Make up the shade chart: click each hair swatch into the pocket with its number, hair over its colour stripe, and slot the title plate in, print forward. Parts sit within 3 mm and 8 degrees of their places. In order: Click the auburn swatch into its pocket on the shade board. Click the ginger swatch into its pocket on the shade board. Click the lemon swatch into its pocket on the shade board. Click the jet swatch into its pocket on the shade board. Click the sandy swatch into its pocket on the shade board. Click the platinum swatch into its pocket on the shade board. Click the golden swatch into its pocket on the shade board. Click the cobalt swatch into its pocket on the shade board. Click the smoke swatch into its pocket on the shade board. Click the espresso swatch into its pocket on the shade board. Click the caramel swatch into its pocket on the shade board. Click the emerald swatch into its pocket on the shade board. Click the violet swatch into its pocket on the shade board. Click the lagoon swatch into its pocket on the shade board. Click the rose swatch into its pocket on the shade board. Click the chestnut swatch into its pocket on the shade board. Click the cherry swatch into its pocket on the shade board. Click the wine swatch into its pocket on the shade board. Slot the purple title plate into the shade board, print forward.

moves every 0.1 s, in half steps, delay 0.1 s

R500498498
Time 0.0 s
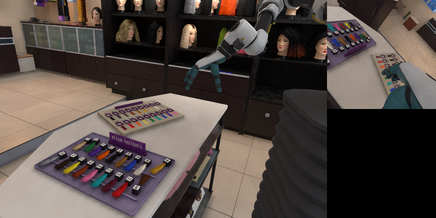C523 R538557438500600500402500520096t515488623i521606624m504606625r487607622l472604602e614471483

Rm500498500
Ri498500500m500481499r500489501l500498501
Ri496500500m500456485r500458494l502476507
Ri495500500m502444462r502436467l506446496
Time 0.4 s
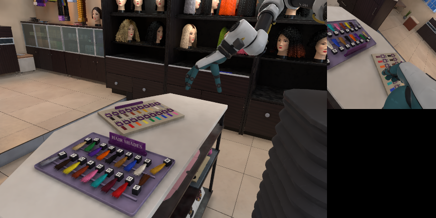C523 R538557438500600499402500520096t515488623i520606624m504595625r487600622l472603603e615472483

Rm502458456r503448447l507439468
R499498496i498500500m502482468r502476456l504462454
Rl502488463
Rm500499494l500500483
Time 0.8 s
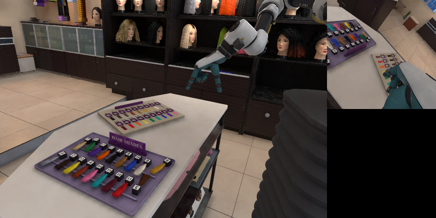C523 R538557438500600499402500520071t515488623i516604624m506544580r490539572l478538570e614471483

Rt500501500i500499500m500500496r500501495l501500494
R500500498t500511501i500489501
R500504498t500514501i500488501
Rt500515501i500485501
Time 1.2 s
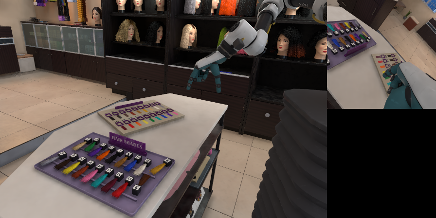C523 R538558438500600499402500519062t515494624i516598625m506544575r490540567l479539560e614471483

Rt500513500i500486500
R499498496t500513500i500487500
Rt500513500i500488500
Rt500512500i500488500
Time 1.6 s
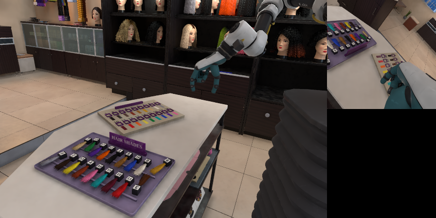C523 R538558438500600499402500520036t515511624i516581625m506544575r490540566l479539559e614471483

Rt500510500i500488500
Rt500509500i499493500
R499496496t500508500i499496500
Rt500503500i500497500
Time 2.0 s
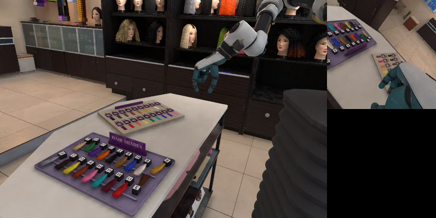C523 R538558438500600499402500520018t515523624i515569625m506544575r490540566l479539559e613471483

Rt500499500i500499500
Rt500509498i501489498m500500498r500500499l500500499
Rt500502500i500498500m500500499r500500499l500501500
Rt501511497i501489497m500500498r500500498l500500499
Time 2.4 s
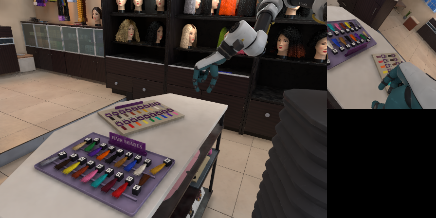C523 R537558438500600499402500520009t515529624i516563625m506544574r490540566l479539559e613470483

R500496498t500497501i499504501m500500501r500500501l500500501
Rr500500501
R498494502502502502500
R493492509501504504500
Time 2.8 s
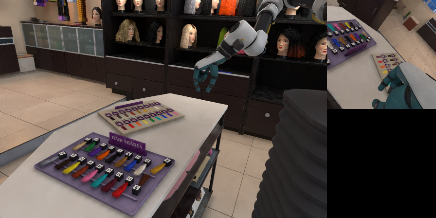C523 R537558438500600500402500520010t515529624i515565625m506544574r490540566l478539560e613471483

R490490515501506504500
R487488520501506506500
R486486526501508508500
R483484534500512510500
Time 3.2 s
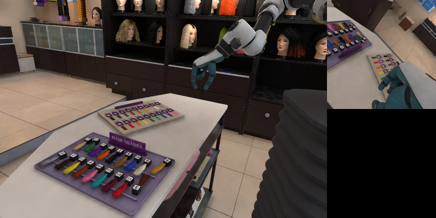C523 R535556442496600500403496523012t515528625i515565626m506544574r490540566l478539560e616472483

R482482538502514510500
R481480544502514510500
R483480546502516512500
R484480550500518512500
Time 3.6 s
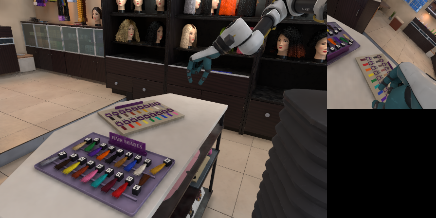C523 R531553451489599502406489532012t515528625i515565626m506544574r490540566l478539560e622478485

R486482554500518514500
R486484554498520514500
R487486557498522512500
R488488555496522512500
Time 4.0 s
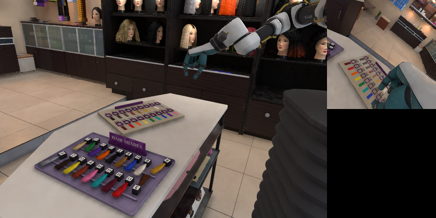C523 R528550462480598503412481545012t515527625i515565626m506544574r490540566l478539560e631491484

R490494553496522512500
R492500549494522511500
R493504545491520509500e514604472
R490510539489520508500e507610465
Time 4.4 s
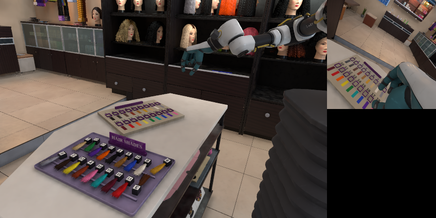C523 R526549473474596502422478558012t515527625i515565626m506544574r490540566l478539560e636506482

R488516528487518508500e496604461
R487524520485518506500
R482526511483516504500
R477532503481512503500
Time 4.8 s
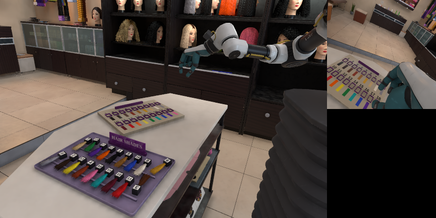C523 R524553479470595496431481570012t515527625i515565626m506544574r490540566l478539560e636527474

R473534490481508503500
R470536481484504502500
R466538471486500500500
R463538462488496498500
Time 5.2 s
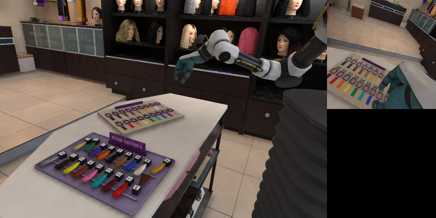C523 R518561476468594485434490575012t515527625i515565626m506544574r490540566l478539560e628545462

R461538453490492497500
R460536445495488495500
R460534441499484494500
R461532435501480494500
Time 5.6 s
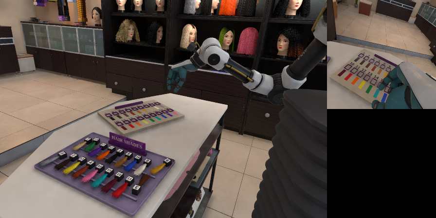C523 R511569467472593477429496571012t515527625i515565626m506544574r490540566l478539560e615558447

R460528431501478494500
R461524427503476494500
R461518423503476494500
R463514422503474494500
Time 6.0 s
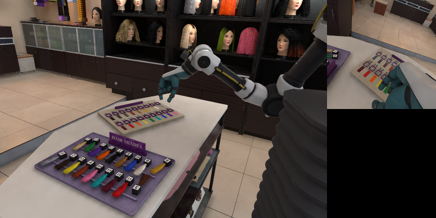C523 R503575453480595475419498558012t515527625i515565626m506544574r490540566l478539560e603564431

R465508422503474494500
R467504424503476496500
R469500424504476499500
R473496427504476499500
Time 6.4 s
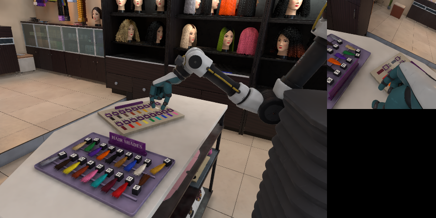C523 R496577438487596473410500544012t515527625i515565626m506544574r490540566l478539560e593565416

R476494432502478498500
R477492438502480498500
R480492444502482500500
R483490451502484500500
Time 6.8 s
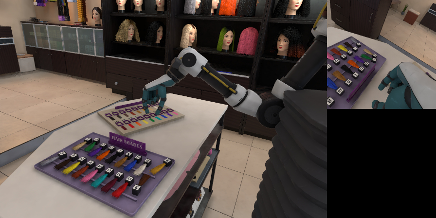C523 R491577425493596474404501529012t515527625i515565626m506544574r490540566l478539560e586563405

R488490458502488500500
R491492466502490500500
R494492475500492500500
R496494483
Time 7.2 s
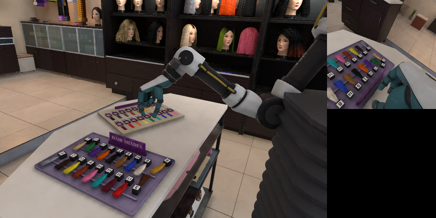C523 R488576417495597475402500521012t515527625i515565626m506544574r490540566l478539560e582561398

R499494492500498500500
hold
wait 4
R504498499
hold
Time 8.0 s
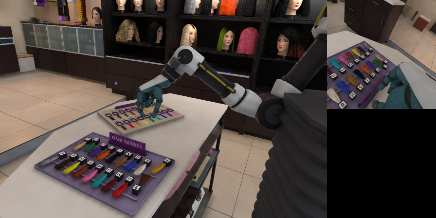C523 R488575416495597475402500519012t515527625i515565626m506544574r490540566l478539560e581561397

hold
hold
B500499501
B498495507
B496487517
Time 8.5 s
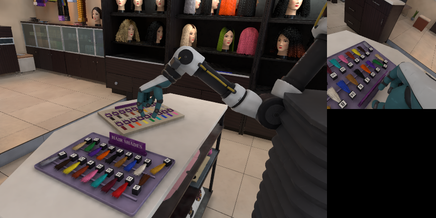C523 R488575416495597475402500519012t515527625i515565626m506544574r490540566l478539560e582561397

B494478528
B493470539
B491464547
B490458555
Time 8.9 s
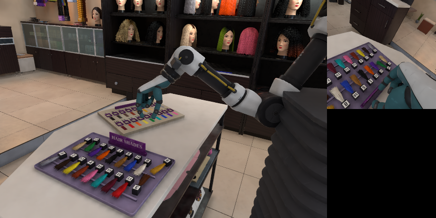C523 R488575413497597474401500512012t515527625i515565626m506544574r490540566l478539560e583561402

B489454560
B489452563
B488450565
B488450565
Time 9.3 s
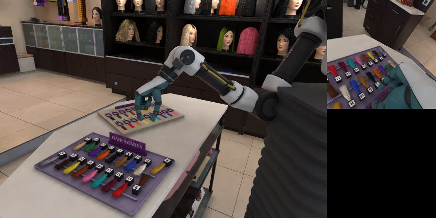C523 R488575408501597474400500496012t515527625i515565626m506544574r490540566l478539560e583561413

B489453561
B490457556
B491462550
B492468542
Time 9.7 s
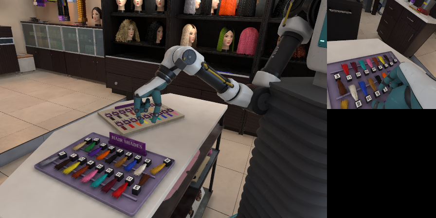C523 R488575404506597475402500478012t515527625i515565626m506544574r490540566l478539560e581561424

B493475532
B495484521
R503496496 B498492510
hold
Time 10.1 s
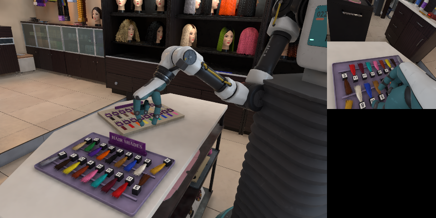C523 R489575401508597475405500468012t515527625i515565626m506544574r490540566l478539560e579561430

hold
hold
hold
hold
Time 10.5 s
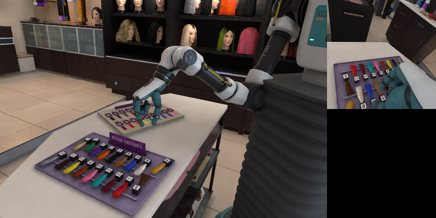C523 R489575399509597476405500468012t515527625i515565626m506544574r490540566l478539560e579561430

hold
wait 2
R502496498
hold
R502494500e494510499
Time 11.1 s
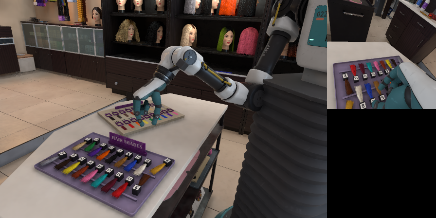C523 R489575400509597476405500468012t515527625i515565626m506544574r490540566l478539560e579561430

Re490518497
R502496498e487526492
Re483528491
Re481532489
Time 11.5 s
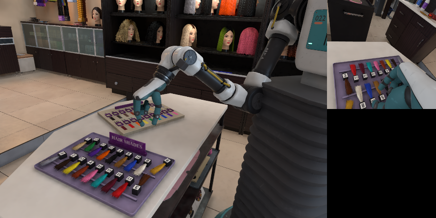C523 R489575400508597475405500468012t515527625i515565626m506544574r490540566l478539560e578564430

Re479534489
Re477536488
Re474536488
Re472536488
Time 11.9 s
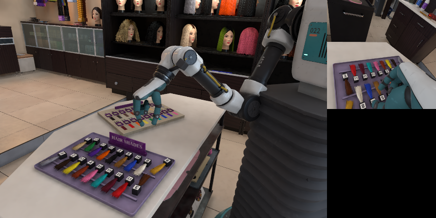C523 R489575400508597475405500468012t515527625i515565626m506544574r490540566l478539560e574570427

Re472536486
Re472534486
Re474530488
Re475526490
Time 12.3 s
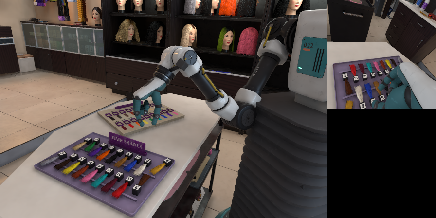C523 R489575400508597475405500468012t515527625i515565626m506544574r490540566l478539560e569578424

R502496498e479522491
Re483520493
R502500498
Re492508499
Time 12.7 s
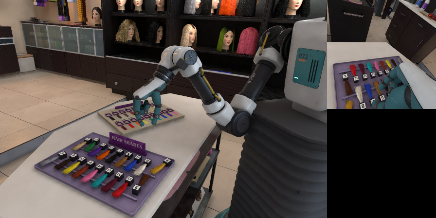C523 R489575400508597475405500468012t515527625i515565626m506544574r490540566l478539560e565582422

hold
R504500501
hold
hold
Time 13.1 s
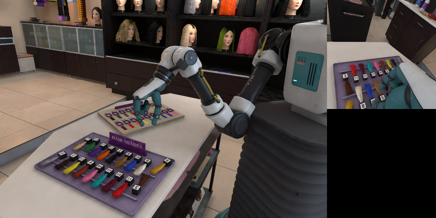C523 R489575400508597475405500468012t515527625i515565626m506544574r490540566l478539560e564583421

hold
R486508496502508500500
R467518491502518502500
R442530485502532502500
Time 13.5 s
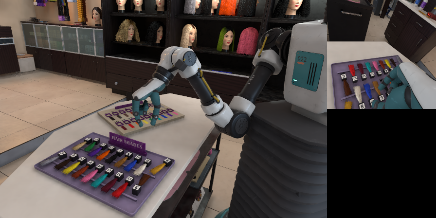C523 R487576400508597476404500471012t515527625i515565626m506544574r490540566l478539560e564583421

R424538482504544503500
R406548480506554503500
R396552478507558505500
R398552478507556505500
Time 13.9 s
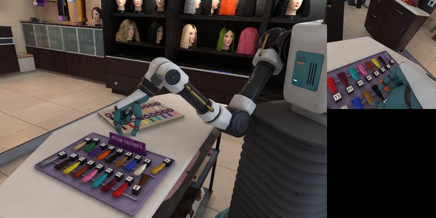C523 R470585397500597477400500502012t515527625i515566626m506544574r490540566l478539560e563580417

R406548480507552505500
R418546481506548503500
R430544483506542503500
R451540488504532503500
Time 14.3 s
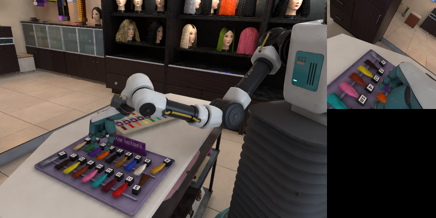C523 R451596393492598483407498536012t515527625i515566626m506544574r490540566l478539560e554572414

R475534494504522503500
R490524498502514502500
hold
hold
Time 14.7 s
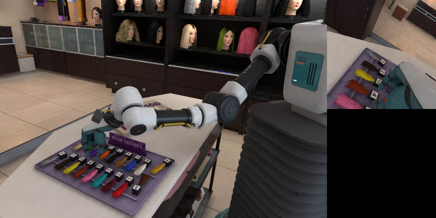C523 R446602392489599487412497548012t515527625i515566626m506544574r490540566l478539560e549565413

R502498500
R496504501
R490512502
R491520503500500502500
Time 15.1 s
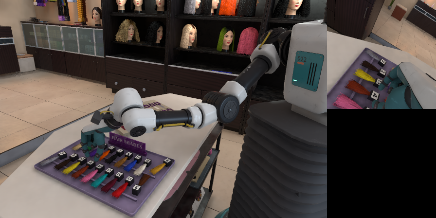C523 R445603392489598487412496548012t515527625i515566626m506544574r490540566l478539560e548565413

R498526500
R502524498
R504516499
R504508501
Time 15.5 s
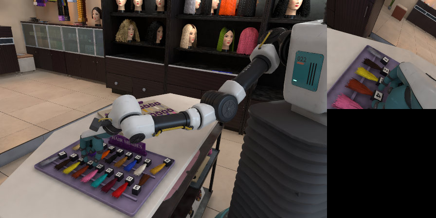C523 R444608392488598486412496548012t515527625i515566626m506544574r490540566l478539560e548565414

Rt500506500i501495500
R502498500
R502498498t500506500i501494500
Rt500501500i500498500
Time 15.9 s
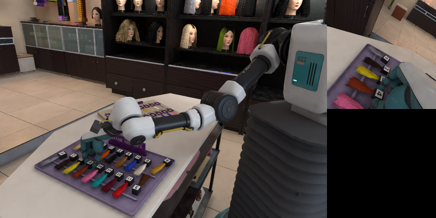C523 R444610393488598486413496548006t515531625i516562626m506544574r490540566l478539560e548565414

R502498498t500507498i500492498m500500499r500500499l500500499
Rt501514495i502486495m500500497r500500497l501500497
R502494498t502519493i503481492
R502476500i503482493m500500497r500500497l501501497
R504454503500496500500t502519493i503482493m500500497r500500497l501501497
R505428519500488500500t502519494m500500497
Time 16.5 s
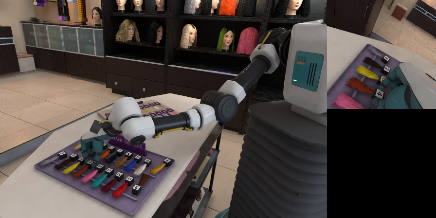C523 R444609392488598486412496548003t515533624i516559625m506544571r490540563l479539557e548565414

R510414540500476500500m500500497r500500497l500500498
R512416579500468500500
R518432610500464500500m500500497r500501497l500500498
R518456630500464500500
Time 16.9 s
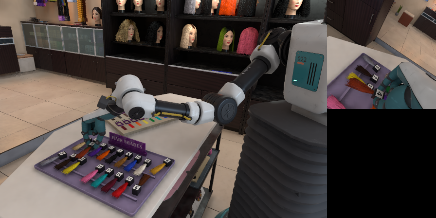C523 R445594400490598485407496536003t515533624i516559625m506544568r490540560l479540554e548569419

R520470635502462500500
R522482637502462498500m500500497r500501498l500501498
R522488637500462498500
R522492637500464498500
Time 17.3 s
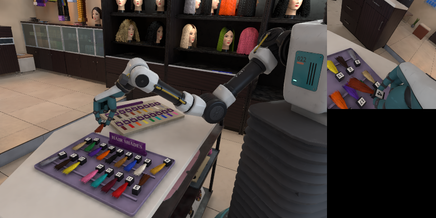C523 R449588427494598483401495510003t515533624i516559625m506544565r490541558l479540552e547577441

R521494639500464500500m500501499r499501499l500501500
R521496639500464500500
R521496639498462500500
R521496639498462500500
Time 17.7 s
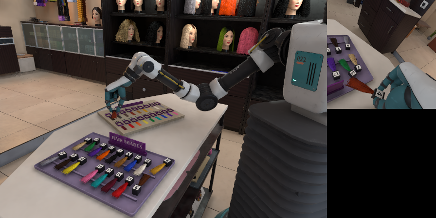C523 R453587455498599483401496485004t515533624i516559625m506545563r490542556l478542551e549576474

R520498637498464500500
R519506639498464500500
R518516634498464500500
R517532614500468500500
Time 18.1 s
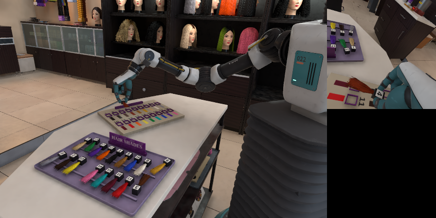C523 R457588483503598483409496460004t515533624i516559625m506545563r490542556l478542551e554562501

R515546589500472500500
R511554550500480500500
R505546519500488500500
R504526501502494500500
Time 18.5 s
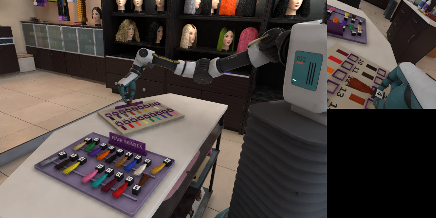C523 R459597501507598483418496443004t515533624i516559625m506545563r490542556l478542551e551555503

R504508499
hold
R504496499
hold
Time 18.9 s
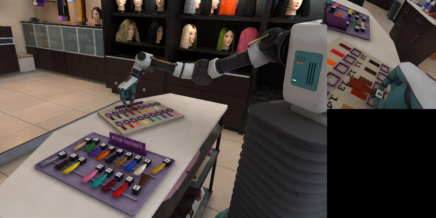C523 R459601502507598484420496441004t515533624i516559625m506545563r490542556l478542551e550556502

R504500501
R505510505500502500500
R505516507498504502500
R503516505
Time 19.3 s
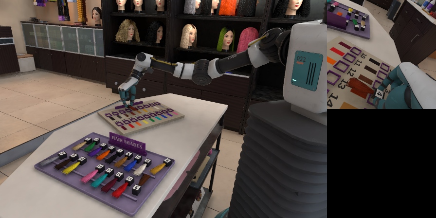C523 R459603503507598484419496441004t515533624i516560625m506545563r490542556l478542551e550556502

R504514501
R503510496
R505508497
hold
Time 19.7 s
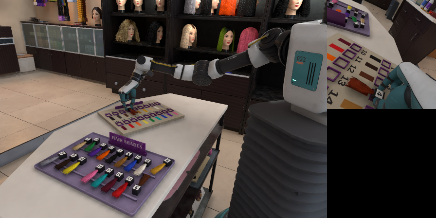C523 R459606503506598483419495442004t515533624i516560625m506545563r490542556l478542551e550557501

hold
hold
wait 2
R504494499
hold
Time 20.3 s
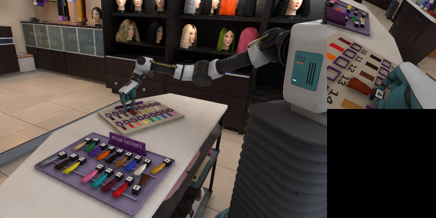C523 R459606503506598483419495442005t515533624i516560625m506545563r490542556l478542551e550557501

hold
hold
R504496499t503527489i504476489r500501500
R504500499t504528488i505474488
R505506497t504529488
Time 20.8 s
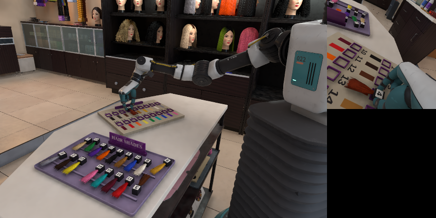C523 R459606503506598483419495442004t515533624i518560625m506545563r490543556l478542551e550557501

R505514497
R505518497
R505520497
hold
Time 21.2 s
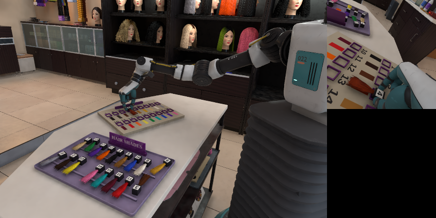C523 R459607503505598483419495442004t515534624i516560625m506545563r490543556l478542551e549557500

Rt502521492i504479492
R505510497t500507498i501493498
R505500497t500499500i500501500
R507496497t500497500i499503500
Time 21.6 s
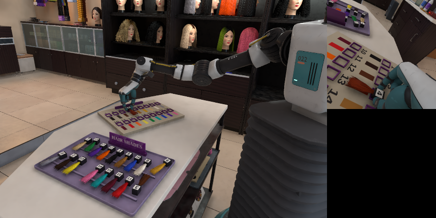C523 R459607503506598483419495442005t516533624i517561626m506545563r490543556l478542551e549557500

R505492497t500495500i499504500
Rt500494500i499505500m500498503r500498503l501498502
Ri499503500m500499503r500499503l500499502
Rt500498500m500499507r500498507l501498505
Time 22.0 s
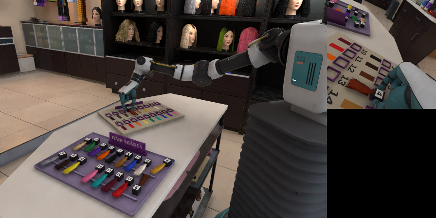C523 R459607503507598483419495442012t515527624i515566626m506544565r490542558l478541552e550557501

Rm500500504l500500504
Rt500501500r500500504l500499503
R504492499506498503500m500500502r500500502l500500502
R507488497515498510500r500500502
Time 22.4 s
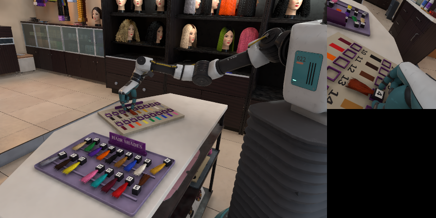C523 R459606503506598483419495442013t515527624i515567626m507544569r490541564l478540557e550557501

R507486493518498513500t499504500i500494500m500500505r500499502l501499503
R507492495
Rt500504500i501494500
Rt500504500i501494500
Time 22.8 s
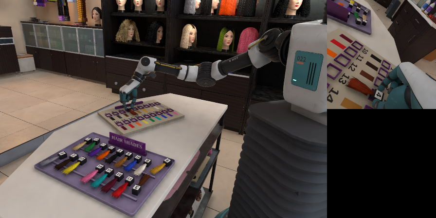C523 R460605503500600492420496441007t515530624i515562626m507543574r490540566l479539560e555559505

Rt500501500i500499499
Rt501509497i501489496m500500499r500500499l500501499
R504500501494500497500t502520493i503479491m500500497r500500497l501500497
R501502504481498491500t503528489i505473488
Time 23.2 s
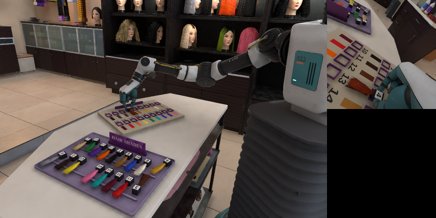C523 R460605503501600492420496441005t515532624i516560625m507544574r490540566l479539559e555559505

R501506504479498491500t503526490i505473488m500500497r500500497l501500497
R502514500487498494500m500500497r500500497l501500497
R504520499m500500497
R505524497m500500497r500500497l500500498
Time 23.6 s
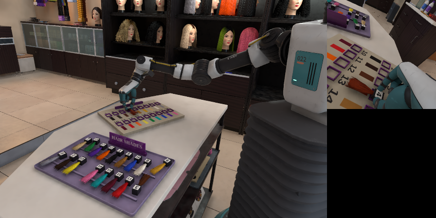C523 R459606503505598481420493440003t516533624i516560625m507544570r490540562l479539555e549556501

R505524497m500500497r500501497l500500498
hold
R505516497t501513496i502486495m500500499r500500499
R505504497t500501500i500500501m500500502r500499502l500500501
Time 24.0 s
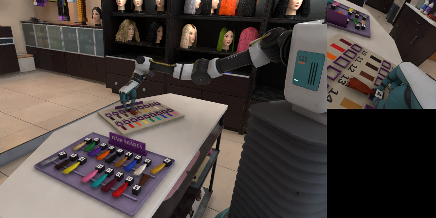C523 R459606503505598481420492440003t516533624i517560625m507544567r490540559l479539553e548556500

R505496497t500498500i500502500m500500502
R505492497t500496500i500504500
R505488497i500503499
hold
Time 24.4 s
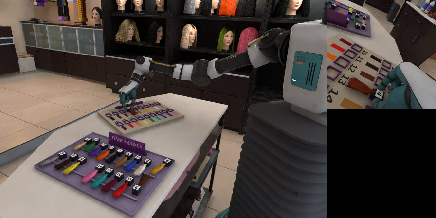C523 R459606503506598481420493440008t516530624i517563626m507544569r490539560l479539554e549556500

Ri499502500m500500501r500500501l501500502
R504494499t500499500m500500502r500501503l500500503
Rr500501504
R504492499i499501500m500500502l500500503
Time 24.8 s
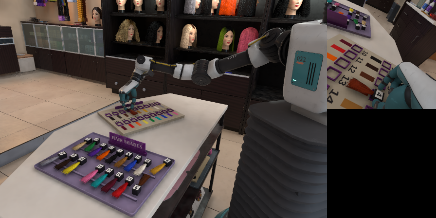C523 R459606503506598481420493440011t516529624i516566625m507544570r490540562l479539556e549556501

R504478499500502502500t499499501m499500502r500500502
R505462495502506502500m499500502r500500502
R503448478504514503500m500500502l500500501
R503444456506522503500m500500502
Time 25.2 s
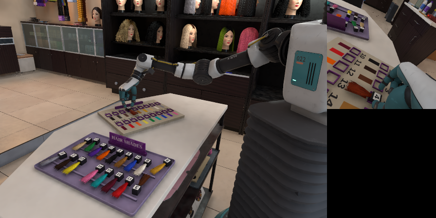C523 R459601503505598482418493443012t515527625i515567625m506544572r490540566l479539559e551556503

R501452425508530503500m500500502
R501464399510536503500
R500478381510540503500
R498488378510540503500
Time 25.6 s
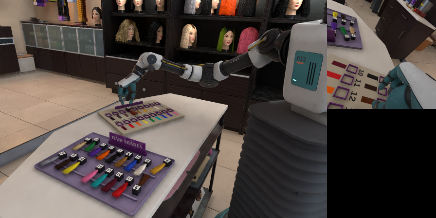C523 R459593487499599487408494461012t515527625i515567625m506543574r490540566l478539559e559561507

R496494378510540503500
R496494382510540502500
R498496382510542502500
R498496382512542500500
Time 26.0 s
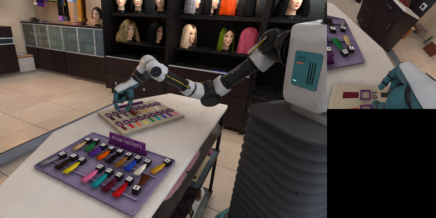C523 R458592464495600494401494487012t515527625i515567625m506543574r490540566l478539559e557577485

R496498378512542498500
R495498372513542496500
R496502366515544496500
R497506364515544494500
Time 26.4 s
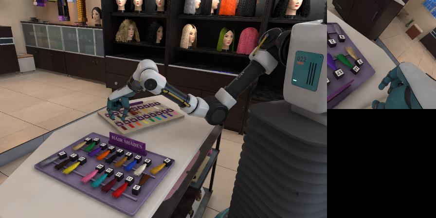C523 R457592440495600503402495517012t515527625i515567625m506543574r490540566l478539559e553583448

R495518374515542494500
R496530392513538496500
R498538431509528497500
R499538467504518499500
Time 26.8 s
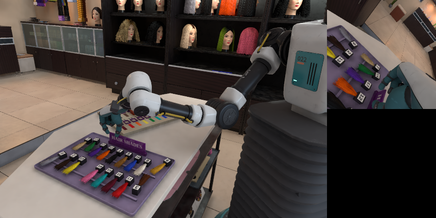C523 R456597416501599512410496543012t515527625i515567625m506543574r490540566l478539559e552574421

R501526492
R503508496
hold
hold
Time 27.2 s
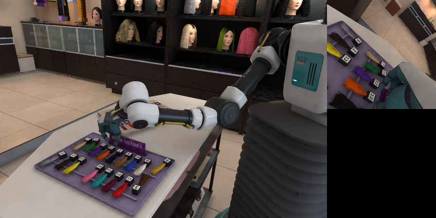C523 R456602414502599513412496548012t515527625i515567625m506543574r490540566l478539559e552572418

hold
hold
hold
R500496502
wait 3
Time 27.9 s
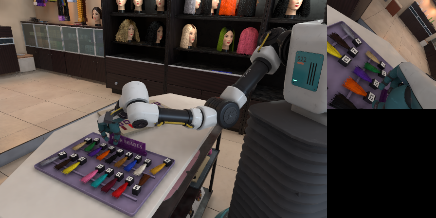C523 R456602414502599513412496548012t515527625i515567625m506543574r490540566l478539559e552572418

R506520503487500506500
R507538507476500512500
R507540507480500509500
R504522503
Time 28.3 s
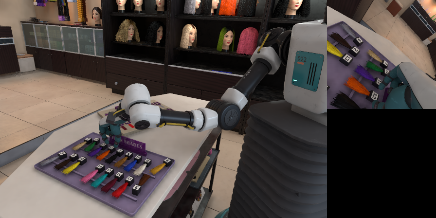C523 R456606415499600506412496548012t515527625i515567625m506543574r490540566l478539559e554576421

R502510498500500502500
Rt500506500i500495500
hold
R502498500t500506500i500495500
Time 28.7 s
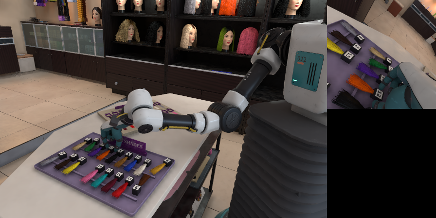C523 R456610415496600502413496548011t515528625i515566626m506543574r490540566l478539559e556578422

Rt500506500i500494500
Rt501505498i501495498
Rt501512496i502488496m500500497r500500498l501501498
R502494498t502518493i503482493r500500497
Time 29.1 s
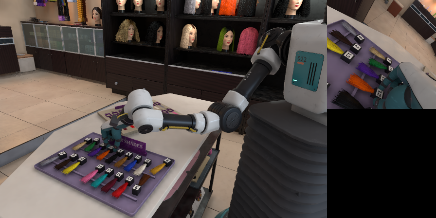C523 R456610415496600502413496548005t515533625i515562626m506544574r490540566l478539559e556578422

R502476498t502519493m500500497l501501497
R502452500500496500500i503482493m500500497r500500497
R506422515500480500500m500500497r500500497l500500498
R511408536500462500500m500500497l500500498
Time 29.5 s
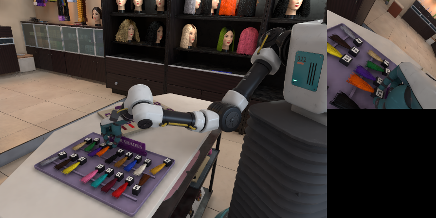C523 R456604415497600502412496546003t515535624i515561625m506544570r490540562l479540556e555577422

R519412574500448500500m500500497r500500497l500500498
R526430607500442500500
R529456626500442500500m500500497r500500497l500501498
R531474628500442500500
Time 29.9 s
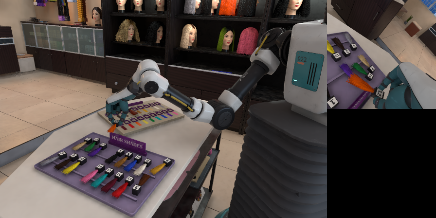C523 R460589432496600501401495513003t515535624i516561625m506544567r491540559l479540554e554581434

R532490620500446498500m500500497r499501498l500501498
R529498614500450498500
R528512609500450498500
R528522609498450500500m500501499r500501499l500501499
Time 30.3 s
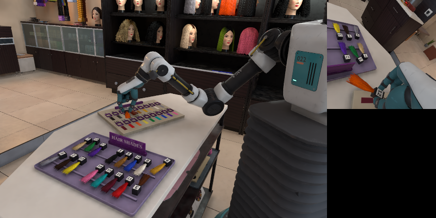C523 R465588455496600500403496476003t515535624i516561625m507544564r490541557l478541552e556583471

R526542597498452500500
R520560580498454500500
R512566550498466500500r500502499
R506554525498480500500
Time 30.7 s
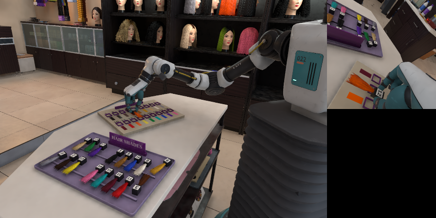C523 R469598473497600499416496445003t515535624i516561625m507545563r490542556l478542551e566570504

R503532507498490500500
hold
hold
hold
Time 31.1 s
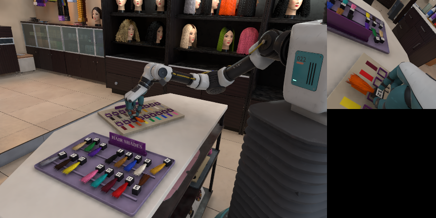C523 R470604475497600497420496440004t515534624i515561625m507545563r490543556l478542551e567569506

R502502500502504500500
R500508502
R500510502
R500508500500502502500
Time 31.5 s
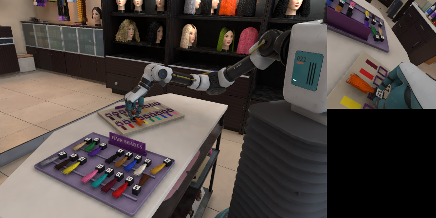C523 R469605475497600498419496441004t515534624i515561625m507545563r490543556l478542551e568570505

R502504498
hold
hold
R502498500t503521492i504479492
R502500500t503526489i505474489
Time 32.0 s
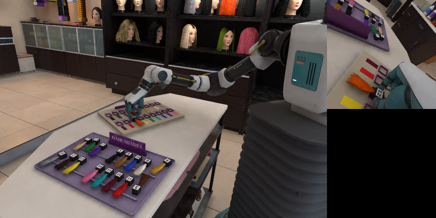C523 R469607475496600498419496442004t515534624i515561625m507545563r490543556l478542551e568571505

R502508500t503527489i505473488
R504516499
R504522501
R502524500
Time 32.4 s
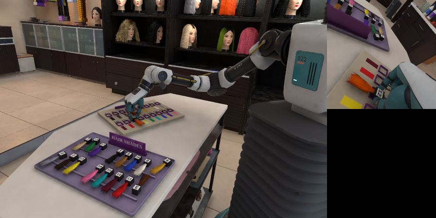C523 R469607475495600498419495442003t515534624i516561625m507545563r490543556l478542551e568571504

R502526500
R504524501t503521492i504480492
R504514501t501507498i501493498
R504502501t500499500i500501500
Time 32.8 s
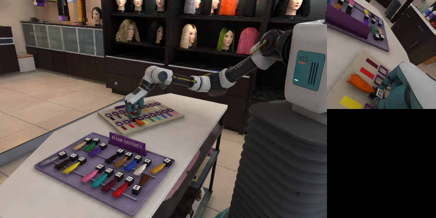C523 R469607475494600498419494442004t515534624i516561625m507545563r490543556l478542551e568571504

R504498499t500496500i499503500
R502494498t500495500i500504500
hold
hold
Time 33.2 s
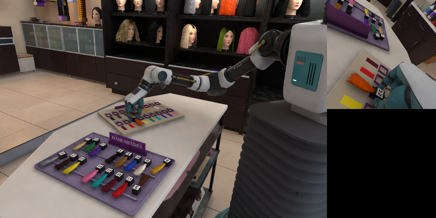C523 R469607476496600498419496442009t515531624i516564625m507545563r490543556l478542551e568571505

R504494499t500498500i499500500m500499504r500498504l501498502
Rm500500506r500499504l500499503
Rm500500506r500497504l501498506
R503494496506498503500m500500502r500498503l500499504
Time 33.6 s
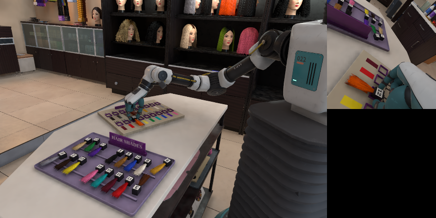C523 R469607475496600498419496442011t515529624i515566625m507544566r490542559l478541553e568571505

R505488493515496508500t500498501m500500502r500499503
R507486491517494511500t500503500i500496500m500499505r500500505l500499503
R505490495t500504500
R502496498t500505500i500496500r500500503
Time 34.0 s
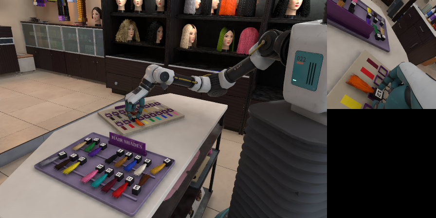C523 R470605475492600505420497440012t515528624i515565625m507544570r490540563l478539557e569572504

Rt500504500i501495500
R502498498t500504500i500501500
Rt501504499i501495499
R502500500494502499500t502514495i503485494m500500498r500501498l501501499
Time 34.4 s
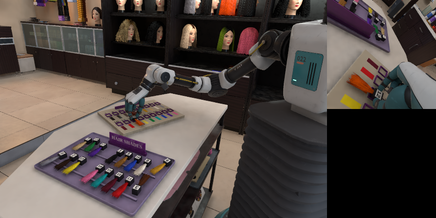C523 R470605475491599506421496439006t515532624i515563626m507543574r490540566l478539559e569572504

R500502502483502495500t503523491i505474490m500500497r500500497l501500497
R499508504481502493500t503526489i505473488m500500497
R500516502486502496500m500500497r500500497l501500497
R502522500m500500497r500500497
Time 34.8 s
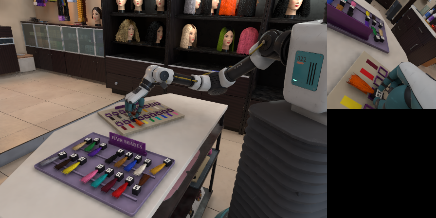C523 R469606475493600498420493440003t515534624i515561625m507544571r490540563l479539557e569570506

R502526500m500500497l500501498
R502526500m500500497r500500497l500500498
hold
R502518498t501513496i502486496m500500499r500500499
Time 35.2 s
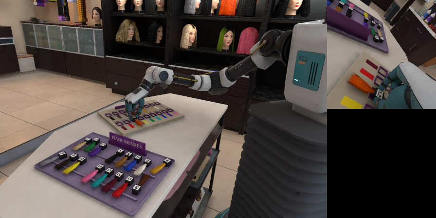C523 R469606475493600496420491441003t515534623i516560625m507544568r490540560l479540554e569570506

R502504498t500501500i500500501m500500502r500500502l500500501
R502496498t500498500i500502500m500500502r500500502
R502492498t500497500i500503499
R502488498i500502499
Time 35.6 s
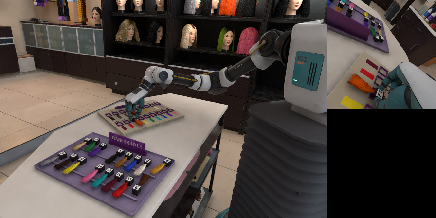C523 R469607475494600496420492441005t514533624i515562626m507544568r491540560l479539554e569570506

Rt500499500
hold
Rt501498500m500500501r500500502l500500502
Ri500501500m500500502l500500503
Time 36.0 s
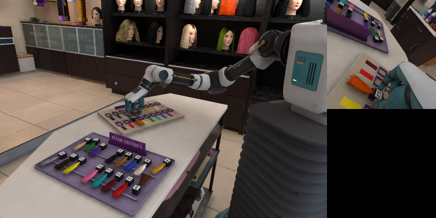C523 R469605475494600496420492441009t514530624i515564625m507544569r491540561l479539555e569569507

R502494498t500498501l500500504
R502478498500502500500t500498501i500502501m499500502r500500502l500500502
R499460494500506498500m499500502l500500502
R490444472496518497500m499500502r499500502
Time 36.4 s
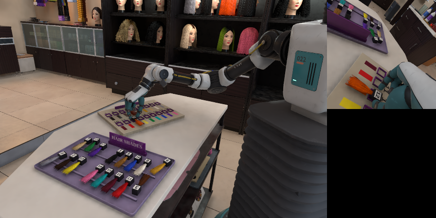C523 R469603475494600496419493442012t515528624i515566625m506544571r491540563l478539558e569569507

R479440442493528495500m500500502
R465452412489538494500m500500502r500500502
R454468390489544492500
R450486379489546494500
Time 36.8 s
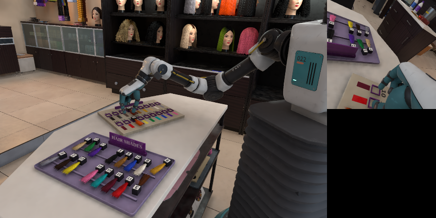C523 R464594462496599491408493460013t515527624i516567626m506544573r490540566l478539559e562574496

R450492377488546496500
R452496379486546496500
R452498379486546498500
R450498379488546500500
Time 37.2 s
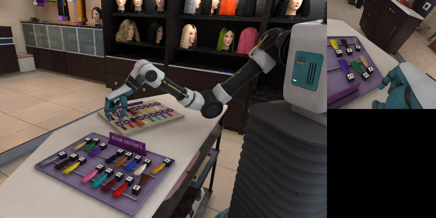C523 R453592438496598482400495492013t515527624i516567626m506544574r490540566l478539559e552581461

R450500375488546500500
R452504377488546502500
R454512380488546502500
R459524395487542504500
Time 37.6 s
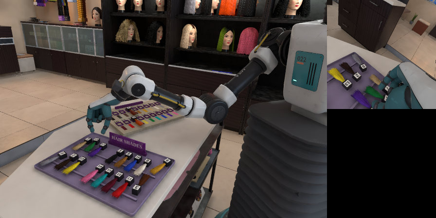C523 R443593414490596475403496524013t515527624i516567626m506544574r490540566l478539559e547575434

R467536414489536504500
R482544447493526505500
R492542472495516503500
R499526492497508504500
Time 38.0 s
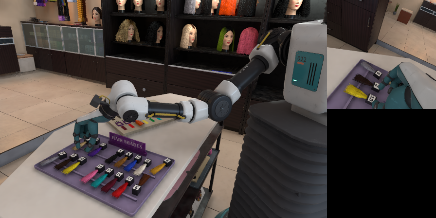C523 R437600398482594472411496545013t515527624i516567626m506544574r490540566l478539559e545567421

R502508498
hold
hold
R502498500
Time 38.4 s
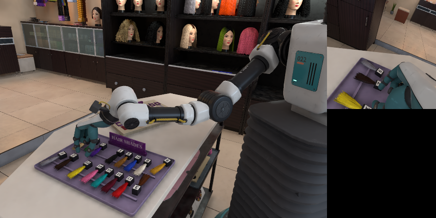C523 R437603398480594472412496547013t515527624i516567626m506544574r490540566l478539559e546567421

R509498495500502500500
R522496485500508500500
R532496475500510500500
R536496473500512500500
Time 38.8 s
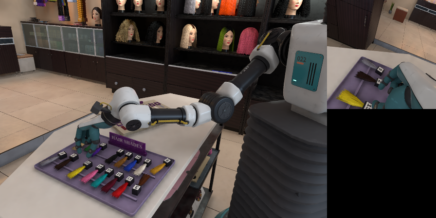C523 R439603396480594472413496550013t515527624i516567626m506544574r490540566l478539559e547568420

R527496480500510500500
R516498488
hold
hold
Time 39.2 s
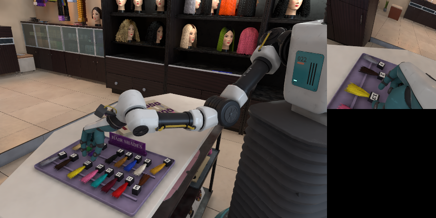C523 R443603393478594473416496554013t515527624i516567626m506544574r490540566l478539559e551570416

hold
R498512498
R495526495
R495530495
R498520498500500500500
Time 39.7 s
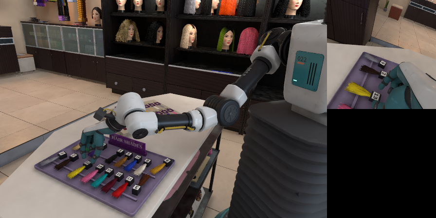C523 R442606392479594473416496554013t515527624i516567626m506544574r490540566l478539559e550569416

R502510498
Rt500505500i500494500
R504498499
Rt500505500i500493500
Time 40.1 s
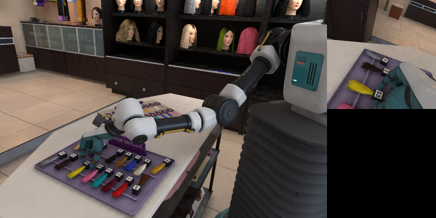C523 R442609392479594473416496554012t515528624i516566626m506544574r490540566l478539559e550569416

Rt500505500i501493500
R502498500t500504499i501494498
Rt501511496i502488495m500500498r500501498l501500498
R502496498t502518493i503482492m500500497r500500497
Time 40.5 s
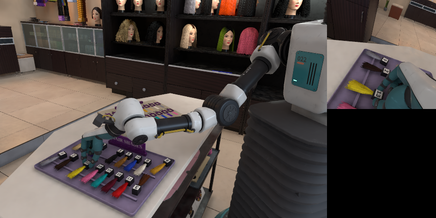C523 R442609392478594473416496554005t515531625i516561627m506544574r490540566l478539559e550569416

R502476498t502519493i503482493l501500497
R504452503500498500500m500500497r500500497
R509424520500486500500m500500497r500500497l500500498
R518412541500472500500m500500497l500500498
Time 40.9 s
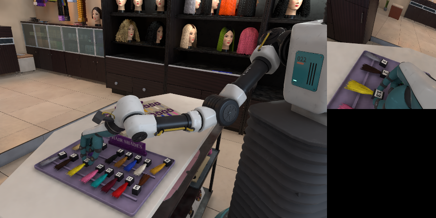C523 R442606392479594473416496554003t515533624i517559625m506544571r491540563l479539557e550569416

R527416575500462500500m500500497r500500497l500500498
R537434601500458500500
R546456622500454500500m500500497r499500497l500501498
R551470627500454500500
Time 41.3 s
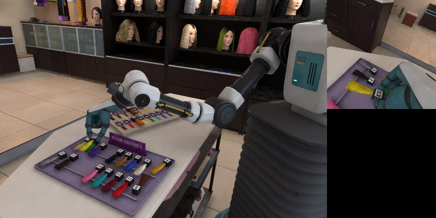C523 R447591406485594469406496534003t515533624i517559625m506544567r491540560l479539554e551576426

R553482632500454498500m500500497r500501498l500501498
R551488631500454498500
R551494629500454498500
R550496625500456500500m500501499r499501499l500501499
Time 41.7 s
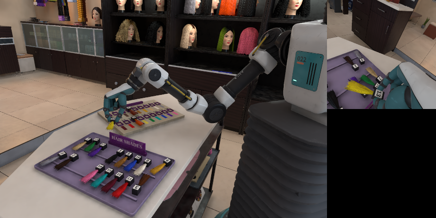C523 R457587431495594466400496503003t515533624i517559625m506544564r490541557l478541552e553582457

R550498625498456498500
R550502625498456498500
R548510625498456498500r500502499
R548522625498458500500
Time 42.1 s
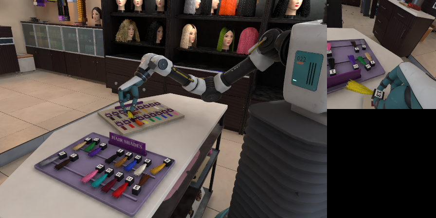C523 R467587456506594467404497472004t515533624i517559625m506545563r490541556l478542551e560572497

R540538609498460500500
R533556590498464500500
R520562554498474500500
R510554526500484500500
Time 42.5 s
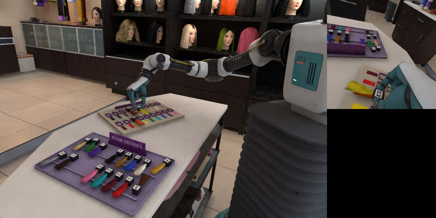C523 R475595478516594469416496446004t515533624i517559625m506545563r490543556l478542551e567556515

R503532505
R502512500t503517494
hold
hold
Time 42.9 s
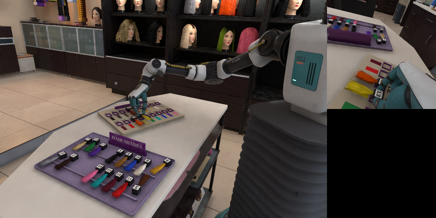C523 R476604481518594470420496440004t515533624i517560625m506545563r490543556l478542551e566559513

hold
R502500498498500500500
R500506498496502497500
R500510498
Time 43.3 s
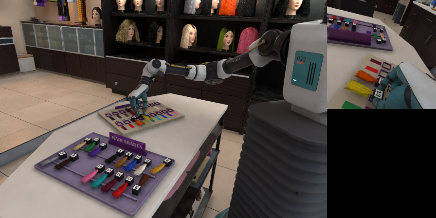C523 R476604481518594470420496440004t516533624i517560625m506545563r490543556l478542551e566559513

R502510500
hold
hold
hold
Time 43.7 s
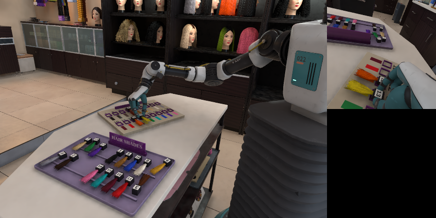C523 R476606481519593469419496441004t516533624i517560625m506545563r490543556l478542551e566561512

hold
R502498498t504521492i503479491
R502502498t504526490i504474488
R502510498t504526489i503473487
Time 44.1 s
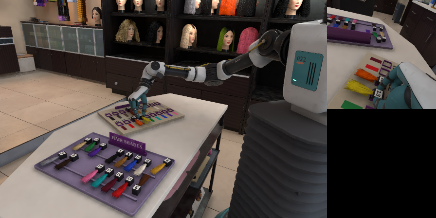C523 R476606481519593469419496441004t516533624i518560626m506545563r490543556l478542551e566561512

R504518499
R504522499t503527489i504474488
R504524499
R504524499t501527489i504473487
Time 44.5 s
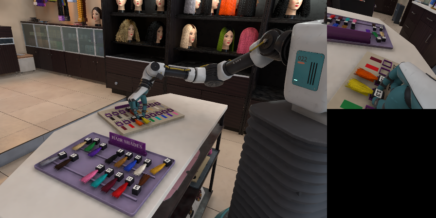C523 R476607481518593469419495441004t518533624i517559625m506545563r490543556l478542551e565562511

R504522499t500521493i502480492
R506510499t500507498i501493498
R504498499t500499500i500501500
R504494499t500497500i500503500
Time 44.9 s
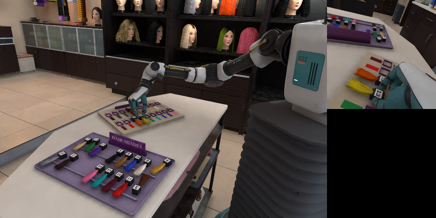C523 R476607481518593469419496441005t517533624i517560625m506545563r490543556l478542551e565562511

R504490499t500495500i500503500
hold
hold
Ri500501500m500499503r500499502l500499501
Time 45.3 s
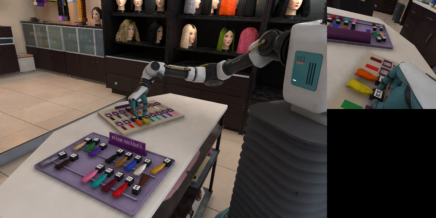C523 R476606481519593469419497441011t517528624i517564625m506545563r490543556l478542551e566561512

Rt499500500i499502500m500499505l500500503
R502496498m500499507r500498506l500499503
R502486498502502502500t498500501m500500506r500499504
R503468496502506502500i499501500m500500505l501498504
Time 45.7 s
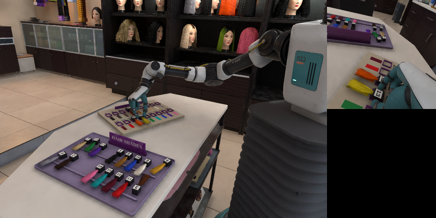C523 R476606481519593469419496441012t516527624i516566625m506544569r490541560l478541554e566561512

R502450486506512503500t499500500m500499503r500500502
R499442467509522505500m500500502l500500502
R496448445513530506500m500500502r500500502l500500502
R493460424515536508500r500500502
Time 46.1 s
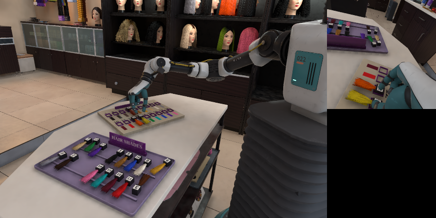C523 R475597477513595472413497450012t515527624i516566626m506543573r490541563l478540557e568556516

R491474414515538508500r500500502l501499502
R489482411515538508500r500500502l501500501
R489486413515536506500
R489492415516536504500r500499501l500500501
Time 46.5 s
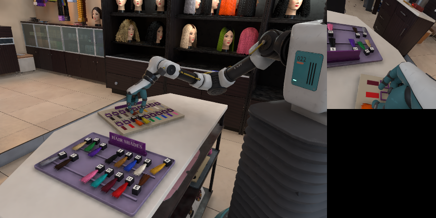C523 R473593461502598480404496474012t515527624i516567626m506543574r490541565l479539559e568570505

R489496415516536502500
R489498413516536500500
R490498409518536499500
R488498405521538497500
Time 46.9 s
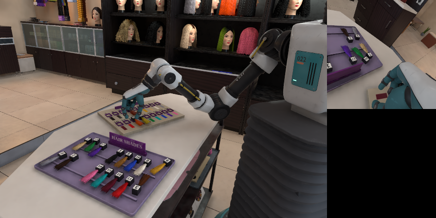C523 R470592445496599490400496498012t515527624i516567626m506543574r490540566l479539560e563587469

R485502397523542495500
R483506384523546493500
R484516380523548493500
R483528388523546493500
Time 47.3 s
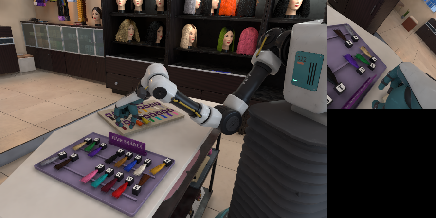C523 R467593425498600505404497528012t515527624i516567626m506543574r490540566l479539560e560585431

R487538413521538493500
R494542448515528496500
R499534480509516497500
R503518496
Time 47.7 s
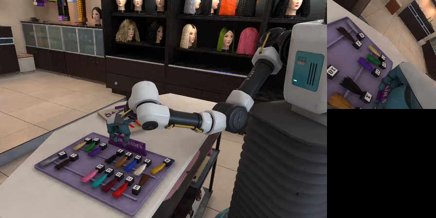C523 R465601410505598517413496550012t515527624i516567626m506543574r490540566l479539560e558575414

R502502500500502500500
hold
hold
R500514498
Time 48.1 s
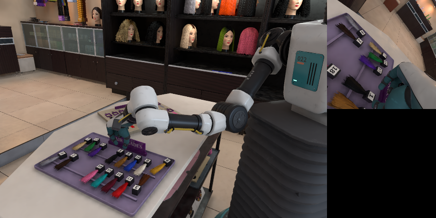C523 R465603410506598517414496551012t515527624i516567626m506543574r490540566l479539560e557574414

R498530498
R498534498
R500520498
R502508498
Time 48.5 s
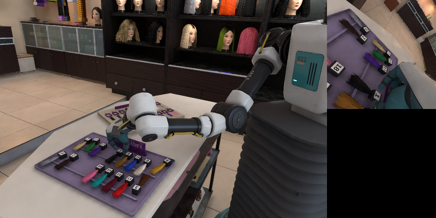C523 R464608410506598517414496551012t515527624i516567626m506543574r490540566l479539560e557575414

Rt500504500i500495500
R502500500
Rt500504500i500495500
Rt499503500i500494500
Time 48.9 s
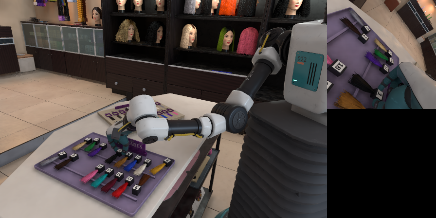C523 R464609410506598517414496551007t515530624i516563626m506543574r490540566l479539560e558575415

Rt499499500i500496500
Rt500505499i501493498m500500499l500500499
R502494498t501513496i502488495m500500497r500500497l501500497
R502478498t502520493i503484493
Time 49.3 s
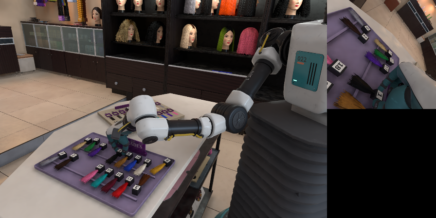C523 R464609410506598517414496551006t515530624i516559626m506543574r490540566l478539559e558575415

R500456500500496502500m500500497r500500497
R490430511498486502500i503484494m500500497r500500497l501500497
R478418527496472501500i503483494m500500497
R448418549493462503500t502517495m500500497r500500497
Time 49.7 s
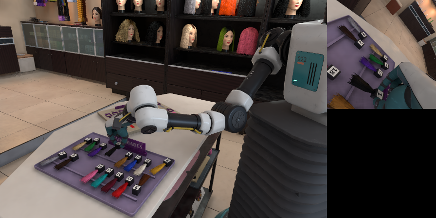C523 R462600411504599516411496546003t515533623i516559625m507544570r490540562l479539556e557574415

R422432563489456504500m500500497r500500497l500500498
R400450570485454504500
R395464575485452504500m500500497r500501498l500501498
R409478589488452502500
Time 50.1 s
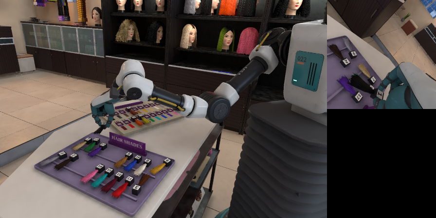C523 R446589424498600509402497518003t515533624i517559625m507544567r490540559l479539553e546571426

R429484606491450503500m500500497r500501498l500501499
R463494620498452502500
R490498630504456503500
R514504632510462503500t503517494m500501499r499501499l500501499
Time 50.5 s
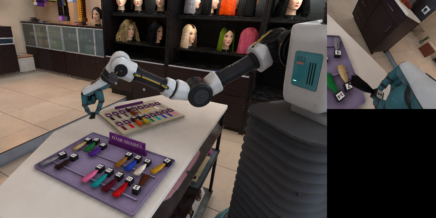C523 R433587445496600504401497484003t515533624i517559625m507544563r491541557l479540552e535563446

R522508631512464504500
R525518627512464504500
R522526623509462505500r500502499l500501499
R514544605507464505500
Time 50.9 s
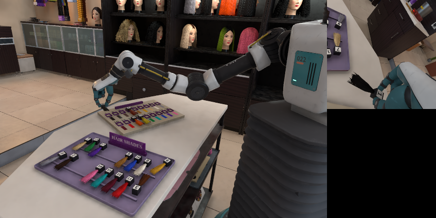C523 R436590471491599511409496459004t516533624i517559625m507545563r490541556l478541551e538564468

R508558578506466503500
R504560543504476503500
R502544514502486502500
R504524501
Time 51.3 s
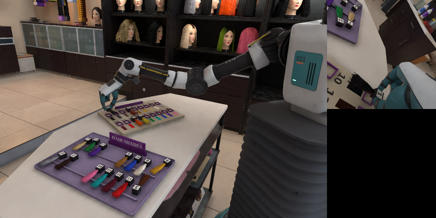C523 R437601486487598511419496441004t516533624i517559625m507545563r490543555l478542550e539561480

R504506499500498500500
hold
hold
hold
hold
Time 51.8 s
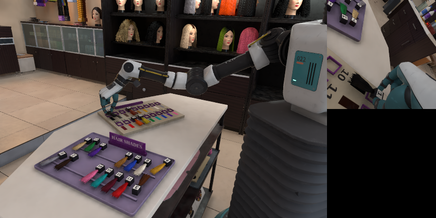C523 R437604486487598511420496440004t516533624i516560626m507545563r490543555l478542550e539561480

R503494496
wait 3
R504498499502500500500
R506502501504498503500
hold
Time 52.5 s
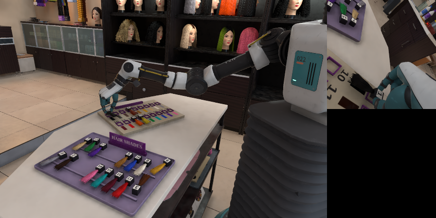C523 R437604486487598512420496440004t516533624i516560626m507545563r490543555l478542550e539562479

hold
R502496498
hold
hold
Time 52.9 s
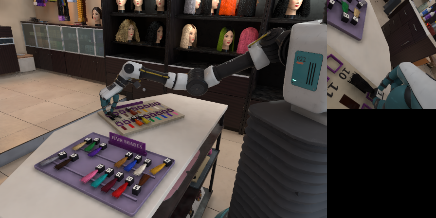C523 R437605486486598513421496439004t516533624i516560626m507545563r490543555l478542550e540562480

hold
R504498499
R504502501
R504506501
R502504498
hold
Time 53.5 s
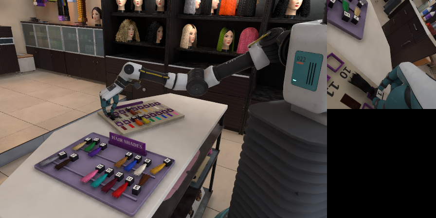C523 R437606486486598513421496439004t516533624i516560626m507545563r490543555l478542550e540562480

hold
hold
R504498499t504524491i504475489
R504502499t504526490i504473488
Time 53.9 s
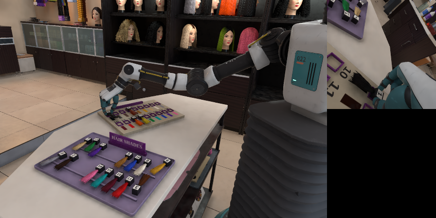C523 R437606486486598513421496439004t516533624i516560626m507545563r490543555l478542550e540562479

R504510499t504527489i505472487
R504518499
R504522499
R504526499
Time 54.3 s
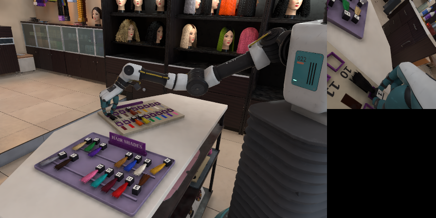C523 R437607486485598513421496439004t516533624i516559625m507545563r490543555l478542550e540562479

hold
R504524499501500496500t502521492i504479491
R504512499t500507498i501493498
R506500499t500499500i499501500
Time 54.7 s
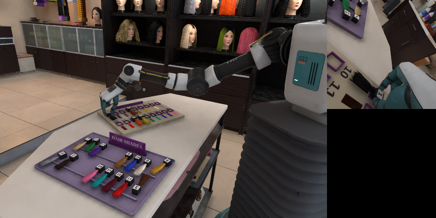C523 R437607486484598513421495440004t516533624i516559625m507545563r490543555l478542550e539562479

R506494499t500497500i499503500
R504492499t500495500i499505500
R504490499
hold
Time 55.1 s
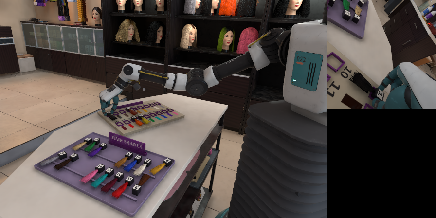C523 R437607486486598513420497439009t516530624i515563625m507545563r490543555l478542550e540562479

Rt500499500i500502500m500499504r500498504l500498503
Rr500499503l500499503
Rm500499508r500498507l501498506
R502486498500502500500t499500501r500499504
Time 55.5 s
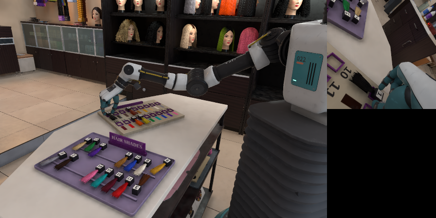C523 R437606486486598513420497439013t516527624i515566625m507544565r490541558l478541553e540562479

R503468496498506500500l500499502
R501456480494516497500m499500502r500500502l500500502
R497458453487532492500m499500502r500500502l501499502
R492468420479546489500m500500502
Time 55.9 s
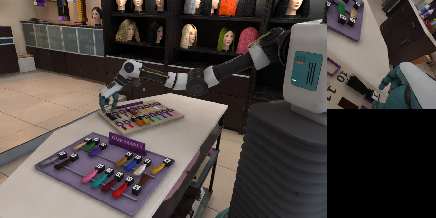C523 R437602485487598512418496444013t515527625i515567625m507543571r490540562l478539557e540562479

R490480395475558490500m500500502r500500502l500500502
R490490383471564492500r500500502
R491496377468568495500
R490496379468568499500m500501501
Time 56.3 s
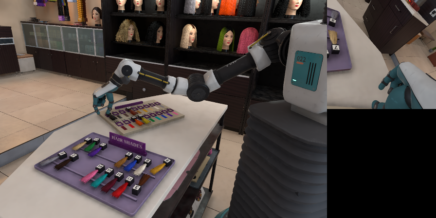C523 R436598465497600498403496478013t515527625i515567626m506543573r490540565l478539559e539566467

R492498379469566503500
R494500384471564506500
R496504396472558508500
R498512423479544507500
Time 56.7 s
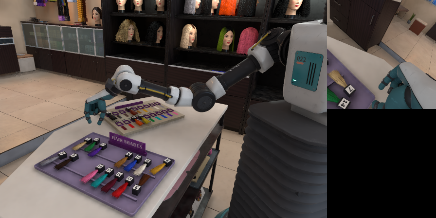C523 R433598441490597479403496524013t515527625i515567626m506544574r490540566l478539560e540570449

R499522453487530506500
R501522480493518503500
R503512494
R502500498
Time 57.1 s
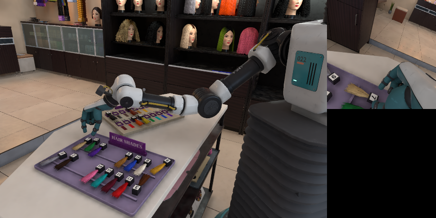C523 R432602429481594472412496547013t515527625i515567626m506544574r490540566l478539560e543572439

hold
hold
R495500493500500502500
R488506488
R490516488
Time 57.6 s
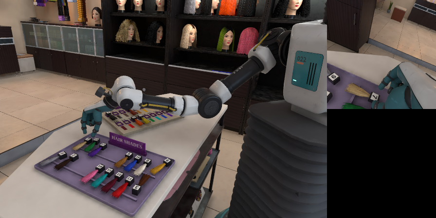C523 R432603429481594472412496548013t515527625i515567626m506544574r490540566l478539560e542571439

R497522495
R504524501
R504516501
R504508501
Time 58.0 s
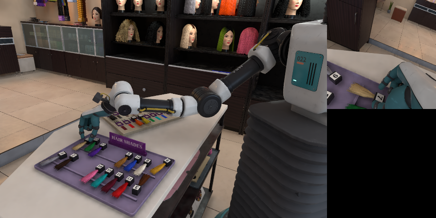C523 R430608428480594472412496548013t515527625i515567626m506544574r490540566l478539560e542570438

R502502500t500507500i500495500
R502500498
Rt500507500i500494500
R502496498t500506500i501494500
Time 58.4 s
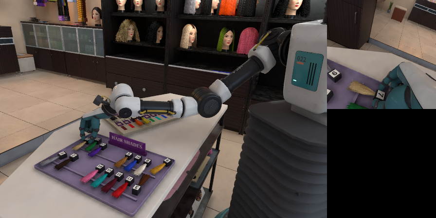C523 R430609428480594472412496548007t515531625i515563626m506544574r490540566l478539560e542570438

Rt501507498i501493498m500500499
Rt501514495i502486495m500500497r500500497l501500497
R502494500t502520492i503481492
R502476500i503482493m500500497r500500497
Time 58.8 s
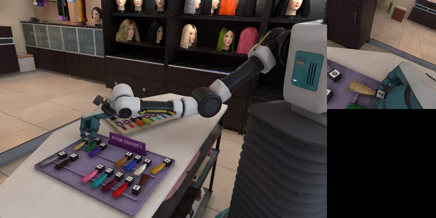C523 R430609428480594472412496548004t515533625i515561626m506544573r490540565l478539559e542570438

R505456505500498500500t502520493i503482493m500500497r500500497l501501497
R520442529500486500500m500500497
R537444562500474500500m500500497r500500497
R552460595500464500500m500500497r500500497l500500498
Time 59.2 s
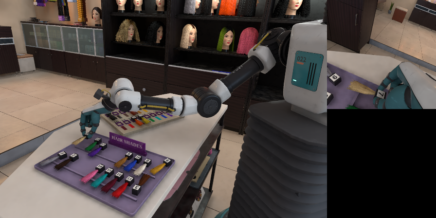C523 R431603430481594471411496545003t515534624i516560625m506544570r490540561l479540555e542571440

R564478613500458500500
R568492622500456500500m500500497r500501497l500500498
R570494622500456500500
R570496622500456498500m500500497l500501498
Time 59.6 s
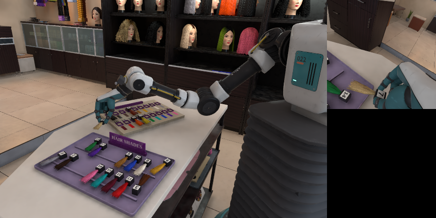C523 R443598451489594467402495520003t515534625i516560625m507544566r491541558l479540553e549578465

R571496620500456498500
R572496624498456500500m500501498r499501499
R571494620498458500500
R568494622498458500500
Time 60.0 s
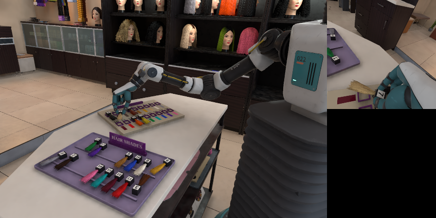C523 R456599475499594466401496491003t515534625i516560625m507545563r490541557l479541551e560570499

R567494619500458500500
R568494624500458500500
R568494622500460500500
R563498615500462500500
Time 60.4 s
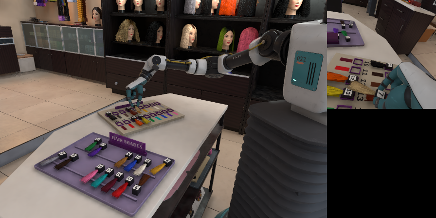C523 R470599499509594468407496463003t515534625i516560625m507545563r490542556l478541551e568551519

R558506600500466500500
R541520565498474500500
R524530530498484498500
R511524506
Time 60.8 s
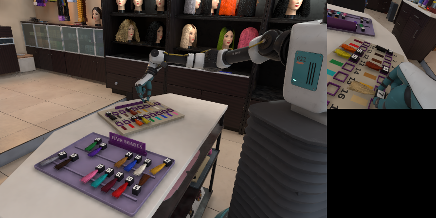C523 R480600519515594470418495443003t515534625i516560625m507545563r490542556l478541551e565546520

hold
hold
hold
hold
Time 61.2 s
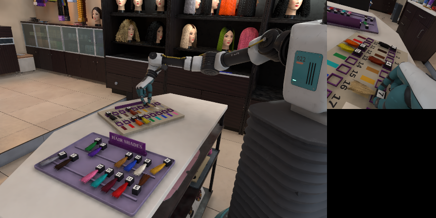C523 R481604520518594470420496440004t515534625i515561625m507545563r490542556l478541551e562548517

R507500497498500502500
R507504497497500504500
R507508497497500504500
R504508499
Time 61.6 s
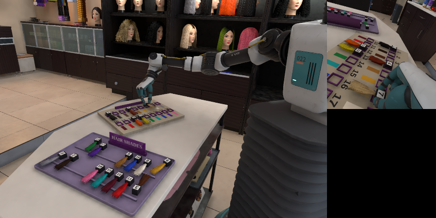C523 R482605520517594469420494440004t515534625i515561625m507545563r490542556l478541551e563548517

R505504497
R504498499500500500500
hold
hold
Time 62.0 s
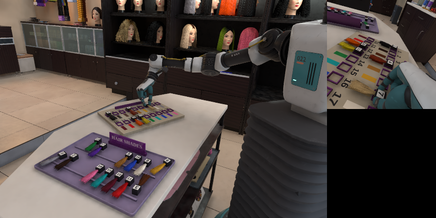C523 R482606520516594469420494440004t516534625i515561625m507545563r490542556l478541551e562549517

R505496497
Rt502527489i505474489r500501500l500501500
R505498497t502529488i505473488
R504504499
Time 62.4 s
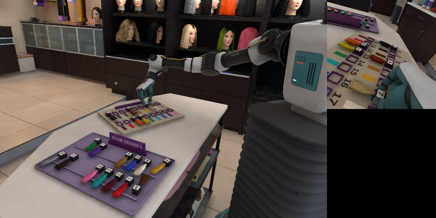C523 R482606520516593468420494440004t516534625i515561625m507545563r490542556l478541551e562549516

R504514499i505473488
R505522497
R505524497
R505526497
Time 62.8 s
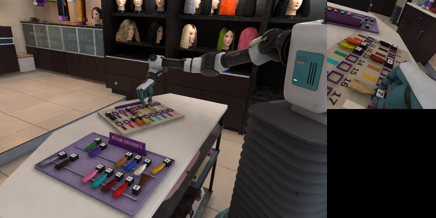C523 R482607520516594468420493440003t517535625i516561625m507545563r490543556l478542551e561550515

hold
R503518496t500515495i501485495
R505506495t499500500i500499500
R505498497t500498500i500502500
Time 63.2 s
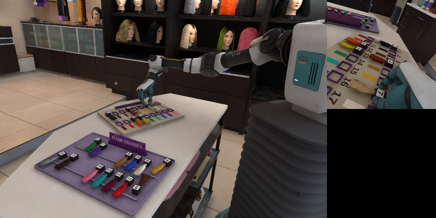C523 R482607520516594468420493440003t517535624i516561625m507545563r490543556l478542551e560550514

R503494496t500496500i500504500
R503492494t500493500i500505500m500500502r500499502l500499501
R505490495t498493500i499505500m500499506r500499504l500500503
Rt498494500i499501500r500499503l500499504
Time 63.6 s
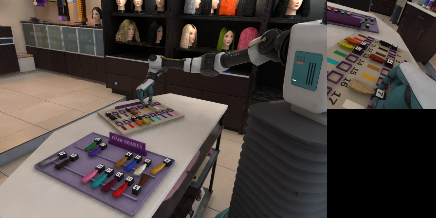C523 R482607520516593468420494440010t517530625i516566626m507545563r490542557l478542551e562549516

Rt498499500m500500506r500499506l501497504
Rr500499505l501498505
Rr500499505
Rm499500502r500500502
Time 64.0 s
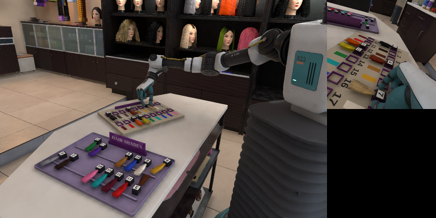C523 R482606520516593468420493440014t515527624i515567626m507545570r490541563l478539557e562549516

Rr500500502l500500502
R507496497m500500502
hold
Rm500500501
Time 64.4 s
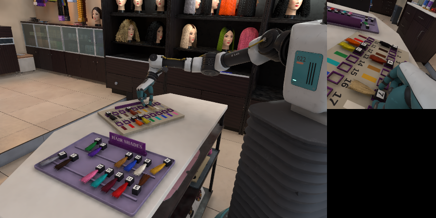C523 R482606520516593468420494440013t515528624i515567626m506544572r490541566l478539560e562549517

Rm500499501
hold
R505494497m500499501
R503478494t500498500
R502460488
R496448461t500499500
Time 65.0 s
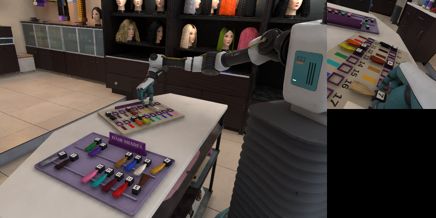C523 R482604519516593468420494440013t515527624i515567626m506543574r490541566l478539560e563548517

R491448428t500501500
R484456394
R482464380
R482470382
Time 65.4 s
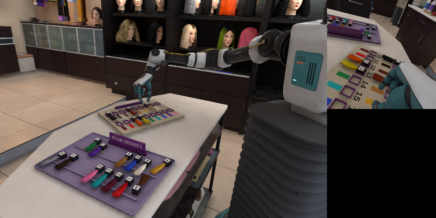C523 R479596504516594469420494440013t515527624i515567626m506543574r490541566l478539560e567544522

R482474396
R486480421
R492484446
R498490471
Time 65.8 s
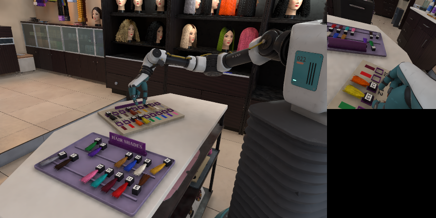C523 R475592485516594469420494440012t515527624i515567626m506543574r490541566l478539560e566550518

hold
hold
hold
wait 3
R500498500
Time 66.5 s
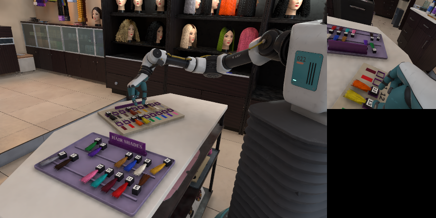C523 R475591483516593468420493440012t515527624i515567626m506543574r490541566l478539560e565552517

hold
R502496498
hold
hold
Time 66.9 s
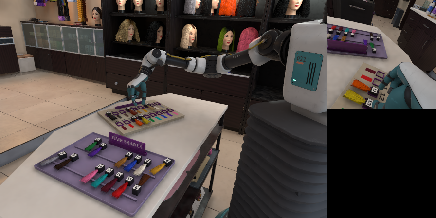C523 R475591483516593468420494440012t515527624i515567626m506543574r490541566l478539560e565552517

B498503500
B491512500
B482524500
B474536501
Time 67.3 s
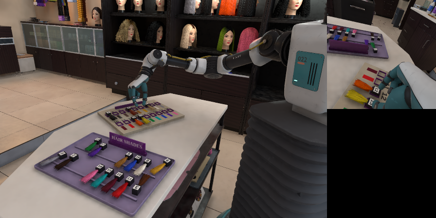C523 R477592481517593468420494440012t515527624i515567626m506543574r490541566l478539560e567552516

B470542501
B468544501
B471540500
B477531500
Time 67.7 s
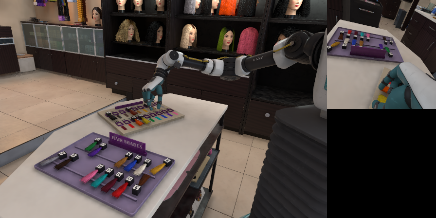C523 R495591468516594469421494440012t515527624i515567626m506543574r490541566l478539560e583552504

B486519500
hold
R496502501
hold
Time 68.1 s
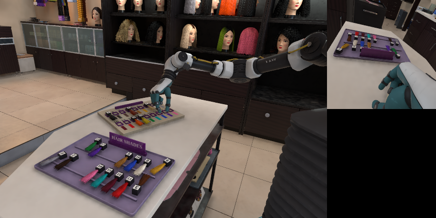C523 R502591463516594468420493440012t515527624i515567626m506543574r490541566l478539560e592552497

hold
hold
hold
hold
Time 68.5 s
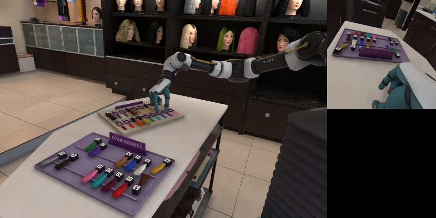C523 R501591463516594468420494440012t515527624i515567626m506543574r490541566l478539560e592552498

hold
hold
hold
R500496484504506503500
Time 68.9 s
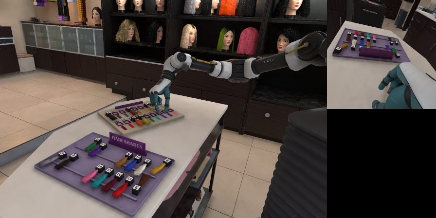C523 R501591463516593468420494440012t515527624i515567626m506543574r490541566l478539560e592552498

R499496467507514505500
R498498447513524508500
R496498437517530509500
R493496424517534509500
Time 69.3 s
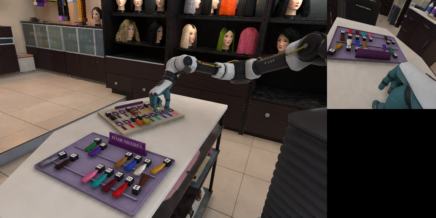C523 R500592457510596473414494449012t515527624i515567626m506543574r490541566l478539560e594554498

R490496422519534509500
R487496423519534509500
R487496423521536507500
R489496424521536505500
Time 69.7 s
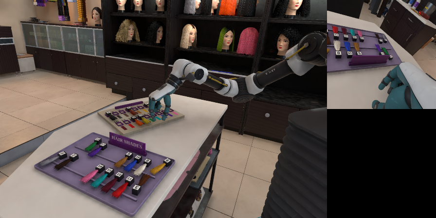C523 R497592442499599484405494470012t515527624i515567626m506543574r490541566l478539560e593571484

R490498422522536503500
R490498422524536502500
R488500419524536500500
R487500413525538498500
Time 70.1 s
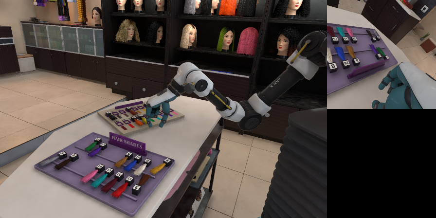C523 R495592427494600499400494494012t515527624i515567626m506543574r490541566l478539560e588587447

R486504409527542496500
R485508403529544494500
R481512398529546492500
R482522406528542492500
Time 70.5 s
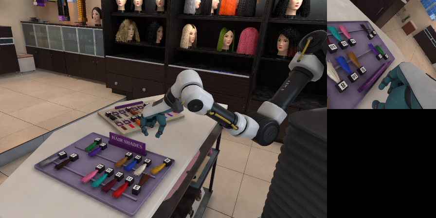C523 R492593410500599517403496523012t515527624i515567626m506543574r490541566l478539560e585584412

R484532421526540492500
R491540450519530493500
R496536473513520496500
R501526492507510497500
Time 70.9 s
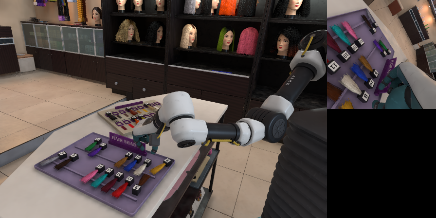C523 R489600397511595531411496545012t515527624i515567626m506543574r490541566l478539560e580572396

hold
R502498500500502500500
R502496500
hold
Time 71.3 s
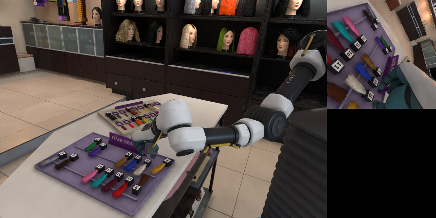C523 R489602396513594532413496548012t515527624i515567626m506543574r490541566l478539560e579570396

R502502498
R504518499
R504530501
R504530501
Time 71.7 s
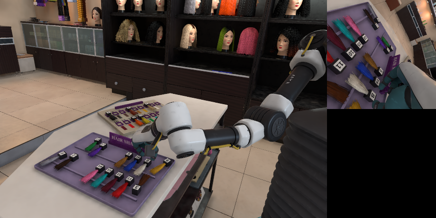C523 R489605396513594532413496548012t515527624i515567626m506543574r490541566l478539560e579570396

R502518500
R502508498
Rt500505500i500494500
R502498498
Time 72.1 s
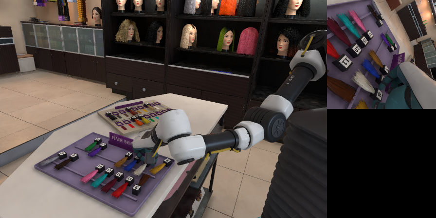C523 R489609396513594532413496548012t515528624i515567626m506543574r490541566l478539560e580571396

Rt500505500i500494500
Rt500505500i501494500
Rt501505499i501494498r500500499l501500499
Rt501511496i502487495m500500497r500500497l501500497
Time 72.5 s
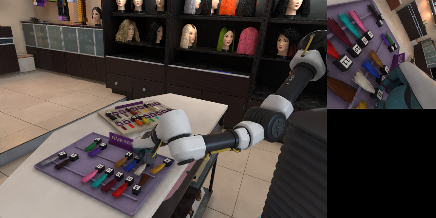C523 R489609396513594532413496548005t515532625i515561626m506543574r490541566l478539560e580571396

R504492501t502518493i503481492
R504474501500498500500m500500497r500500497l501500497
R503448505500496500500t502519494m500500497r500500497l501500497
R501422520500486500500t502518494m500500497
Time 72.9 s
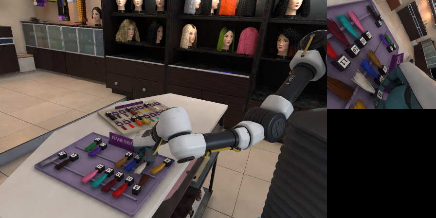C523 R489607397513594532412496548003t515533624i516559625m506544571r490540563l479539557e580572396

R501412549500478500500m500500497r500500497l500500498
R499420587500472500500m500500497r500500497l500500498
R495438615500470500500
R490460632500468500500m500500497r500501497l500501498
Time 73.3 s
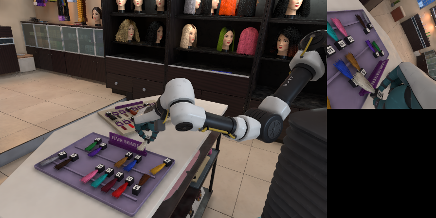C523 R489591409508594533406496534003t515533624i516559625m507544567r490540559l479539554e580574401

R485472637500468500500
R485484639502468500500m500500497
R485488637502468500500
R489494638500468500500m500501498r499501499l500501499
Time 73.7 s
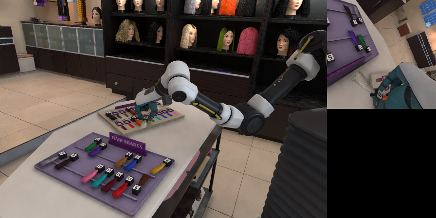C523 R485587437501594534401496512003t515533624i516559625m507544564r490541557l479540552e577580423

R493494639500468500500
R499496637500468500500
R505496640500468502500r500502499
R513496640498468502500
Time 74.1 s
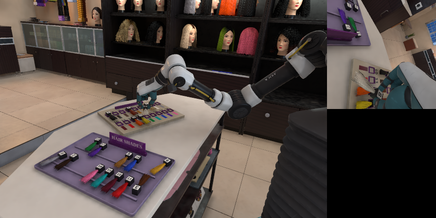C523 R483587465493594534401497489004t515533624i516559625m507545563r490542556l478541551e580579456

R519498639498468500500
R523498637498468500500
R524502635498468500500
R522506633498470502500
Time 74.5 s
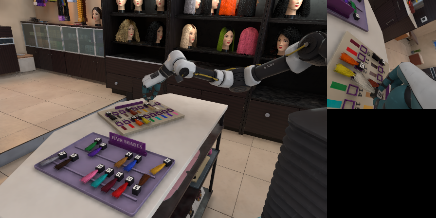C523 R486588493486594532406497467004t515533624i516559625m507545563r490543556l478541551e592562492

R517512626498472502500
R513520611500476502500
R510532593500478502500
R508544568500480500500
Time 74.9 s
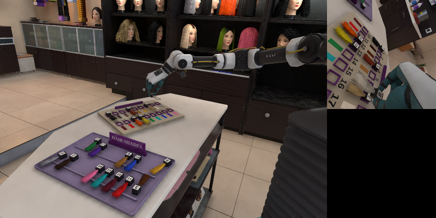C523 R488591517480594528413496450004t515533624i516559625m507545563r490543556l478541551e598540506

R507554546498482500500
R505552521500486500500
R505540507
R504520499502496500500
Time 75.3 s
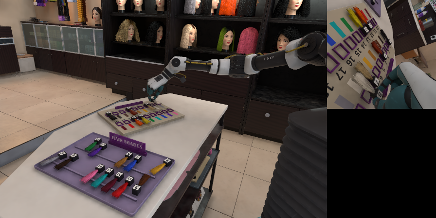C523 R489602525477594525420496441004t515533624i516559625m507545563r490543556l478541551e593547500

hold
hold
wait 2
R505496497
R507494497
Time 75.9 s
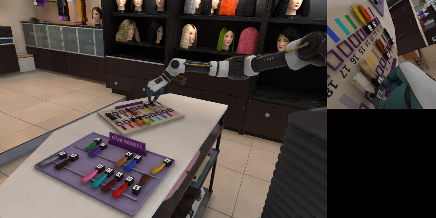C523 R489604525476594525420496440004t515533624i516560625m507545563r490543556l478541551e591549499

R507494497
hold
hold
R505498497500502500500
R505502497
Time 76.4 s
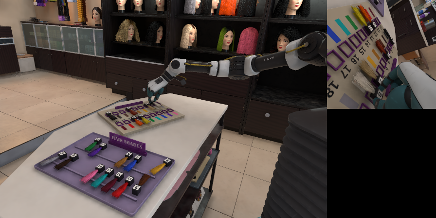C523 R489604525476594525420496440004t515533624i516560625m507545563r490543556l478541551e592549499

R505506497
R504506499
R504504499
hold
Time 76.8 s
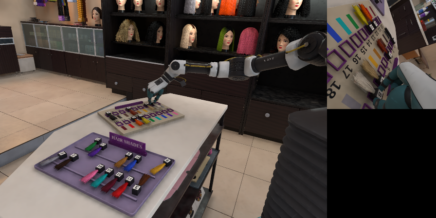C523 R489606525477594525420496441004t515533624i516560625m507545563r490543556l478541551e592550499

hold
hold
Rt504525490i505476490
R505500497t504527489i505474489l500501500
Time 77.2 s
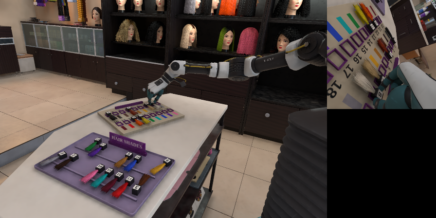C523 R489606525477594525420496441004t515533624i516560625m507545563r490543556l478541551e592550499

R505508497i505474488
R505518497
R505522497498500500500
R505526497
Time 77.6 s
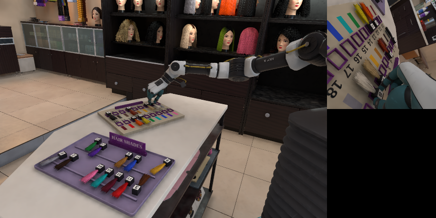C523 R489607525476594526420496441004t514533624i516560625m507545563r490543556l478542551e591551498

hold
R505522497t503520493i504479492
R505510497t501507498i501493498
R505498497t500499500i499501500
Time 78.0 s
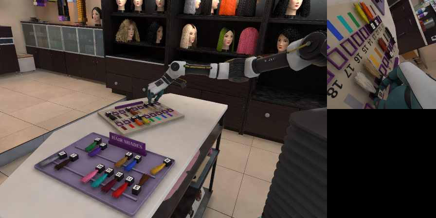C523 R489607525475594525420495441004t514533624i517560625m507545563r490544556l478542551e591551497

R505494495t499497500i498503500
R503490496t500495500i499504500
hold
hold
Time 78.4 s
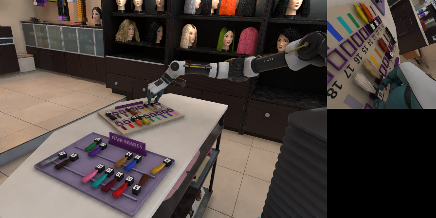C523 R489607525477594524420496441009t514530624i516563625m507545563r490544556l478542551e591551498

hold
Ri500502500
Ri500502500
R504486499500502500500
R505470497i499503500
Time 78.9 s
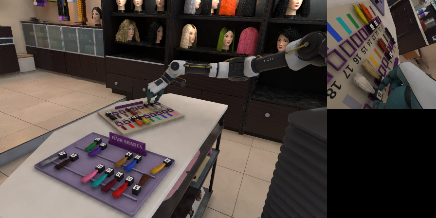C523 R489606525477594524420496441012t514528624i516564625m507545563r490544556l478542551e591550498

R506458487502508500500m500500501r500499501l500500501
R508458471504512503500i499500500m500499505r500498503l501498503
R511468453504518503500t501500500i500499500m500498507r500496505l501497504
R511478441502520502500m500499507r500498506l500499503
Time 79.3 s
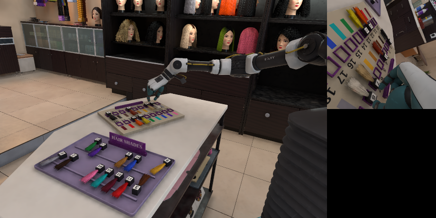C523 R489600523478594527417496445013t514528624i515567625m507544564r490542557l478542552e596546503

R511488429502522500500r500499504l500499502
R513494417502524500500m499501504l500500502
R515498403504528503500m499500502r500500502
R515498387506536503500m500500502r500500502l501500502
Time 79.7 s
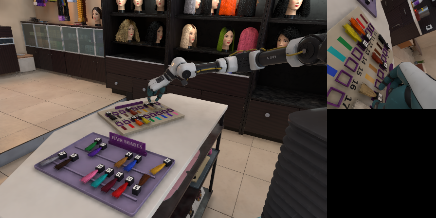C523 R491598510482593532410497457012t515528624i515566625m507543571r490540563l478539556e601543506

R515496379506540503500m500500502r500500502
R513494378506540503500r500500502l500500502
R514494383508538503500l500500502
R514496383508538501500
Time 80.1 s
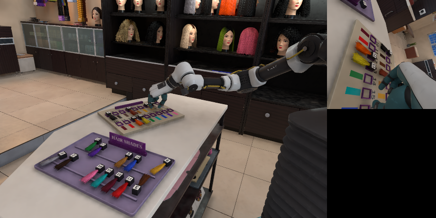C523 R494598487489592539402496481012t515528624i515566625m506543574r490540565l479539558e600567492

R516498381508538499500
R515498375507540497500
R516498369507542497500
R515498363509544497500
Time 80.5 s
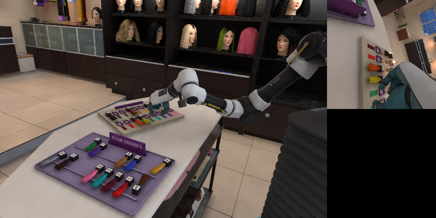C523 R497598464499590544400495507012t515528624i515566625m506543574r490540566l478539559e593588456

R516500359509544495500
R516498359509544495500
R516498359509544495500
R515498361509544495500
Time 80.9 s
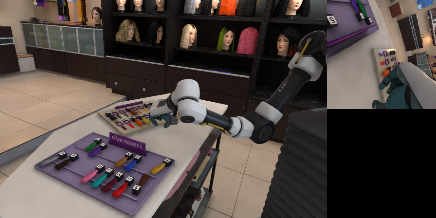C523 R500598437515587546407496537012t515528624i515566625m506543574r490540566l478539559e588587419

R515496363507544495500
R515498373505542497500
R514504385505538497500
R511514417505528497500
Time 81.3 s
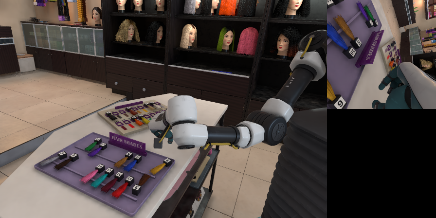C523 R504598409531585543422496563012t515528624i515566625m506543574r490540566l478539559e582574397

R507522453503518496500
R505522483500510498500
R503510494498504500500
hold
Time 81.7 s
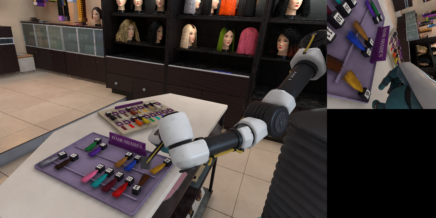C523 R506602397539583541433496574012t515528624i515566625m506543574r490540566l478539559e577564391

hold
hold
hold
R500498500
hold
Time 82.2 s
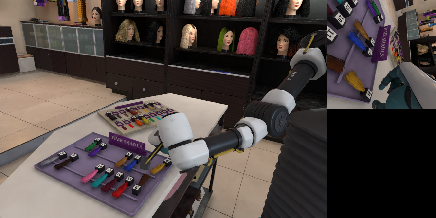C523 R505602397539583540433496574012t515528624i515566625m506543574r490540566l478539559e577564391

hold
R502496500
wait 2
R502514500
R502530502
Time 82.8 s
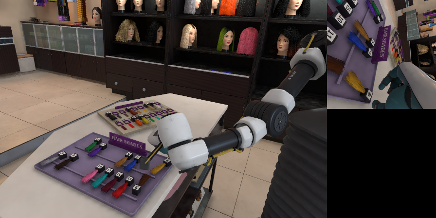C523 R505602397539583540433496574012t515528624i515566625m506543574r490540566l478539559e576564391

R504534503500502500500
R502522500
hold
R502500498t500503500i500495500
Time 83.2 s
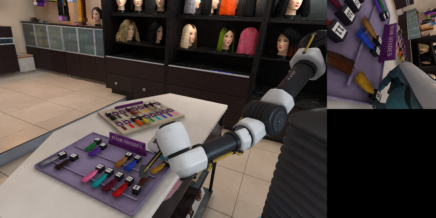C523 R505609398540583539433496575012t515527624i515566625m506543574r490540566l478539559e576564392

R502498500t500499500
R502500500i500495500
Rt501498500i501495500
Ri501495500
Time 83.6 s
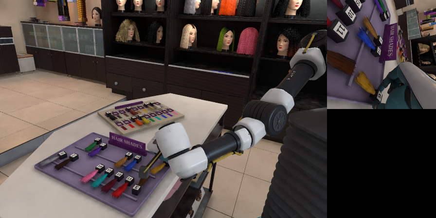C523 R505609398539583539433496575010t514527624i515561625m506543574r490540566l478539559e576564392

R504498499i501495500
R504494499i500495500
R504478499t501503500i500496499
R501460504502498500500t501510498i501491496m500500498r500500498l501500499
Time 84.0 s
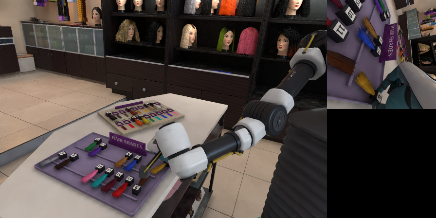C523 R505609398539583539433496575009t515526624i516557626m506543574r490540566l478539559e576564392

R496446528500486502500t501514497i502489495m500500497r500500497l501500497
R491444559500472502500t500508498i501494498m500500497
R489458595498460502500t501510498i501493498m500500497r500500497
R488476620498456502500t501511498i502490497m500500497r500500497l500500498
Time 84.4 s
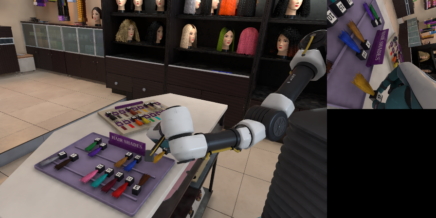C523 R503599405533584543425496566007t515528624i516556625m506544571r490540563l479539557e579569394

R490490632500454502500t501513497i502488496m500500497l500500498
R491494636500452502500t501514496i502486494m500500497r500500497l500501498
R492496634500452502500t502516495i503484493m500500497l500501498
R489496636498454502500t502518495i503483493m500500497r500501497l500501498
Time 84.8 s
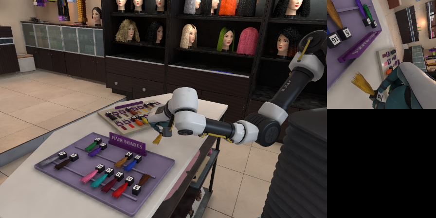C523 R500598432518585550408496538006t514529624i516555625m506544568r490540560l479540554e586584411

R484494633498454502500m500500497l500501498
R478494632498452502500m500500497l500501498
R470494629498452502500m500501498r500501499
R464494630496452501500
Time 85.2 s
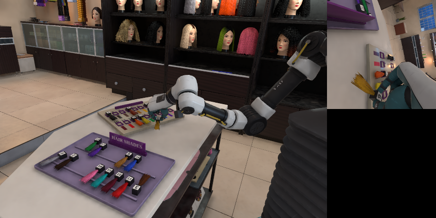C523 R495598459500586552400496506005t514529624i516556625m506544564r490541557l478541552e590589441

R458496627496454499500
R455496625496454499500m500501499r499501499
R450496626496454499500
R453496624494454499500
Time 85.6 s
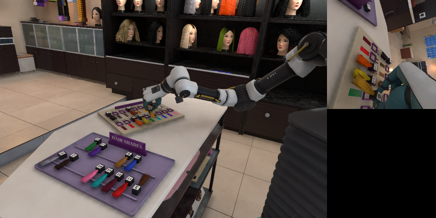C523 R486598485484587548404497474006t514529624i516556625m506545563r490542556l478542551e593578475

R458496617494458501500
R466496606496464501500
R475504587498472502500
R484510564498478500500
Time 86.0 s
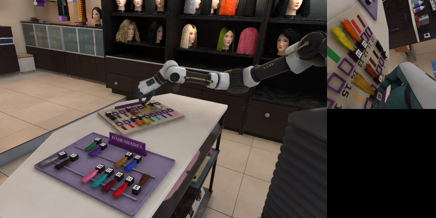C523 R477598507473588539414497448006t514529624i516556625m506546563r490542556l478542551e589562489

R493522533498484500500
R498526514500490500500
R504520503t502512497i502488496r500501499
Rt501507498i501493497
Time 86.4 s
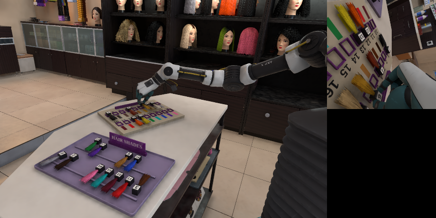C523 R474603514469588536420496440006t514529624i516556625m506546563r490542556l478542551e583559487

hold
Ri501492497
Rt502508498
hold
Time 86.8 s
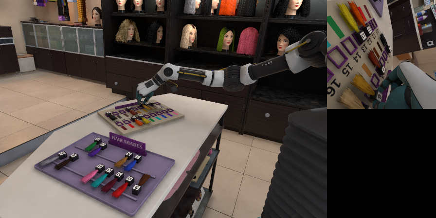C523 R475604514469588536420496440008t514528624i516556625m506546563r490543556l478542551e583559487

hold
R505494497
hold
hold
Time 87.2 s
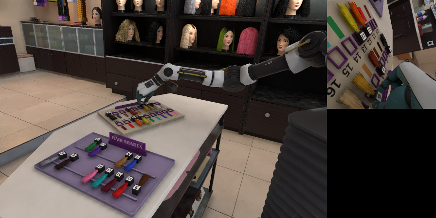C523 R475604514469588536420496440008t515528624i516557625m506546563r490543556l478542551e583559487

hold
R503494496495500495500
R501494492491498491500
R501496492493498493500
R503500494496500497500
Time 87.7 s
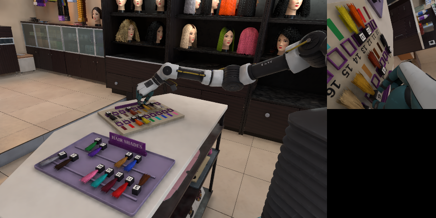C523 R475603513472590533420497440008t515528624i516557625m506546563r490543556l478542551e581558486

R505504497
R504506499
hold
hold
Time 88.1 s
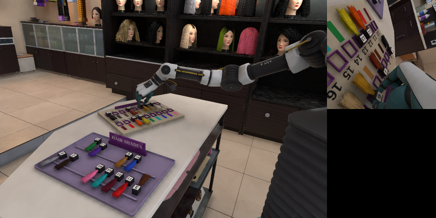C523 R475605513473591532420497440008t515528624i516557625m506546563r490543556l478542551e580558485

hold
R503498496t501512497i502489496m500499500
R503502496i502488496
R502510498t501513497i502487496
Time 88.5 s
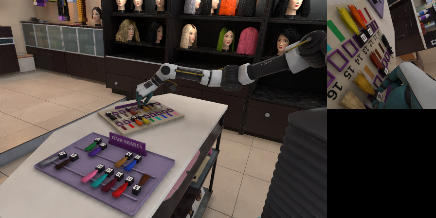C523 R474605513473591532420497440008t514528624i516557625m506545563r490543556l478542551e580558485

R504518499t502515496i502486495
R504522499t503518495i503484494
R506520499t504520494i503481492
Rt505523492i504478490
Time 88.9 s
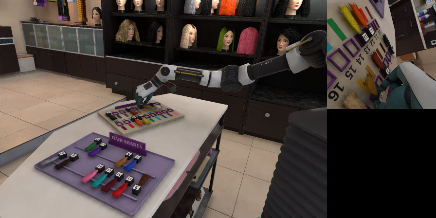C523 R474607512472591532420497440006t512529624i516556625m506545563r490543556l478542551e579558484

R506516499t504518495i503482493
R504506499t501506499i501494498
R506494499t500498500i500501500
R506488499t500496500i499503500
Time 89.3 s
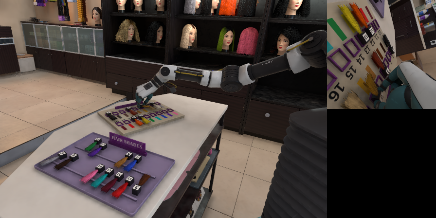C523 R474607512472591532420497440006t512529624i516556626m506545563r490543556l478542551e579558483

R506486499t500495500i499505500
R504486499t502495500i499509499m500499505r500498504l501498502
Rt502499501m500499504r500499504l501498505
Rt503499501i499505500m500499508r500498507l500499504
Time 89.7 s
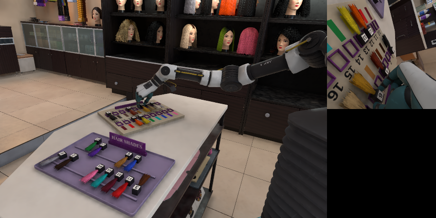C523 R474606512473591532420497440013t512525624i515562625m507544564r490542556l478541551e580558485

Rt503500501l500499503
Ri500499500m500501504r500500504
R504496499507498507500t502499500m500500502r500500502l500500502
R506498499521496519500t502499500m500500502r500500502l501500502
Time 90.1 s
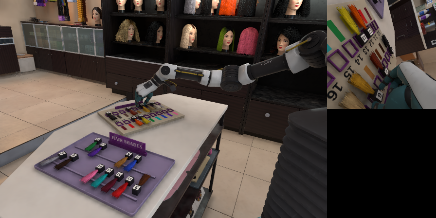C523 R474605512473591532420497440015t515525625i515567625m507543571r490540563l478539556e580558485

R509498497523496522500t500506500i500496500m500500503r500500502l501500503
R509498497514496514500t499505500
Rt499505500i500496500r500500501
R500498498t499505500i500496500
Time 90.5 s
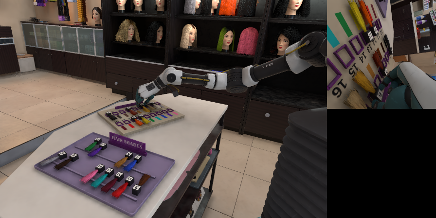C523 R475606513463583541422496438010t516529625i515564625m507543574r490540566l479539559e588561489

Rt500504500i501496500
Rt500501500i500499500
R504492499498502498500t501507498i501493498m500500499r500500499
R504488501495502495500t502514495i502487495m500500497r500500497l500500498
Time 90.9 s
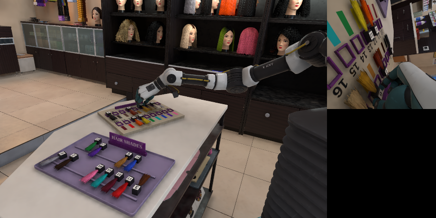C523 R474606513462583541422495437006t515531625i516562626m507544574r490540566l479539559e588562488

R502484502487502492500t502519493i503482493
R501484506482502487500t502517494m500500497r500500497l501500497
R501486506480504485500t502518494m500500497r500500497
R502488502482504487500m500500497l501501497
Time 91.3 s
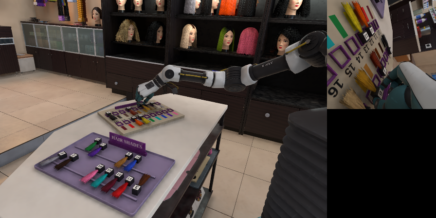C523 R474604513467588535421495439004t515533624i516561625m507544572r490540563l479539557e584559487

R502490498489502492500i503483494m500500497r500500497
hold
Rm500500497r500501497l500500498
R506496499500500500500
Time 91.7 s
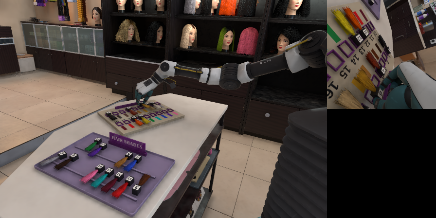C523 R474603514474592528420495440004t515533624i516561625m507544568r490540560l479540554e579556485

Rm500500497r500501497l500500498
hold
R502496498m500500497r500501498l500501499
R504502501499504506500
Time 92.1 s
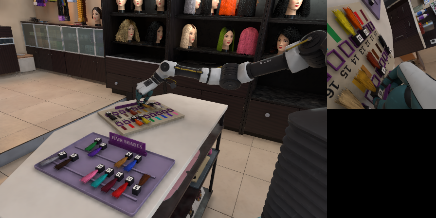C523 R474604514474592528420495440004t515533624i516561625m507544565r490541557l479540552e579556485

R504508501498508512500
R506512501m499501499r499501499l500501499
R504508501501502506500
R504504499
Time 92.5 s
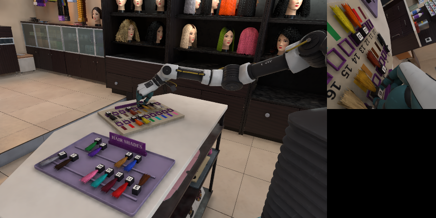C523 R474606514470591528418491443004t515533624i516561625m507544563r490542556l478541551e582558487

R505500497
hold
hold
R504498499t503521493i504479492
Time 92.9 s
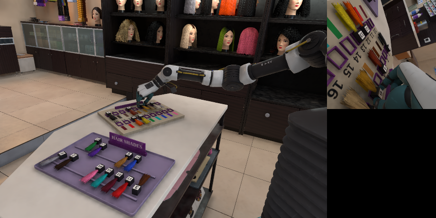C523 R474607514469591529418490443004t515533624i516561625m506545562r490543556l478542551e582558487

R504502499t504525490i505474489
R505510497t504526489i504473488
R505518497t504526489i503472487
R505522497
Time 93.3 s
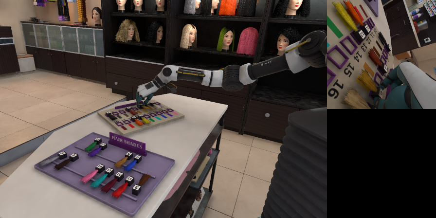C523 R474607514469591529418490443004t514534624i515561625m506545562r490543556l478542551e582558486

R505524497
R505526497
R505524495t503520493i503479492
R505512495499500496500t501507498i501492498
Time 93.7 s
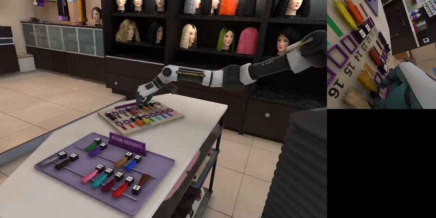C523 R474607515468590529418489443003t514535624i516561625m506545562r490543556l478542551e581558485

R505500495t500499500i500501500
R505494497t501497500i500503500
R505492497t501495500i500504500
Rt501496500
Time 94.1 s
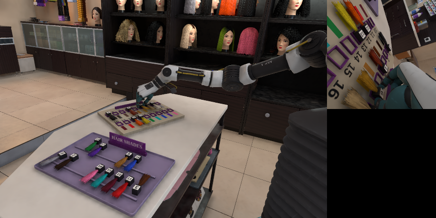C523 R474607514470591529418490444006t512534623i516564626m506545562r490543556l478542551e582558486

Ri500501500
Rt502497501
Rt502496501
hold
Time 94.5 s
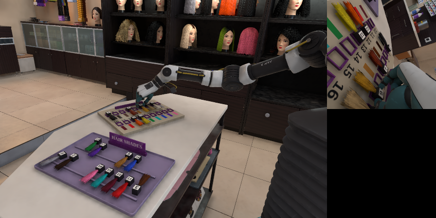C523 R474607514470591528418490443008t513532623i516566626m506545562r490543556l478542551e582558486

R507492497510498503500t502495501
R508490489529496508500
R508490485533494511500t502496501i499495500m500499512r500498511l501497509
R506494489521496507500t501498501
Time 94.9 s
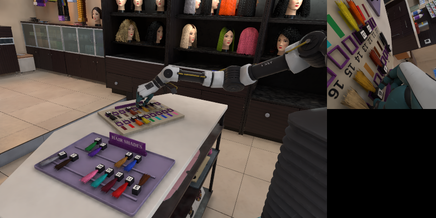C523 R474606514467588535419493442010t514531624i516566626m506545562r490543556l478542551e585560488

R503494496i500494500m500499510
Rt500499500i501494499
Rt500501500i500497500
Rt500506499i500494498m500500499r500500499
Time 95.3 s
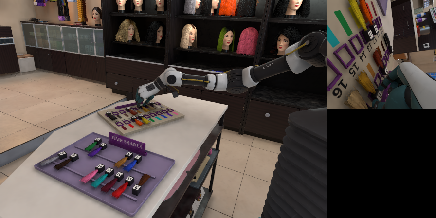C523 R475606513464583543420496440008t515528624i516560626m506543574r490540566l479539560e588562488

R504492501496500501500t501513497i502488496m500500497r500500497l500501498
R504488503489500504500t502519494i504482492l501500497
R503484505483500505500m500500497r500500497l501500497
R503484505481500507500t502518494i503482493m500500497r500500497l501501497
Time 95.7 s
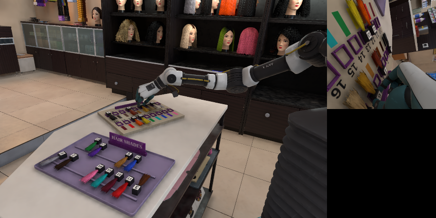C523 R475605513463584540420493440005t515531624i517558625m506543572r490541564l479539558e588561489

R504486503483502505500i501482493m500500497l501501497
Rm500500497r500500497
Rm500500497r500501497l500500498
hold
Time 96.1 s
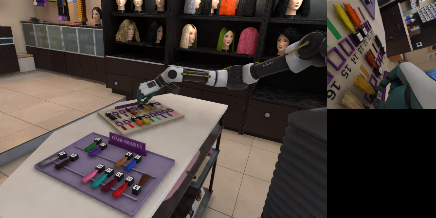C523 R474604514461586531420484442004t514531624i518559625m506543568r490541561l479540555e589559492

Rt504517495m500500497r500501497l500500498
hold
R501500496498504498500
R499504496496506497500m500501498r500501498l500501499
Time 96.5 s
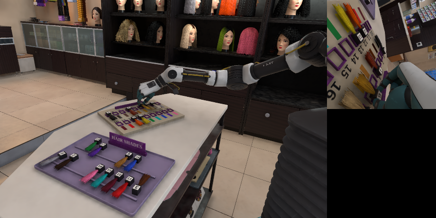C523 R474604514461587531420485442005t515531624i517558625m506544565r490541558l479540552e589559491

R501508496498506498500
R502506498
R504504499
hold
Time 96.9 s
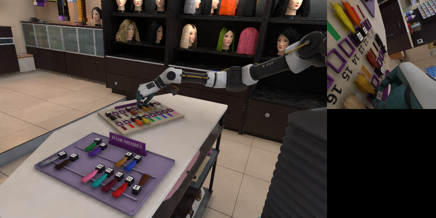C523 R474605513463587531418485445005t515531624i517558625m506545563r490542556l478541551e587560490

Rt504518494r500501500l500501500
hold
hold
Rt505526490i503476489
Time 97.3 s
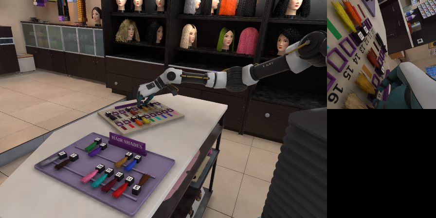C523 R474606514463587532418485445005t515531624i517558625m506545563r490543556l478542551e587560489

R502504498t505528489i504475488
R502512498
R503522496i504474488
R503526496
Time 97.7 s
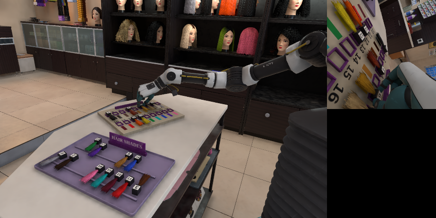C523 R474606514463587532418485445005t515531624i516558625m506545563r490543556l478542551e587560489

R500528498
Rt504527489i505473487
Rt503520493i504479491
R500512498t501507498i501493498
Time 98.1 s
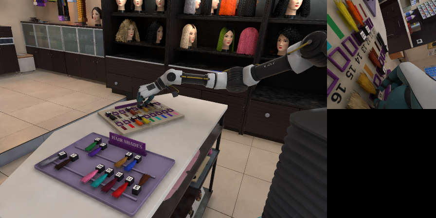C523 R474607513462587532418485445004t513532624i516558625m506545563r490543556l478542551e586561488

R500500498t500499500i499501500
R500494500t501497500i500504500
R502490500t501496500i500505500
hold
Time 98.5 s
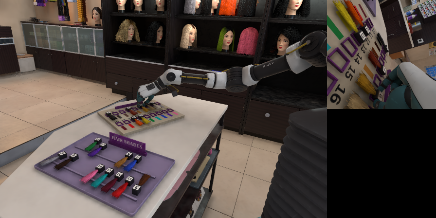C523 R474607513463587532418485445007t514530624i516559625m506545563r490543556l478542551e587561489

Rt499497500i499503500
Rt499497500
R504494499t499497500
Rt499496500
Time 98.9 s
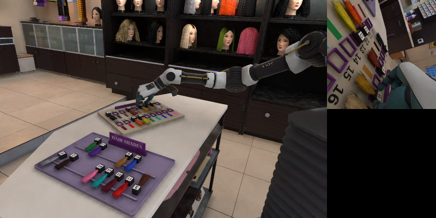C523 R474606513463588531418485445011t514528623i515564625m506545563r490543556l478542551e587560489

R505486497
R505468493t498496501
R506458473t499496501
R507458438t500502501i500502500m500499503r500499502l500499501
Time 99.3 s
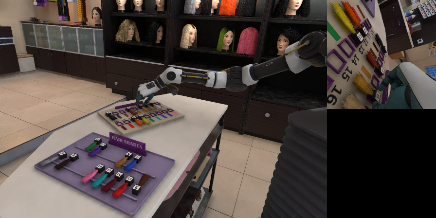C523 R474604513463588531418485445014t513525623i515564625m506545563r490543556l478542551e588560490

R510474408t502503500m500497504r500500504l501498505
R510484396m500499507r500499505l500499503
R508494406r500499503l501499505
R505496430m500500504r500497504l500499504
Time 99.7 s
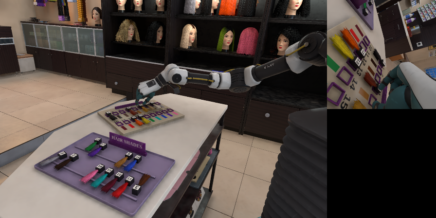C523 R475599498463587532418485445012t514527624i515566625m506542567r490542560l478540555e592563491

R505496456m500500502r500498504
Rm500500502l500499502
R503496494m500500502r500500502l501500501
Rr500500502
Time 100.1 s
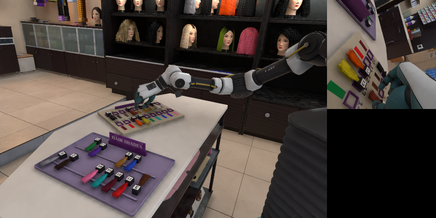C523 R476598488463587532418485445012t515527624i515566625m506542571r490540564l478539559e592567487

Rm500501502
R502494498
R502482498e498488498
R502462498500500502500m500501501e499472494
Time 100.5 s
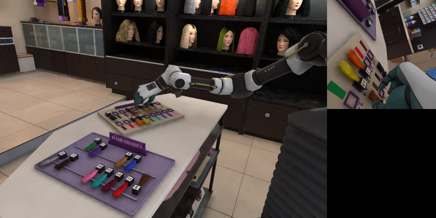C523 R476599488463588531418485445013t515527624i515566625m506543574r490540566l479539559e592567487

R502448498e500460490
R504456499e498460486
R504474499e496472485
R502490498500500498500
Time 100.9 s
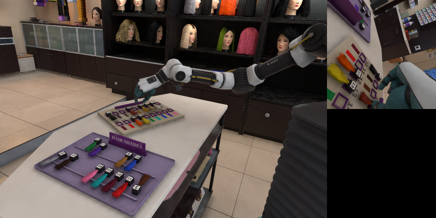C523 R476590488462587531418484445013t515527624i515566625m507544574r490540566l479539559e592561486

hold
hold
R502494500
hold
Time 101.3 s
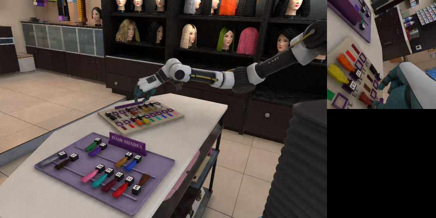C523 R476590488463588531418485445013t515527624i515566625m507544574r490540566l479539559e592559484

R504494499
R502494484498504500500
R504496462496512497500
R505496430493522493500
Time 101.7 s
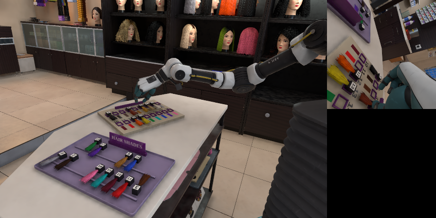C523 R476590486464588531417485446013t515527624i515566625m507544574r490540566l479539559e592560484

R505496402489532490500
R504496379483538489500
R507498363481544489500
R507496359481546489500
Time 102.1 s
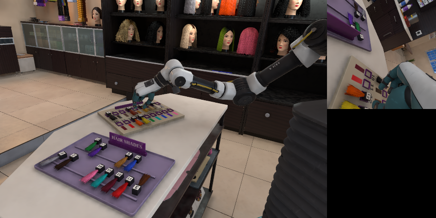C523 R477591466477593529406487468013t515527624i515566625m507544574r490540566l479539559e588568469

R508496358481548491500
R508498358479548493500
R509500360479546495500
R509500360478546497500
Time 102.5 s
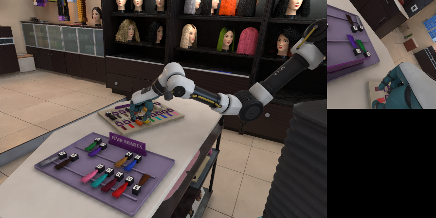C523 R479591438491597521400491501013t515527624i515566625m507544574r490540566l479539559e582573439

R509502360478546499500
R508510370480544499500
R508524384482540501500
R506534418486532502500
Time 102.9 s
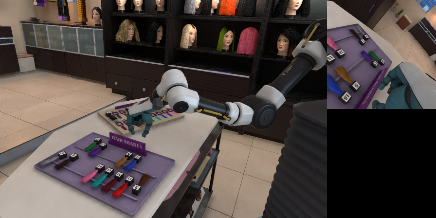C523 R480593410497600508406495533013t515527624i515566625m507544574r490540566l479539559e581569415

R505540454490522502500
R504530484494512501500
hold
hold
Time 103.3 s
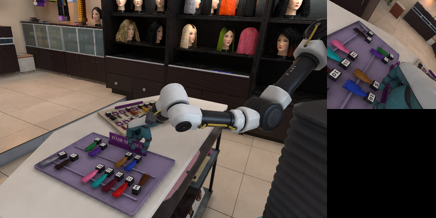C523 R481601401497600502411496546013t515527624i515566625m507544574r490540566l479539559e582567407

R502496498
hold
R502504498
R500524500500500502500
R500542500
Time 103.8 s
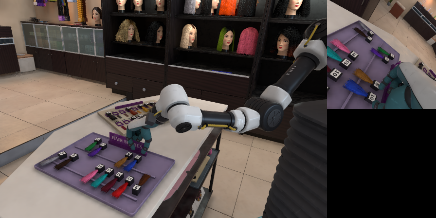C523 R481602401497600502411496546013t515527624i515566625m507544574r490540566l479539559e582567407

R502538500
R502522500
R502508500
Rt500503500i500496500
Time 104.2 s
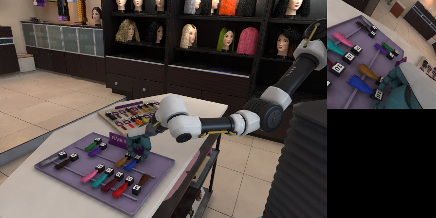C523 R481609401496600502411496546013t515527624i515566625m507544574r490540566l479539559e583569408

R502498498
Rt500503500i500496500
Rt500503500i500496500
Ri500496500
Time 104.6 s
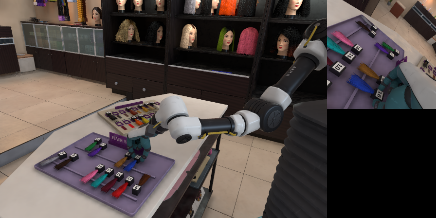C523 R481609401496600502411496546008t515530624i515563625m507544574r490540566l479539559e583569408

Rt500503500i500495500
R502490498i501495498r500501499
R502474498t501510497i502489496m500500497r500500497l500500498
R501452504500496500500t502518494i503484493
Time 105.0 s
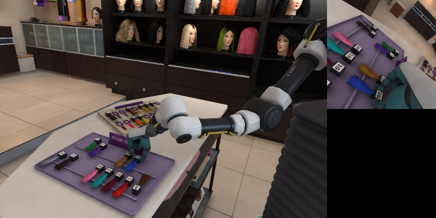C523 R481609401496600502411496546006t515530624i516560625m507544574r490540566l479539559e583569408

R504428517500486500500m500500497r500500497l501500497
R506416539500476500500t502518494i503484494m500500497r500500497
R511420575500468500500m500500497r500500497l501500498
R513434603500464500500m500500497r500500497l500500498
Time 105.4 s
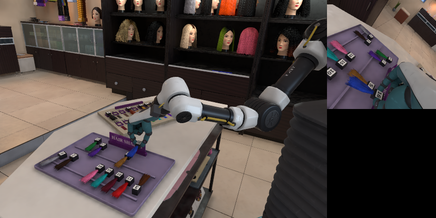C523 R481595406496600501407496536004t515532624i517559625m507544570r491540562l479539556e582569410

R518456620500462500500m500500497r500500497l500500498
R521468627500462500500
R523482629500462500500m500500497r500501497l500501498
R525488629500460500500
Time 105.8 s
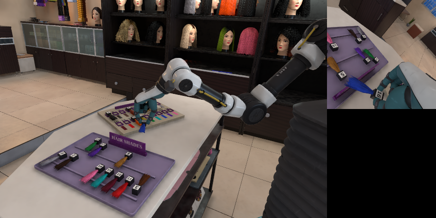C523 R485587431495600500401495510004t515532624i517559625m507544567r491540559l479539554e583574433

R527494630500460500500m500500497r499501498l500501498
R527496630500462500500
R527496628500464500500
R529498628498462500500t503517494m500501499r500502499l500501499
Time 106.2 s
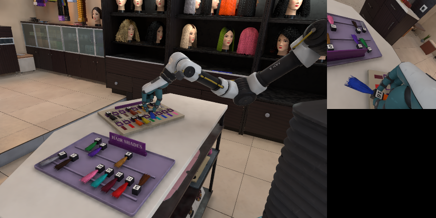C523 R489587457495600500402496483004t515533624i517559625m507544564r490541557l479541552e589569469

R531504630498462498500
R529512628498464500500
R528524618498466500500
R528534606498468500500
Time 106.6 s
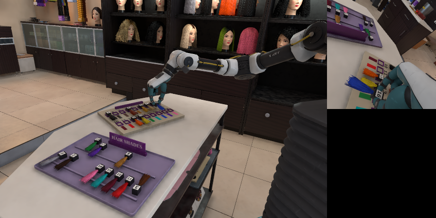C523 R495589482496600499409496458004t515533624i517559625m507545563r490542556l478542551e597548497

R522546580500472500500
R516554553500478502500
R511552522500484502500
R507540507500490500500
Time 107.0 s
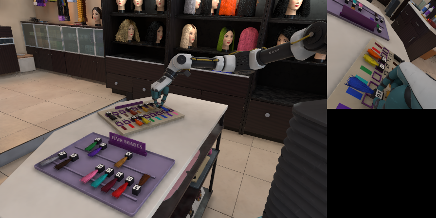C523 R498599497496600497418496443004t515533623i517559625m507545563r490542556l478542551e597543500

R504520499
hold
hold
R502500498500504500500
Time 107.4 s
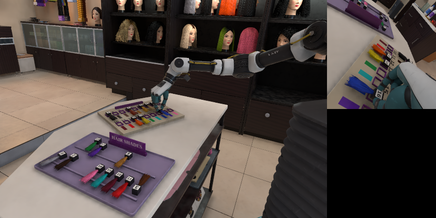C523 R498604498497600497420496440004t515533624i517559625m507545563r490542556l478542551e595546497

R503504496500506500500
R503508496t504517495
R502506498
R502504498500502500500
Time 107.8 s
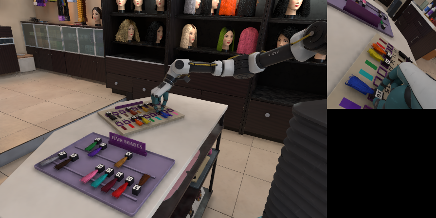C523 R498605497497600497419496442005t516532624i517559625m507545563r490542556l478542551e596547497

hold
hold
R504498499t503521492i502481492
R504500499t503526489i503476489
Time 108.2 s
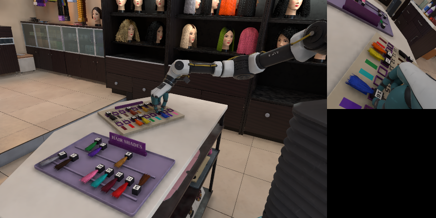C523 R498606497497600497418496443005t516532624i517559625m507545563r490542556l478542551e596547497

R504510499t504526489i504475489
R504518499t504526489
R504522499
R502526498
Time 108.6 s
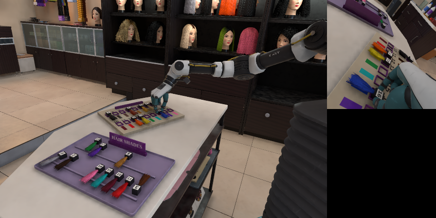C523 R498607497496600497418495443004t516533623i516559625m507545563r490542556l478542551e595548496

Rt502525490i505474488
R504522499t502520493i504480492
R504512499t500507498i501493498
R504500499t500499500i499501500
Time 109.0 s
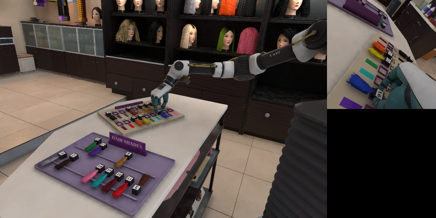C523 R498607498496600497418495443004t516533623i518559625m507545563r490542556l478542551e595549495

R505494497t500497500i498503500
R504490499t500496500i499503500
hold
Rt500499500
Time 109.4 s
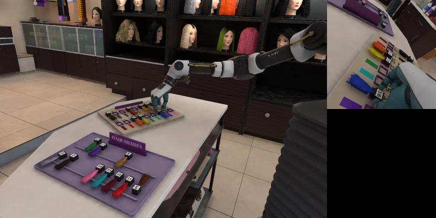C523 R498607498497600497418496443010t516529623i516563625m507545563r490542556l478542551e596548496

Ri500502500m500500502r500499502l500499501
Rt500500501i500502500m500501504r500497503l501497503
Rt499499501i500502500m500499504r500498506l500498505
R503484496m499498507
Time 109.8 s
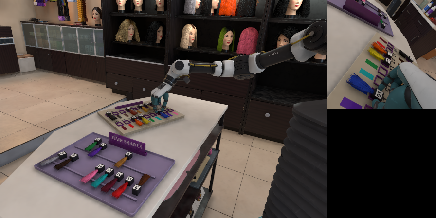C523 R498606498497600497418496443012t516528624i515565625m507545566r490540558l479539553e596547497

R501466492500502500500m499499506r500500503l500500502
R494450473498506500500i500501500m500501504r500500502l500501503
R484442443496512497500m500500502r500500502
R473442411495518495500m500500502r500500502
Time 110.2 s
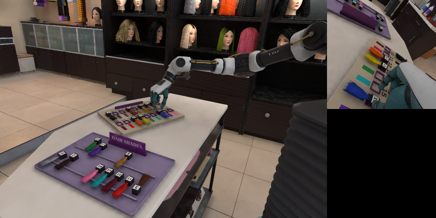C523 R497600494497600496417496445013t515527624i515566625m506544572r490540563l478540557e597545499

R465446387492522497500r500500502l501500501
R461452375492524497500m500500502r500500502
R461454375492524497500
R461452373492524497500l500499501
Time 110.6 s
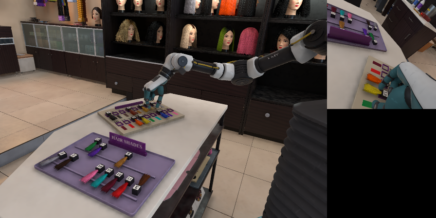C523 R490590472500600492409496458013t515527624i516567625m506544574r490540565l479540559e592552491

R461454373492524497500
R461454373492524499500
R461454373492524499500
R463454375492522499500
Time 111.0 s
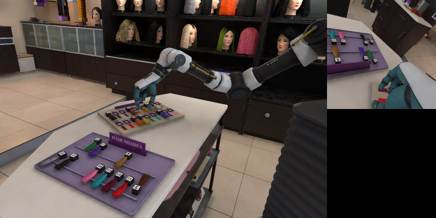C523 R482581447499599486403496474013t515527624i516567625m506544574r490540566l478539559e581563469

R463454375492522499500
R463454375492524499500
R461454373492524499500
R464456379494522501500
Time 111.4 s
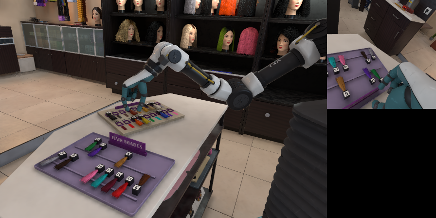C523 R474573421498598480401496491013t515527624i516567625m506544574r490540566l478539559e571563441

R466458390494520501500
R473466411496516501500
R482474434496512501500
R490484458498508502500
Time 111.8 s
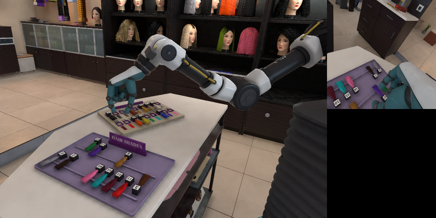C523 R467566400496597477400496503013t515527624i516567625m506544574r490540566l478539559e566554420

R497490481
R501494494
hold
hold
hold
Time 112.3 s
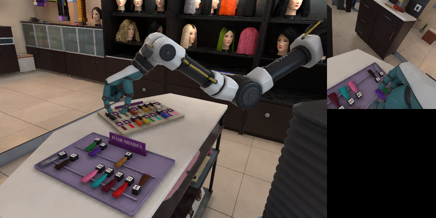C523 R466565397495597476400496506013t515527624i516567625m506544574r490540566l478539559e565552416

hold
B505498496
B514495490
B524491482
B531488476
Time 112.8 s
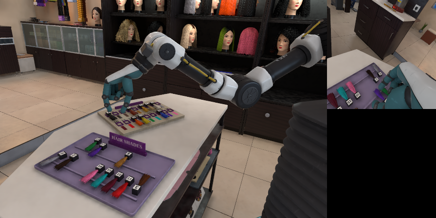C523 R464564399494597476400495507013t515527624i516567625m506544574r490540566l478539559e563552417

B537486471
B541484469
B541484469
B538485471
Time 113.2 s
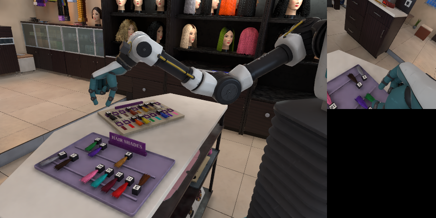C523 R448565415493597477401496515013t515527624i516567625m506544574r490540566l478539559e549552425

B534487474
B527490479
B518494486
hold
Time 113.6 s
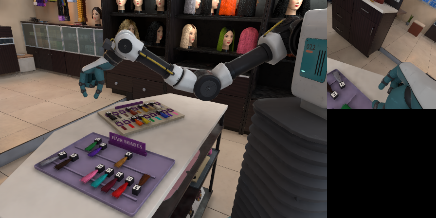C523 R435565432491597477403496522013t515527624i516567625m506544574r490540566l478539559e537552434

hold
hold
hold
hold
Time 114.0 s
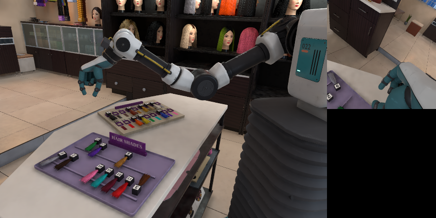C523 R435564433490597477403496523013t515527624i516567625m506544574r490540566l478539559e536552435

hold
hold
hold
hold
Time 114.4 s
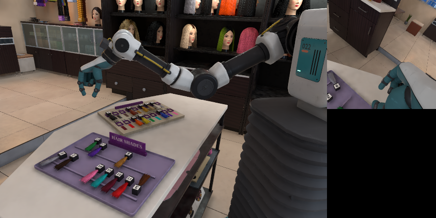C523 R434565434491597477403496523013t515527624i516567625m506544574r490540566l478539559e536552435

hold
hold
R502502498
R502516498e496518501
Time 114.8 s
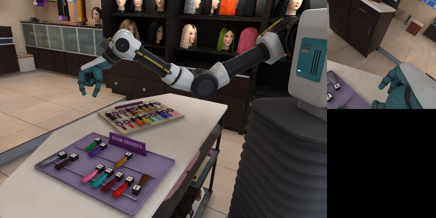C523 R434565433491597477403496523013t515527624i516567625m506544574r490540566l478539559e536552435

R502534498e494540501
R502554498500500498500e492558501
R500558500e494562501
R502550498e494560501
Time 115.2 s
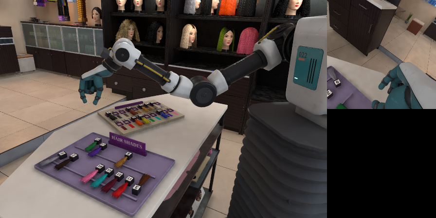C523 R434574433491597477403497523013t515527624i516567625m506544574r490540566l478539559e535559435

R504540499e492558501
R504534499500500500500e490556500
R502536498e488556500
R500540498e488558500
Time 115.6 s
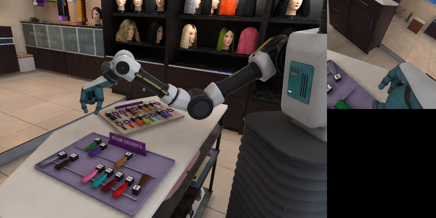C523 R434583434491597477403497523013t515527624i516567625m506544574r490540566l478539559e534571435

R502538498e488560500
R502528498e486558502
R502514498500500502500e484550502
R502498498
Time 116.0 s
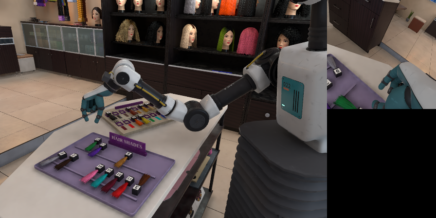C523 R434591433491597477403497523013t515527624i516567625m506544574r490540566l478539559e532584435

hold
hold
hold
hold
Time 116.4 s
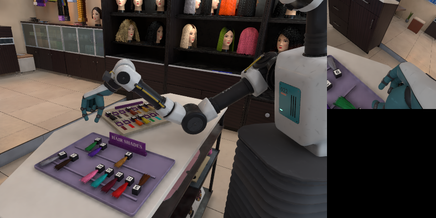C523 R434590433490597477403496523013t515527624i516567625m506544574r490540566l478539559e530587435

hold
R494502485500506502500
R487504468498514502500
R474510443496524501500
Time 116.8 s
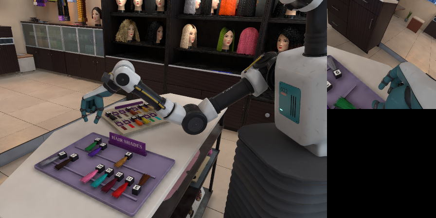C523 R433591432490597477403496526013t515527624i516567625m506544574r490540566l478539559e531587434

R466516430494532501500
R457520412493540503500
R452524404493544505500
R457524408493540507500
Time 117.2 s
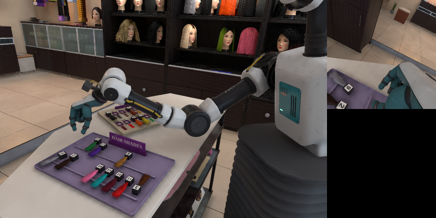C523 R425595417483596476412497548013t515527624i516567625m506544574r490540566l478539559e530582422

R467528426495534507500
R480528457497524506500
R489528476497516504500
R497518493
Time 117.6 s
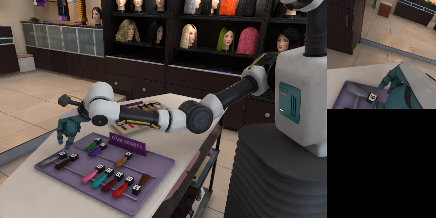C523 R419601404475594477424496565013t515527624i516567625m506544574r490540566l478539559e528574412

hold
R504496499
hold
hold
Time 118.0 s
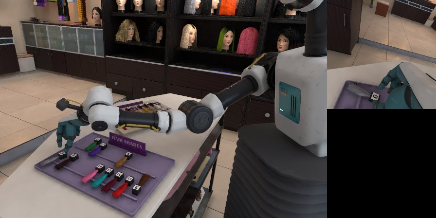C523 R418603404474594477426496567013t515527624i516567625m506544574r490540566l478539559e528573411

R498514498500502500500
R494528497
R496530499
R498518500
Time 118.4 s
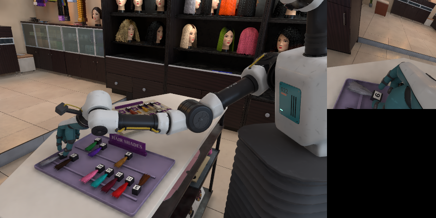C523 R417607404474594477426496567013t515527624i516567625m506544574r490540566l478539559e528573411

R502510498
Rt500505500i500496500
R504500499
Rt500505500i500496500
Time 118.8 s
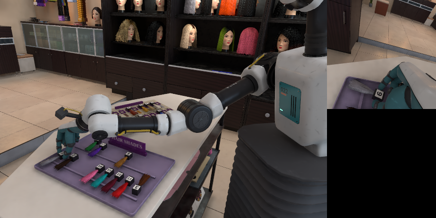C523 R417609403474594477426496567010t515529625i516565625m506544574r490540566l478539559e527573411

Rt500505500i500496500
Rt500502500i500495500
Rt500503499i500497499
R502494500t501510497i502490497m500500498r500501498l500500498
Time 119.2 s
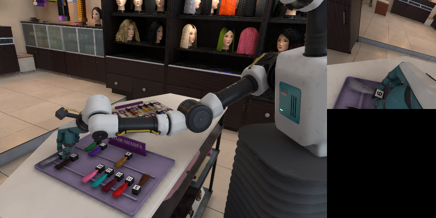C523 R417609403474594477426496567006t515532625i515562626m506544574r490540566l478539559e527573411

R504478501t502518494i503485494m500500497r500500497l501500497
R505458507500500498500t502519493i503484494
R512446538500498490500t501519493i502483493m500500497r500500497l501501497
R518446578499496480500i502483494m500500497r500500497
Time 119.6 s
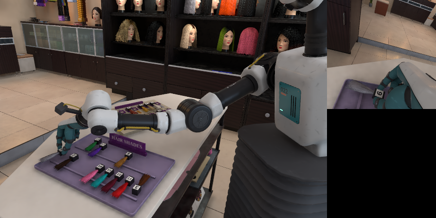C523 R417605404475594477426497567003t515535624i517561625m506544572r490540563l479539557e527572411

R529458612498494473500t502517494m500500497l501501498
R537472625496492471500m500500497r500500497l500500498
R547486629494488471500
R551492627492486471500m500500497r500501497l500500498
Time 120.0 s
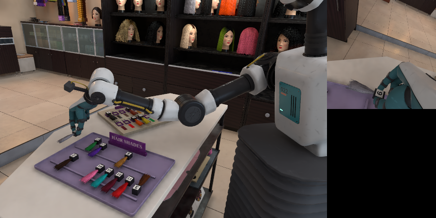C523 R424598427493596474424512564003t515535624i516561625m506544568r491540560l479540554e524572422

R558496626490484472500
R562496625489484476500m500500497l500501498
R566496623489482480500m500500497r499501499
R570496622487480482500
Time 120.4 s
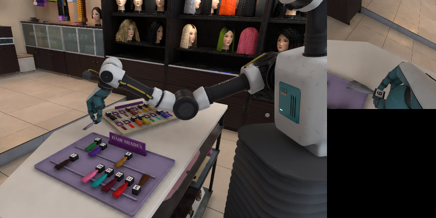C523 R436598452513594468421529554003t515535624i516561625m507544565r491541557l479540552e523575441

R573496618486478486500
R575496617485476490500m500501499r500501499l500501500
R579496617485472494500
R579496615482470497500
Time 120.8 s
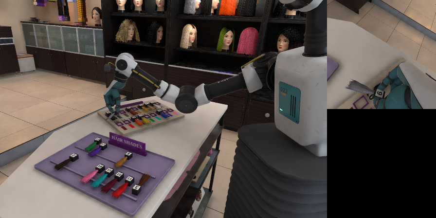C523 R450598476527589463417541538003t515535624i516561625m507545563r490542556l478541551e528577464

R581496616482468501500
R584496614483466507500
R586496610484462514500
R587496608483456518500
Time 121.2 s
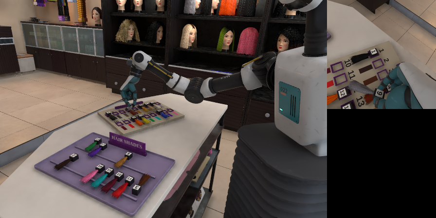C523 R467598499534585460410542513003t515535624i516561625m507545562r490542556l478542551e542575489

R589496607484450524500
R588496600487446532500
R584494588490444539500
R576494572492444541500
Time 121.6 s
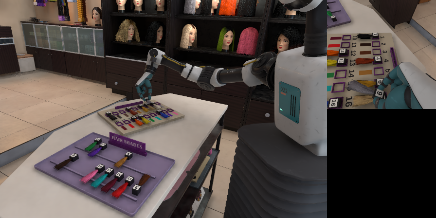C523 R484598520532588464406525476003t515535624i516561625m507545562r490542556l478542551e559565508

R563500550494448540500
R551508534497454536500
R538520518498468526500
R523528506500482514500
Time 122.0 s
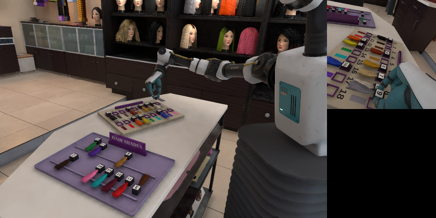C523 R494599531520593470417500445003t515535624i516561625m507545562r490542556l478542551e569556516

R512522498499492506500
hold
hold
hold
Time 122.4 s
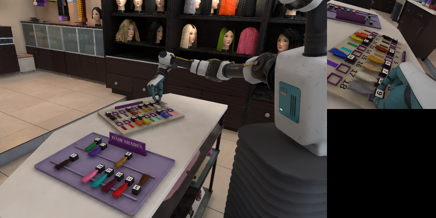C523 R496603532518594470420496440003t515535624i516561625m507545562r490542556l478542551e570556516

hold
hold
R505496495
Rt504517494r500501499
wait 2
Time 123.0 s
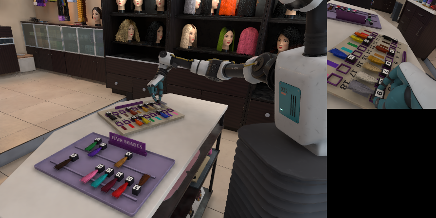C523 R496604532518594470420496440004t516534624i516561625m507545562r490543556l478542551e570556516

R504500499496500499500
R506506499492500499500
R505512497
R505510495
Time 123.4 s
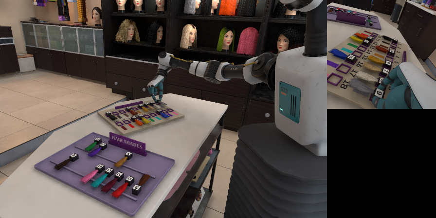C523 R496605532518593467420495441004t517534624i516561625m507545562r490543556l478542551e568558515

Rt501518494
hold
hold
R505498497t502521492i503479491
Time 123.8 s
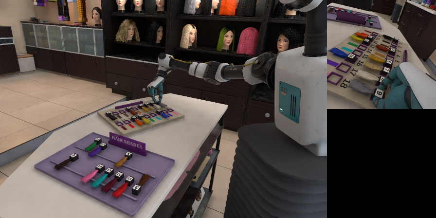C523 R496606532518593467420495441004t516534624i516562625m507545562r490543556l478542551e567559514

R505502497t502526489i504474488
R505510497i505473488
R507518497t503527488
R505522497
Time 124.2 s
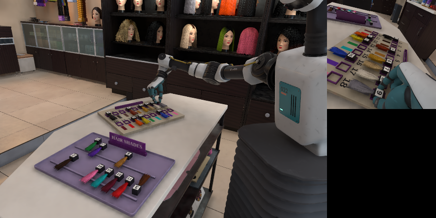C523 R496607532518593467420495441003t516535624i516561625m507545562r490543556l478542551e567559514

R505524497
R505524497
R505522497t501520492i503480492
R505510497t500507498i501493498
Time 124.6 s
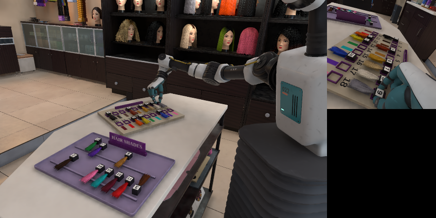C523 R496607532517593467420494441003t516535624i516561625m507545562r490543556l478542551e565560513

R505498497t500499500i500501500
R505494497t500496500i500502500
R505490495t500496500i500503500
hold
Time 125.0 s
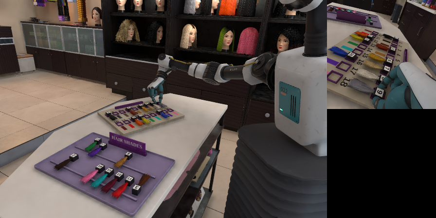C523 R496607532519592467420495441007t516533624i516565625m507545562r490543556l478542551e566560514

R505490495t500498500
Rt500497500i500499500m500499505r500499502l500500502
Rt499497501i499500500m500498507r500498506l501498505
Rm500499508r500498505l500499503
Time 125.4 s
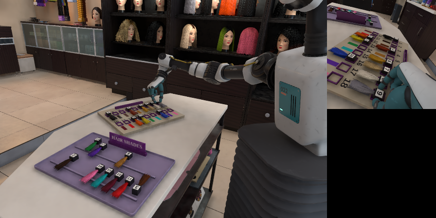C523 R496606532518593467420495441010t516530624i516566625m507544565r490542557l478542552e567559514

R503486494500502500500r500497505l501498505
R501470492500504500500m500500505r500498504l500499504
R488462474502508500500t500499500m500500502
R462468444504514503500m500500502r500500502
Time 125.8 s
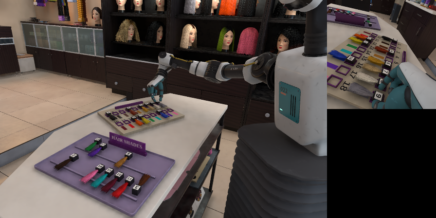C523 R496603531518593467419495442012t515528625i515566625m507543572r490539563l478539558e568558515

R436482417504520503500m499501501l501500501
R413490406504522503500r500501501
R399496408502522502500m500500501r500501501
R388496414500522502500m500500501r500501501
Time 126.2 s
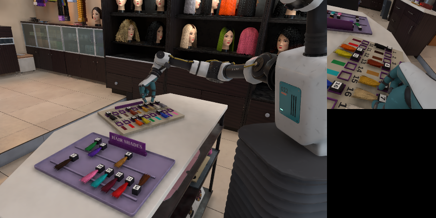C523 R481600515513594467412496453013t515527624i515566625m506544573r490540565l479539559e571558516

R385496420500524502500
R383496419500524500500
R385496422500524500500
R385496420500522500500
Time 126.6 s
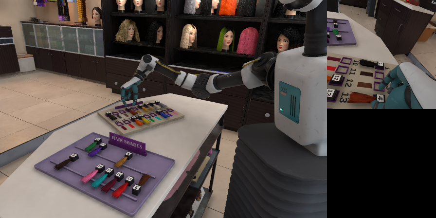C523 R458600500508593465406496467013t515527624i515566625m506543574r490540566l479539559e552572500

R385496418502524500500
R388496410504524501500
R398496401506526501500
R409496393508528501500
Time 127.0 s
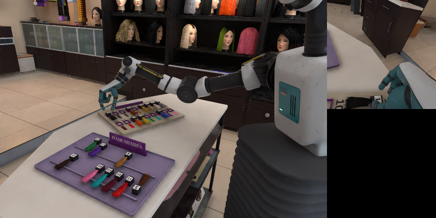C523 R435600483502593464402496483013t515527624i515566625m506543574r490540566l479539559e532571479

R427496380512532502500
R452496367516532502500
R477498357520532501500
R500496354520532499500
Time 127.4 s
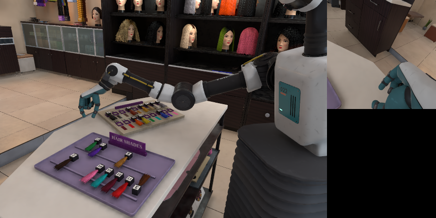C523 R421600459495596472400496504013t515527624i515566625m506543574r490540566l479539559e524572458

R518496353521532497500
R531498353523532495500
R538498356521532493500
R542500357521530493500
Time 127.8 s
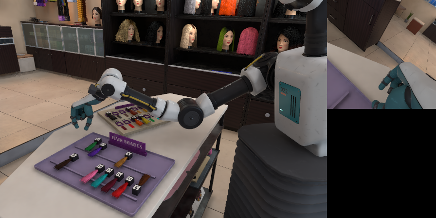C523 R424600432492599487403495525013t515527624i515566625m506543574r490540566l479539559e526580433

R533498365519530493500
R515498375515528492500
R499498403511522494500
R491504438507512497500
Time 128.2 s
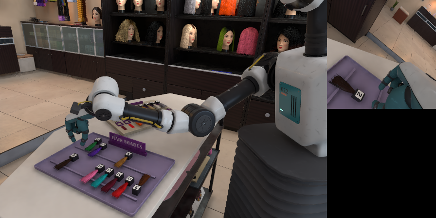C523 R429600406495600500410496544013t515527624i515566625m506543574r490540566l479539559e530576410

R492504472502506498500
R500500490
R503498496
hold
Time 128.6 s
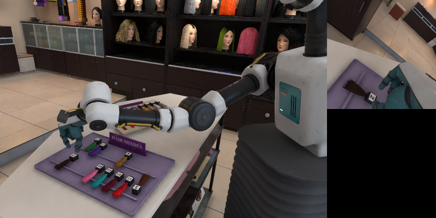C523 R427601401497600502412496548013t515527624i515566625m506543574r490540566l479539559e528569406

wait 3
R502496502
hold
R502496502
hold
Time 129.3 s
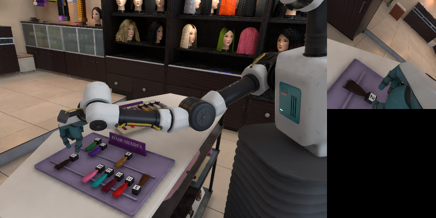C523 R427601401497600502412496547013t515527624i515566625m506543574r490540566l479539559e528569406

hold
R504518499
R504538501
R504542501500502500500
R502524500
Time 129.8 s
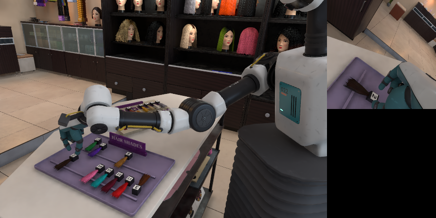C523 R427605401497600502412496547013t515527624i515566625m506543574r490540566l479539559e528570407

R502508498
R504502499t499505500i500496500
hold
R504500499t500505500i501496500
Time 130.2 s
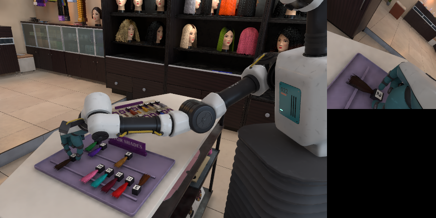C523 R427609401497600502412496548012t515528624i515566625m506543574r490540566l479539559e529571407

R502498500t500505500i500495500
Rt500503500
Rt501506498i501494498m500500499
R504494499t502513495i502488495m500500497r500500497l500500498
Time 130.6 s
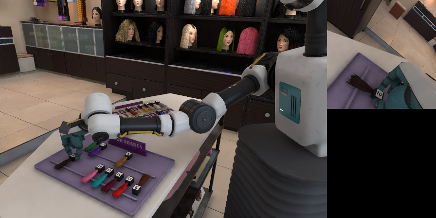C523 R427609401497600502412496548006t515532625i515562626m506544574r490540566l479539559e529571407

R504476499t502519493i503483493
R504456503502496500500m500500497l501500497
R508444529502486500500m500500497r500500497
R515446559500474500500m500500497l501500498
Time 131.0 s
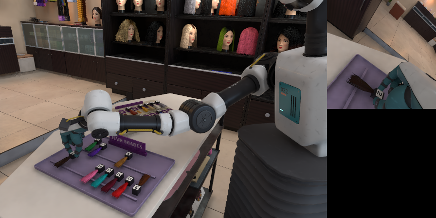C523 R427606401497600502412496547003t515534624i516560625m506544571r490540563l479539557e529571407

R524460597500462500500m500500497r500500497l500500498
R528476620500456500500
R530490634500452500500m500500497r500500497l500500498
R529494638500452500500
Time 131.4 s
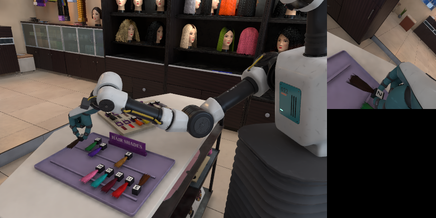C523 R431598418496600501404496526003t515534624i516560625m506544568r491540560l479539555e530581417

R530494636500452500500m500500497r499501498l500501498
R530496636500452498500
R529496638500450498500m500500497r499501499l500501498
R529496638500452500500
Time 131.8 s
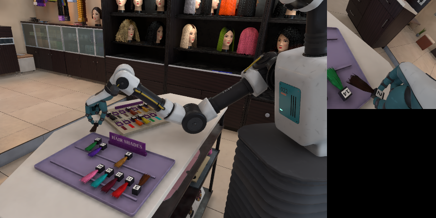C523 R436598446496600500400496493003t515534624i516560625m506544565r490540558l479540553e532588443

R531494638500452500500m500501498r500501499l500501499
R532496636498452500500
R527498628498454500500
R525504615498460500500r500501499
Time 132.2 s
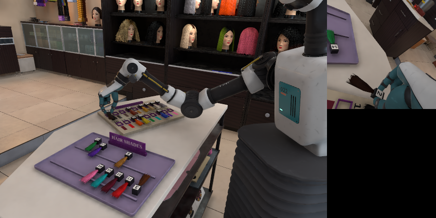C523 R442598474496600500408496460003t515534624i516560625m506545562r490541557l478541551e536583472

R518516578498472500500
R512528542500482500500
R504524513
R504510503
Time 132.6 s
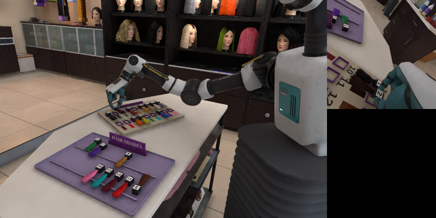C523 R445602491497600498419496441004t515534624i516560625m506545562r490542556l478541551e537575482

hold
R504496499500500500500
hold
hold
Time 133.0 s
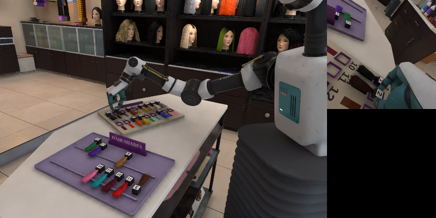C523 R445603492497600498420496440004t515534624i516561625m506545562r490542556l478541551e537576483

R500500498
R498504498
R498502498498500500500
hold
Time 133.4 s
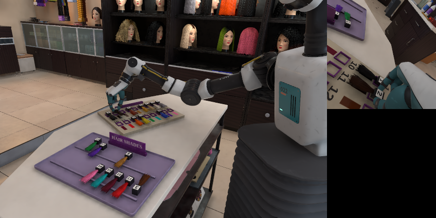C523 R445604492497600498420496440004t515534624i516561625m506545562r490542556l478541551e537575482

hold
hold
R504498499
R504500499
R504504499
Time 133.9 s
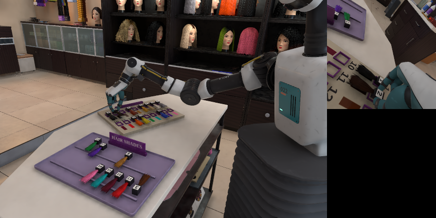C523 R445604492497600497420496440004t515534624i516561625m506545562r490542556l478541551e536575482

R504506499
hold
hold
hold
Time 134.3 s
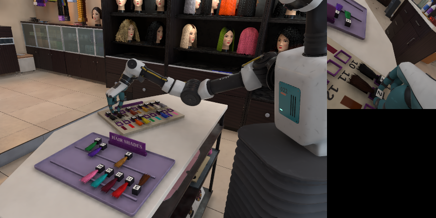C523 R445606492497600497420496440004t515534624i516561625m506545562r490542556l478541551e537576482

R502498498t502520493i503480493r500501500
R502500498t503525490i504475490
R502508498t503526489i505475489
R504518499i504474488
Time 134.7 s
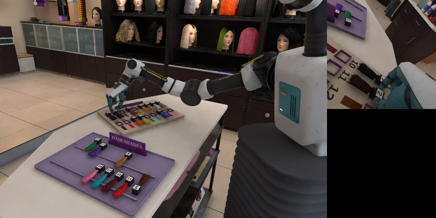C523 R445606492497600497420496440004t515534624i516561625m506545562r490543556l478541551e537576482

R505524497
R504526499
hold
Rt502520493i502480492
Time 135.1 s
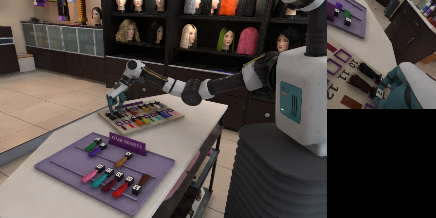C523 R445607492496600497420495441003t515534624i517561625m506545562r490543556l478541551e537576482

R504512499t500507498i500493498
R504500499t500499500i500501500
R504494499t500497500i501503500
R504490499t500496500i501503500
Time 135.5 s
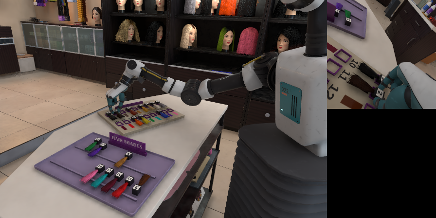C523 R445607492497600497420496440006t515533624i516563625m506545562r490543556l478541551e536575482

hold
hold
Rt500498500i499500500m500499504r500498502l500499502
Ri499501500m500499506r500499504l500499503
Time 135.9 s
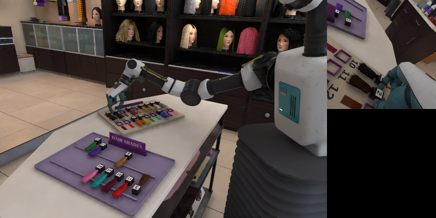C523 R445606492497600497420496440010t515530624i517565625m506545562r490543556l478541551e537576482

Rr500499503l501497504
R503486496502502502500t500498501m500501505r500499507l501499505
R501466492502506502500i499500500m500501504r500499505
R499452469506516503500i499500500r500499505
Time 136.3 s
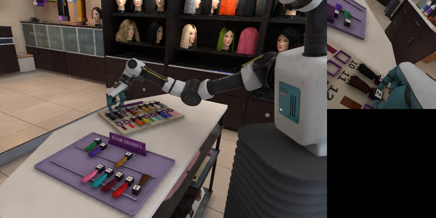C523 R445605492496600498419496441012t514528624i516566625m507544569r490541562l479539557e537576482

R492446434507532505500m500500502l500500502
R485454399511544506500t501500500m500500502
R480462380513550506500
R478470379516548504500
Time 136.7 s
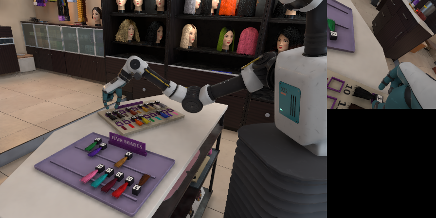C523 R442596478493600504408496461013t515527625i515566625m507544572r490540566l479539559e537582476

R480474390514544504500m500499501
R485476411512536502500
R490484434510528500500m500499501
R494488459506518499500
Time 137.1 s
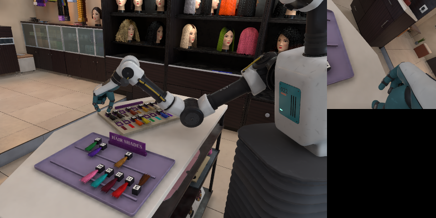C523 R438591459494599514401496488013t515527624i515566625m507544573r490540566l479539559e532587451

R499494480
hold
hold
hold
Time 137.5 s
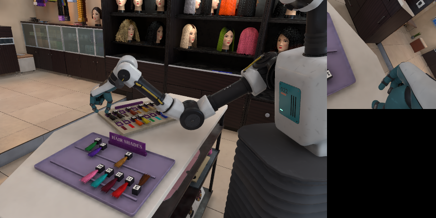C523 R438591455495599517400496494013t515527624i515566625m507543574r490540566l479539559e530586443

hold
R500496498
R500498498
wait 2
R502496498
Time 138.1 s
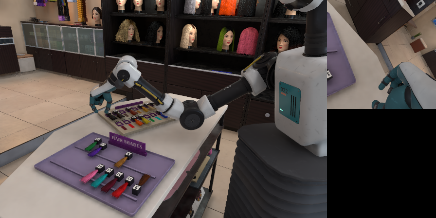C523 R438591455495599517400496493013t515527624i515566625m507543574r490540566l479539559e530586443

hold
B499501500
B495507500
B486517500
B477529500
R509488493502500502500 B470538500
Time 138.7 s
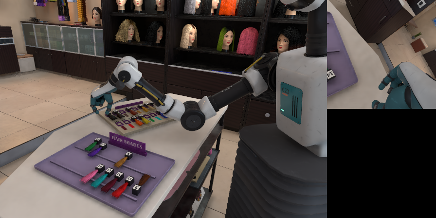C523 R440592453496599516400497493013t515527624i515566625m507543574r490540566l479539559e533586440

B467542499
B467541499
R497502504 B472535500
B481524500
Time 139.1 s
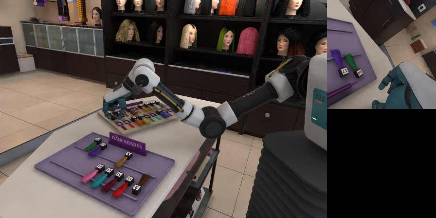C523 R456590438495598517400496494013t515527624i515566625m507543574r490540566l479539559e548587426

B491511500
hold
hold
hold
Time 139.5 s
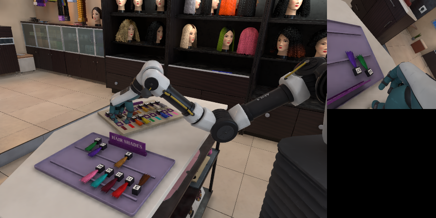C523 R462591433495598517400496494013t515527624i515566625m507543574r490540566l479539559e554586421

hold
hold
hold
hold
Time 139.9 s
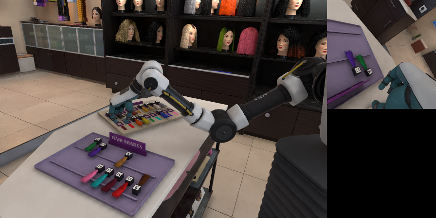C523 R462591433495598517400496494013t515527624i515566625m507543574r490540566l479539559e554586421

R506500487502506500500
R512502474504514501500
R519506452508524499500
R524510439510534500500
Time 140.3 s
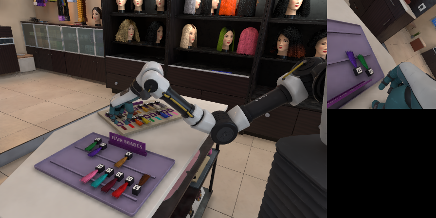C523 R462592431496598518400496498013t515527624i515566625m507543574r490540566l479539559e555587418

R528518421512542498500
R534522410515550496500
R534526410515550494500
R531528420515546496500
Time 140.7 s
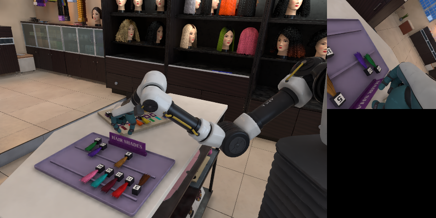C523 R468595417503597526403496525013t515527624i515566625m507543574r490540566l479539559e558589400

R520530446511534496500
R510528471507522497500
R503518490504510499500
hold
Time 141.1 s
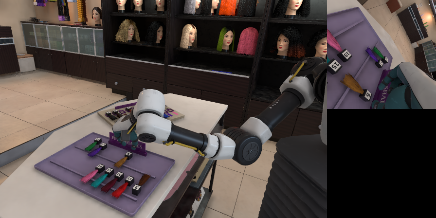C523 R472601406513594531412496548013t515527624i515566625m507543574r490540566l479539559e561586388

hold
hold
R503496496507498495500
R501498496513498492500
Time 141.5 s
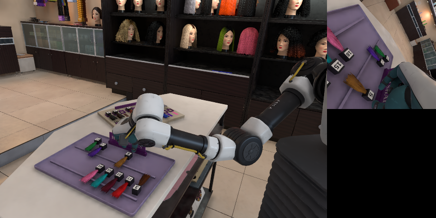C523 R472603405513594532413496549013t515527624i515566625m507543574r490540566l479539559e561586388

R499498496518496491500
R499496496516496490500
hold
R502496498504500499500
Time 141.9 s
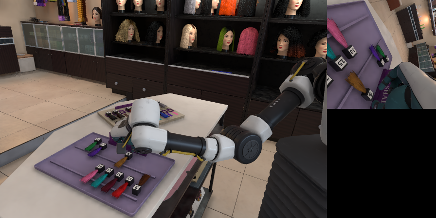C523 R472603405519589542411497546013t515527624i515566625m507543574r490540566l479539559e560584387

hold
hold
R502496498
R502506498
R502524498500498500500
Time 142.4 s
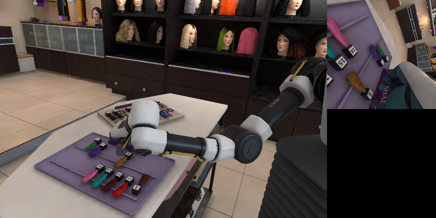C523 R472603405519588543411496546013t515527624i515566625m507543574r490540566l479539559e560584387

R502532500
R502526500
R502514498
hold
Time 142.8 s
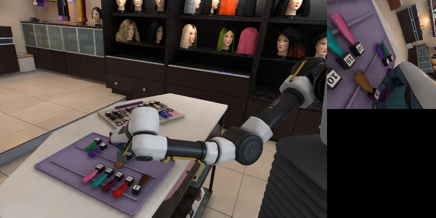C523 R472608405519588543411496546013t515527624i515566625m507543574r490540566l479539559e561586387

R502498498t500505500i500496500
R502498498
Rt500505500i500496500
Rt500505500i501496500
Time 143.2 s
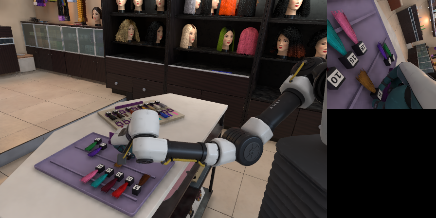C523 R472609405519588543411496546008t515530625i515564625m507543574r490540566l479539559e561586387

Rt499500500i501496500
Rt500506498i501495498
R502486500t501513496i501488496m500500497r500500497l500500498
R502468500t502520493i502484494l501500497
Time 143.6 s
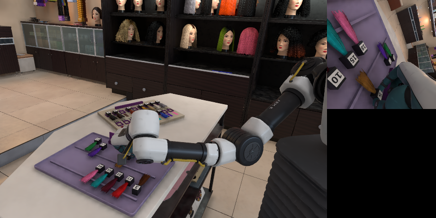C523 R472609405519588543411496546005t515532624i516561625m507543574r490540566l479539559e561586387

R501442508500494500500m500500497r500500497
R501420522500484500500i503483494m500500497r500500497l501501498
R498416552500474500500m500500497r500500497l501501498
R493424586500468500500m500500497l500500498
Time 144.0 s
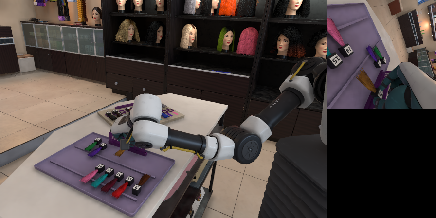C523 R472598408515588544408496539003t515534624i516561625m507544570r490540562l479540556e560585388

R487442613500464500500m500500497r500500497l500500498
R479460624500464500500
R476476628500464500500t502517494m500500497r500501497l500501498
R478484628502464500500
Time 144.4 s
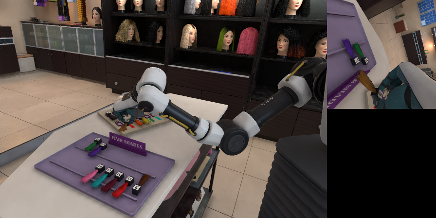C523 R468588431505588546401497516003t515534624i516560625m507544566r491540559l479540553e556587402

R484490629502462502500
R490492632500462502500m500501498r499501499l500501499
R497494635500462502500
R506496634500464500500
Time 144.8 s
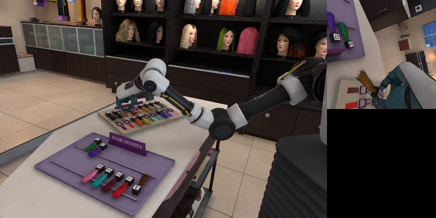C523 R464587457492588546401497490003t515534624i516560625m507544564r490541557l478541552e556588427

R514498634500464500500r500501499
R520502633498464500500
R522510633498464502500
R520522631498464502500
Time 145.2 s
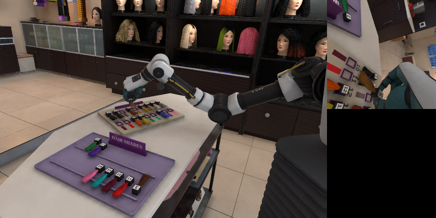C523 R465588484481588543406497465003t515534624i516560625m507545563r490542556l478542551e563583455

R515538616498464502500
R508556592498468500500
R505562559500476502500
R502556525500484502500
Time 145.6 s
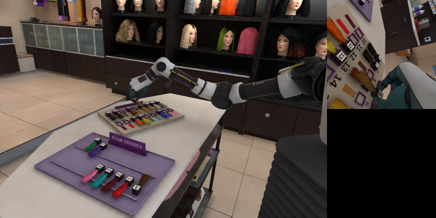C523 R467597506472589537417497445003t515534624i516560625m507545563r490542556l478542551e570574471

R503536507
R504516499500496500500
hold
hold
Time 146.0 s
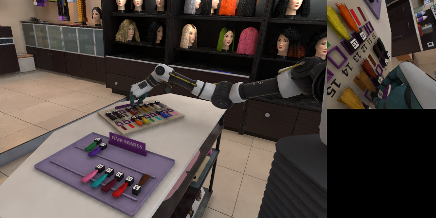C523 R467604508469588535420496440004t515534624i516561625m507545563r490542556l478542551e570574472

R503496496
hold
R503500496498500500500t503517494r500501500
R505504497
R505508497498502500500
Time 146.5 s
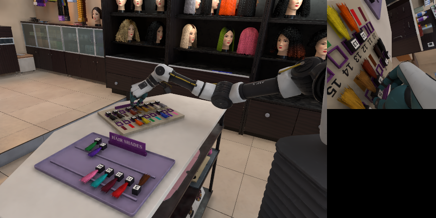C523 R467604508469589535420496440004t515534624i516561625m507545563r490542556l478542551e570574472

R502508498
R502504498
hold
hold
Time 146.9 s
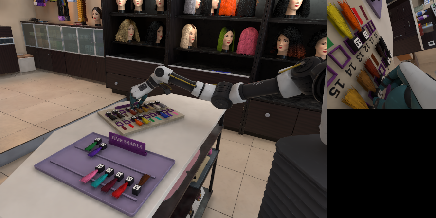C523 R467606508470589534420496441004t516534624i516561625m507545563r490543556l478542551e570574471

hold
R502498498t503524491i504476490
R502502498t504526489i505475488
R505512497t504527489i504473488
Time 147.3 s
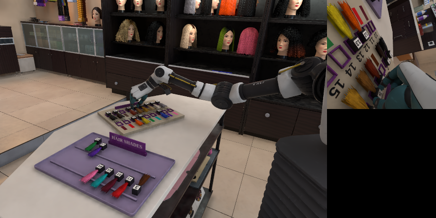C523 R467606508470589534420495441004t516534624i518561625m507545563r490543556l478542551e570574471

R505520497
R504524499
R502528498
hold
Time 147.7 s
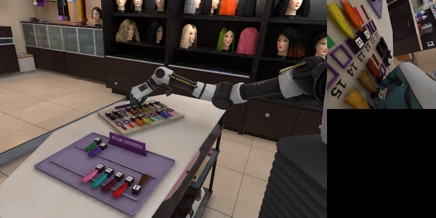C523 R467607508469588535420495441003t514534624i516561625m507545563r490543556l478542551e570575471

R502524498t503521492i504480492
R502512498t501507498i501493498
R502500498t500499500i500501500
R502494498t500497500i499503500
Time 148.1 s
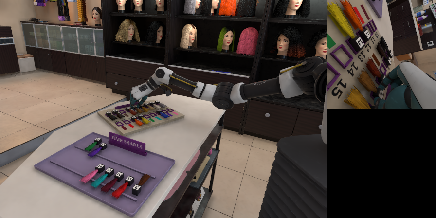C523 R467607508469589535420495441004t514534624i516561625m507545563r490543556l478542551e570575471

R502490498t501496500i500504500
hold
hold
Rt500497500
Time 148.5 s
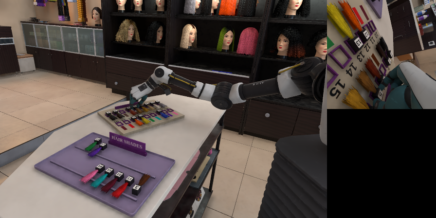C523 R467607508470589534420496441008t514531624i516563625m507545563r490543556l478542551e570575471

Ri500503500
Ri499503500
Rt500497501
Ri499503501
R507496497
hold
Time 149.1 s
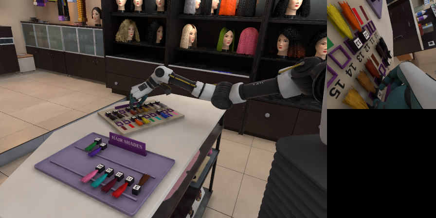C523 R467606508470589534420496441010t514530624i515565625m507545563r490543556l478542551e570574471

R504496499t500496501
hold
hold
Rt500495501
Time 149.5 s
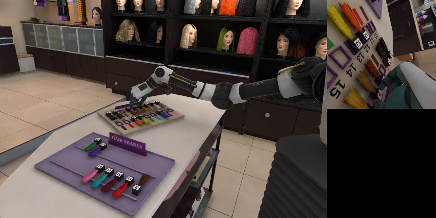C523 R467606508470589534420496441010t514530624i515566625m507545563r490543556l478542551e570575472

R503486496
R503466494498504498500i500501500
R492452471494512497500
R478452434489522494500t500499500i500498500m500500501r500500501l500500501
R461468395485532492500t500501499i500499500m500499505r500499502
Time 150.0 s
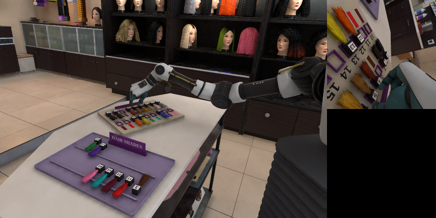C523 R467602506472590534418496444015t514526625i515567625m507545563r490543556l478542551e569574471

R453480373483538489500t501502499m500498507r500498506l501498505
R450490365481540491500t501501500m499499507r500499504l500499503
R450494365479542493500m499500505
R452496365479542495500m499501504r500498503l501498503
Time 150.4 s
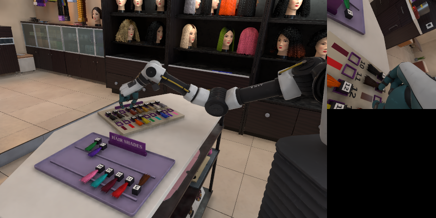C523 R458598483486595528406496465012t515527624i515566625m507543569r490541561l479540555e558577455

R452494365480542497500m500500502r500498504l501498503
R452494365480540497500m500500502
R454496365478540499500r500500502l500500502
R455496370480540501500r500501501
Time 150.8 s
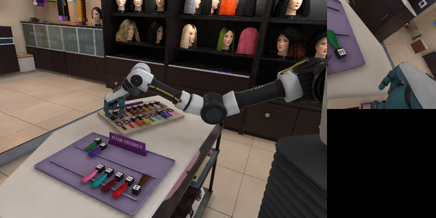C523 R449598456495599516400496494012t515527624i515566625m506543573r490539565l479538558e549575433

R460498381481538503500r500501501
R468502404485530504500
R479514436490520502500
R491516468494512501500
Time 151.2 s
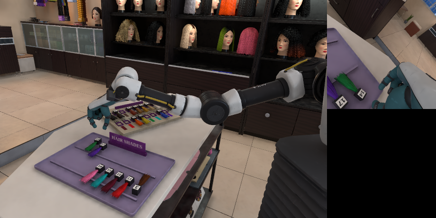C523 R440598432497600504402496520012t515527624i515566625m506543574r490540566l479539559e543567417

R500510488
hold
R504496499
hold
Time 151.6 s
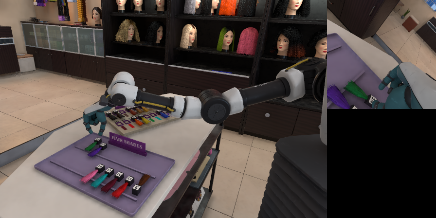C523 R438601428497600501403497525012t515527624i515566625m506543574r490540566l479539559e543565414

hold
R510520502500508502500
R516540502500514502500
R514544502500512500500
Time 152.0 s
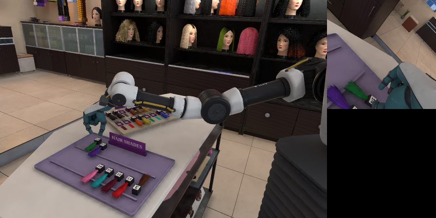C523 R439602428496600501404496527012t515527624i515566625m506543574r490540566l479539559e543566414

R506522501
hold
R504500499t500505500i500495500
R502498498
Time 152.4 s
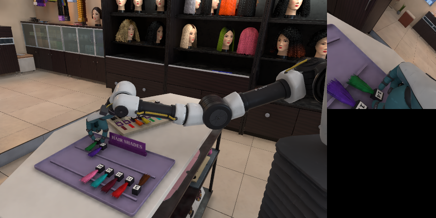C523 R440609428497600501405496532012t515527624i515566625m506543574r490540566l479539559e545570414

Rt500505500i501495500
Rt500505500i501495500
R504496499t500503499i500497499
Rt501510497i501490497m500501498r500500498l500501498
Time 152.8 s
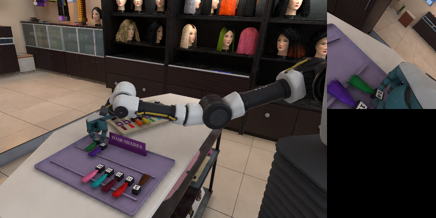C523 R440609428496600501405496532005t515532625i516562626m506543574r490540566l479539559e545569414

R504494499t502516494i503484494m500500497r500500497l501500497
R504476499t502518493i503482493m500500497l501500497
R506454503500498500500t502518494i503482493m500500497r500500497l501501497
R519430519500484502500m500500497r500500497l501500497
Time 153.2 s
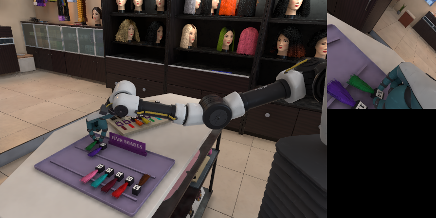C523 R440607428496600501405496532003t515534624i516560625m506543571r490540563l479539557e545570414

R538422544500470500500m500500497l500500498
R561436576500460500500m500500497r500500497l500500498
R576454597500454500500
R587478608500452500500m500500497r500501497l500501498
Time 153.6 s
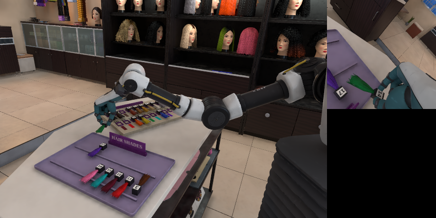C523 R448594439496600500401495512003t515534624i516560625m506544567r491540560l479539554e547574422

R588486611500450498500
R590494611500452498500m500500497
R590496611500452498500m500501498r499501499l500501499
R590500613498450498500
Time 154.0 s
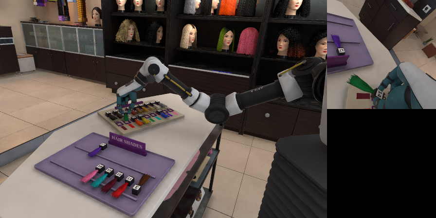C523 R465593461496600500402496479003t515534624i516560625m506544564r491541557l479540552e557581448

R588506611498450500500
R580522599498456500500r500501499l500501499
R565536581498462500500
R539544548498472500500
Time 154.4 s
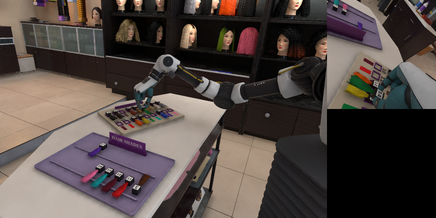C523 R481596481496600499414496449003t515534624i516560625m506545563r490542556l478542551e573575474

R519542521500484500500
R508528503
hold
R504496501500500500500
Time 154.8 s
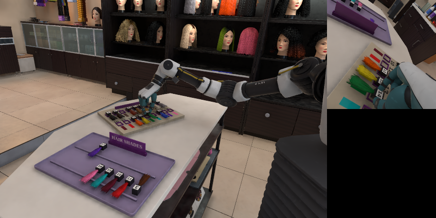C523 R484604486497600498420496440004t515533624i516560625m506545563r490542556l478542551e577574478

hold
hold
R503500496
R501504496
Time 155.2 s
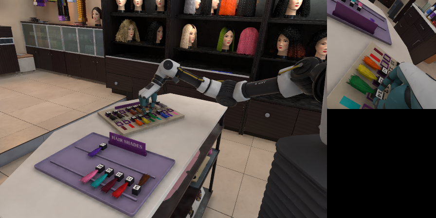C523 R484604486497600498420496440004t515533624i516560625m506545563r490542556l478542551e577574478

R501508496
R502508498
hold
hold
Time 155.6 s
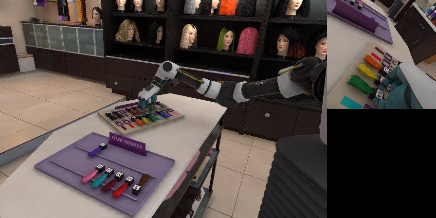C523 R484606486497600498420496440004t515533624i516560625m506545563r490542556l478542551e577575477

hold
R504498499t502521492i503479492r500501500
R504502499t503526489i505474489
R502510498t503527489i505474488
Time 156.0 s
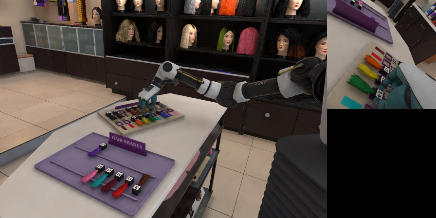C523 R484606486497600498420496440004t515533624i515560625m506545563r490543556l478542551e577575477

R502518498i505473488m500500499
R502524498
R502526498
R504526499
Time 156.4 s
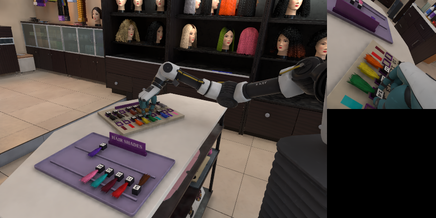C523 R484607486496600498420495440003t516534624i516560625m507545562r490543556l478542551e577575477

R504524499t502520493i503479492
R504512499t501507498i501493498
R504500499t500499500i500501500
R505494497t500497500i500503500
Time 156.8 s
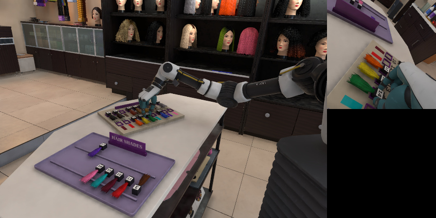C523 R484607486496600498420495440004t516534624i516561625m507545562r490543556l478542551e577575477

R503492496t500495500i500504500
R505490497
Ri500501500m500500501
Rm500499504r500499502l500499501
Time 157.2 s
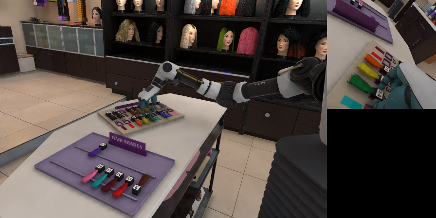C523 R484606486497600498420496440011t516529624i516566625m507545562r490543556l478542551e577575477

Rt500499500i499500500m500498507r500500504l501498505
Ri499501500m500498507r500499505l500498504
R502486498i499501500m500500503r500499503l501498504
R501466496500504500500t499499501m500500502r500497504l500499505
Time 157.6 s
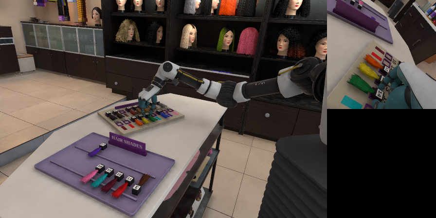C523 R484606486497600498420496440011t516528624i516566625m507542569r490542561l478540555e577575477

R493446481498514500500m500500502r500498504
R479436454496528499500m500499503
R461442423494540497500m500500502r500500502
R447458399494548497500m500500502
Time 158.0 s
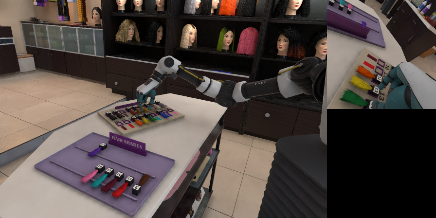C523 R481596481497600496413496451012t515527625i515567626m507542572r490540565l478539559e576574477

R437476383492552497500m500501502r500500501
R434488377492552499500
R436494379492552499500
R438496377492554499500
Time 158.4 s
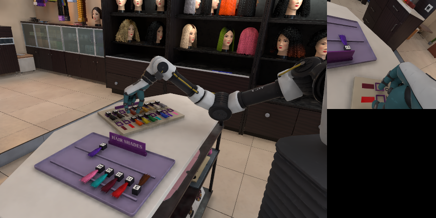C523 R468592458497600492401496485012t515527625i515567625m507543574r490540566l478539559e564582458

R438500377492554501500
R436504377494552501500
R441514386494550501500
R447528397494546501500
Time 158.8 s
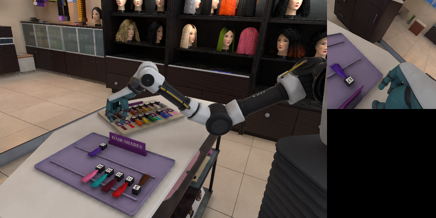C523 R455593434493599487402496521012t515527625i515566625m507543574r490540566l478539559e553584430

R463542426495538503500
R480546458498526502500
R494536485500514502500
R501518496
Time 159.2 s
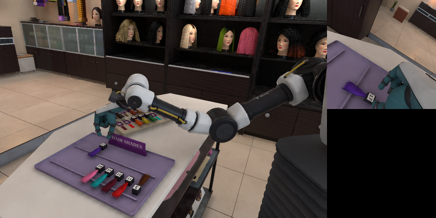C523 R448601421489598486410497544012t515527625i515566625m507543574r490540566l478539559e551581413

hold
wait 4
R502496500
hold
hold
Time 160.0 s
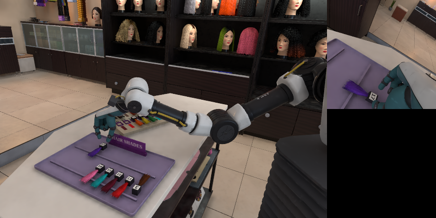C523 R448603421489598486411496545012t515527625i515566625m507543574r490540566l478539559e551582412

hold
R499514494500502500500
R497528491500504500500
R500532490
R501520496
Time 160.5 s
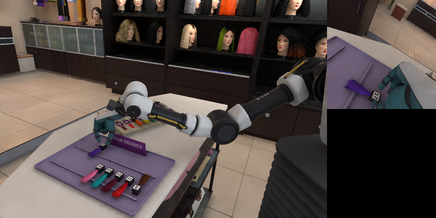C523 R447607420489598486411496546012t515527625i515566625m507543574r490540566l478539559e552583411

R502510498
Rt500506500i500495500
hold
R502498498t500506500i500495500
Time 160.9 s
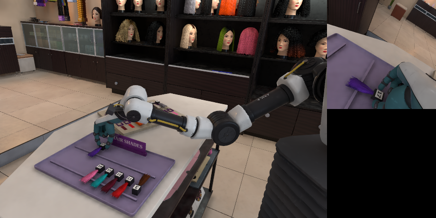C523 R447609419489598486411496546009t515530625i515564626m507543574r490540566l478539559e552583411

Rt500506500i500494500
Rt501505498i501495498
Rt501512496i502488496m500500498r500501498l501500498
R502494500t502518493i503482493m500500497r500500497
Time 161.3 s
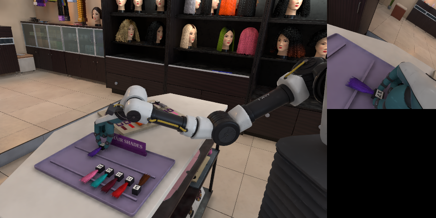C523 R447609419489598486411496546004t515533625i515562626m507543574r490540566l478539559e552583411

R502478500t502519493m500500497l501501497
R504456501500498502500i503482493m500500497r500500497
R510428512500488502500m500500497r500500497l500500498
R520414527500478500500m500500497r500500497l500500498
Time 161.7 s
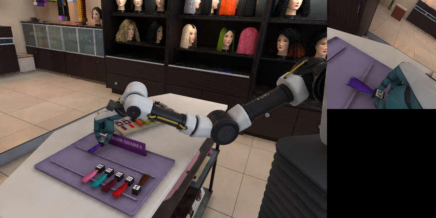C523 R447604420488598486411496545002t515534624i515561625m507543570r490540562l479540556e552583411

R538414558500468500500m500500497r500500497l500500498
R556430583500464500500
R569452604500462500500m500500497r500501497l500501498
R574468609500460498500
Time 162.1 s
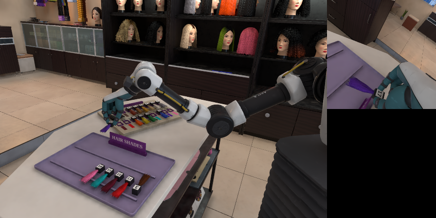C523 R455590432491598484403495525002t515534624i516560625m507543567r491540559l479540554e552583423

R578482609500460498500m500500497l500501498
R578490609500462498500m500501498r499501499
R580494609498462500500
R580496609498462500500
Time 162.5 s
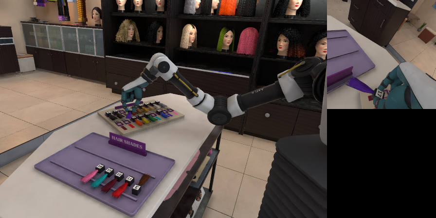C523 R470587454496599483400496499003t515534624i516560625m507544564r490541557l478541552e561584451

R581496607498464500500m500501499r500502499l500501499
R581496607498464500500
R581500607498464500500
R580506609498464500500
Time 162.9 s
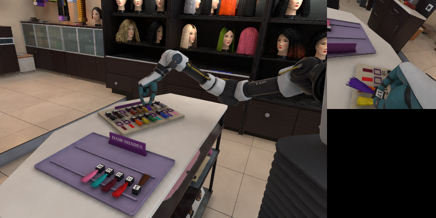C523 R486587476501598483404496473003t515534624i516560625m507545563r490543556l478542551e580573480

R581518607498466500500
R577528603500466500500
R564546583500468500500
R549558560500472500500
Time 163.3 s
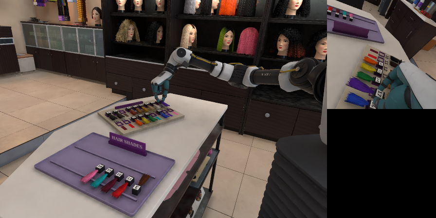C523 R501592497505598483413496451003t515534624i516560625m507545563r490543556l478542551e593557493

R530560531500480500500
R514546512500488500500
R506524499
R505506497
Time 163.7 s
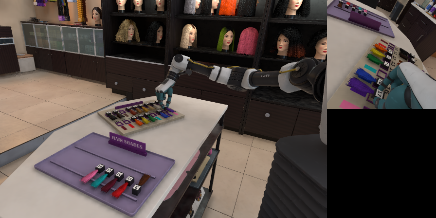C523 R506603503507598483420495440004t515534624i516561625m507545563r490543556l478542551e592560492

hold
hold
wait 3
R505494497
hold
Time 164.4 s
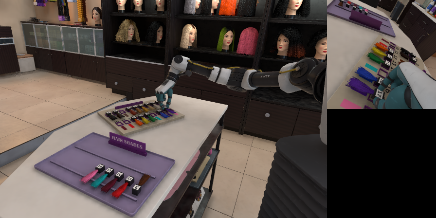C523 R506604503507598483420496440004t515534624i516561625m507545563r490543556l478542551e591561492

hold
hold
R503500496502502500500
R503506496
R505510497
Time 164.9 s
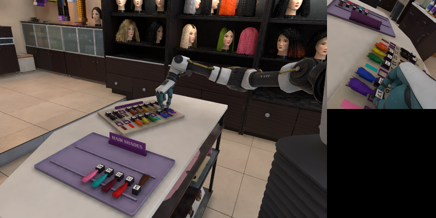C523 R506604503507598484420496441004t515534624i515561625m507545563r490543556l478542551e592561492

R505510497500502500500
hold
hold
hold
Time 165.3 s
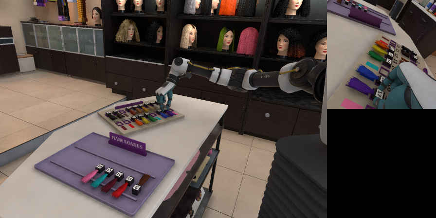C523 R506606503507598484419496442004t515534624i515561625m507545563r490543556l478542551e592561492

R503498496t502522492i504479492
R503500496t503527489i505474488
R505510497i505473488
R505518497t503527489
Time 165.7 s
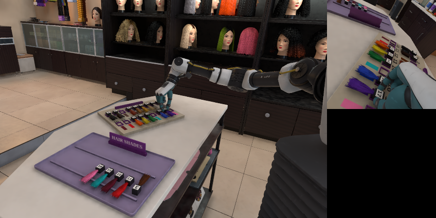C523 R506606503507598484419496442004t515534624i517561625m507545563r490543556l478542551e592562492

R504524499
R502526498
hold
Rt503521492i504480492
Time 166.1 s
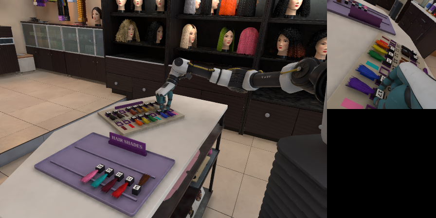C523 R506607503506599484419496442004t515534624i516560625m507545563r490543556l478542551e592563491

R505512497t501507498i501493498
R505500497t500499500i500501500
R505494495t499496500i498503500
R503492496t499496500i499504500
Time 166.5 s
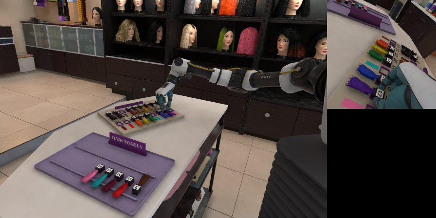C523 R506607503507599484419496442005t515533624i516562625m507545563r490543556l478542551e592562491

R505490497t500497500
Ri500501500
hold
Rt500498500m500499504r500498504l500498503
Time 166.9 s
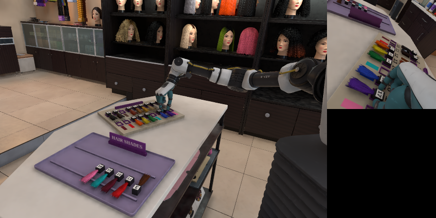C523 R506606503507598484419496442011t515530624i515565625m507545563r490543556l478542551e593561492

Ri500501500m500498507r500499503l500499503
R503486496m499500506r500498507l501498506
R503466494500502502500m499500502l500500504
R493446479502510502500m499500502r500500504l500500503
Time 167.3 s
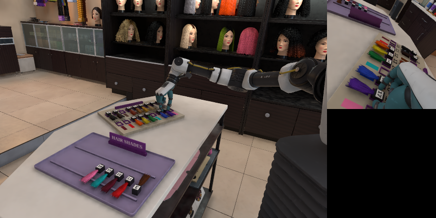C523 R506606503507598484419496442012t515528624i515566625m507544568r490541560l478540554e593561492

R479436452504518503500m500500502r500500502l500500502
R456444420504524501500r500500502
R434460401504526503500m500500502
R418478390502528502500m500500502r500500502l501500501
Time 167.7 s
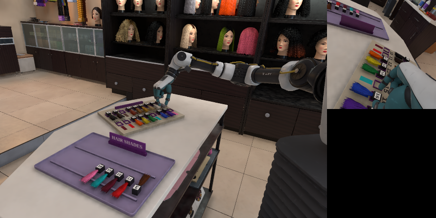C523 R501595495505599486413497450012t515528624i515567625m506544570r490541564l478540558e596556494

R411488391504528503500m500500502
R409494393504530503500m500500502l500499501
R409494391506532503500m500500502l500499501
R414496388506532501500m500500502
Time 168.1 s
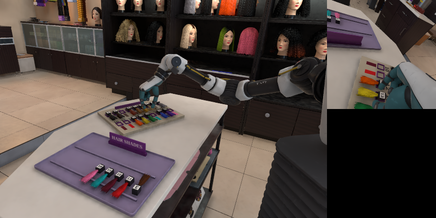C523 R483593474500599487405496468012t515528624i515567625m506544572r490541566l479540559e579576478

R419498382506532501500
R430500376506532501500
R445500370508534501500
R462500363508534499500
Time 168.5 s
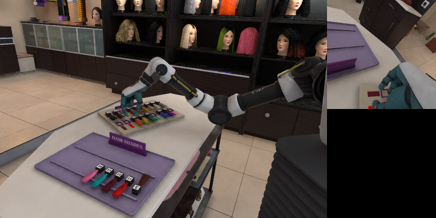C523 R467592451497599490401496490012t515528624i515567625m506543574r490541566l479539560e560585449

R479500361508534499500
R491500359506534499500
R502502357506534499500
R508500356506534499500
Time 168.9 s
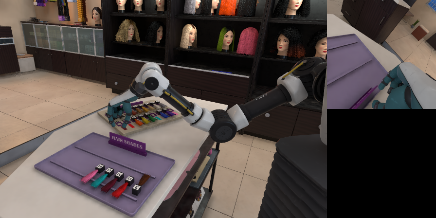C523 R461592424495600494401496514012t515528624i515567625m506543574r490541566l479539560e554587418

R512502358507532497500
R508508368507530497500
R500520381506530499500
R495534412504524499500
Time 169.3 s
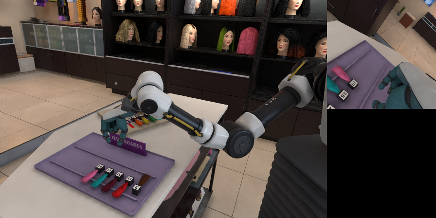C523 R462593395496600499407497536012t515528624i515567625m506543574r490541566l479539560e557583391

R496540449502516500500
R499534480502510500500
hold
hold
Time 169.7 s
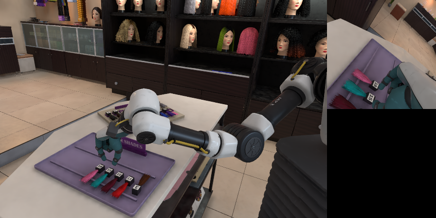C523 R461601383497600502412496547012t515528624i515567625m506543574r490541566l479539560e559580383

R502496500
hold
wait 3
R500498500
hold
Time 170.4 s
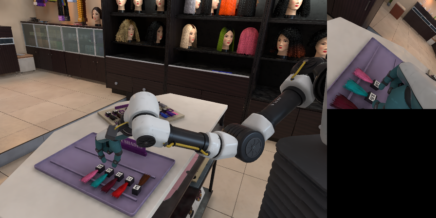C523 R461601383497600502412496548012t515528624i515567625m506543574r490541566l479539560e559580383

R502496500
hold
hold
R502520498
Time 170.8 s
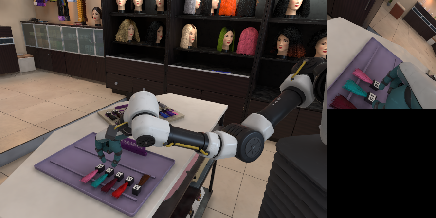C523 R461601383497600502412496548012t515528624i515567625m506543574r490541566l479539560e559580383

R502540498
R502542500
R502522500
R502508498
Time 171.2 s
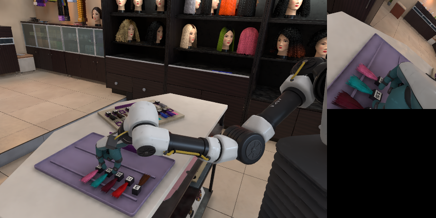C523 R461608383497600502412496548012t515528624i515567625m506543574r490541566l479539560e560582384

R502502498t500504500i500496500
hold
R502498498i500496500
Rt500503500i500495500
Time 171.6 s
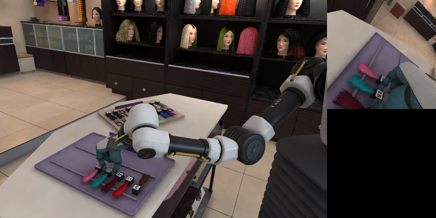C523 R461609383497600502412496548007t515531624i515563625m506543574r490541566l479539560e560583384

R502498498t500503500
Rt500499500i500499500
R502494498t501506498i501493497m500500499r500500499l500500499
R502476498t502513496i503486495m500500497r500500497l501500497
R504452503500498500500t502518494i503483494
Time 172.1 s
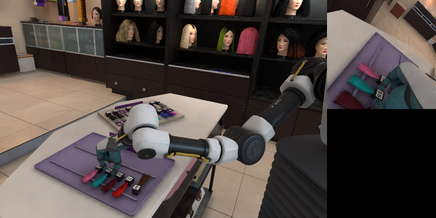C523 R461609383497600502412496548006t515531624i515561625m506544574r490541566l479539559e560583384

R507424521500488500500m500500497r500500497l501501497
R513410545500476500500t502517494m500500497r500500497l501500497
R520414584500468500500m500500497l500500498
R523434613500464500500m500500497r500500497l500500498
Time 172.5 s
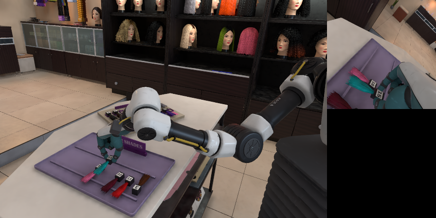C523 R462597387496600502409496541003t515533624i516559625m506544570r490541562l479540556e559582386

R522458635500464500500m500500497r500500497l500500498
R521472641500462500500
R521482641500462498500m500500497r500501497l500501498
R523488639500462498500
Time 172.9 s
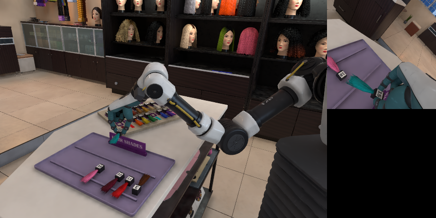C523 R465588412496600501402496517003t515533623i516560625m507544567r490540559l479539553e555587405

R529492638500464500500t502516495m500500497
R538496637500464500500m500501498r499501499l500501499
R546496637498464500500
R552496633498464500500
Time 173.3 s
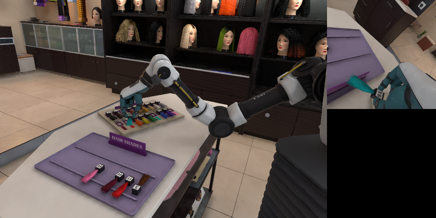C523 R471587441496600501400496491003t515533624i516560625m507544564r490542557l479541552e559588438

R559498630498462500500
R561502627498462500500m500500499r500501499l500501500
R560512626498464500500
R556526624498466500500
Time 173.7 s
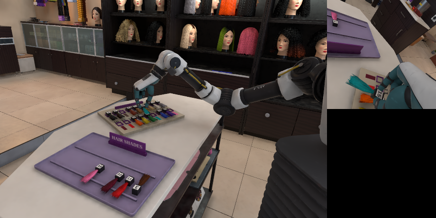C523 R482587467497600500406497465004t515533624i516560625m507545563r490542556l478541551e574579472

R546546608498468500500
R534560584498470502500
R519564549498478502500
R509552520500488500500
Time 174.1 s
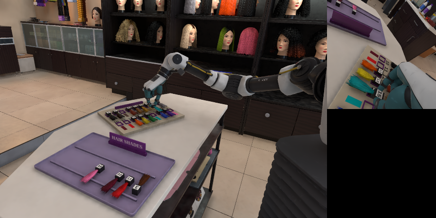C523 R491596489497600498417497445004t515533624i516560625m507545562r490543556l478542551e586568486

R504530501
R504508499500498500500
R502498498
R502496498
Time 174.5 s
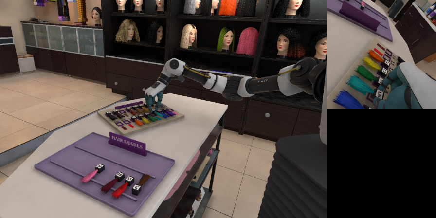C523 R491604492497600497420496440004t515533624i516560625m507545562r490543556l478542551e586570485

hold
hold
hold
R505494497
hold
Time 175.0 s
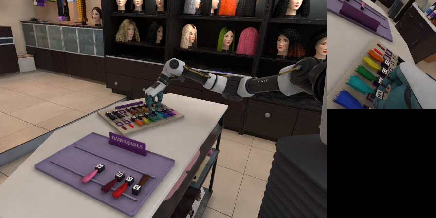C523 R491604492497600497420496440004t515533624i516560625m507545562r490543556l478542551e585570485

hold
hold
R502500498500502500500
R500506498500504500500
R500510498
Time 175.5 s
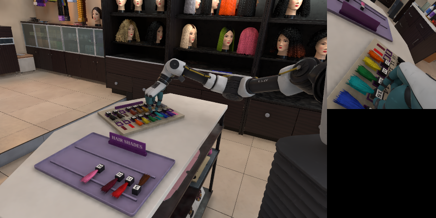C523 R491604492497600497420496441004t515533624i516560625m507545562r490543556l478542551e586570485

R502510498
hold
hold
hold
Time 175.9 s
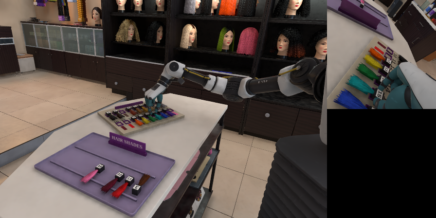C523 R491606492497600497419496442004t515533624i516560625m507545562r490543556l478542551e586571485

R502498498t504524491i504477490
R502500498t504526490i504475489
R502508498t504527489i505474488
R502518498
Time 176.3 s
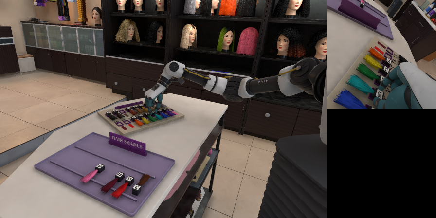C523 R491606492497600497419496442004t515534624i517560625m507545562r490543556l478542551e586571485

R504522499
R504526499
hold
R502522498t502520493i504479492
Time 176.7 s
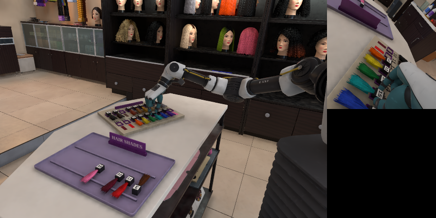C523 R491607492496600498419495442004t515534624i516560625m507545562r490543556l478542551e586571485

R502512498t501507498i501493498
R502500498t500499500i500501500
R505494497t500497500i499503500
R503490496t500496500i499504500
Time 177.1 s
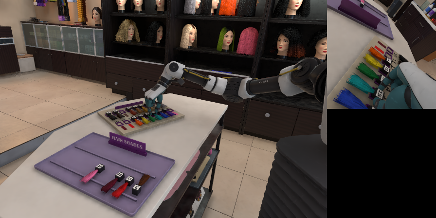C523 R491607492497600497419496442006t515532624i516562625m507545562r490543556l478542551e585571484

R505490497
hold
hold
Rt500498500
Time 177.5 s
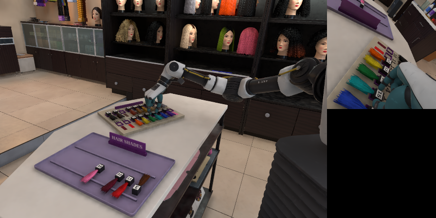C523 R491606492497600497419496442010t515530624i515565625m507545562r490543556l478542551e586571485

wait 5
R503480496t499498501
R500462488
R488454460m500500502r500499501l500499501
R477466428r500497503l500500503
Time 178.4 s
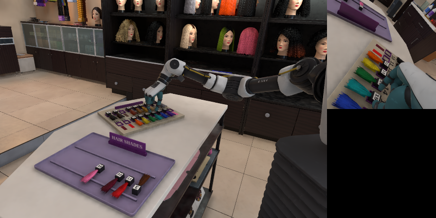C523 R491602490497600497419496442012t515527624i515565625m507545562r490543556l478542551e586570485

R468480406t501500500i500501500m500500505r500498506l500499504
R468490406m500497506l501498506
R475494423m500499508r500500503l501499503
R484496447r500500502
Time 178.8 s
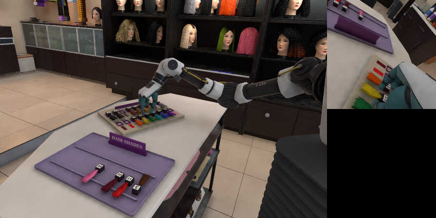C523 R484599473497600497419496442012t515527624i515566625m507543568r490540562l478540556e579576478

R494496471r500500502l500500502
Rm499500502r500500502l500500502
Rm499500502r500500502
Rr500500502l500499501
Rr500500502
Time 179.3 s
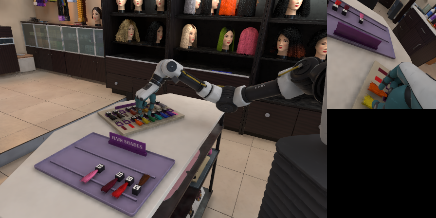C523 R483599468497600497419496442012t515527624i515566625m506543574r490540565l478540559e576579473

R502490498
R502472498l501500501e495480491
R502452498500500502500e496460487
R502436498l501500500e496444483
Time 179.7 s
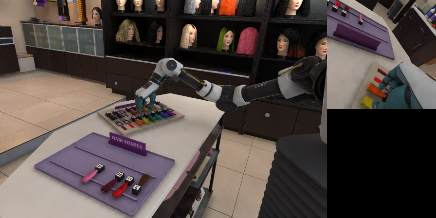C523 R482596468497600497419496442012t515527624i515566625m506543574r490540566l478539560e576578473

R504440499e495446481
R502448498e493448481
R500458498e495452481
R502470498e497456481
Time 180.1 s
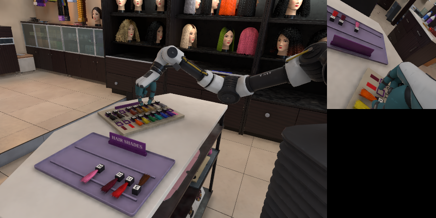C523 R483584468496600497419495442012t515527624i515566625m506543574r490540566l479539560e575567470

R502484498502500498500e499466482
hold
R502502498
hold
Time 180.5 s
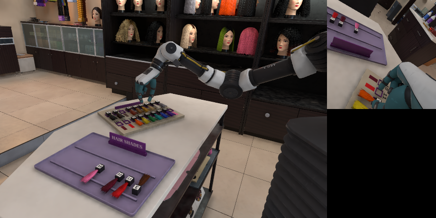C523 R483582468497600498419497441012t515527624i515566625m506543574r490540566l479539560e575560467

hold
hold
R497496479498508500500
R487502455496518499500
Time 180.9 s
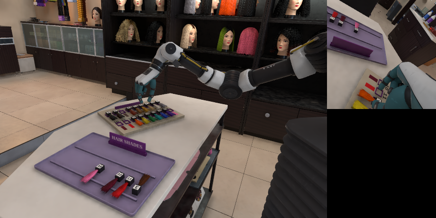C523 R482582468497600498419497442012t515527624i515566625m506543574r490540566l479539560e575561467

R475510425496528499500
R466512404496538497500
R461518385494546497500
R455518374492550499500
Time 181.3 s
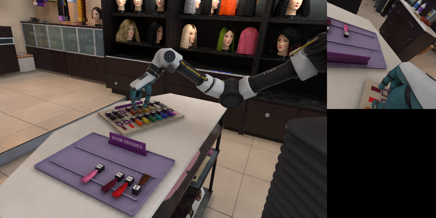C523 R477585453498600495408496461012t515527624i515566625m506543574r490540566l479539560e572567457

R453520369492552499500
R453518369494554499500
R456520368494554499500
R456520368494554501500
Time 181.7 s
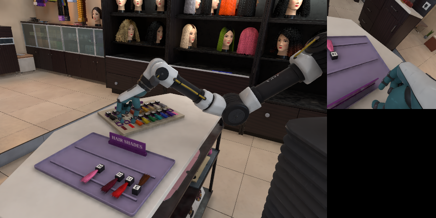C523 R467590427497599490400497496012t515527624i515566625m506543574r490540566l479539560e566574430

R454522367493554503500
R455522372493552503500
R460522381495548503500
R467526398495542503500
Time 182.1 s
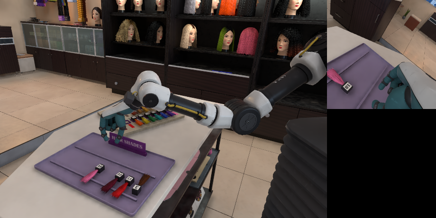C523 R458595401492599487405497532012t515527624i515566625m506543574r490540566l479539560e563569405

R478530430497530504500
R489530464497520504500
R498520488
hold
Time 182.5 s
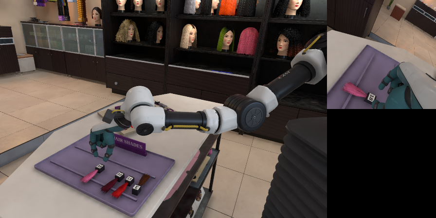C523 R453601389488598487414496550012t515527624i515566625m506543574r490540566l479539560e561561394

R502496498500500500500
R502496498
hold
hold
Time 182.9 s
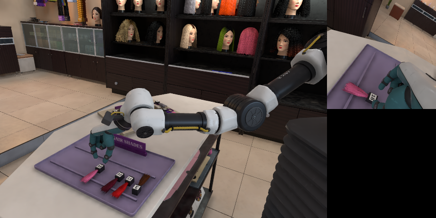C523 R453602388488598486414496550012t515527624i515566625m506543574r490540566l479539560e560561393

hold
hold
R502494500
hold
R502496500
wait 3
R501516496500498500500
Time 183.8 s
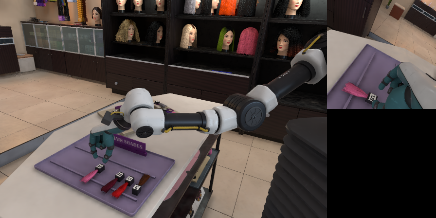C523 R453602389488598486414496550012t515527624i515566625m506543574r490540566l479539560e560561394

R499534492502494500500
R501536494
R501522496
hold
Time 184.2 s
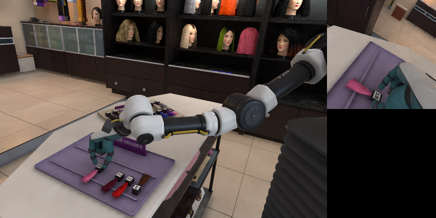C523 R453607388488598487412496548012t515527624i515566625m506543574r490540566l479539560e560560394

R502500498t500505500i500495500
R504498501
R504500501i500495500
Rt500504500i501495500
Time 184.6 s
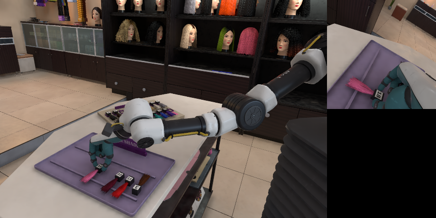C523 R452609388488598487412496548007t515531624i515563625m506543574r490540566l479539560e560560394

Rt500503499i501496499
Rt500510497i501490497m500500498r500500498l500500498
R502494498t501516494i502484493m500500497r500500497
R502476498t501518494i502483494l501500497
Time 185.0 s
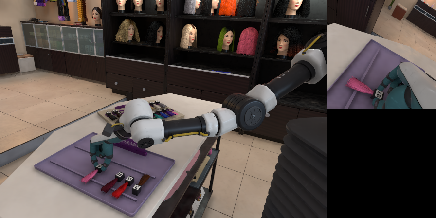C523 R452609388488598487412496548005t516532624i516561625m506543574r490540566l479539559e560560394

R504454501500498500500t502518494i503483494m500500497r500500497
R512426514500490500500m500500497r500500497l501501498
R521414534500482500500m500500497l500500498
R534418566500476500500m500500497r500500497l500500498
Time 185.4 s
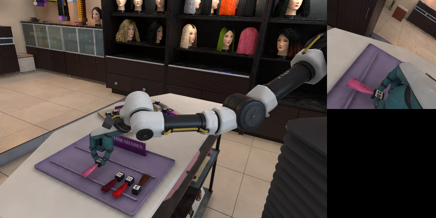C523 R453602389488598487411496546003t515533624i516560625m506544570r490540562l479540556e561562394

R547434588500472500500
R556454608500470498500m500500497r500501497l500501498
R559468616500470498500
R562480623500470498500m500500497r500501498l500501498
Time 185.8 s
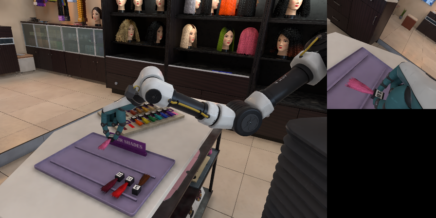C523 R461589405490598485405495530003t515533624i516560625m506544567r490540559l479540554e564571405

R564488621500470500500
R566492623500468500500m500501498r500501498l500501498
R564496623500468498500
R564496625500468498500
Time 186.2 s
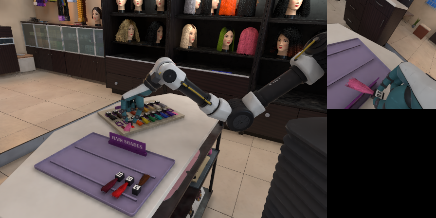C523 R473586429494598484401495509003t515533624i516560625m506544564r490541557l478541552e571578431

R564496625498470498500m500500499r499502499
R565496627498470500500
R566496625498470500500
R564496623498470500500
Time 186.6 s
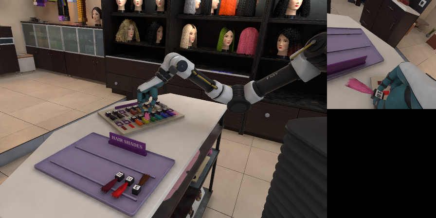C523 R486587454498599483401496487004t515533624i516560625m506545563r490543556l478542551e584572464

R562496625498470500500
R563498627500470500500
R563500627500470500500
R562508623500470500500
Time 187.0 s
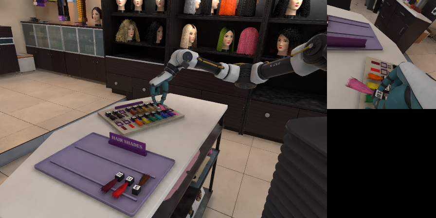C523 R499587479502599483406496466004t515533624i516560625m506545563r490543556l478542551e599553489

R560520621498470500500
R553542601498472500500
R543560577500474500500
R528564543502480500500
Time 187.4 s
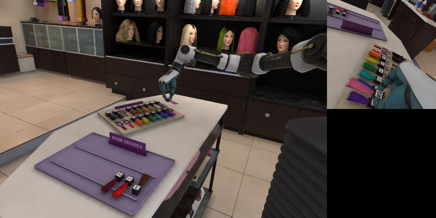C523 R510591503505598483414496449004t515533624i516560625m506545563r490543556l478542551e599545492

R514554514502488500500
R506532499
R505510495500498498500
hold
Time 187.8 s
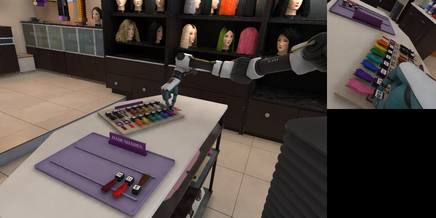C523 R513603509507598483420495441004t515533624i516560625m506545563r490543556l478542551e592549487

hold
Rt503517494
hold
hold
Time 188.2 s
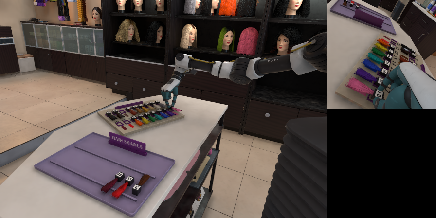C523 R513603509508598483420496440004t515533624i516560625m506545563r490543556l478542551e591549487

R505496495
R505496493
hold
hold
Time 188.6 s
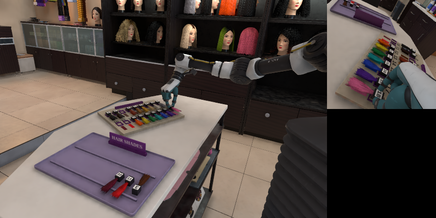C523 R513603509508598484420496440004t516533624i516560625m506545563r490543556l478542551e592550487

hold
R502500498502498502500
R502504498501496504500
R503508496501498504500
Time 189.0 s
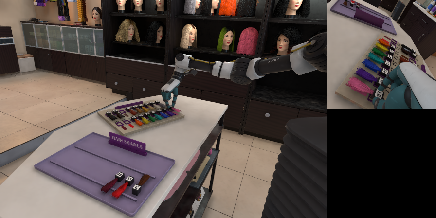C523 R513604509507598484420496440004t516533624i516560625m506545563r490543556l478542551e592550487

R503508496
hold
hold
R505496497
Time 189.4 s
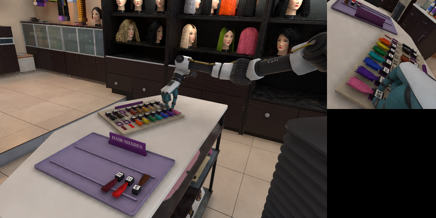C523 R513606509506599484421495439004t516533624i516560625m506545563r490543556l478542551e591551486

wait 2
Rt502525490i504476489
R505500497t503526489i505474488
R505510497t503527489i504473488
R505518497
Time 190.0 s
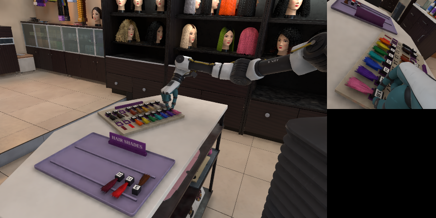C523 R513606509506599484421495439004t517534624i516560625m506545563r490543556l478542551e591551486

R505522497
R503526496
hold
R503522496t501520493i504479492
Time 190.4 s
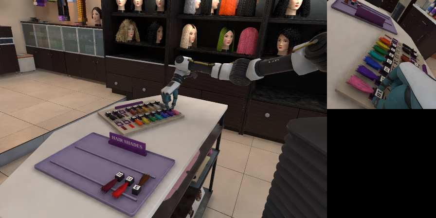C523 R513607509505599485421494439003t517534624i516560625m506545563r490543556l478542551e589551485

R505510497t500507498i501493498
R505498495t500499500i499501500
R505494495t499497500i498503500
R503490494t500495500i499504500
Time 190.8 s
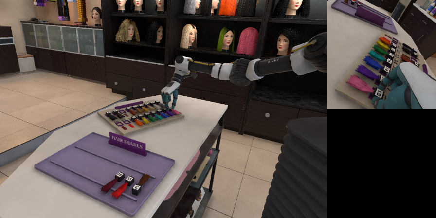C523 R513607509506599484421495439006t517532624i516562626m506545563r490543556l478542551e590551485

R503488494t500497500
hold
Rm500500501
Rt499499500m500499504r500499502l500499501
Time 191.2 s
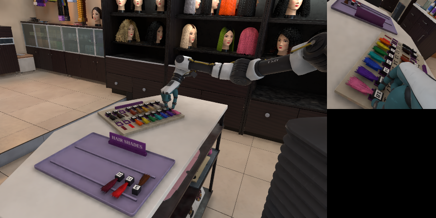C523 R513606509506599485421495439011t517529624i516566626m506545563r490543556l478542551e591551486

Rm500499506r500498506l501498505
R505488497t498499500m500500503
R505474497t499499500m500500502r500499504
R502462484i499500500m500499503r500500502l500500502
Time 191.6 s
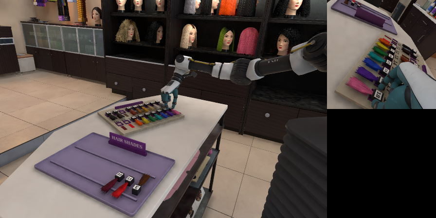C523 R513605509506599484421495439012t516528624i516566626m506544567r490541561l479540555e592550486

R498458461m500500505r500499503l500500502
R493466440m500500505l500499502
R491480428m500501503r500499503l500500502
R490492432m500500502
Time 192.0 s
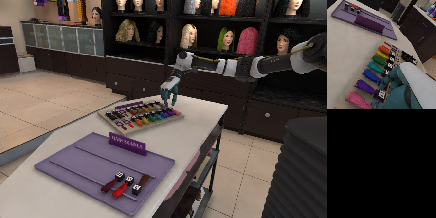C523 R511599501506599485421495439012t516528624i515566626m506543572r490540564l478539558e597548490

R492496446t499500501m500500502l501500502
R497496467r500500501
R500496484
hold
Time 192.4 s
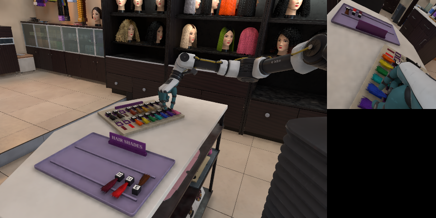C523 R510598492506599485421495439012t515527625i515566626m506543574r490540566l479539560e600549491

hold
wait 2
R502498500
hold
hold
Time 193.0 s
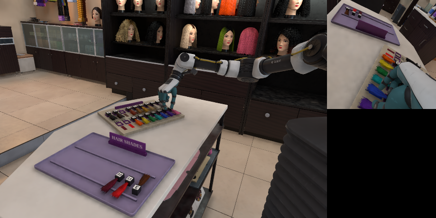C523 R510599492506599484421495439012t515528625i515566626m506543574r490540566l479539560e600549491

hold
R504494499
R504484499e496496497
R502470498500500502500e495484493
R502452498e494472489
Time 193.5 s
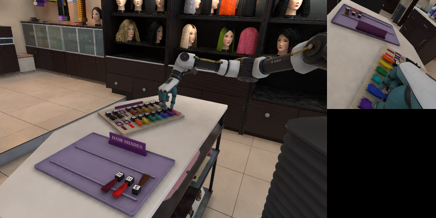C523 R510597492506599484421495439012t515528625i515566626m506543574r490540566l479539560e600549491

R505442497e494464487
R505436497e492460487
R503440496e490462486
R502448498e490464486
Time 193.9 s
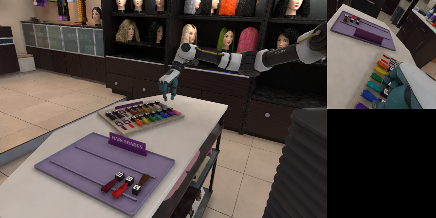C523 R510586492505599484421494439012t515528625i515566626m506543574r490540566l479539560e600541489

R503456496e490466484
R502452498e490462486
R502454498e490462486
R504454499e492462489
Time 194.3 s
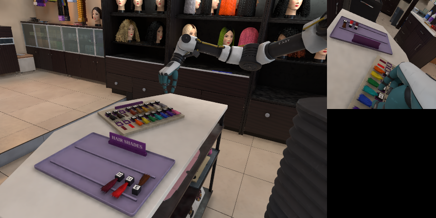C523 R509577492505599484421494439012t515528625i515566626m506543574r490540566l479539560e599534487

R505458497e492462487
R503466496e490464484
R502480498e490476486
R504494499500500498500
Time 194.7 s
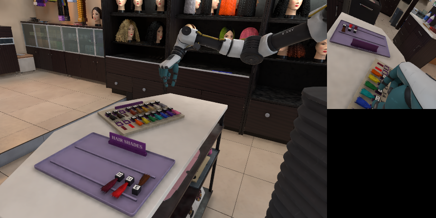C523 R509570492505599484421494439012t515528625i515566626m506543574r490540566l479539560e598526485

hold
hold
hold
hold
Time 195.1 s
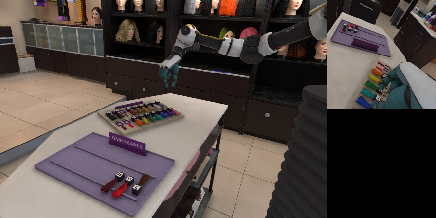C523 R510570492506599484421495439012t515528625i515566626m506543574r490540566l479539560e597525484

B500499502
B503497512
B507493528
R498498498 B511489545
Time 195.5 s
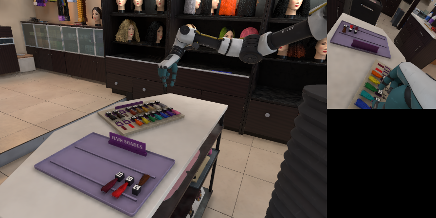C523 R507569489506599484422495437012t515528625i515566626m506543574r490540566l479539560e596525484

B514485559
B515483567
B516482569
B515484565
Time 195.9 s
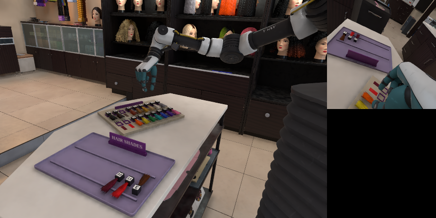C523 R482570469509599485434495425012t515528625i515566626m506543574r490540566l479539560e573525479

B513486555
B510490541
B506494524
hold
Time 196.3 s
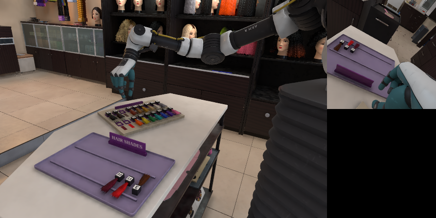C523 R464570448511599487446495416012t515528625i515566626m506543574r490540566l479539560e551525471

hold
hold
hold
hold
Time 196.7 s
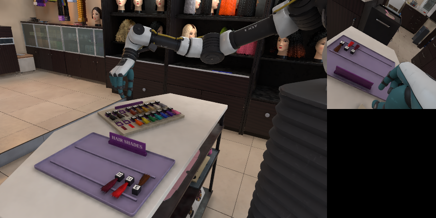C523 R465570448511599487446495416012t515528625i515566626m506543574r490540566l479539560e550525470

hold
hold
hold
R509500481501490504500
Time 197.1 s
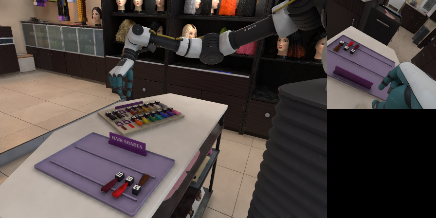C523 R464570448511599487446495416012t515528625i515566626m506543574r490540566l479539560e549525470

R514508462505478509500
R520518432508462515500
R525524413509452520500
R530530395508442526500
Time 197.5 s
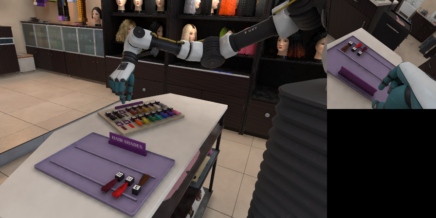C523 R466573439505600492462495407012t515528625i515566626m506543574r490540566l479539560e550528468

R534534386506434529500
R534538382503430531500
R534536382499430530500
R534536384495430530500
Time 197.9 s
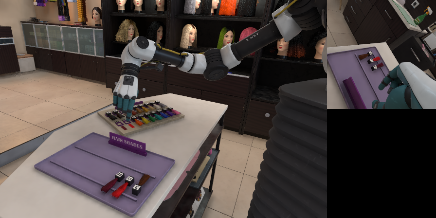C523 R472581416488599494508495400012t515528625i515566626m506543574r490540566l479539560e551539457

R534536386492432529500
R534538386488430528500
R531538387484432526500
R529538387482430524500
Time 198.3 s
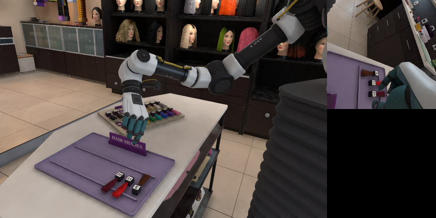C523 R478589393475594479554495416012t515528625i515566626m506543574r490540566l479539560e551547440

R529540389478432523500
R525538405479438519500
R520540422482448513500
R512534451487464508500
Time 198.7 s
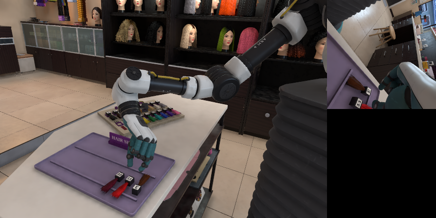C523 R483597371477586454586496449012t515528625i515566626m506543574r490540566l479539560e548547421

R508528477491478505500
R505514497
hold
hold
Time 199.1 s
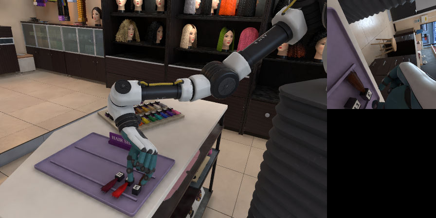C523 R484602366482583447592496461012t515528625i515566626m506543574r490540566l479539560e544542412

hold
R502496498
R500506498500502500500
R500522498502506500500
R500530500502508500500
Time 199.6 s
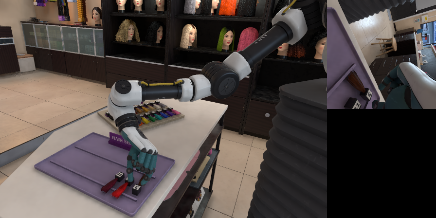C523 R484603366481583447592496461012t515528625i515566626m506543574r490540566l479539560e544542412

R500526500
R502514500
R502504498
R504500499t500507500i500494500
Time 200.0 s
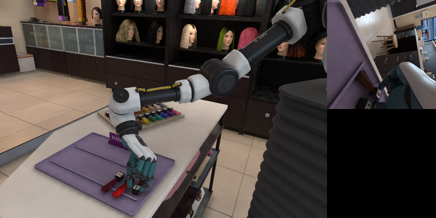C523 R483609366480583448591496458012t515528625i515566626m506543574r490540566l479539560e542540410

hold
R504498501t500507500i501493500
Rt500503499i500497499
Rt501509497i502490497m500500499r500500499l500500499
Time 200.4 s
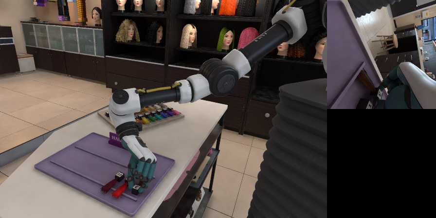C523 R483609366479583448591496458005t515532625i515562626m506543574r490540566l479539560e542539410

Rt502516494i503484494m500500497r500500497l500500497
R504488501t502520493i503481493l501500497
R504474501m500500497r500500497
R504456503500504500500i503481493m500500497r500500497l501501497
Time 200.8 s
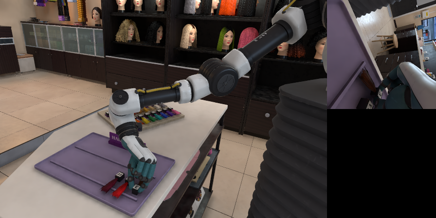C523 R483609366480583449591496458003t515534624i516561626m506543572r490540564l479539557e542540410

R501442506500512500500m500500497
R499432522500524500500m500500497r500500497
R494426554500538500500m500500497r500501497l500500498
R487428585500546498500
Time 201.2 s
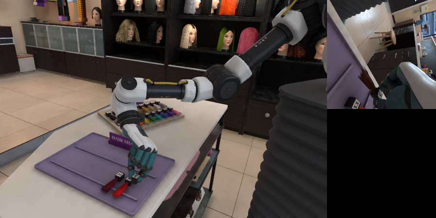C523 R483599368475583451587497450003t515534624i516560625m507544569r490540561l479540554e548547418

R481442610500552498500m500500497r500501497l500500498
R475458624500556498500
R474476632500558498500m500500497r500501498l500501499
R471484633500558498500
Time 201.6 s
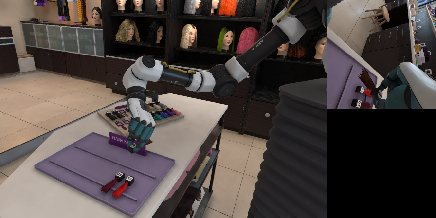C523 R478588389461584463565496424003t515534624i516560625m507544565r490541557l479540552e555550443

R471490633500556498500
R471492635500556498500m500501499r499501499l500501499
R471496633500556498500
R471496635502558498500
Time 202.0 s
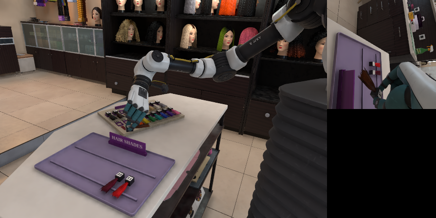C523 R472586416452585481530496405003t515534624i516560625m507544563r490542557l478541551e562541468

R470496633502558500500
R470496631500556500500
R470496633500556498500
R470496631500556498500
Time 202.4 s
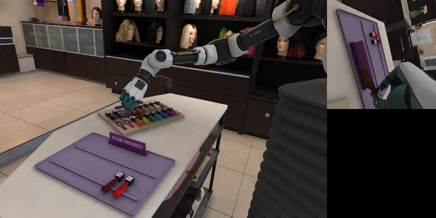C523 R465586444449586501491496401003t515534624i516560625m507545563r490542556l478542551e566527483

R468498633500558498500
R468504633500558500500
R468514633500558498500
R469528625500556498500
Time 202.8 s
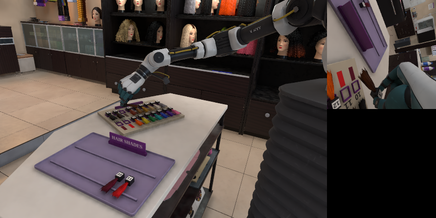C523 R459587472455587520453496412003t515534624i516560625m507545563r490542556l478542551e566521487

R474548605500552500500
R482564576500546500500
R492566539500532498500
R498552510500518498500
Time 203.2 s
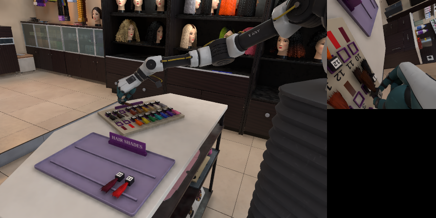C523 R453596495466588533425495434003t515534624i516560625m507545563r490542556l478542551e561530477

R503528494t503519493r500501500
hold
hold
R505496497502500500500
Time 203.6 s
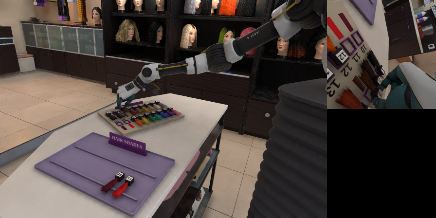C523 R453603497469588535420496440004t515534624i515560626m507545563r490543556l478542551e558534471

hold
hold
hold
hold
hold
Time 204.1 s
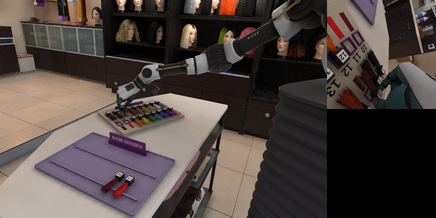C523 R453603497469588536420496440004t515534624i515561626m507545563r490543556l478542551e558534471

R505494495
hold
hold
R505494497500500502500
R504500499503498509500
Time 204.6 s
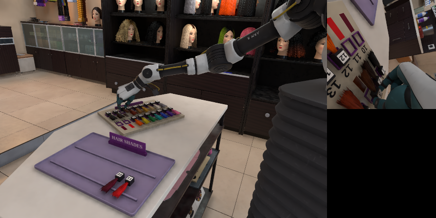C523 R453603496469588536420496440004t515534624i515561626m507545563r490543556l478542551e558535471

R504506503506496513500
R504510503
R504510499501498504500
hold
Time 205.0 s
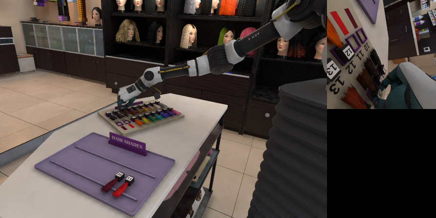C523 R453605497463585538421493439004t515534624i515561626m507545563r490543556l478542551e559536471

hold
hold
R505496497t503522492i504478491
R505498497t503527489i505473488
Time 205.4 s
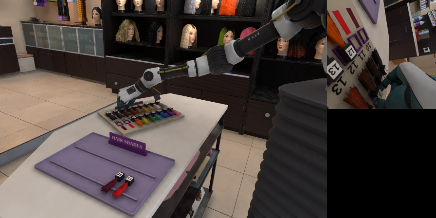C523 R452606497463585537422493438004t515534624i515561626m507545563r490543556l478542551e559536470

R505508497t503528488i505472487
R505516497t504528488
R505520495
R507524495
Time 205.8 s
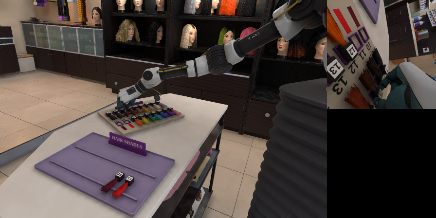C523 R452607497462585538422492438003t514534624i517560626m507545563r490543556l478542551e557536469

hold
R507520495t503522492i503478491
R507508495t501507498i501492498
R507496495t500499500i499501500
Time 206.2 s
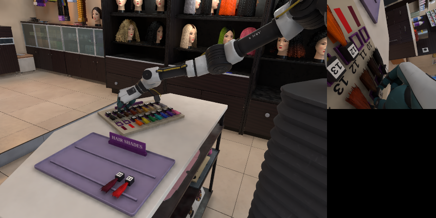C523 R452607497462584538421492439003t514534624i518560626m507545563r490543556l478542551e556535467

R505492495t500497500i499503500
R505488497t501495500i500504499
Rt501494500i499505499m500501503r500498503l500499504
Rt501494500m500498507r500498506l500499503
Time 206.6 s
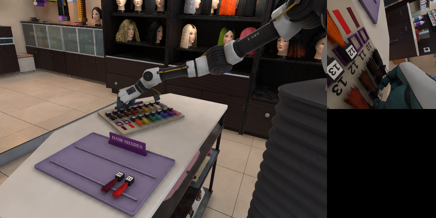C523 R452607497463585537421493439008t514531624i517564625m507545563r490543556l478542551e558536470

Rm500499508r500499504l501498506
R505494497t502494501i499502501m500498505r500500502l500500503
Ri499502501m500499503r500500502l500500503
R505488497m499500502l500500502
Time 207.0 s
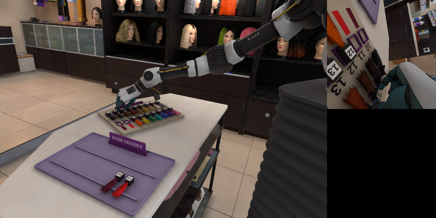C523 R452606497463585537422493438010t515529623i515566625m507543571r490541561l478540556e559536470

R507474497500502500500t502494501m499500502r500500502
R507462495500504500500t501494501i499501500r500500502
R506454489498508498500t500496501m500501502r500500502l501500501
R506454475496510497500t499501501i500499500r500500502
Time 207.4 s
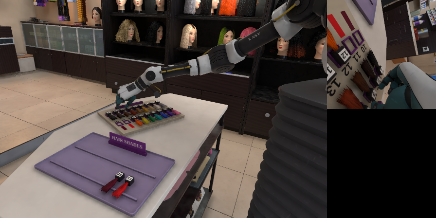C523 R453602497464585538420493440016t516524624i515568626m506543573r490541564l478540558e561535473

R509456457496514497500t499504500
R514462435496518497500r500499501l500499501
R517468414494522497500i500499500r500499501
R521478392492526497500
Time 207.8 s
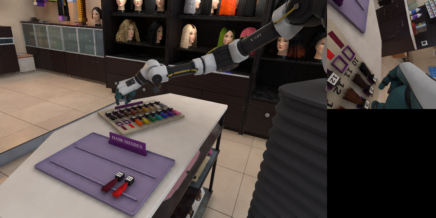C523 R455594487470587539415494449014t515527625i515567626m506544574r490540565l478539559e567535477

R523484376491532495500
R525490366491534495500
R525494362488534496500
R527496363488534496500
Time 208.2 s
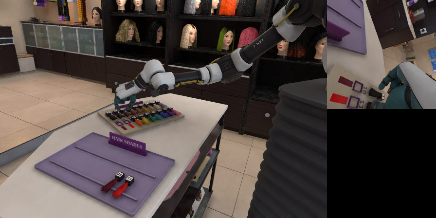C523 R460592463481590539405494468013t515527625i515567626m506544574r490540566l478539560e570544470

R527496365490534497500
R525496364490534497500
R525498364490534498500
R527496366490534498500
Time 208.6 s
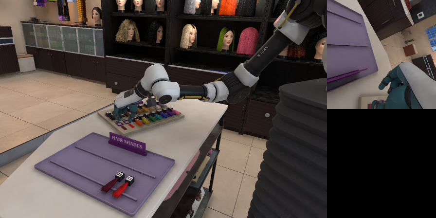C523 R465592435492593535400494492013t515527625i515567626m506544574r490540566l478539560e569558446

R529496367490532498500
R527496365488532500500
R527498365488534500500
R526500368490534500500
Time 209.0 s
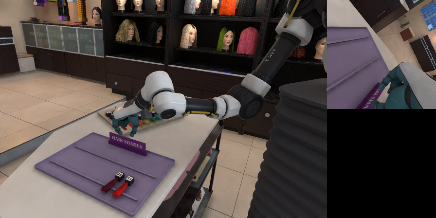C523 R470592408499596528401495515013t515527625i515567626m506544574r490540566l478539560e569562418

R529502367490534502500
R527512375490532502500
R525526389491528503500
R518538422493522503500
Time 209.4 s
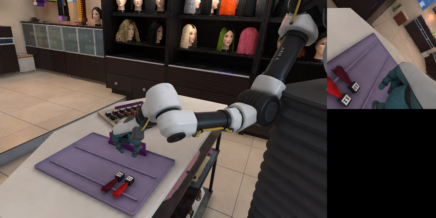C523 R476594382504598521408496538013t515527625i515567626m506544574r490540566l478539560e570558395

R511544455493516503500
R504534484496510501500
hold
R502500498
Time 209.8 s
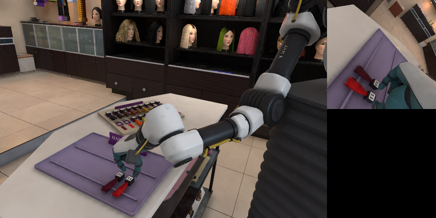C523 R477602374505598517412496548013t515527625i515567626m506544574r490540566l478539560e570554388

R502496498
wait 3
R502498502
R499498504
hold
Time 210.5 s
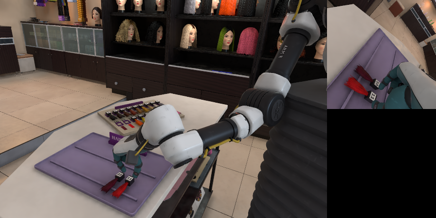C523 R477602373505598517412496547013t515527625i515567626m506544574r490540566l478539560e570554388

hold
hold
R506514499
R508530499
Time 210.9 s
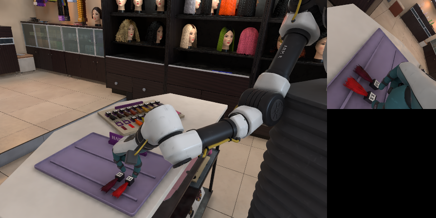C523 R477602374505598517412496547013t515527625i515567626m506544574r490540566l478539560e569554388

R508534501
R502520500
R502508500
R502502500t500506500i501494500
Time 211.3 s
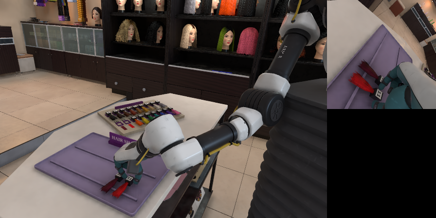C523 R478609374505598517412496547013t515527625i515567626m506544574r490540566l478539560e570555389

hold
R502500500i501494500
Rt500505500i500494500
Rt500507498i500492498m500500499l501500499
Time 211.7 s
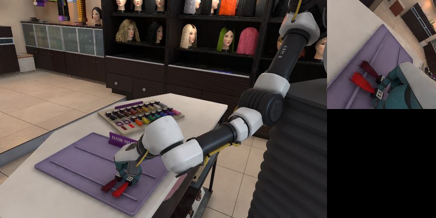C523 R478609374505598517412496547006t515532625i516562626m506544574r490540566l478539560e570555389

Rt501513495i502486495m500500497r500500497l501500497
R502494498t502519493i503481492
R502478498t502519493m500500497r500500497
R502456502500498500500t502520493m500500497r500500497l501501497
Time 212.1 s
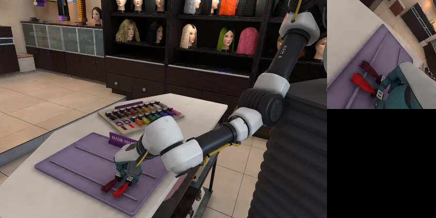C523 R478609374505598517412496547004t515533624i516559625m506544572r490540563l479539557e570555389

R502430516500488500500m500500497
R498414536500476500500m500500497r500500497
R493418572500466500500m500500497r500501497l500500498
R487432601500462500500
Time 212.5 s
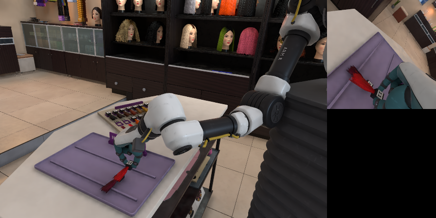C523 R477595379503598517407496538003t515533624i516559625m506544568r490540560l479540554e572557391

R483454623500460500500m500500497r500501497l500500498
R482466629500460500500
R482480631502460500500
R482486631502460500500m500501497r500501499l500501499
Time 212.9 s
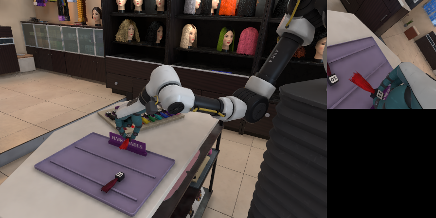C523 R473587403498598517401496511003t515533624i516559625m506544565r490541557l479540552e571563413

R484492633500460500500
R484494633500460500500
R482498633498460500500r499501499l500501499
R482502633498460500500
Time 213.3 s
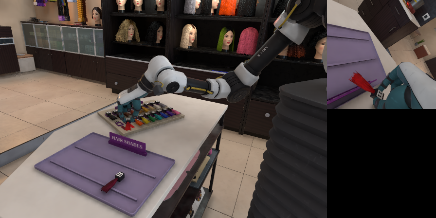C523 R469587430493598517402496483004t515533624i516559625m506545563r490542557l478541551e570558448

R482508633498460500500
R482514629500462500500
R484524615500466502500
R487536595498470502500
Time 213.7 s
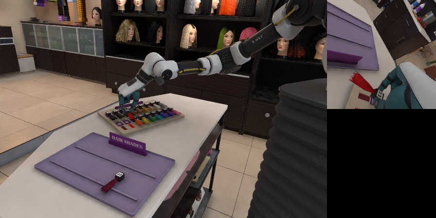C523 R465589456489598515410497457004t515533624i516559625m506545562r490542556l478542551e569538477

R492546566498474500500
R494550542500480500500
R500546516500486500500
R503538505500492500500
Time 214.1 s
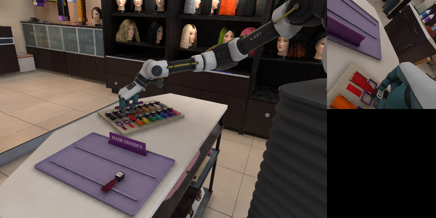C523 R462599469487598512418496442004t515533624i516559625m506545562r490542556l478542551e566533478

R504520499
hold
R502496498
hold
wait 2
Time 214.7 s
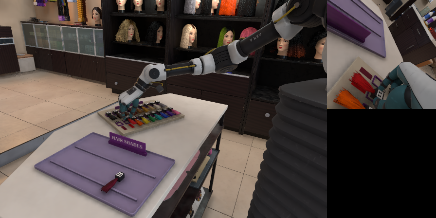C523 R463603469487598511420496440004t515533624i516560625m506545562r490542556l478542551e565536475

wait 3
R501500496502498502500
R501504496502496502500
R501508496
R502508498500498500500
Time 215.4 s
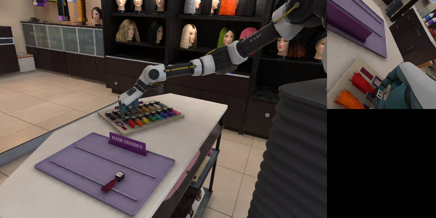C523 R462604469486598512421496439004t515533624i515560625m506545562r490542556l478542551e565537474

hold
R502500498
hold
hold
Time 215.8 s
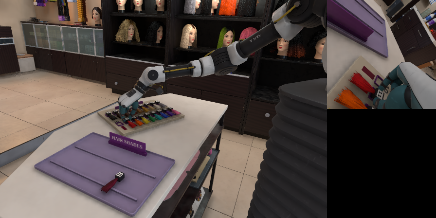C523 R462606469486598512421496439004t515533624i515560625m506545562r490542556l478542551e564537473

hold
R504496499t503526490i505474489r500501500
R504500499t503528489i505473488
R502508498
R502516498i505472487
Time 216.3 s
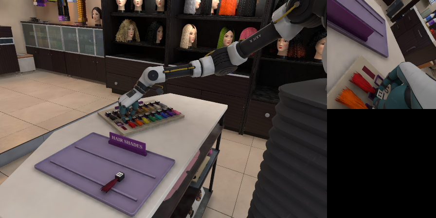C523 R462606469486598512421496439004t514534624i516560625m506545562r490543556l478542551e564538473

R504522499
R504524499
R504524499
R504522499t503522492i503479491
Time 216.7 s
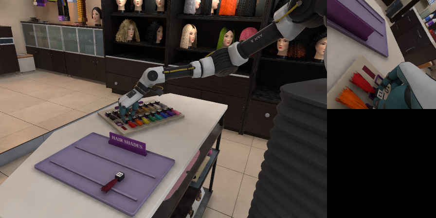C523 R462607469484598512421495439004t514533624i517560625m506545562r490543556l478542551e563538472

R505510497t501508498i501493498
R505498497t500499500i500501500
R505494497t500497500i499503500
R505490497t500495500i499504500
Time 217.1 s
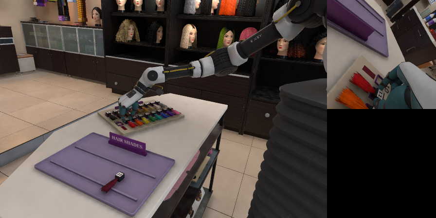C523 R462607469486598512421496439007t514532624i517561626m506545562r490543556l478542551e563538472

Rt501495500i499505500m500499505r500498503l500499504
Rm500499504r500498506l500499503
Rt501496500i499502500m500499508r500499504l501498506
Rm500500505r500500502l500500503
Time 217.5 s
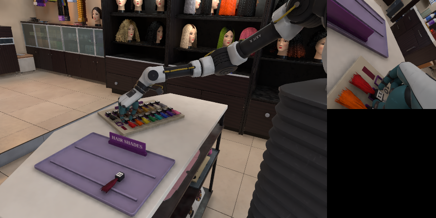C523 R462606469486598512421496439012t515529624i516567626m507544566r490541560l478541554e564538473

Rm500501504r500500502l500501503
R504488501t501496501m500500502l500500502
R504472499500502500500t500496501m500500502r500500502
R503456492500508500500t500496501r500500502
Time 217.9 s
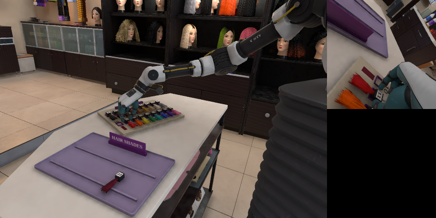C523 R462605469486598512421496439013t516527624i515567626m507544571r490541563l478540558e564537474

R503448480500516500500m500500502r500500502l501500501
R505448454500522500500t500501500r500500502l501500501
R507456426500528500500t500502500
R511468401500534500500t500503500r500499501l500499501
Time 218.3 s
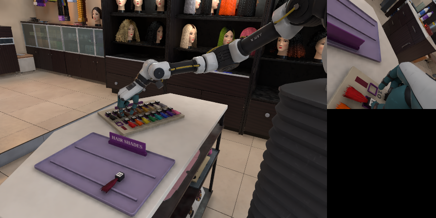C523 R463596463488598513415496448015t515525625i515567626m507544573r490541565l479540559e567535478

R510478380500542500500r500499501
R510484370500546500500
R509490364500546502500
R511496364500546500500
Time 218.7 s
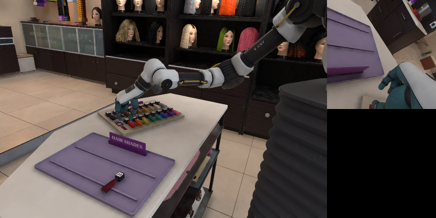C523 R465592440492598516403496475013t515527625i515567626m507544574r490540566l478539560e569549464

R511498362500546500500
R511498362502548500500
R511498362502546500500
R511500362502546500500
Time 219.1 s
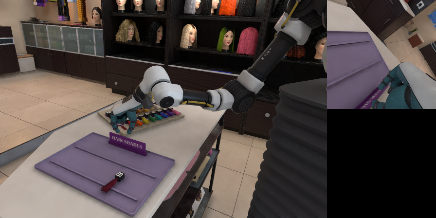C523 R467592413497598517400496507013t515528625i515567626m507544574r490540566l478539560e568561430

R511504364500546500500
R511516372500544500500
R511528390500540500500
R508538424502530500500
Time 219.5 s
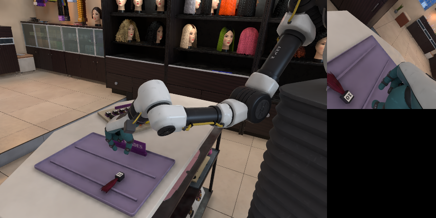C523 R469595386503598517407496537013t515528625i515567626m507544574r490540566l478539560e566557400

R505540456500522500500
R502532484500512500500
R503516496
hold
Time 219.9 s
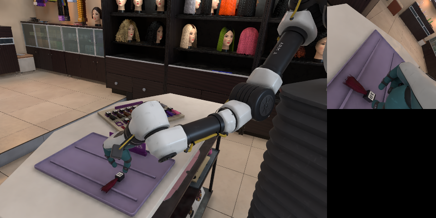C523 R470602378505598517413496550013t515528625i515567626m507544574r490540566l478539560e563551390

hold
hold
R502514500
R500530502
R500532502
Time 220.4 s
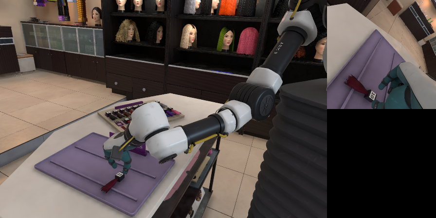C523 R470603378505598517413496549013t515528625i515567626m507544574r490540566l478539560e563551390

R500520502
R502508500
Rt499505500i500494500
R504498499
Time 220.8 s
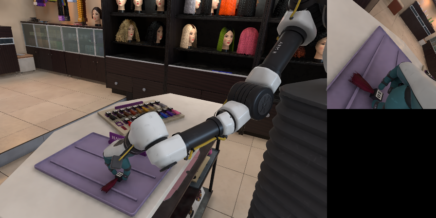C523 R469609378505598517413496549013t515528625i515567626m507544574r490540566l478539560e562550390

R504500501t500505500i501494500
Rt500506500i501494500
R502498500t501505498i501494498
Rt502512496i502488496m500500498r500501498l501501498
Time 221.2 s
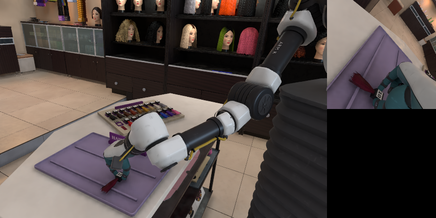C523 R470609378505598517413496549006t515532625i516562626m507544574r490540566l478539560e562550390

R502494498t502518493i503482492m500500497r500500497
R502476500t502519493i503482493l501501497
R502456502500498502500i503482493m500500497r500500497
R500430516500486502500m500500497r500500497l500500498
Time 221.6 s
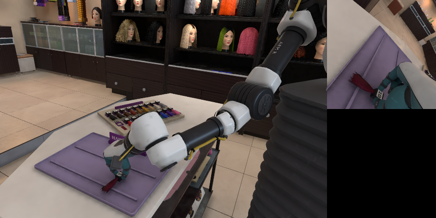C523 R470608378505598517413496549003t515533624i516560625m507544571r490540563l479540558e562551390

R498414538500472500500m500500497l500500498
R490416575500462500500m500500497r500500497l500500498
R486432605500458500500
R483454627500456500500m500500497r500501497l500501498
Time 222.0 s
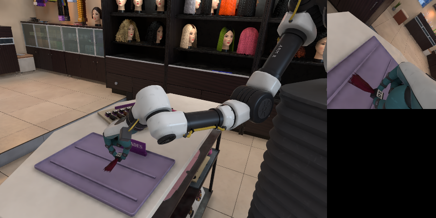C523 R468593386502599517406496535003t515534624i517560625m507544568r490540560l479540555e565556397

R482468633500454500500
R481480635502452500500t503518494m500500497r500501498l500501498
R479486634502454500500
R482494633500454500500
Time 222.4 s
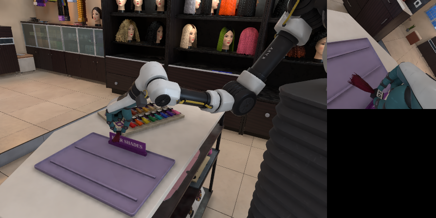C523 R464587412496598517400495504003t515534624i517560625m507544564r490541558l478541553e565560425

R481498635500454500500m500501499r500501499l500501499
R481506635498454500500
R480512630498456500500
R483526623498458500500
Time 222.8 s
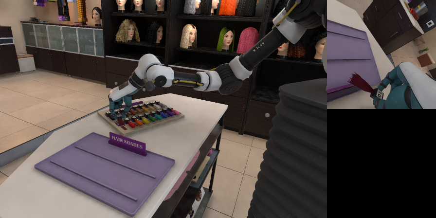C523 R459587439491598516404496472004t515534624i517560625m507545563r490542556l478542551e564550458

R486536605500462500500
R490546579500468502500
R493550547500474502500
R499548522500482500500
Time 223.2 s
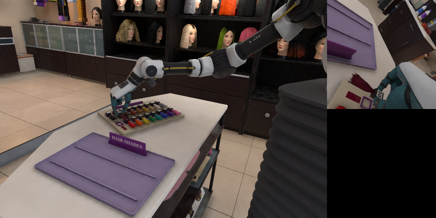C523 R456595461487598513415496447004t515534624i517560625m507545563r490542556l478542551e561539469

R501540504500490500500
R504522499
hold
hold
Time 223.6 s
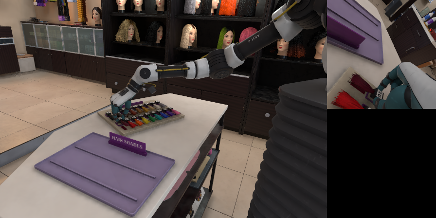C523 R455604463486598511420496440004t515533624i517560625m507545563r490542556l478542551e558539465

Rt504518494r499501499
hold
R502498500500502500500
R500502500500508502500
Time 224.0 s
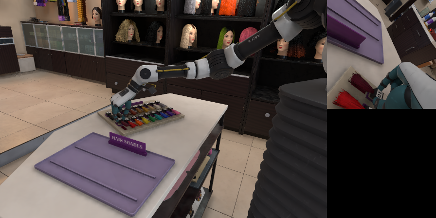C523 R455604463486598512420496440004t516533624i517560625m507545563r490543556l478542551e558539465

R500506498500510502500
R502510498
R502506498
hold
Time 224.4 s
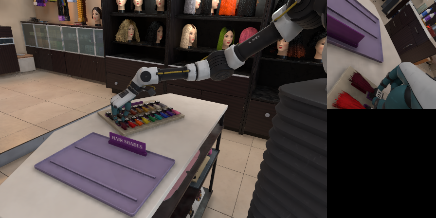C523 R455605464486598512417495444005t516533624i517560625m507545563r490543556l478542551e558541464

hold
hold
hold
R504500499t503522492i502479492
R504502499t504527489i504474489
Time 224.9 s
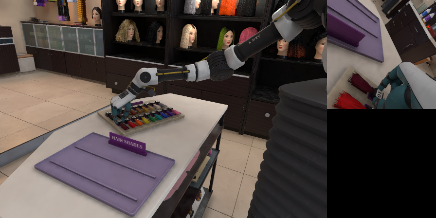C523 R455606464486598512417495444004t516533624i517560625m507545563r490543556l478542551e558541464

R502510500t505528488i505474488
R502520500
R502524500
R504526501
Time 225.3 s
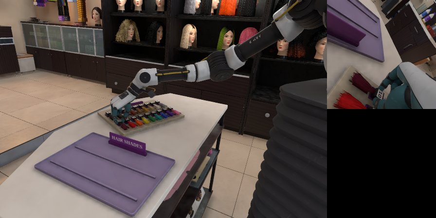C523 R455607464485598512417494444004t516533624i516559625m507545563r490543556l478542551e557541463

Rt503528489i505474488
R504522501t502521493i504480492
R504510501t501507498i501493498
R504498499t500499500i499501500
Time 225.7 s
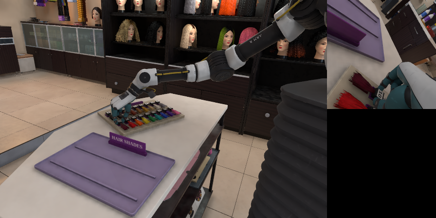C523 R454607464485598512417494444004t516533624i517560625m507545563r490543556l478542551e557541462

R504494499t500496500i499503500
R502490498t500495500i499503500
R502488498
R504486499
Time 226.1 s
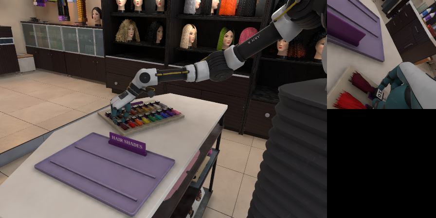C523 R454606464486598512417495444009t516530624i516563625m507545563r490543556l478542551e558541463

R504480499t500497500
R504470499
R502458498i500501500m500500502r500499502l500499501
R502454498t500500501m500499505r500499504l500498503
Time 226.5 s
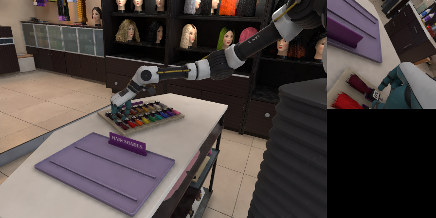C523 R455603464486598512417495444013t515527624i515564625m507545563r490543556l478542551e559540465

R502464498i500502500m500497506r501497504l501498505
Rm499500505r500499506l501499503
Rm499500504r500499503l501498503
Rm500501504r500500502l501499503
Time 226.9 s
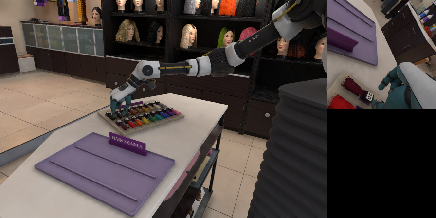C523 R455598464486598512417495444013t515527625i515566625m506543569r490540562l478540556e560538468

Rm500501503r500500502l501499503
Rt500499500i500502501m500501503
Rt499491501i500512502m499501512
Rt499477502i501524502m498509533r500500501
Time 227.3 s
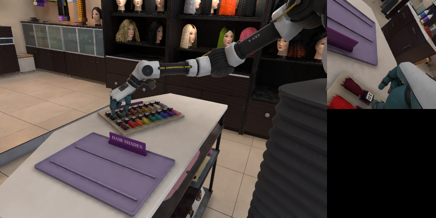C523 R455598464486598512417495444015t515526625i515568626m506544573r490540564l479539559e560538468

Rt500467499i504531499m499536548r500500501
Rt501470497i508526497m498557540r500500502l500500501
Ri507516496m502546519
Rm502527502
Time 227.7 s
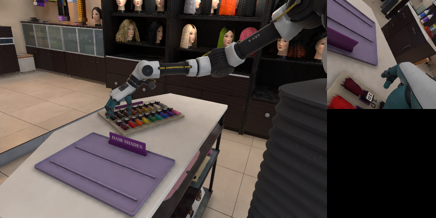C523 R455598464486598512417495444086t515493624i521601626m504587625r490540565l479539559e560538468

Rm502513499
hold
Rt500501500i501501500m500499501
R504488499500502500500t499511501i501490500m500487500
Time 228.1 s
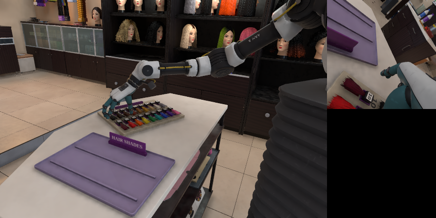C523 R455598463486598512417495444096t516488623i523602625m506606625r490540566l479539560e560538468

R504474499498504500500t499516501m500488500
R505468497498514498500t500514501i500490500m500488500
R506474489494526497500t500512500i500491499m500488500
R507482479492540497500t500512500i500489500m500488500
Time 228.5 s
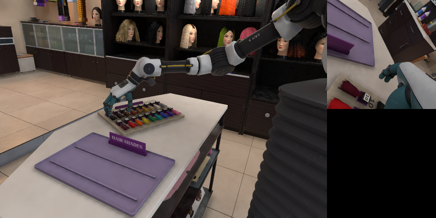C523 R455594463488599512414495450072t515504625i524591626m506591625r490540566l479539560e560537470

R510488471490550497500t500513500i500490500m500488500
R511490465488558496500t500511500i500488500m500488500
R512494461486562498500t500510500i500488500m500488500
R514496460486568500500t500509500i500488500m500489500
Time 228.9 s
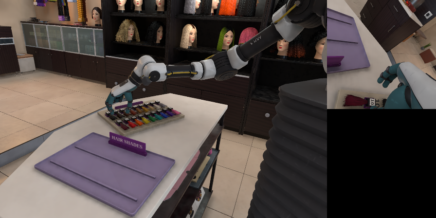C523 R457592457494600508402495483043t515518625i524577626m506575625r490540566l479539560e563541468

R517496458486570502500t500508500i500494500m500495500
R517496456485572504500t500503500i500495500m500496500
R515496456485574504500m500499500
R517496456485574506500t501507498i499494499m500495499r500500499l500501499
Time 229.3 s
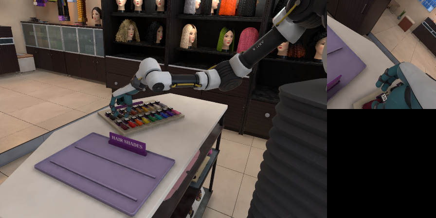C523 R460592449494600500405494532026t515526625i524567626m506567625r490540566l479539560e565550459

R517496456487574508500t500502500i500499500m500499500r500500501l500501500
R519498456488574510500i500501500r500500501
R517498454490574511500m500502500r500500501
R519498452492574511500m500501500l500499500
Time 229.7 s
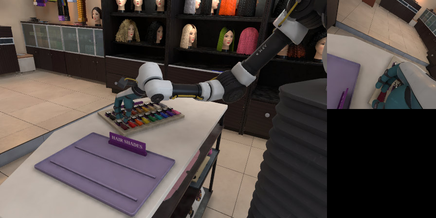C523 R463592440487599495434495575023t515528624i524566626m506565625r490540567l478540560e565556443

R517498454492572513500r500500499
R517498454494574513500
R517498454496572514500
R518498450500572516500
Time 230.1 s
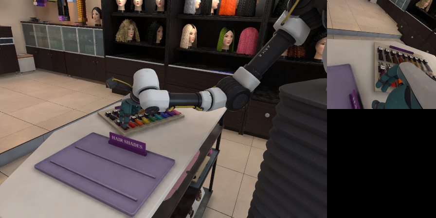C523 R465592431476597500479495598024t515527625i524566626m506566625r490540566l478539560e561557426

R519498452502572516500
R517498454502570514500
R514496460502562512500
R511498467502550510500
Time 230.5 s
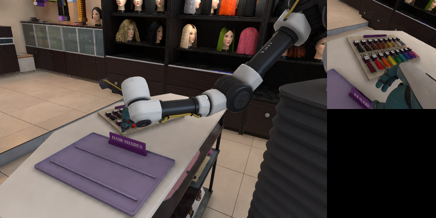C523 R468592422469594514528495596024t515527625i524566626m506566625r490540566l478539560e555552410

R509502479503534507500
R508504489502520502500
hold
hold
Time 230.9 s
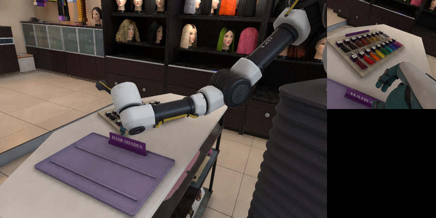C523 R470593419470593523548495587024t515527625i524566626m506566625r490540566l478539560e550546402

hold
hold
R502500498
R502514500
R502530500500498502500
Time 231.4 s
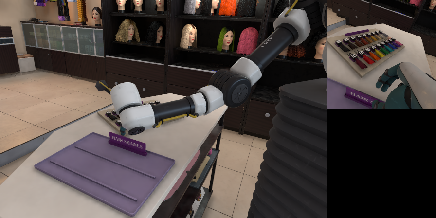C523 R470594419470593522548495587024t515527625i524566626m506566625r490540566l478539560e550545402

R504536503
R504534501
R502522500
R502514498t500506500i500494500m500495500
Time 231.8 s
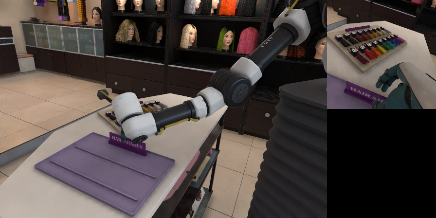C523 R470601419469592522548495588024t515527625i524566626m506566625r490540566l478539560e550545402

hold
Rt500506500i500494500m500495500
Rt500505500i500494500m500495500
Rt500505500i500494500m500495500
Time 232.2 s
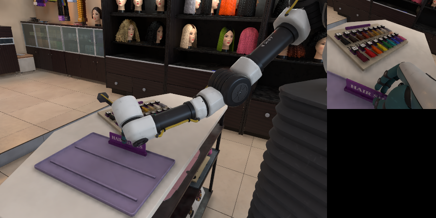C523 R469603419469592522548495588012t515533625i524560626m506561625r490540566l478539560e549545401

Rt500505500i500494500m500495500
Rt500505500i500494500m500495500
Rt500505500i500495500m500495500
Rt500501499i500499499m500495500
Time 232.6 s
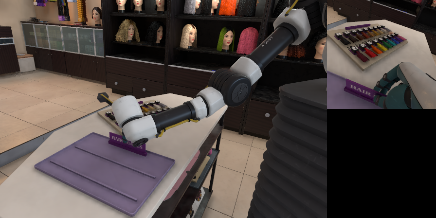C523 R469602419469592522548495588002t515538625i524554627m506555626r490540566l478539560e549545401

Rt500508497i499495498m500498499
Rt501515495i498492497m500496497r500500497l501501498
Rt502522492i498492497m499495496l501501497
Ri498493497r500500497
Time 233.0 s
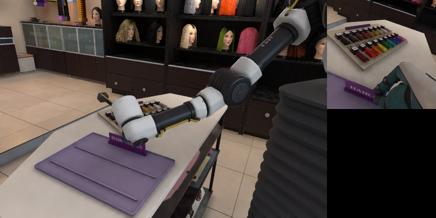C523 R469602419469592522548495588000t515537625i524551626m506552625r490540564l479539558e549545401

R502492500i498493497r500500497l501500498
R502486500i498493497r500500497l501500498
R502478500i498493497l500500498
R504470501i498493497r500500497l500500498
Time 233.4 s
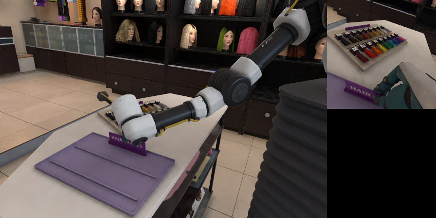C523 R469601419469592522548495588000t515538625i524551626m506552624r490540561l479540555e549545402

R504462503500496500500
R502456512500490500500r500501497l500501498
R498454542500480498500
R496456578500472498500
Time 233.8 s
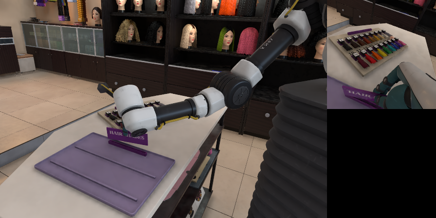C523 R469594421468593520544495590000t513538625i523550625m506554625r490540558l479540553e551547404

R491466612498464498500t504520493i499495498r500501499l500501498
R490480628498460498500
R489490636500458498500
R489494638500458498500t505520492i498495497r499501499
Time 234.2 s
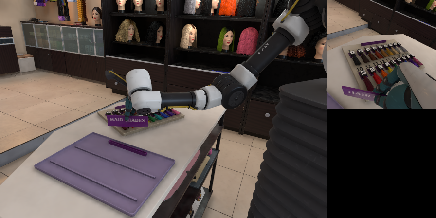C523 R467589443466593511520496598000t514538625i524550625m506554625r490541557l478541551e556554422

R487494636501458496500
R487494638501458496500
R487494636500458498500
R489494636502458498500
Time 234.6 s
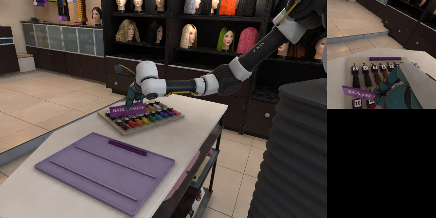C523 R464589470467594501491495599000t514538625i523550626m506554625r490542556l478541551e562552451

R489494638502458498500
R487494636500458498500
R487494638500458498500
R488494634502460498500
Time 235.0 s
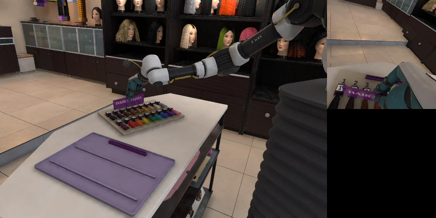C523 R461589497470595492461496592000t514538625i523550626m506554625r490542556l478541551e567538475

R491498614502466498500
R493502584502474500500
R498512550502484500500
R502518525502492500500
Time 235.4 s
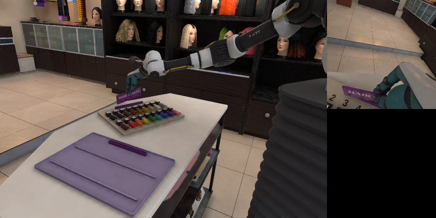C523 R458590518473595486442495581000t514538625i523550626m506554625r490542556l478541551e563530479

R503514507
hold
R505498497
hold
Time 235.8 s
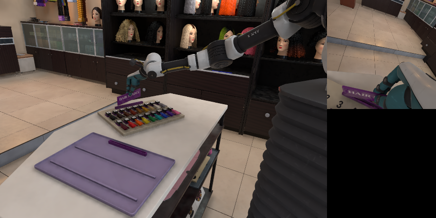C523 R458593520473595486440495580000t514538625i523550626m506554625r490542556l478541551e560531476

hold
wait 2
R507494495
hold
hold
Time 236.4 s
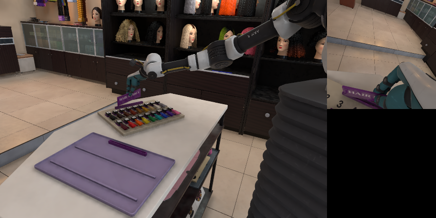C523 R458593520473595486440495580000t514538625i523550626m506554625r490542556l478541551e560531476

hold
Rt506521492i499495497r500501500
hold
R504494499496508497500
R502496498493520495500
R500498498491528495500
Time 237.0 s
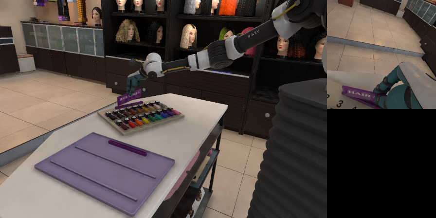C523 R459593520474596486443497582000t514538625i524550626m506554625r490543556l478541551e560531476

R501500496493524495500
R503500496495516495500
hold
hold
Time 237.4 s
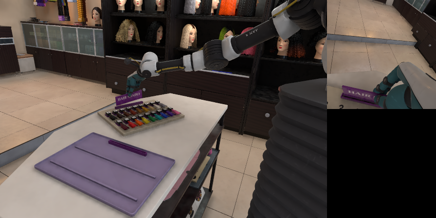C523 R458594520475596485455503589000t514538625i524550626m506554625r490543556l478541551e554531470

hold
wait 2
R507494497498500498500
R507496497497500495500
hold
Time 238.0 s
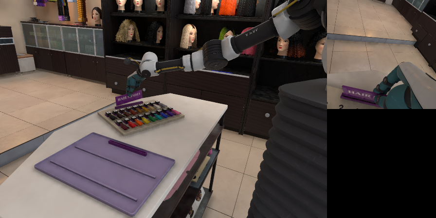C523 R458594520476596484456503590000t514538625i524550626m506554625r490543556l478541551e553531469

R505500495
R507502497500500500500
R507502497
R507502497
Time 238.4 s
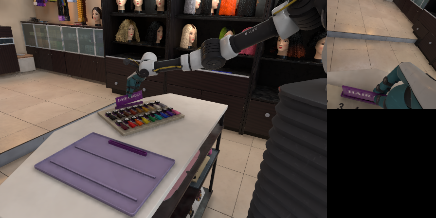C523 R458595520478596483456505589000t514538625i524550626m506554625r490543556l478541551e550530467

R505504495
R503502494500500502500
R501502492498500502500
R505502495497500506500
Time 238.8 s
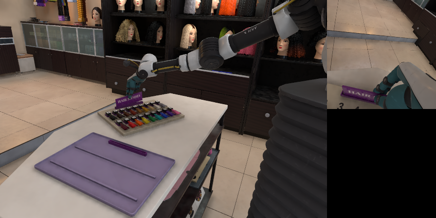C523 R458597520477596483456506589000t514538625i524550626m506554625r490543556l478541551e548529464

R507504495495500507500
R512506500495500507500
R510502500495500507500
R510502498497500506500
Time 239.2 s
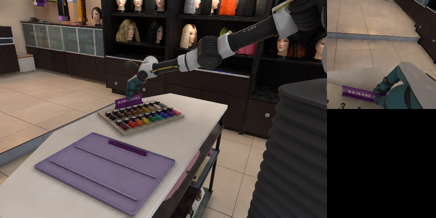C523 R457599520474594480455507589000t514538625i524550626m506554625r490543556l478541551e545527462

R510500498497500504500
hold
R509498495
hold
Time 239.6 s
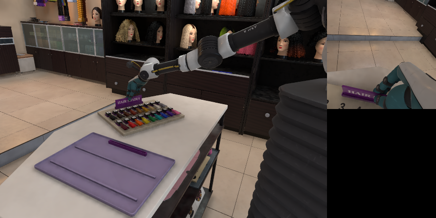C523 R458600520471593478455507589000t514538625i524550626m506554625r490543556l478541551e546528463

hold
Rt505516494i499496498m500495497
R507496495t502506499i500499500m500498500
Rt500499500i500501500m500501500e504504503
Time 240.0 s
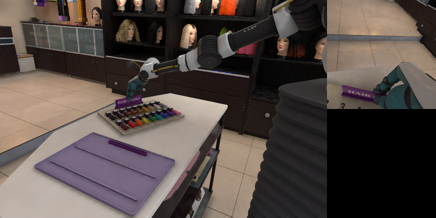C523 R458600520471593478455507589000t515538625i524550626m506554625r490543556l478541551e546527463

Rt500497500i500503501m500503500e506504503
Rt500495500i500505501m500505500
Rt501488499i501517499m500513500r500498503l500500503
Rt501490499i500517500m500509500r500497504l500499503
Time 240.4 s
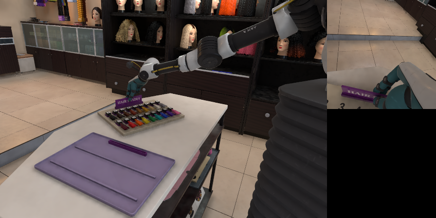C523 R458600520471593478455508589007t514534625i524553626m506558625r490543556l478541551e546528463

R509492495t500495499i500512498r500498506l501498506
R509488495i500504499l500499504
R509480497t500497500i500504499m500505500l500500503
R507462497t500491500i500510500m500511500r500500502l500500502
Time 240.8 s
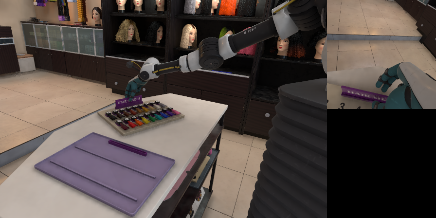C523 R458599520471593478455507589025t515526624i524567625m506566625r490540562l478540557e548529464

R507444493r500500502
R509436479r500500502
R512442459t500497500r500500502l501500501
R515448442
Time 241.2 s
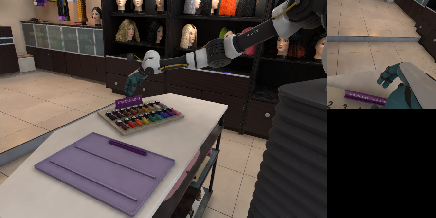C523 R459590518471593478455507589044t515518624i524577625m506577625r490540565l478540558e558530475

R518452420
R519454400l500499501
R521458392
R519462400
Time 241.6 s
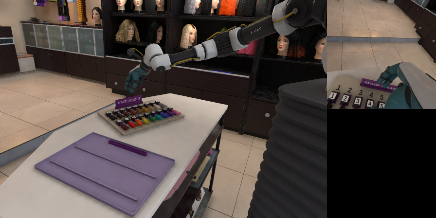C523 R462582502471593478455507589045t515517624i524577625m506577625r490540566l479539559e568521488

R516468420
R513476443
R507484469
hold
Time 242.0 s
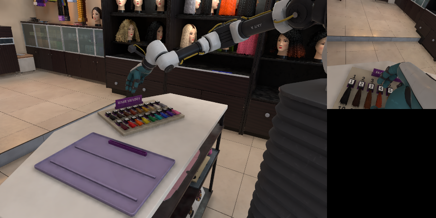C523 R465577487471593478455507589045t515517624i524577625m506577625r490540566l478539560e569513492

hold
hold
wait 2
R502494500
R502494502
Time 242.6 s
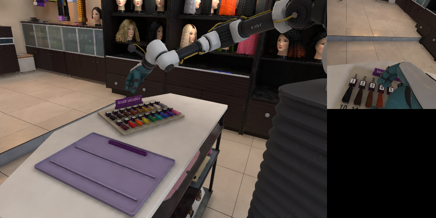C523 R465577487471593478455508589045t515517624i524577625m506577625r490540566l478539560e569512492

hold
hold
R502496498
hold
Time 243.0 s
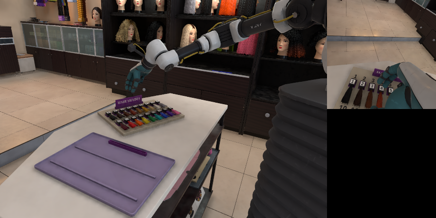C523 R465576487471593478455508589045t515517624i524577625m506577625r490540566l478539560e569512492

hold
hold
hold
hold
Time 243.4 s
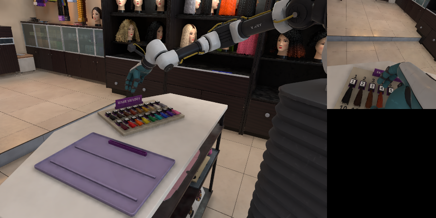C523 R464576487471593478455508589045t515517624i524577625m506577625r490540566l478539560e569512492

hold
hold
hold
hold
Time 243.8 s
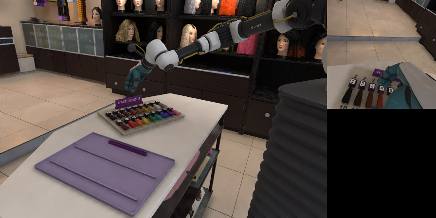C523 R464576487471593478455508589045t515517624i524577625m506577625r490540566l478539560e569512492

hold
hold
hold
hold
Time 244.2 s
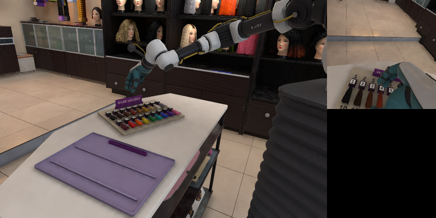C523 R464576487471593478455508589045t515517624i524577625m506577625r490540566l478539560e569512492

done
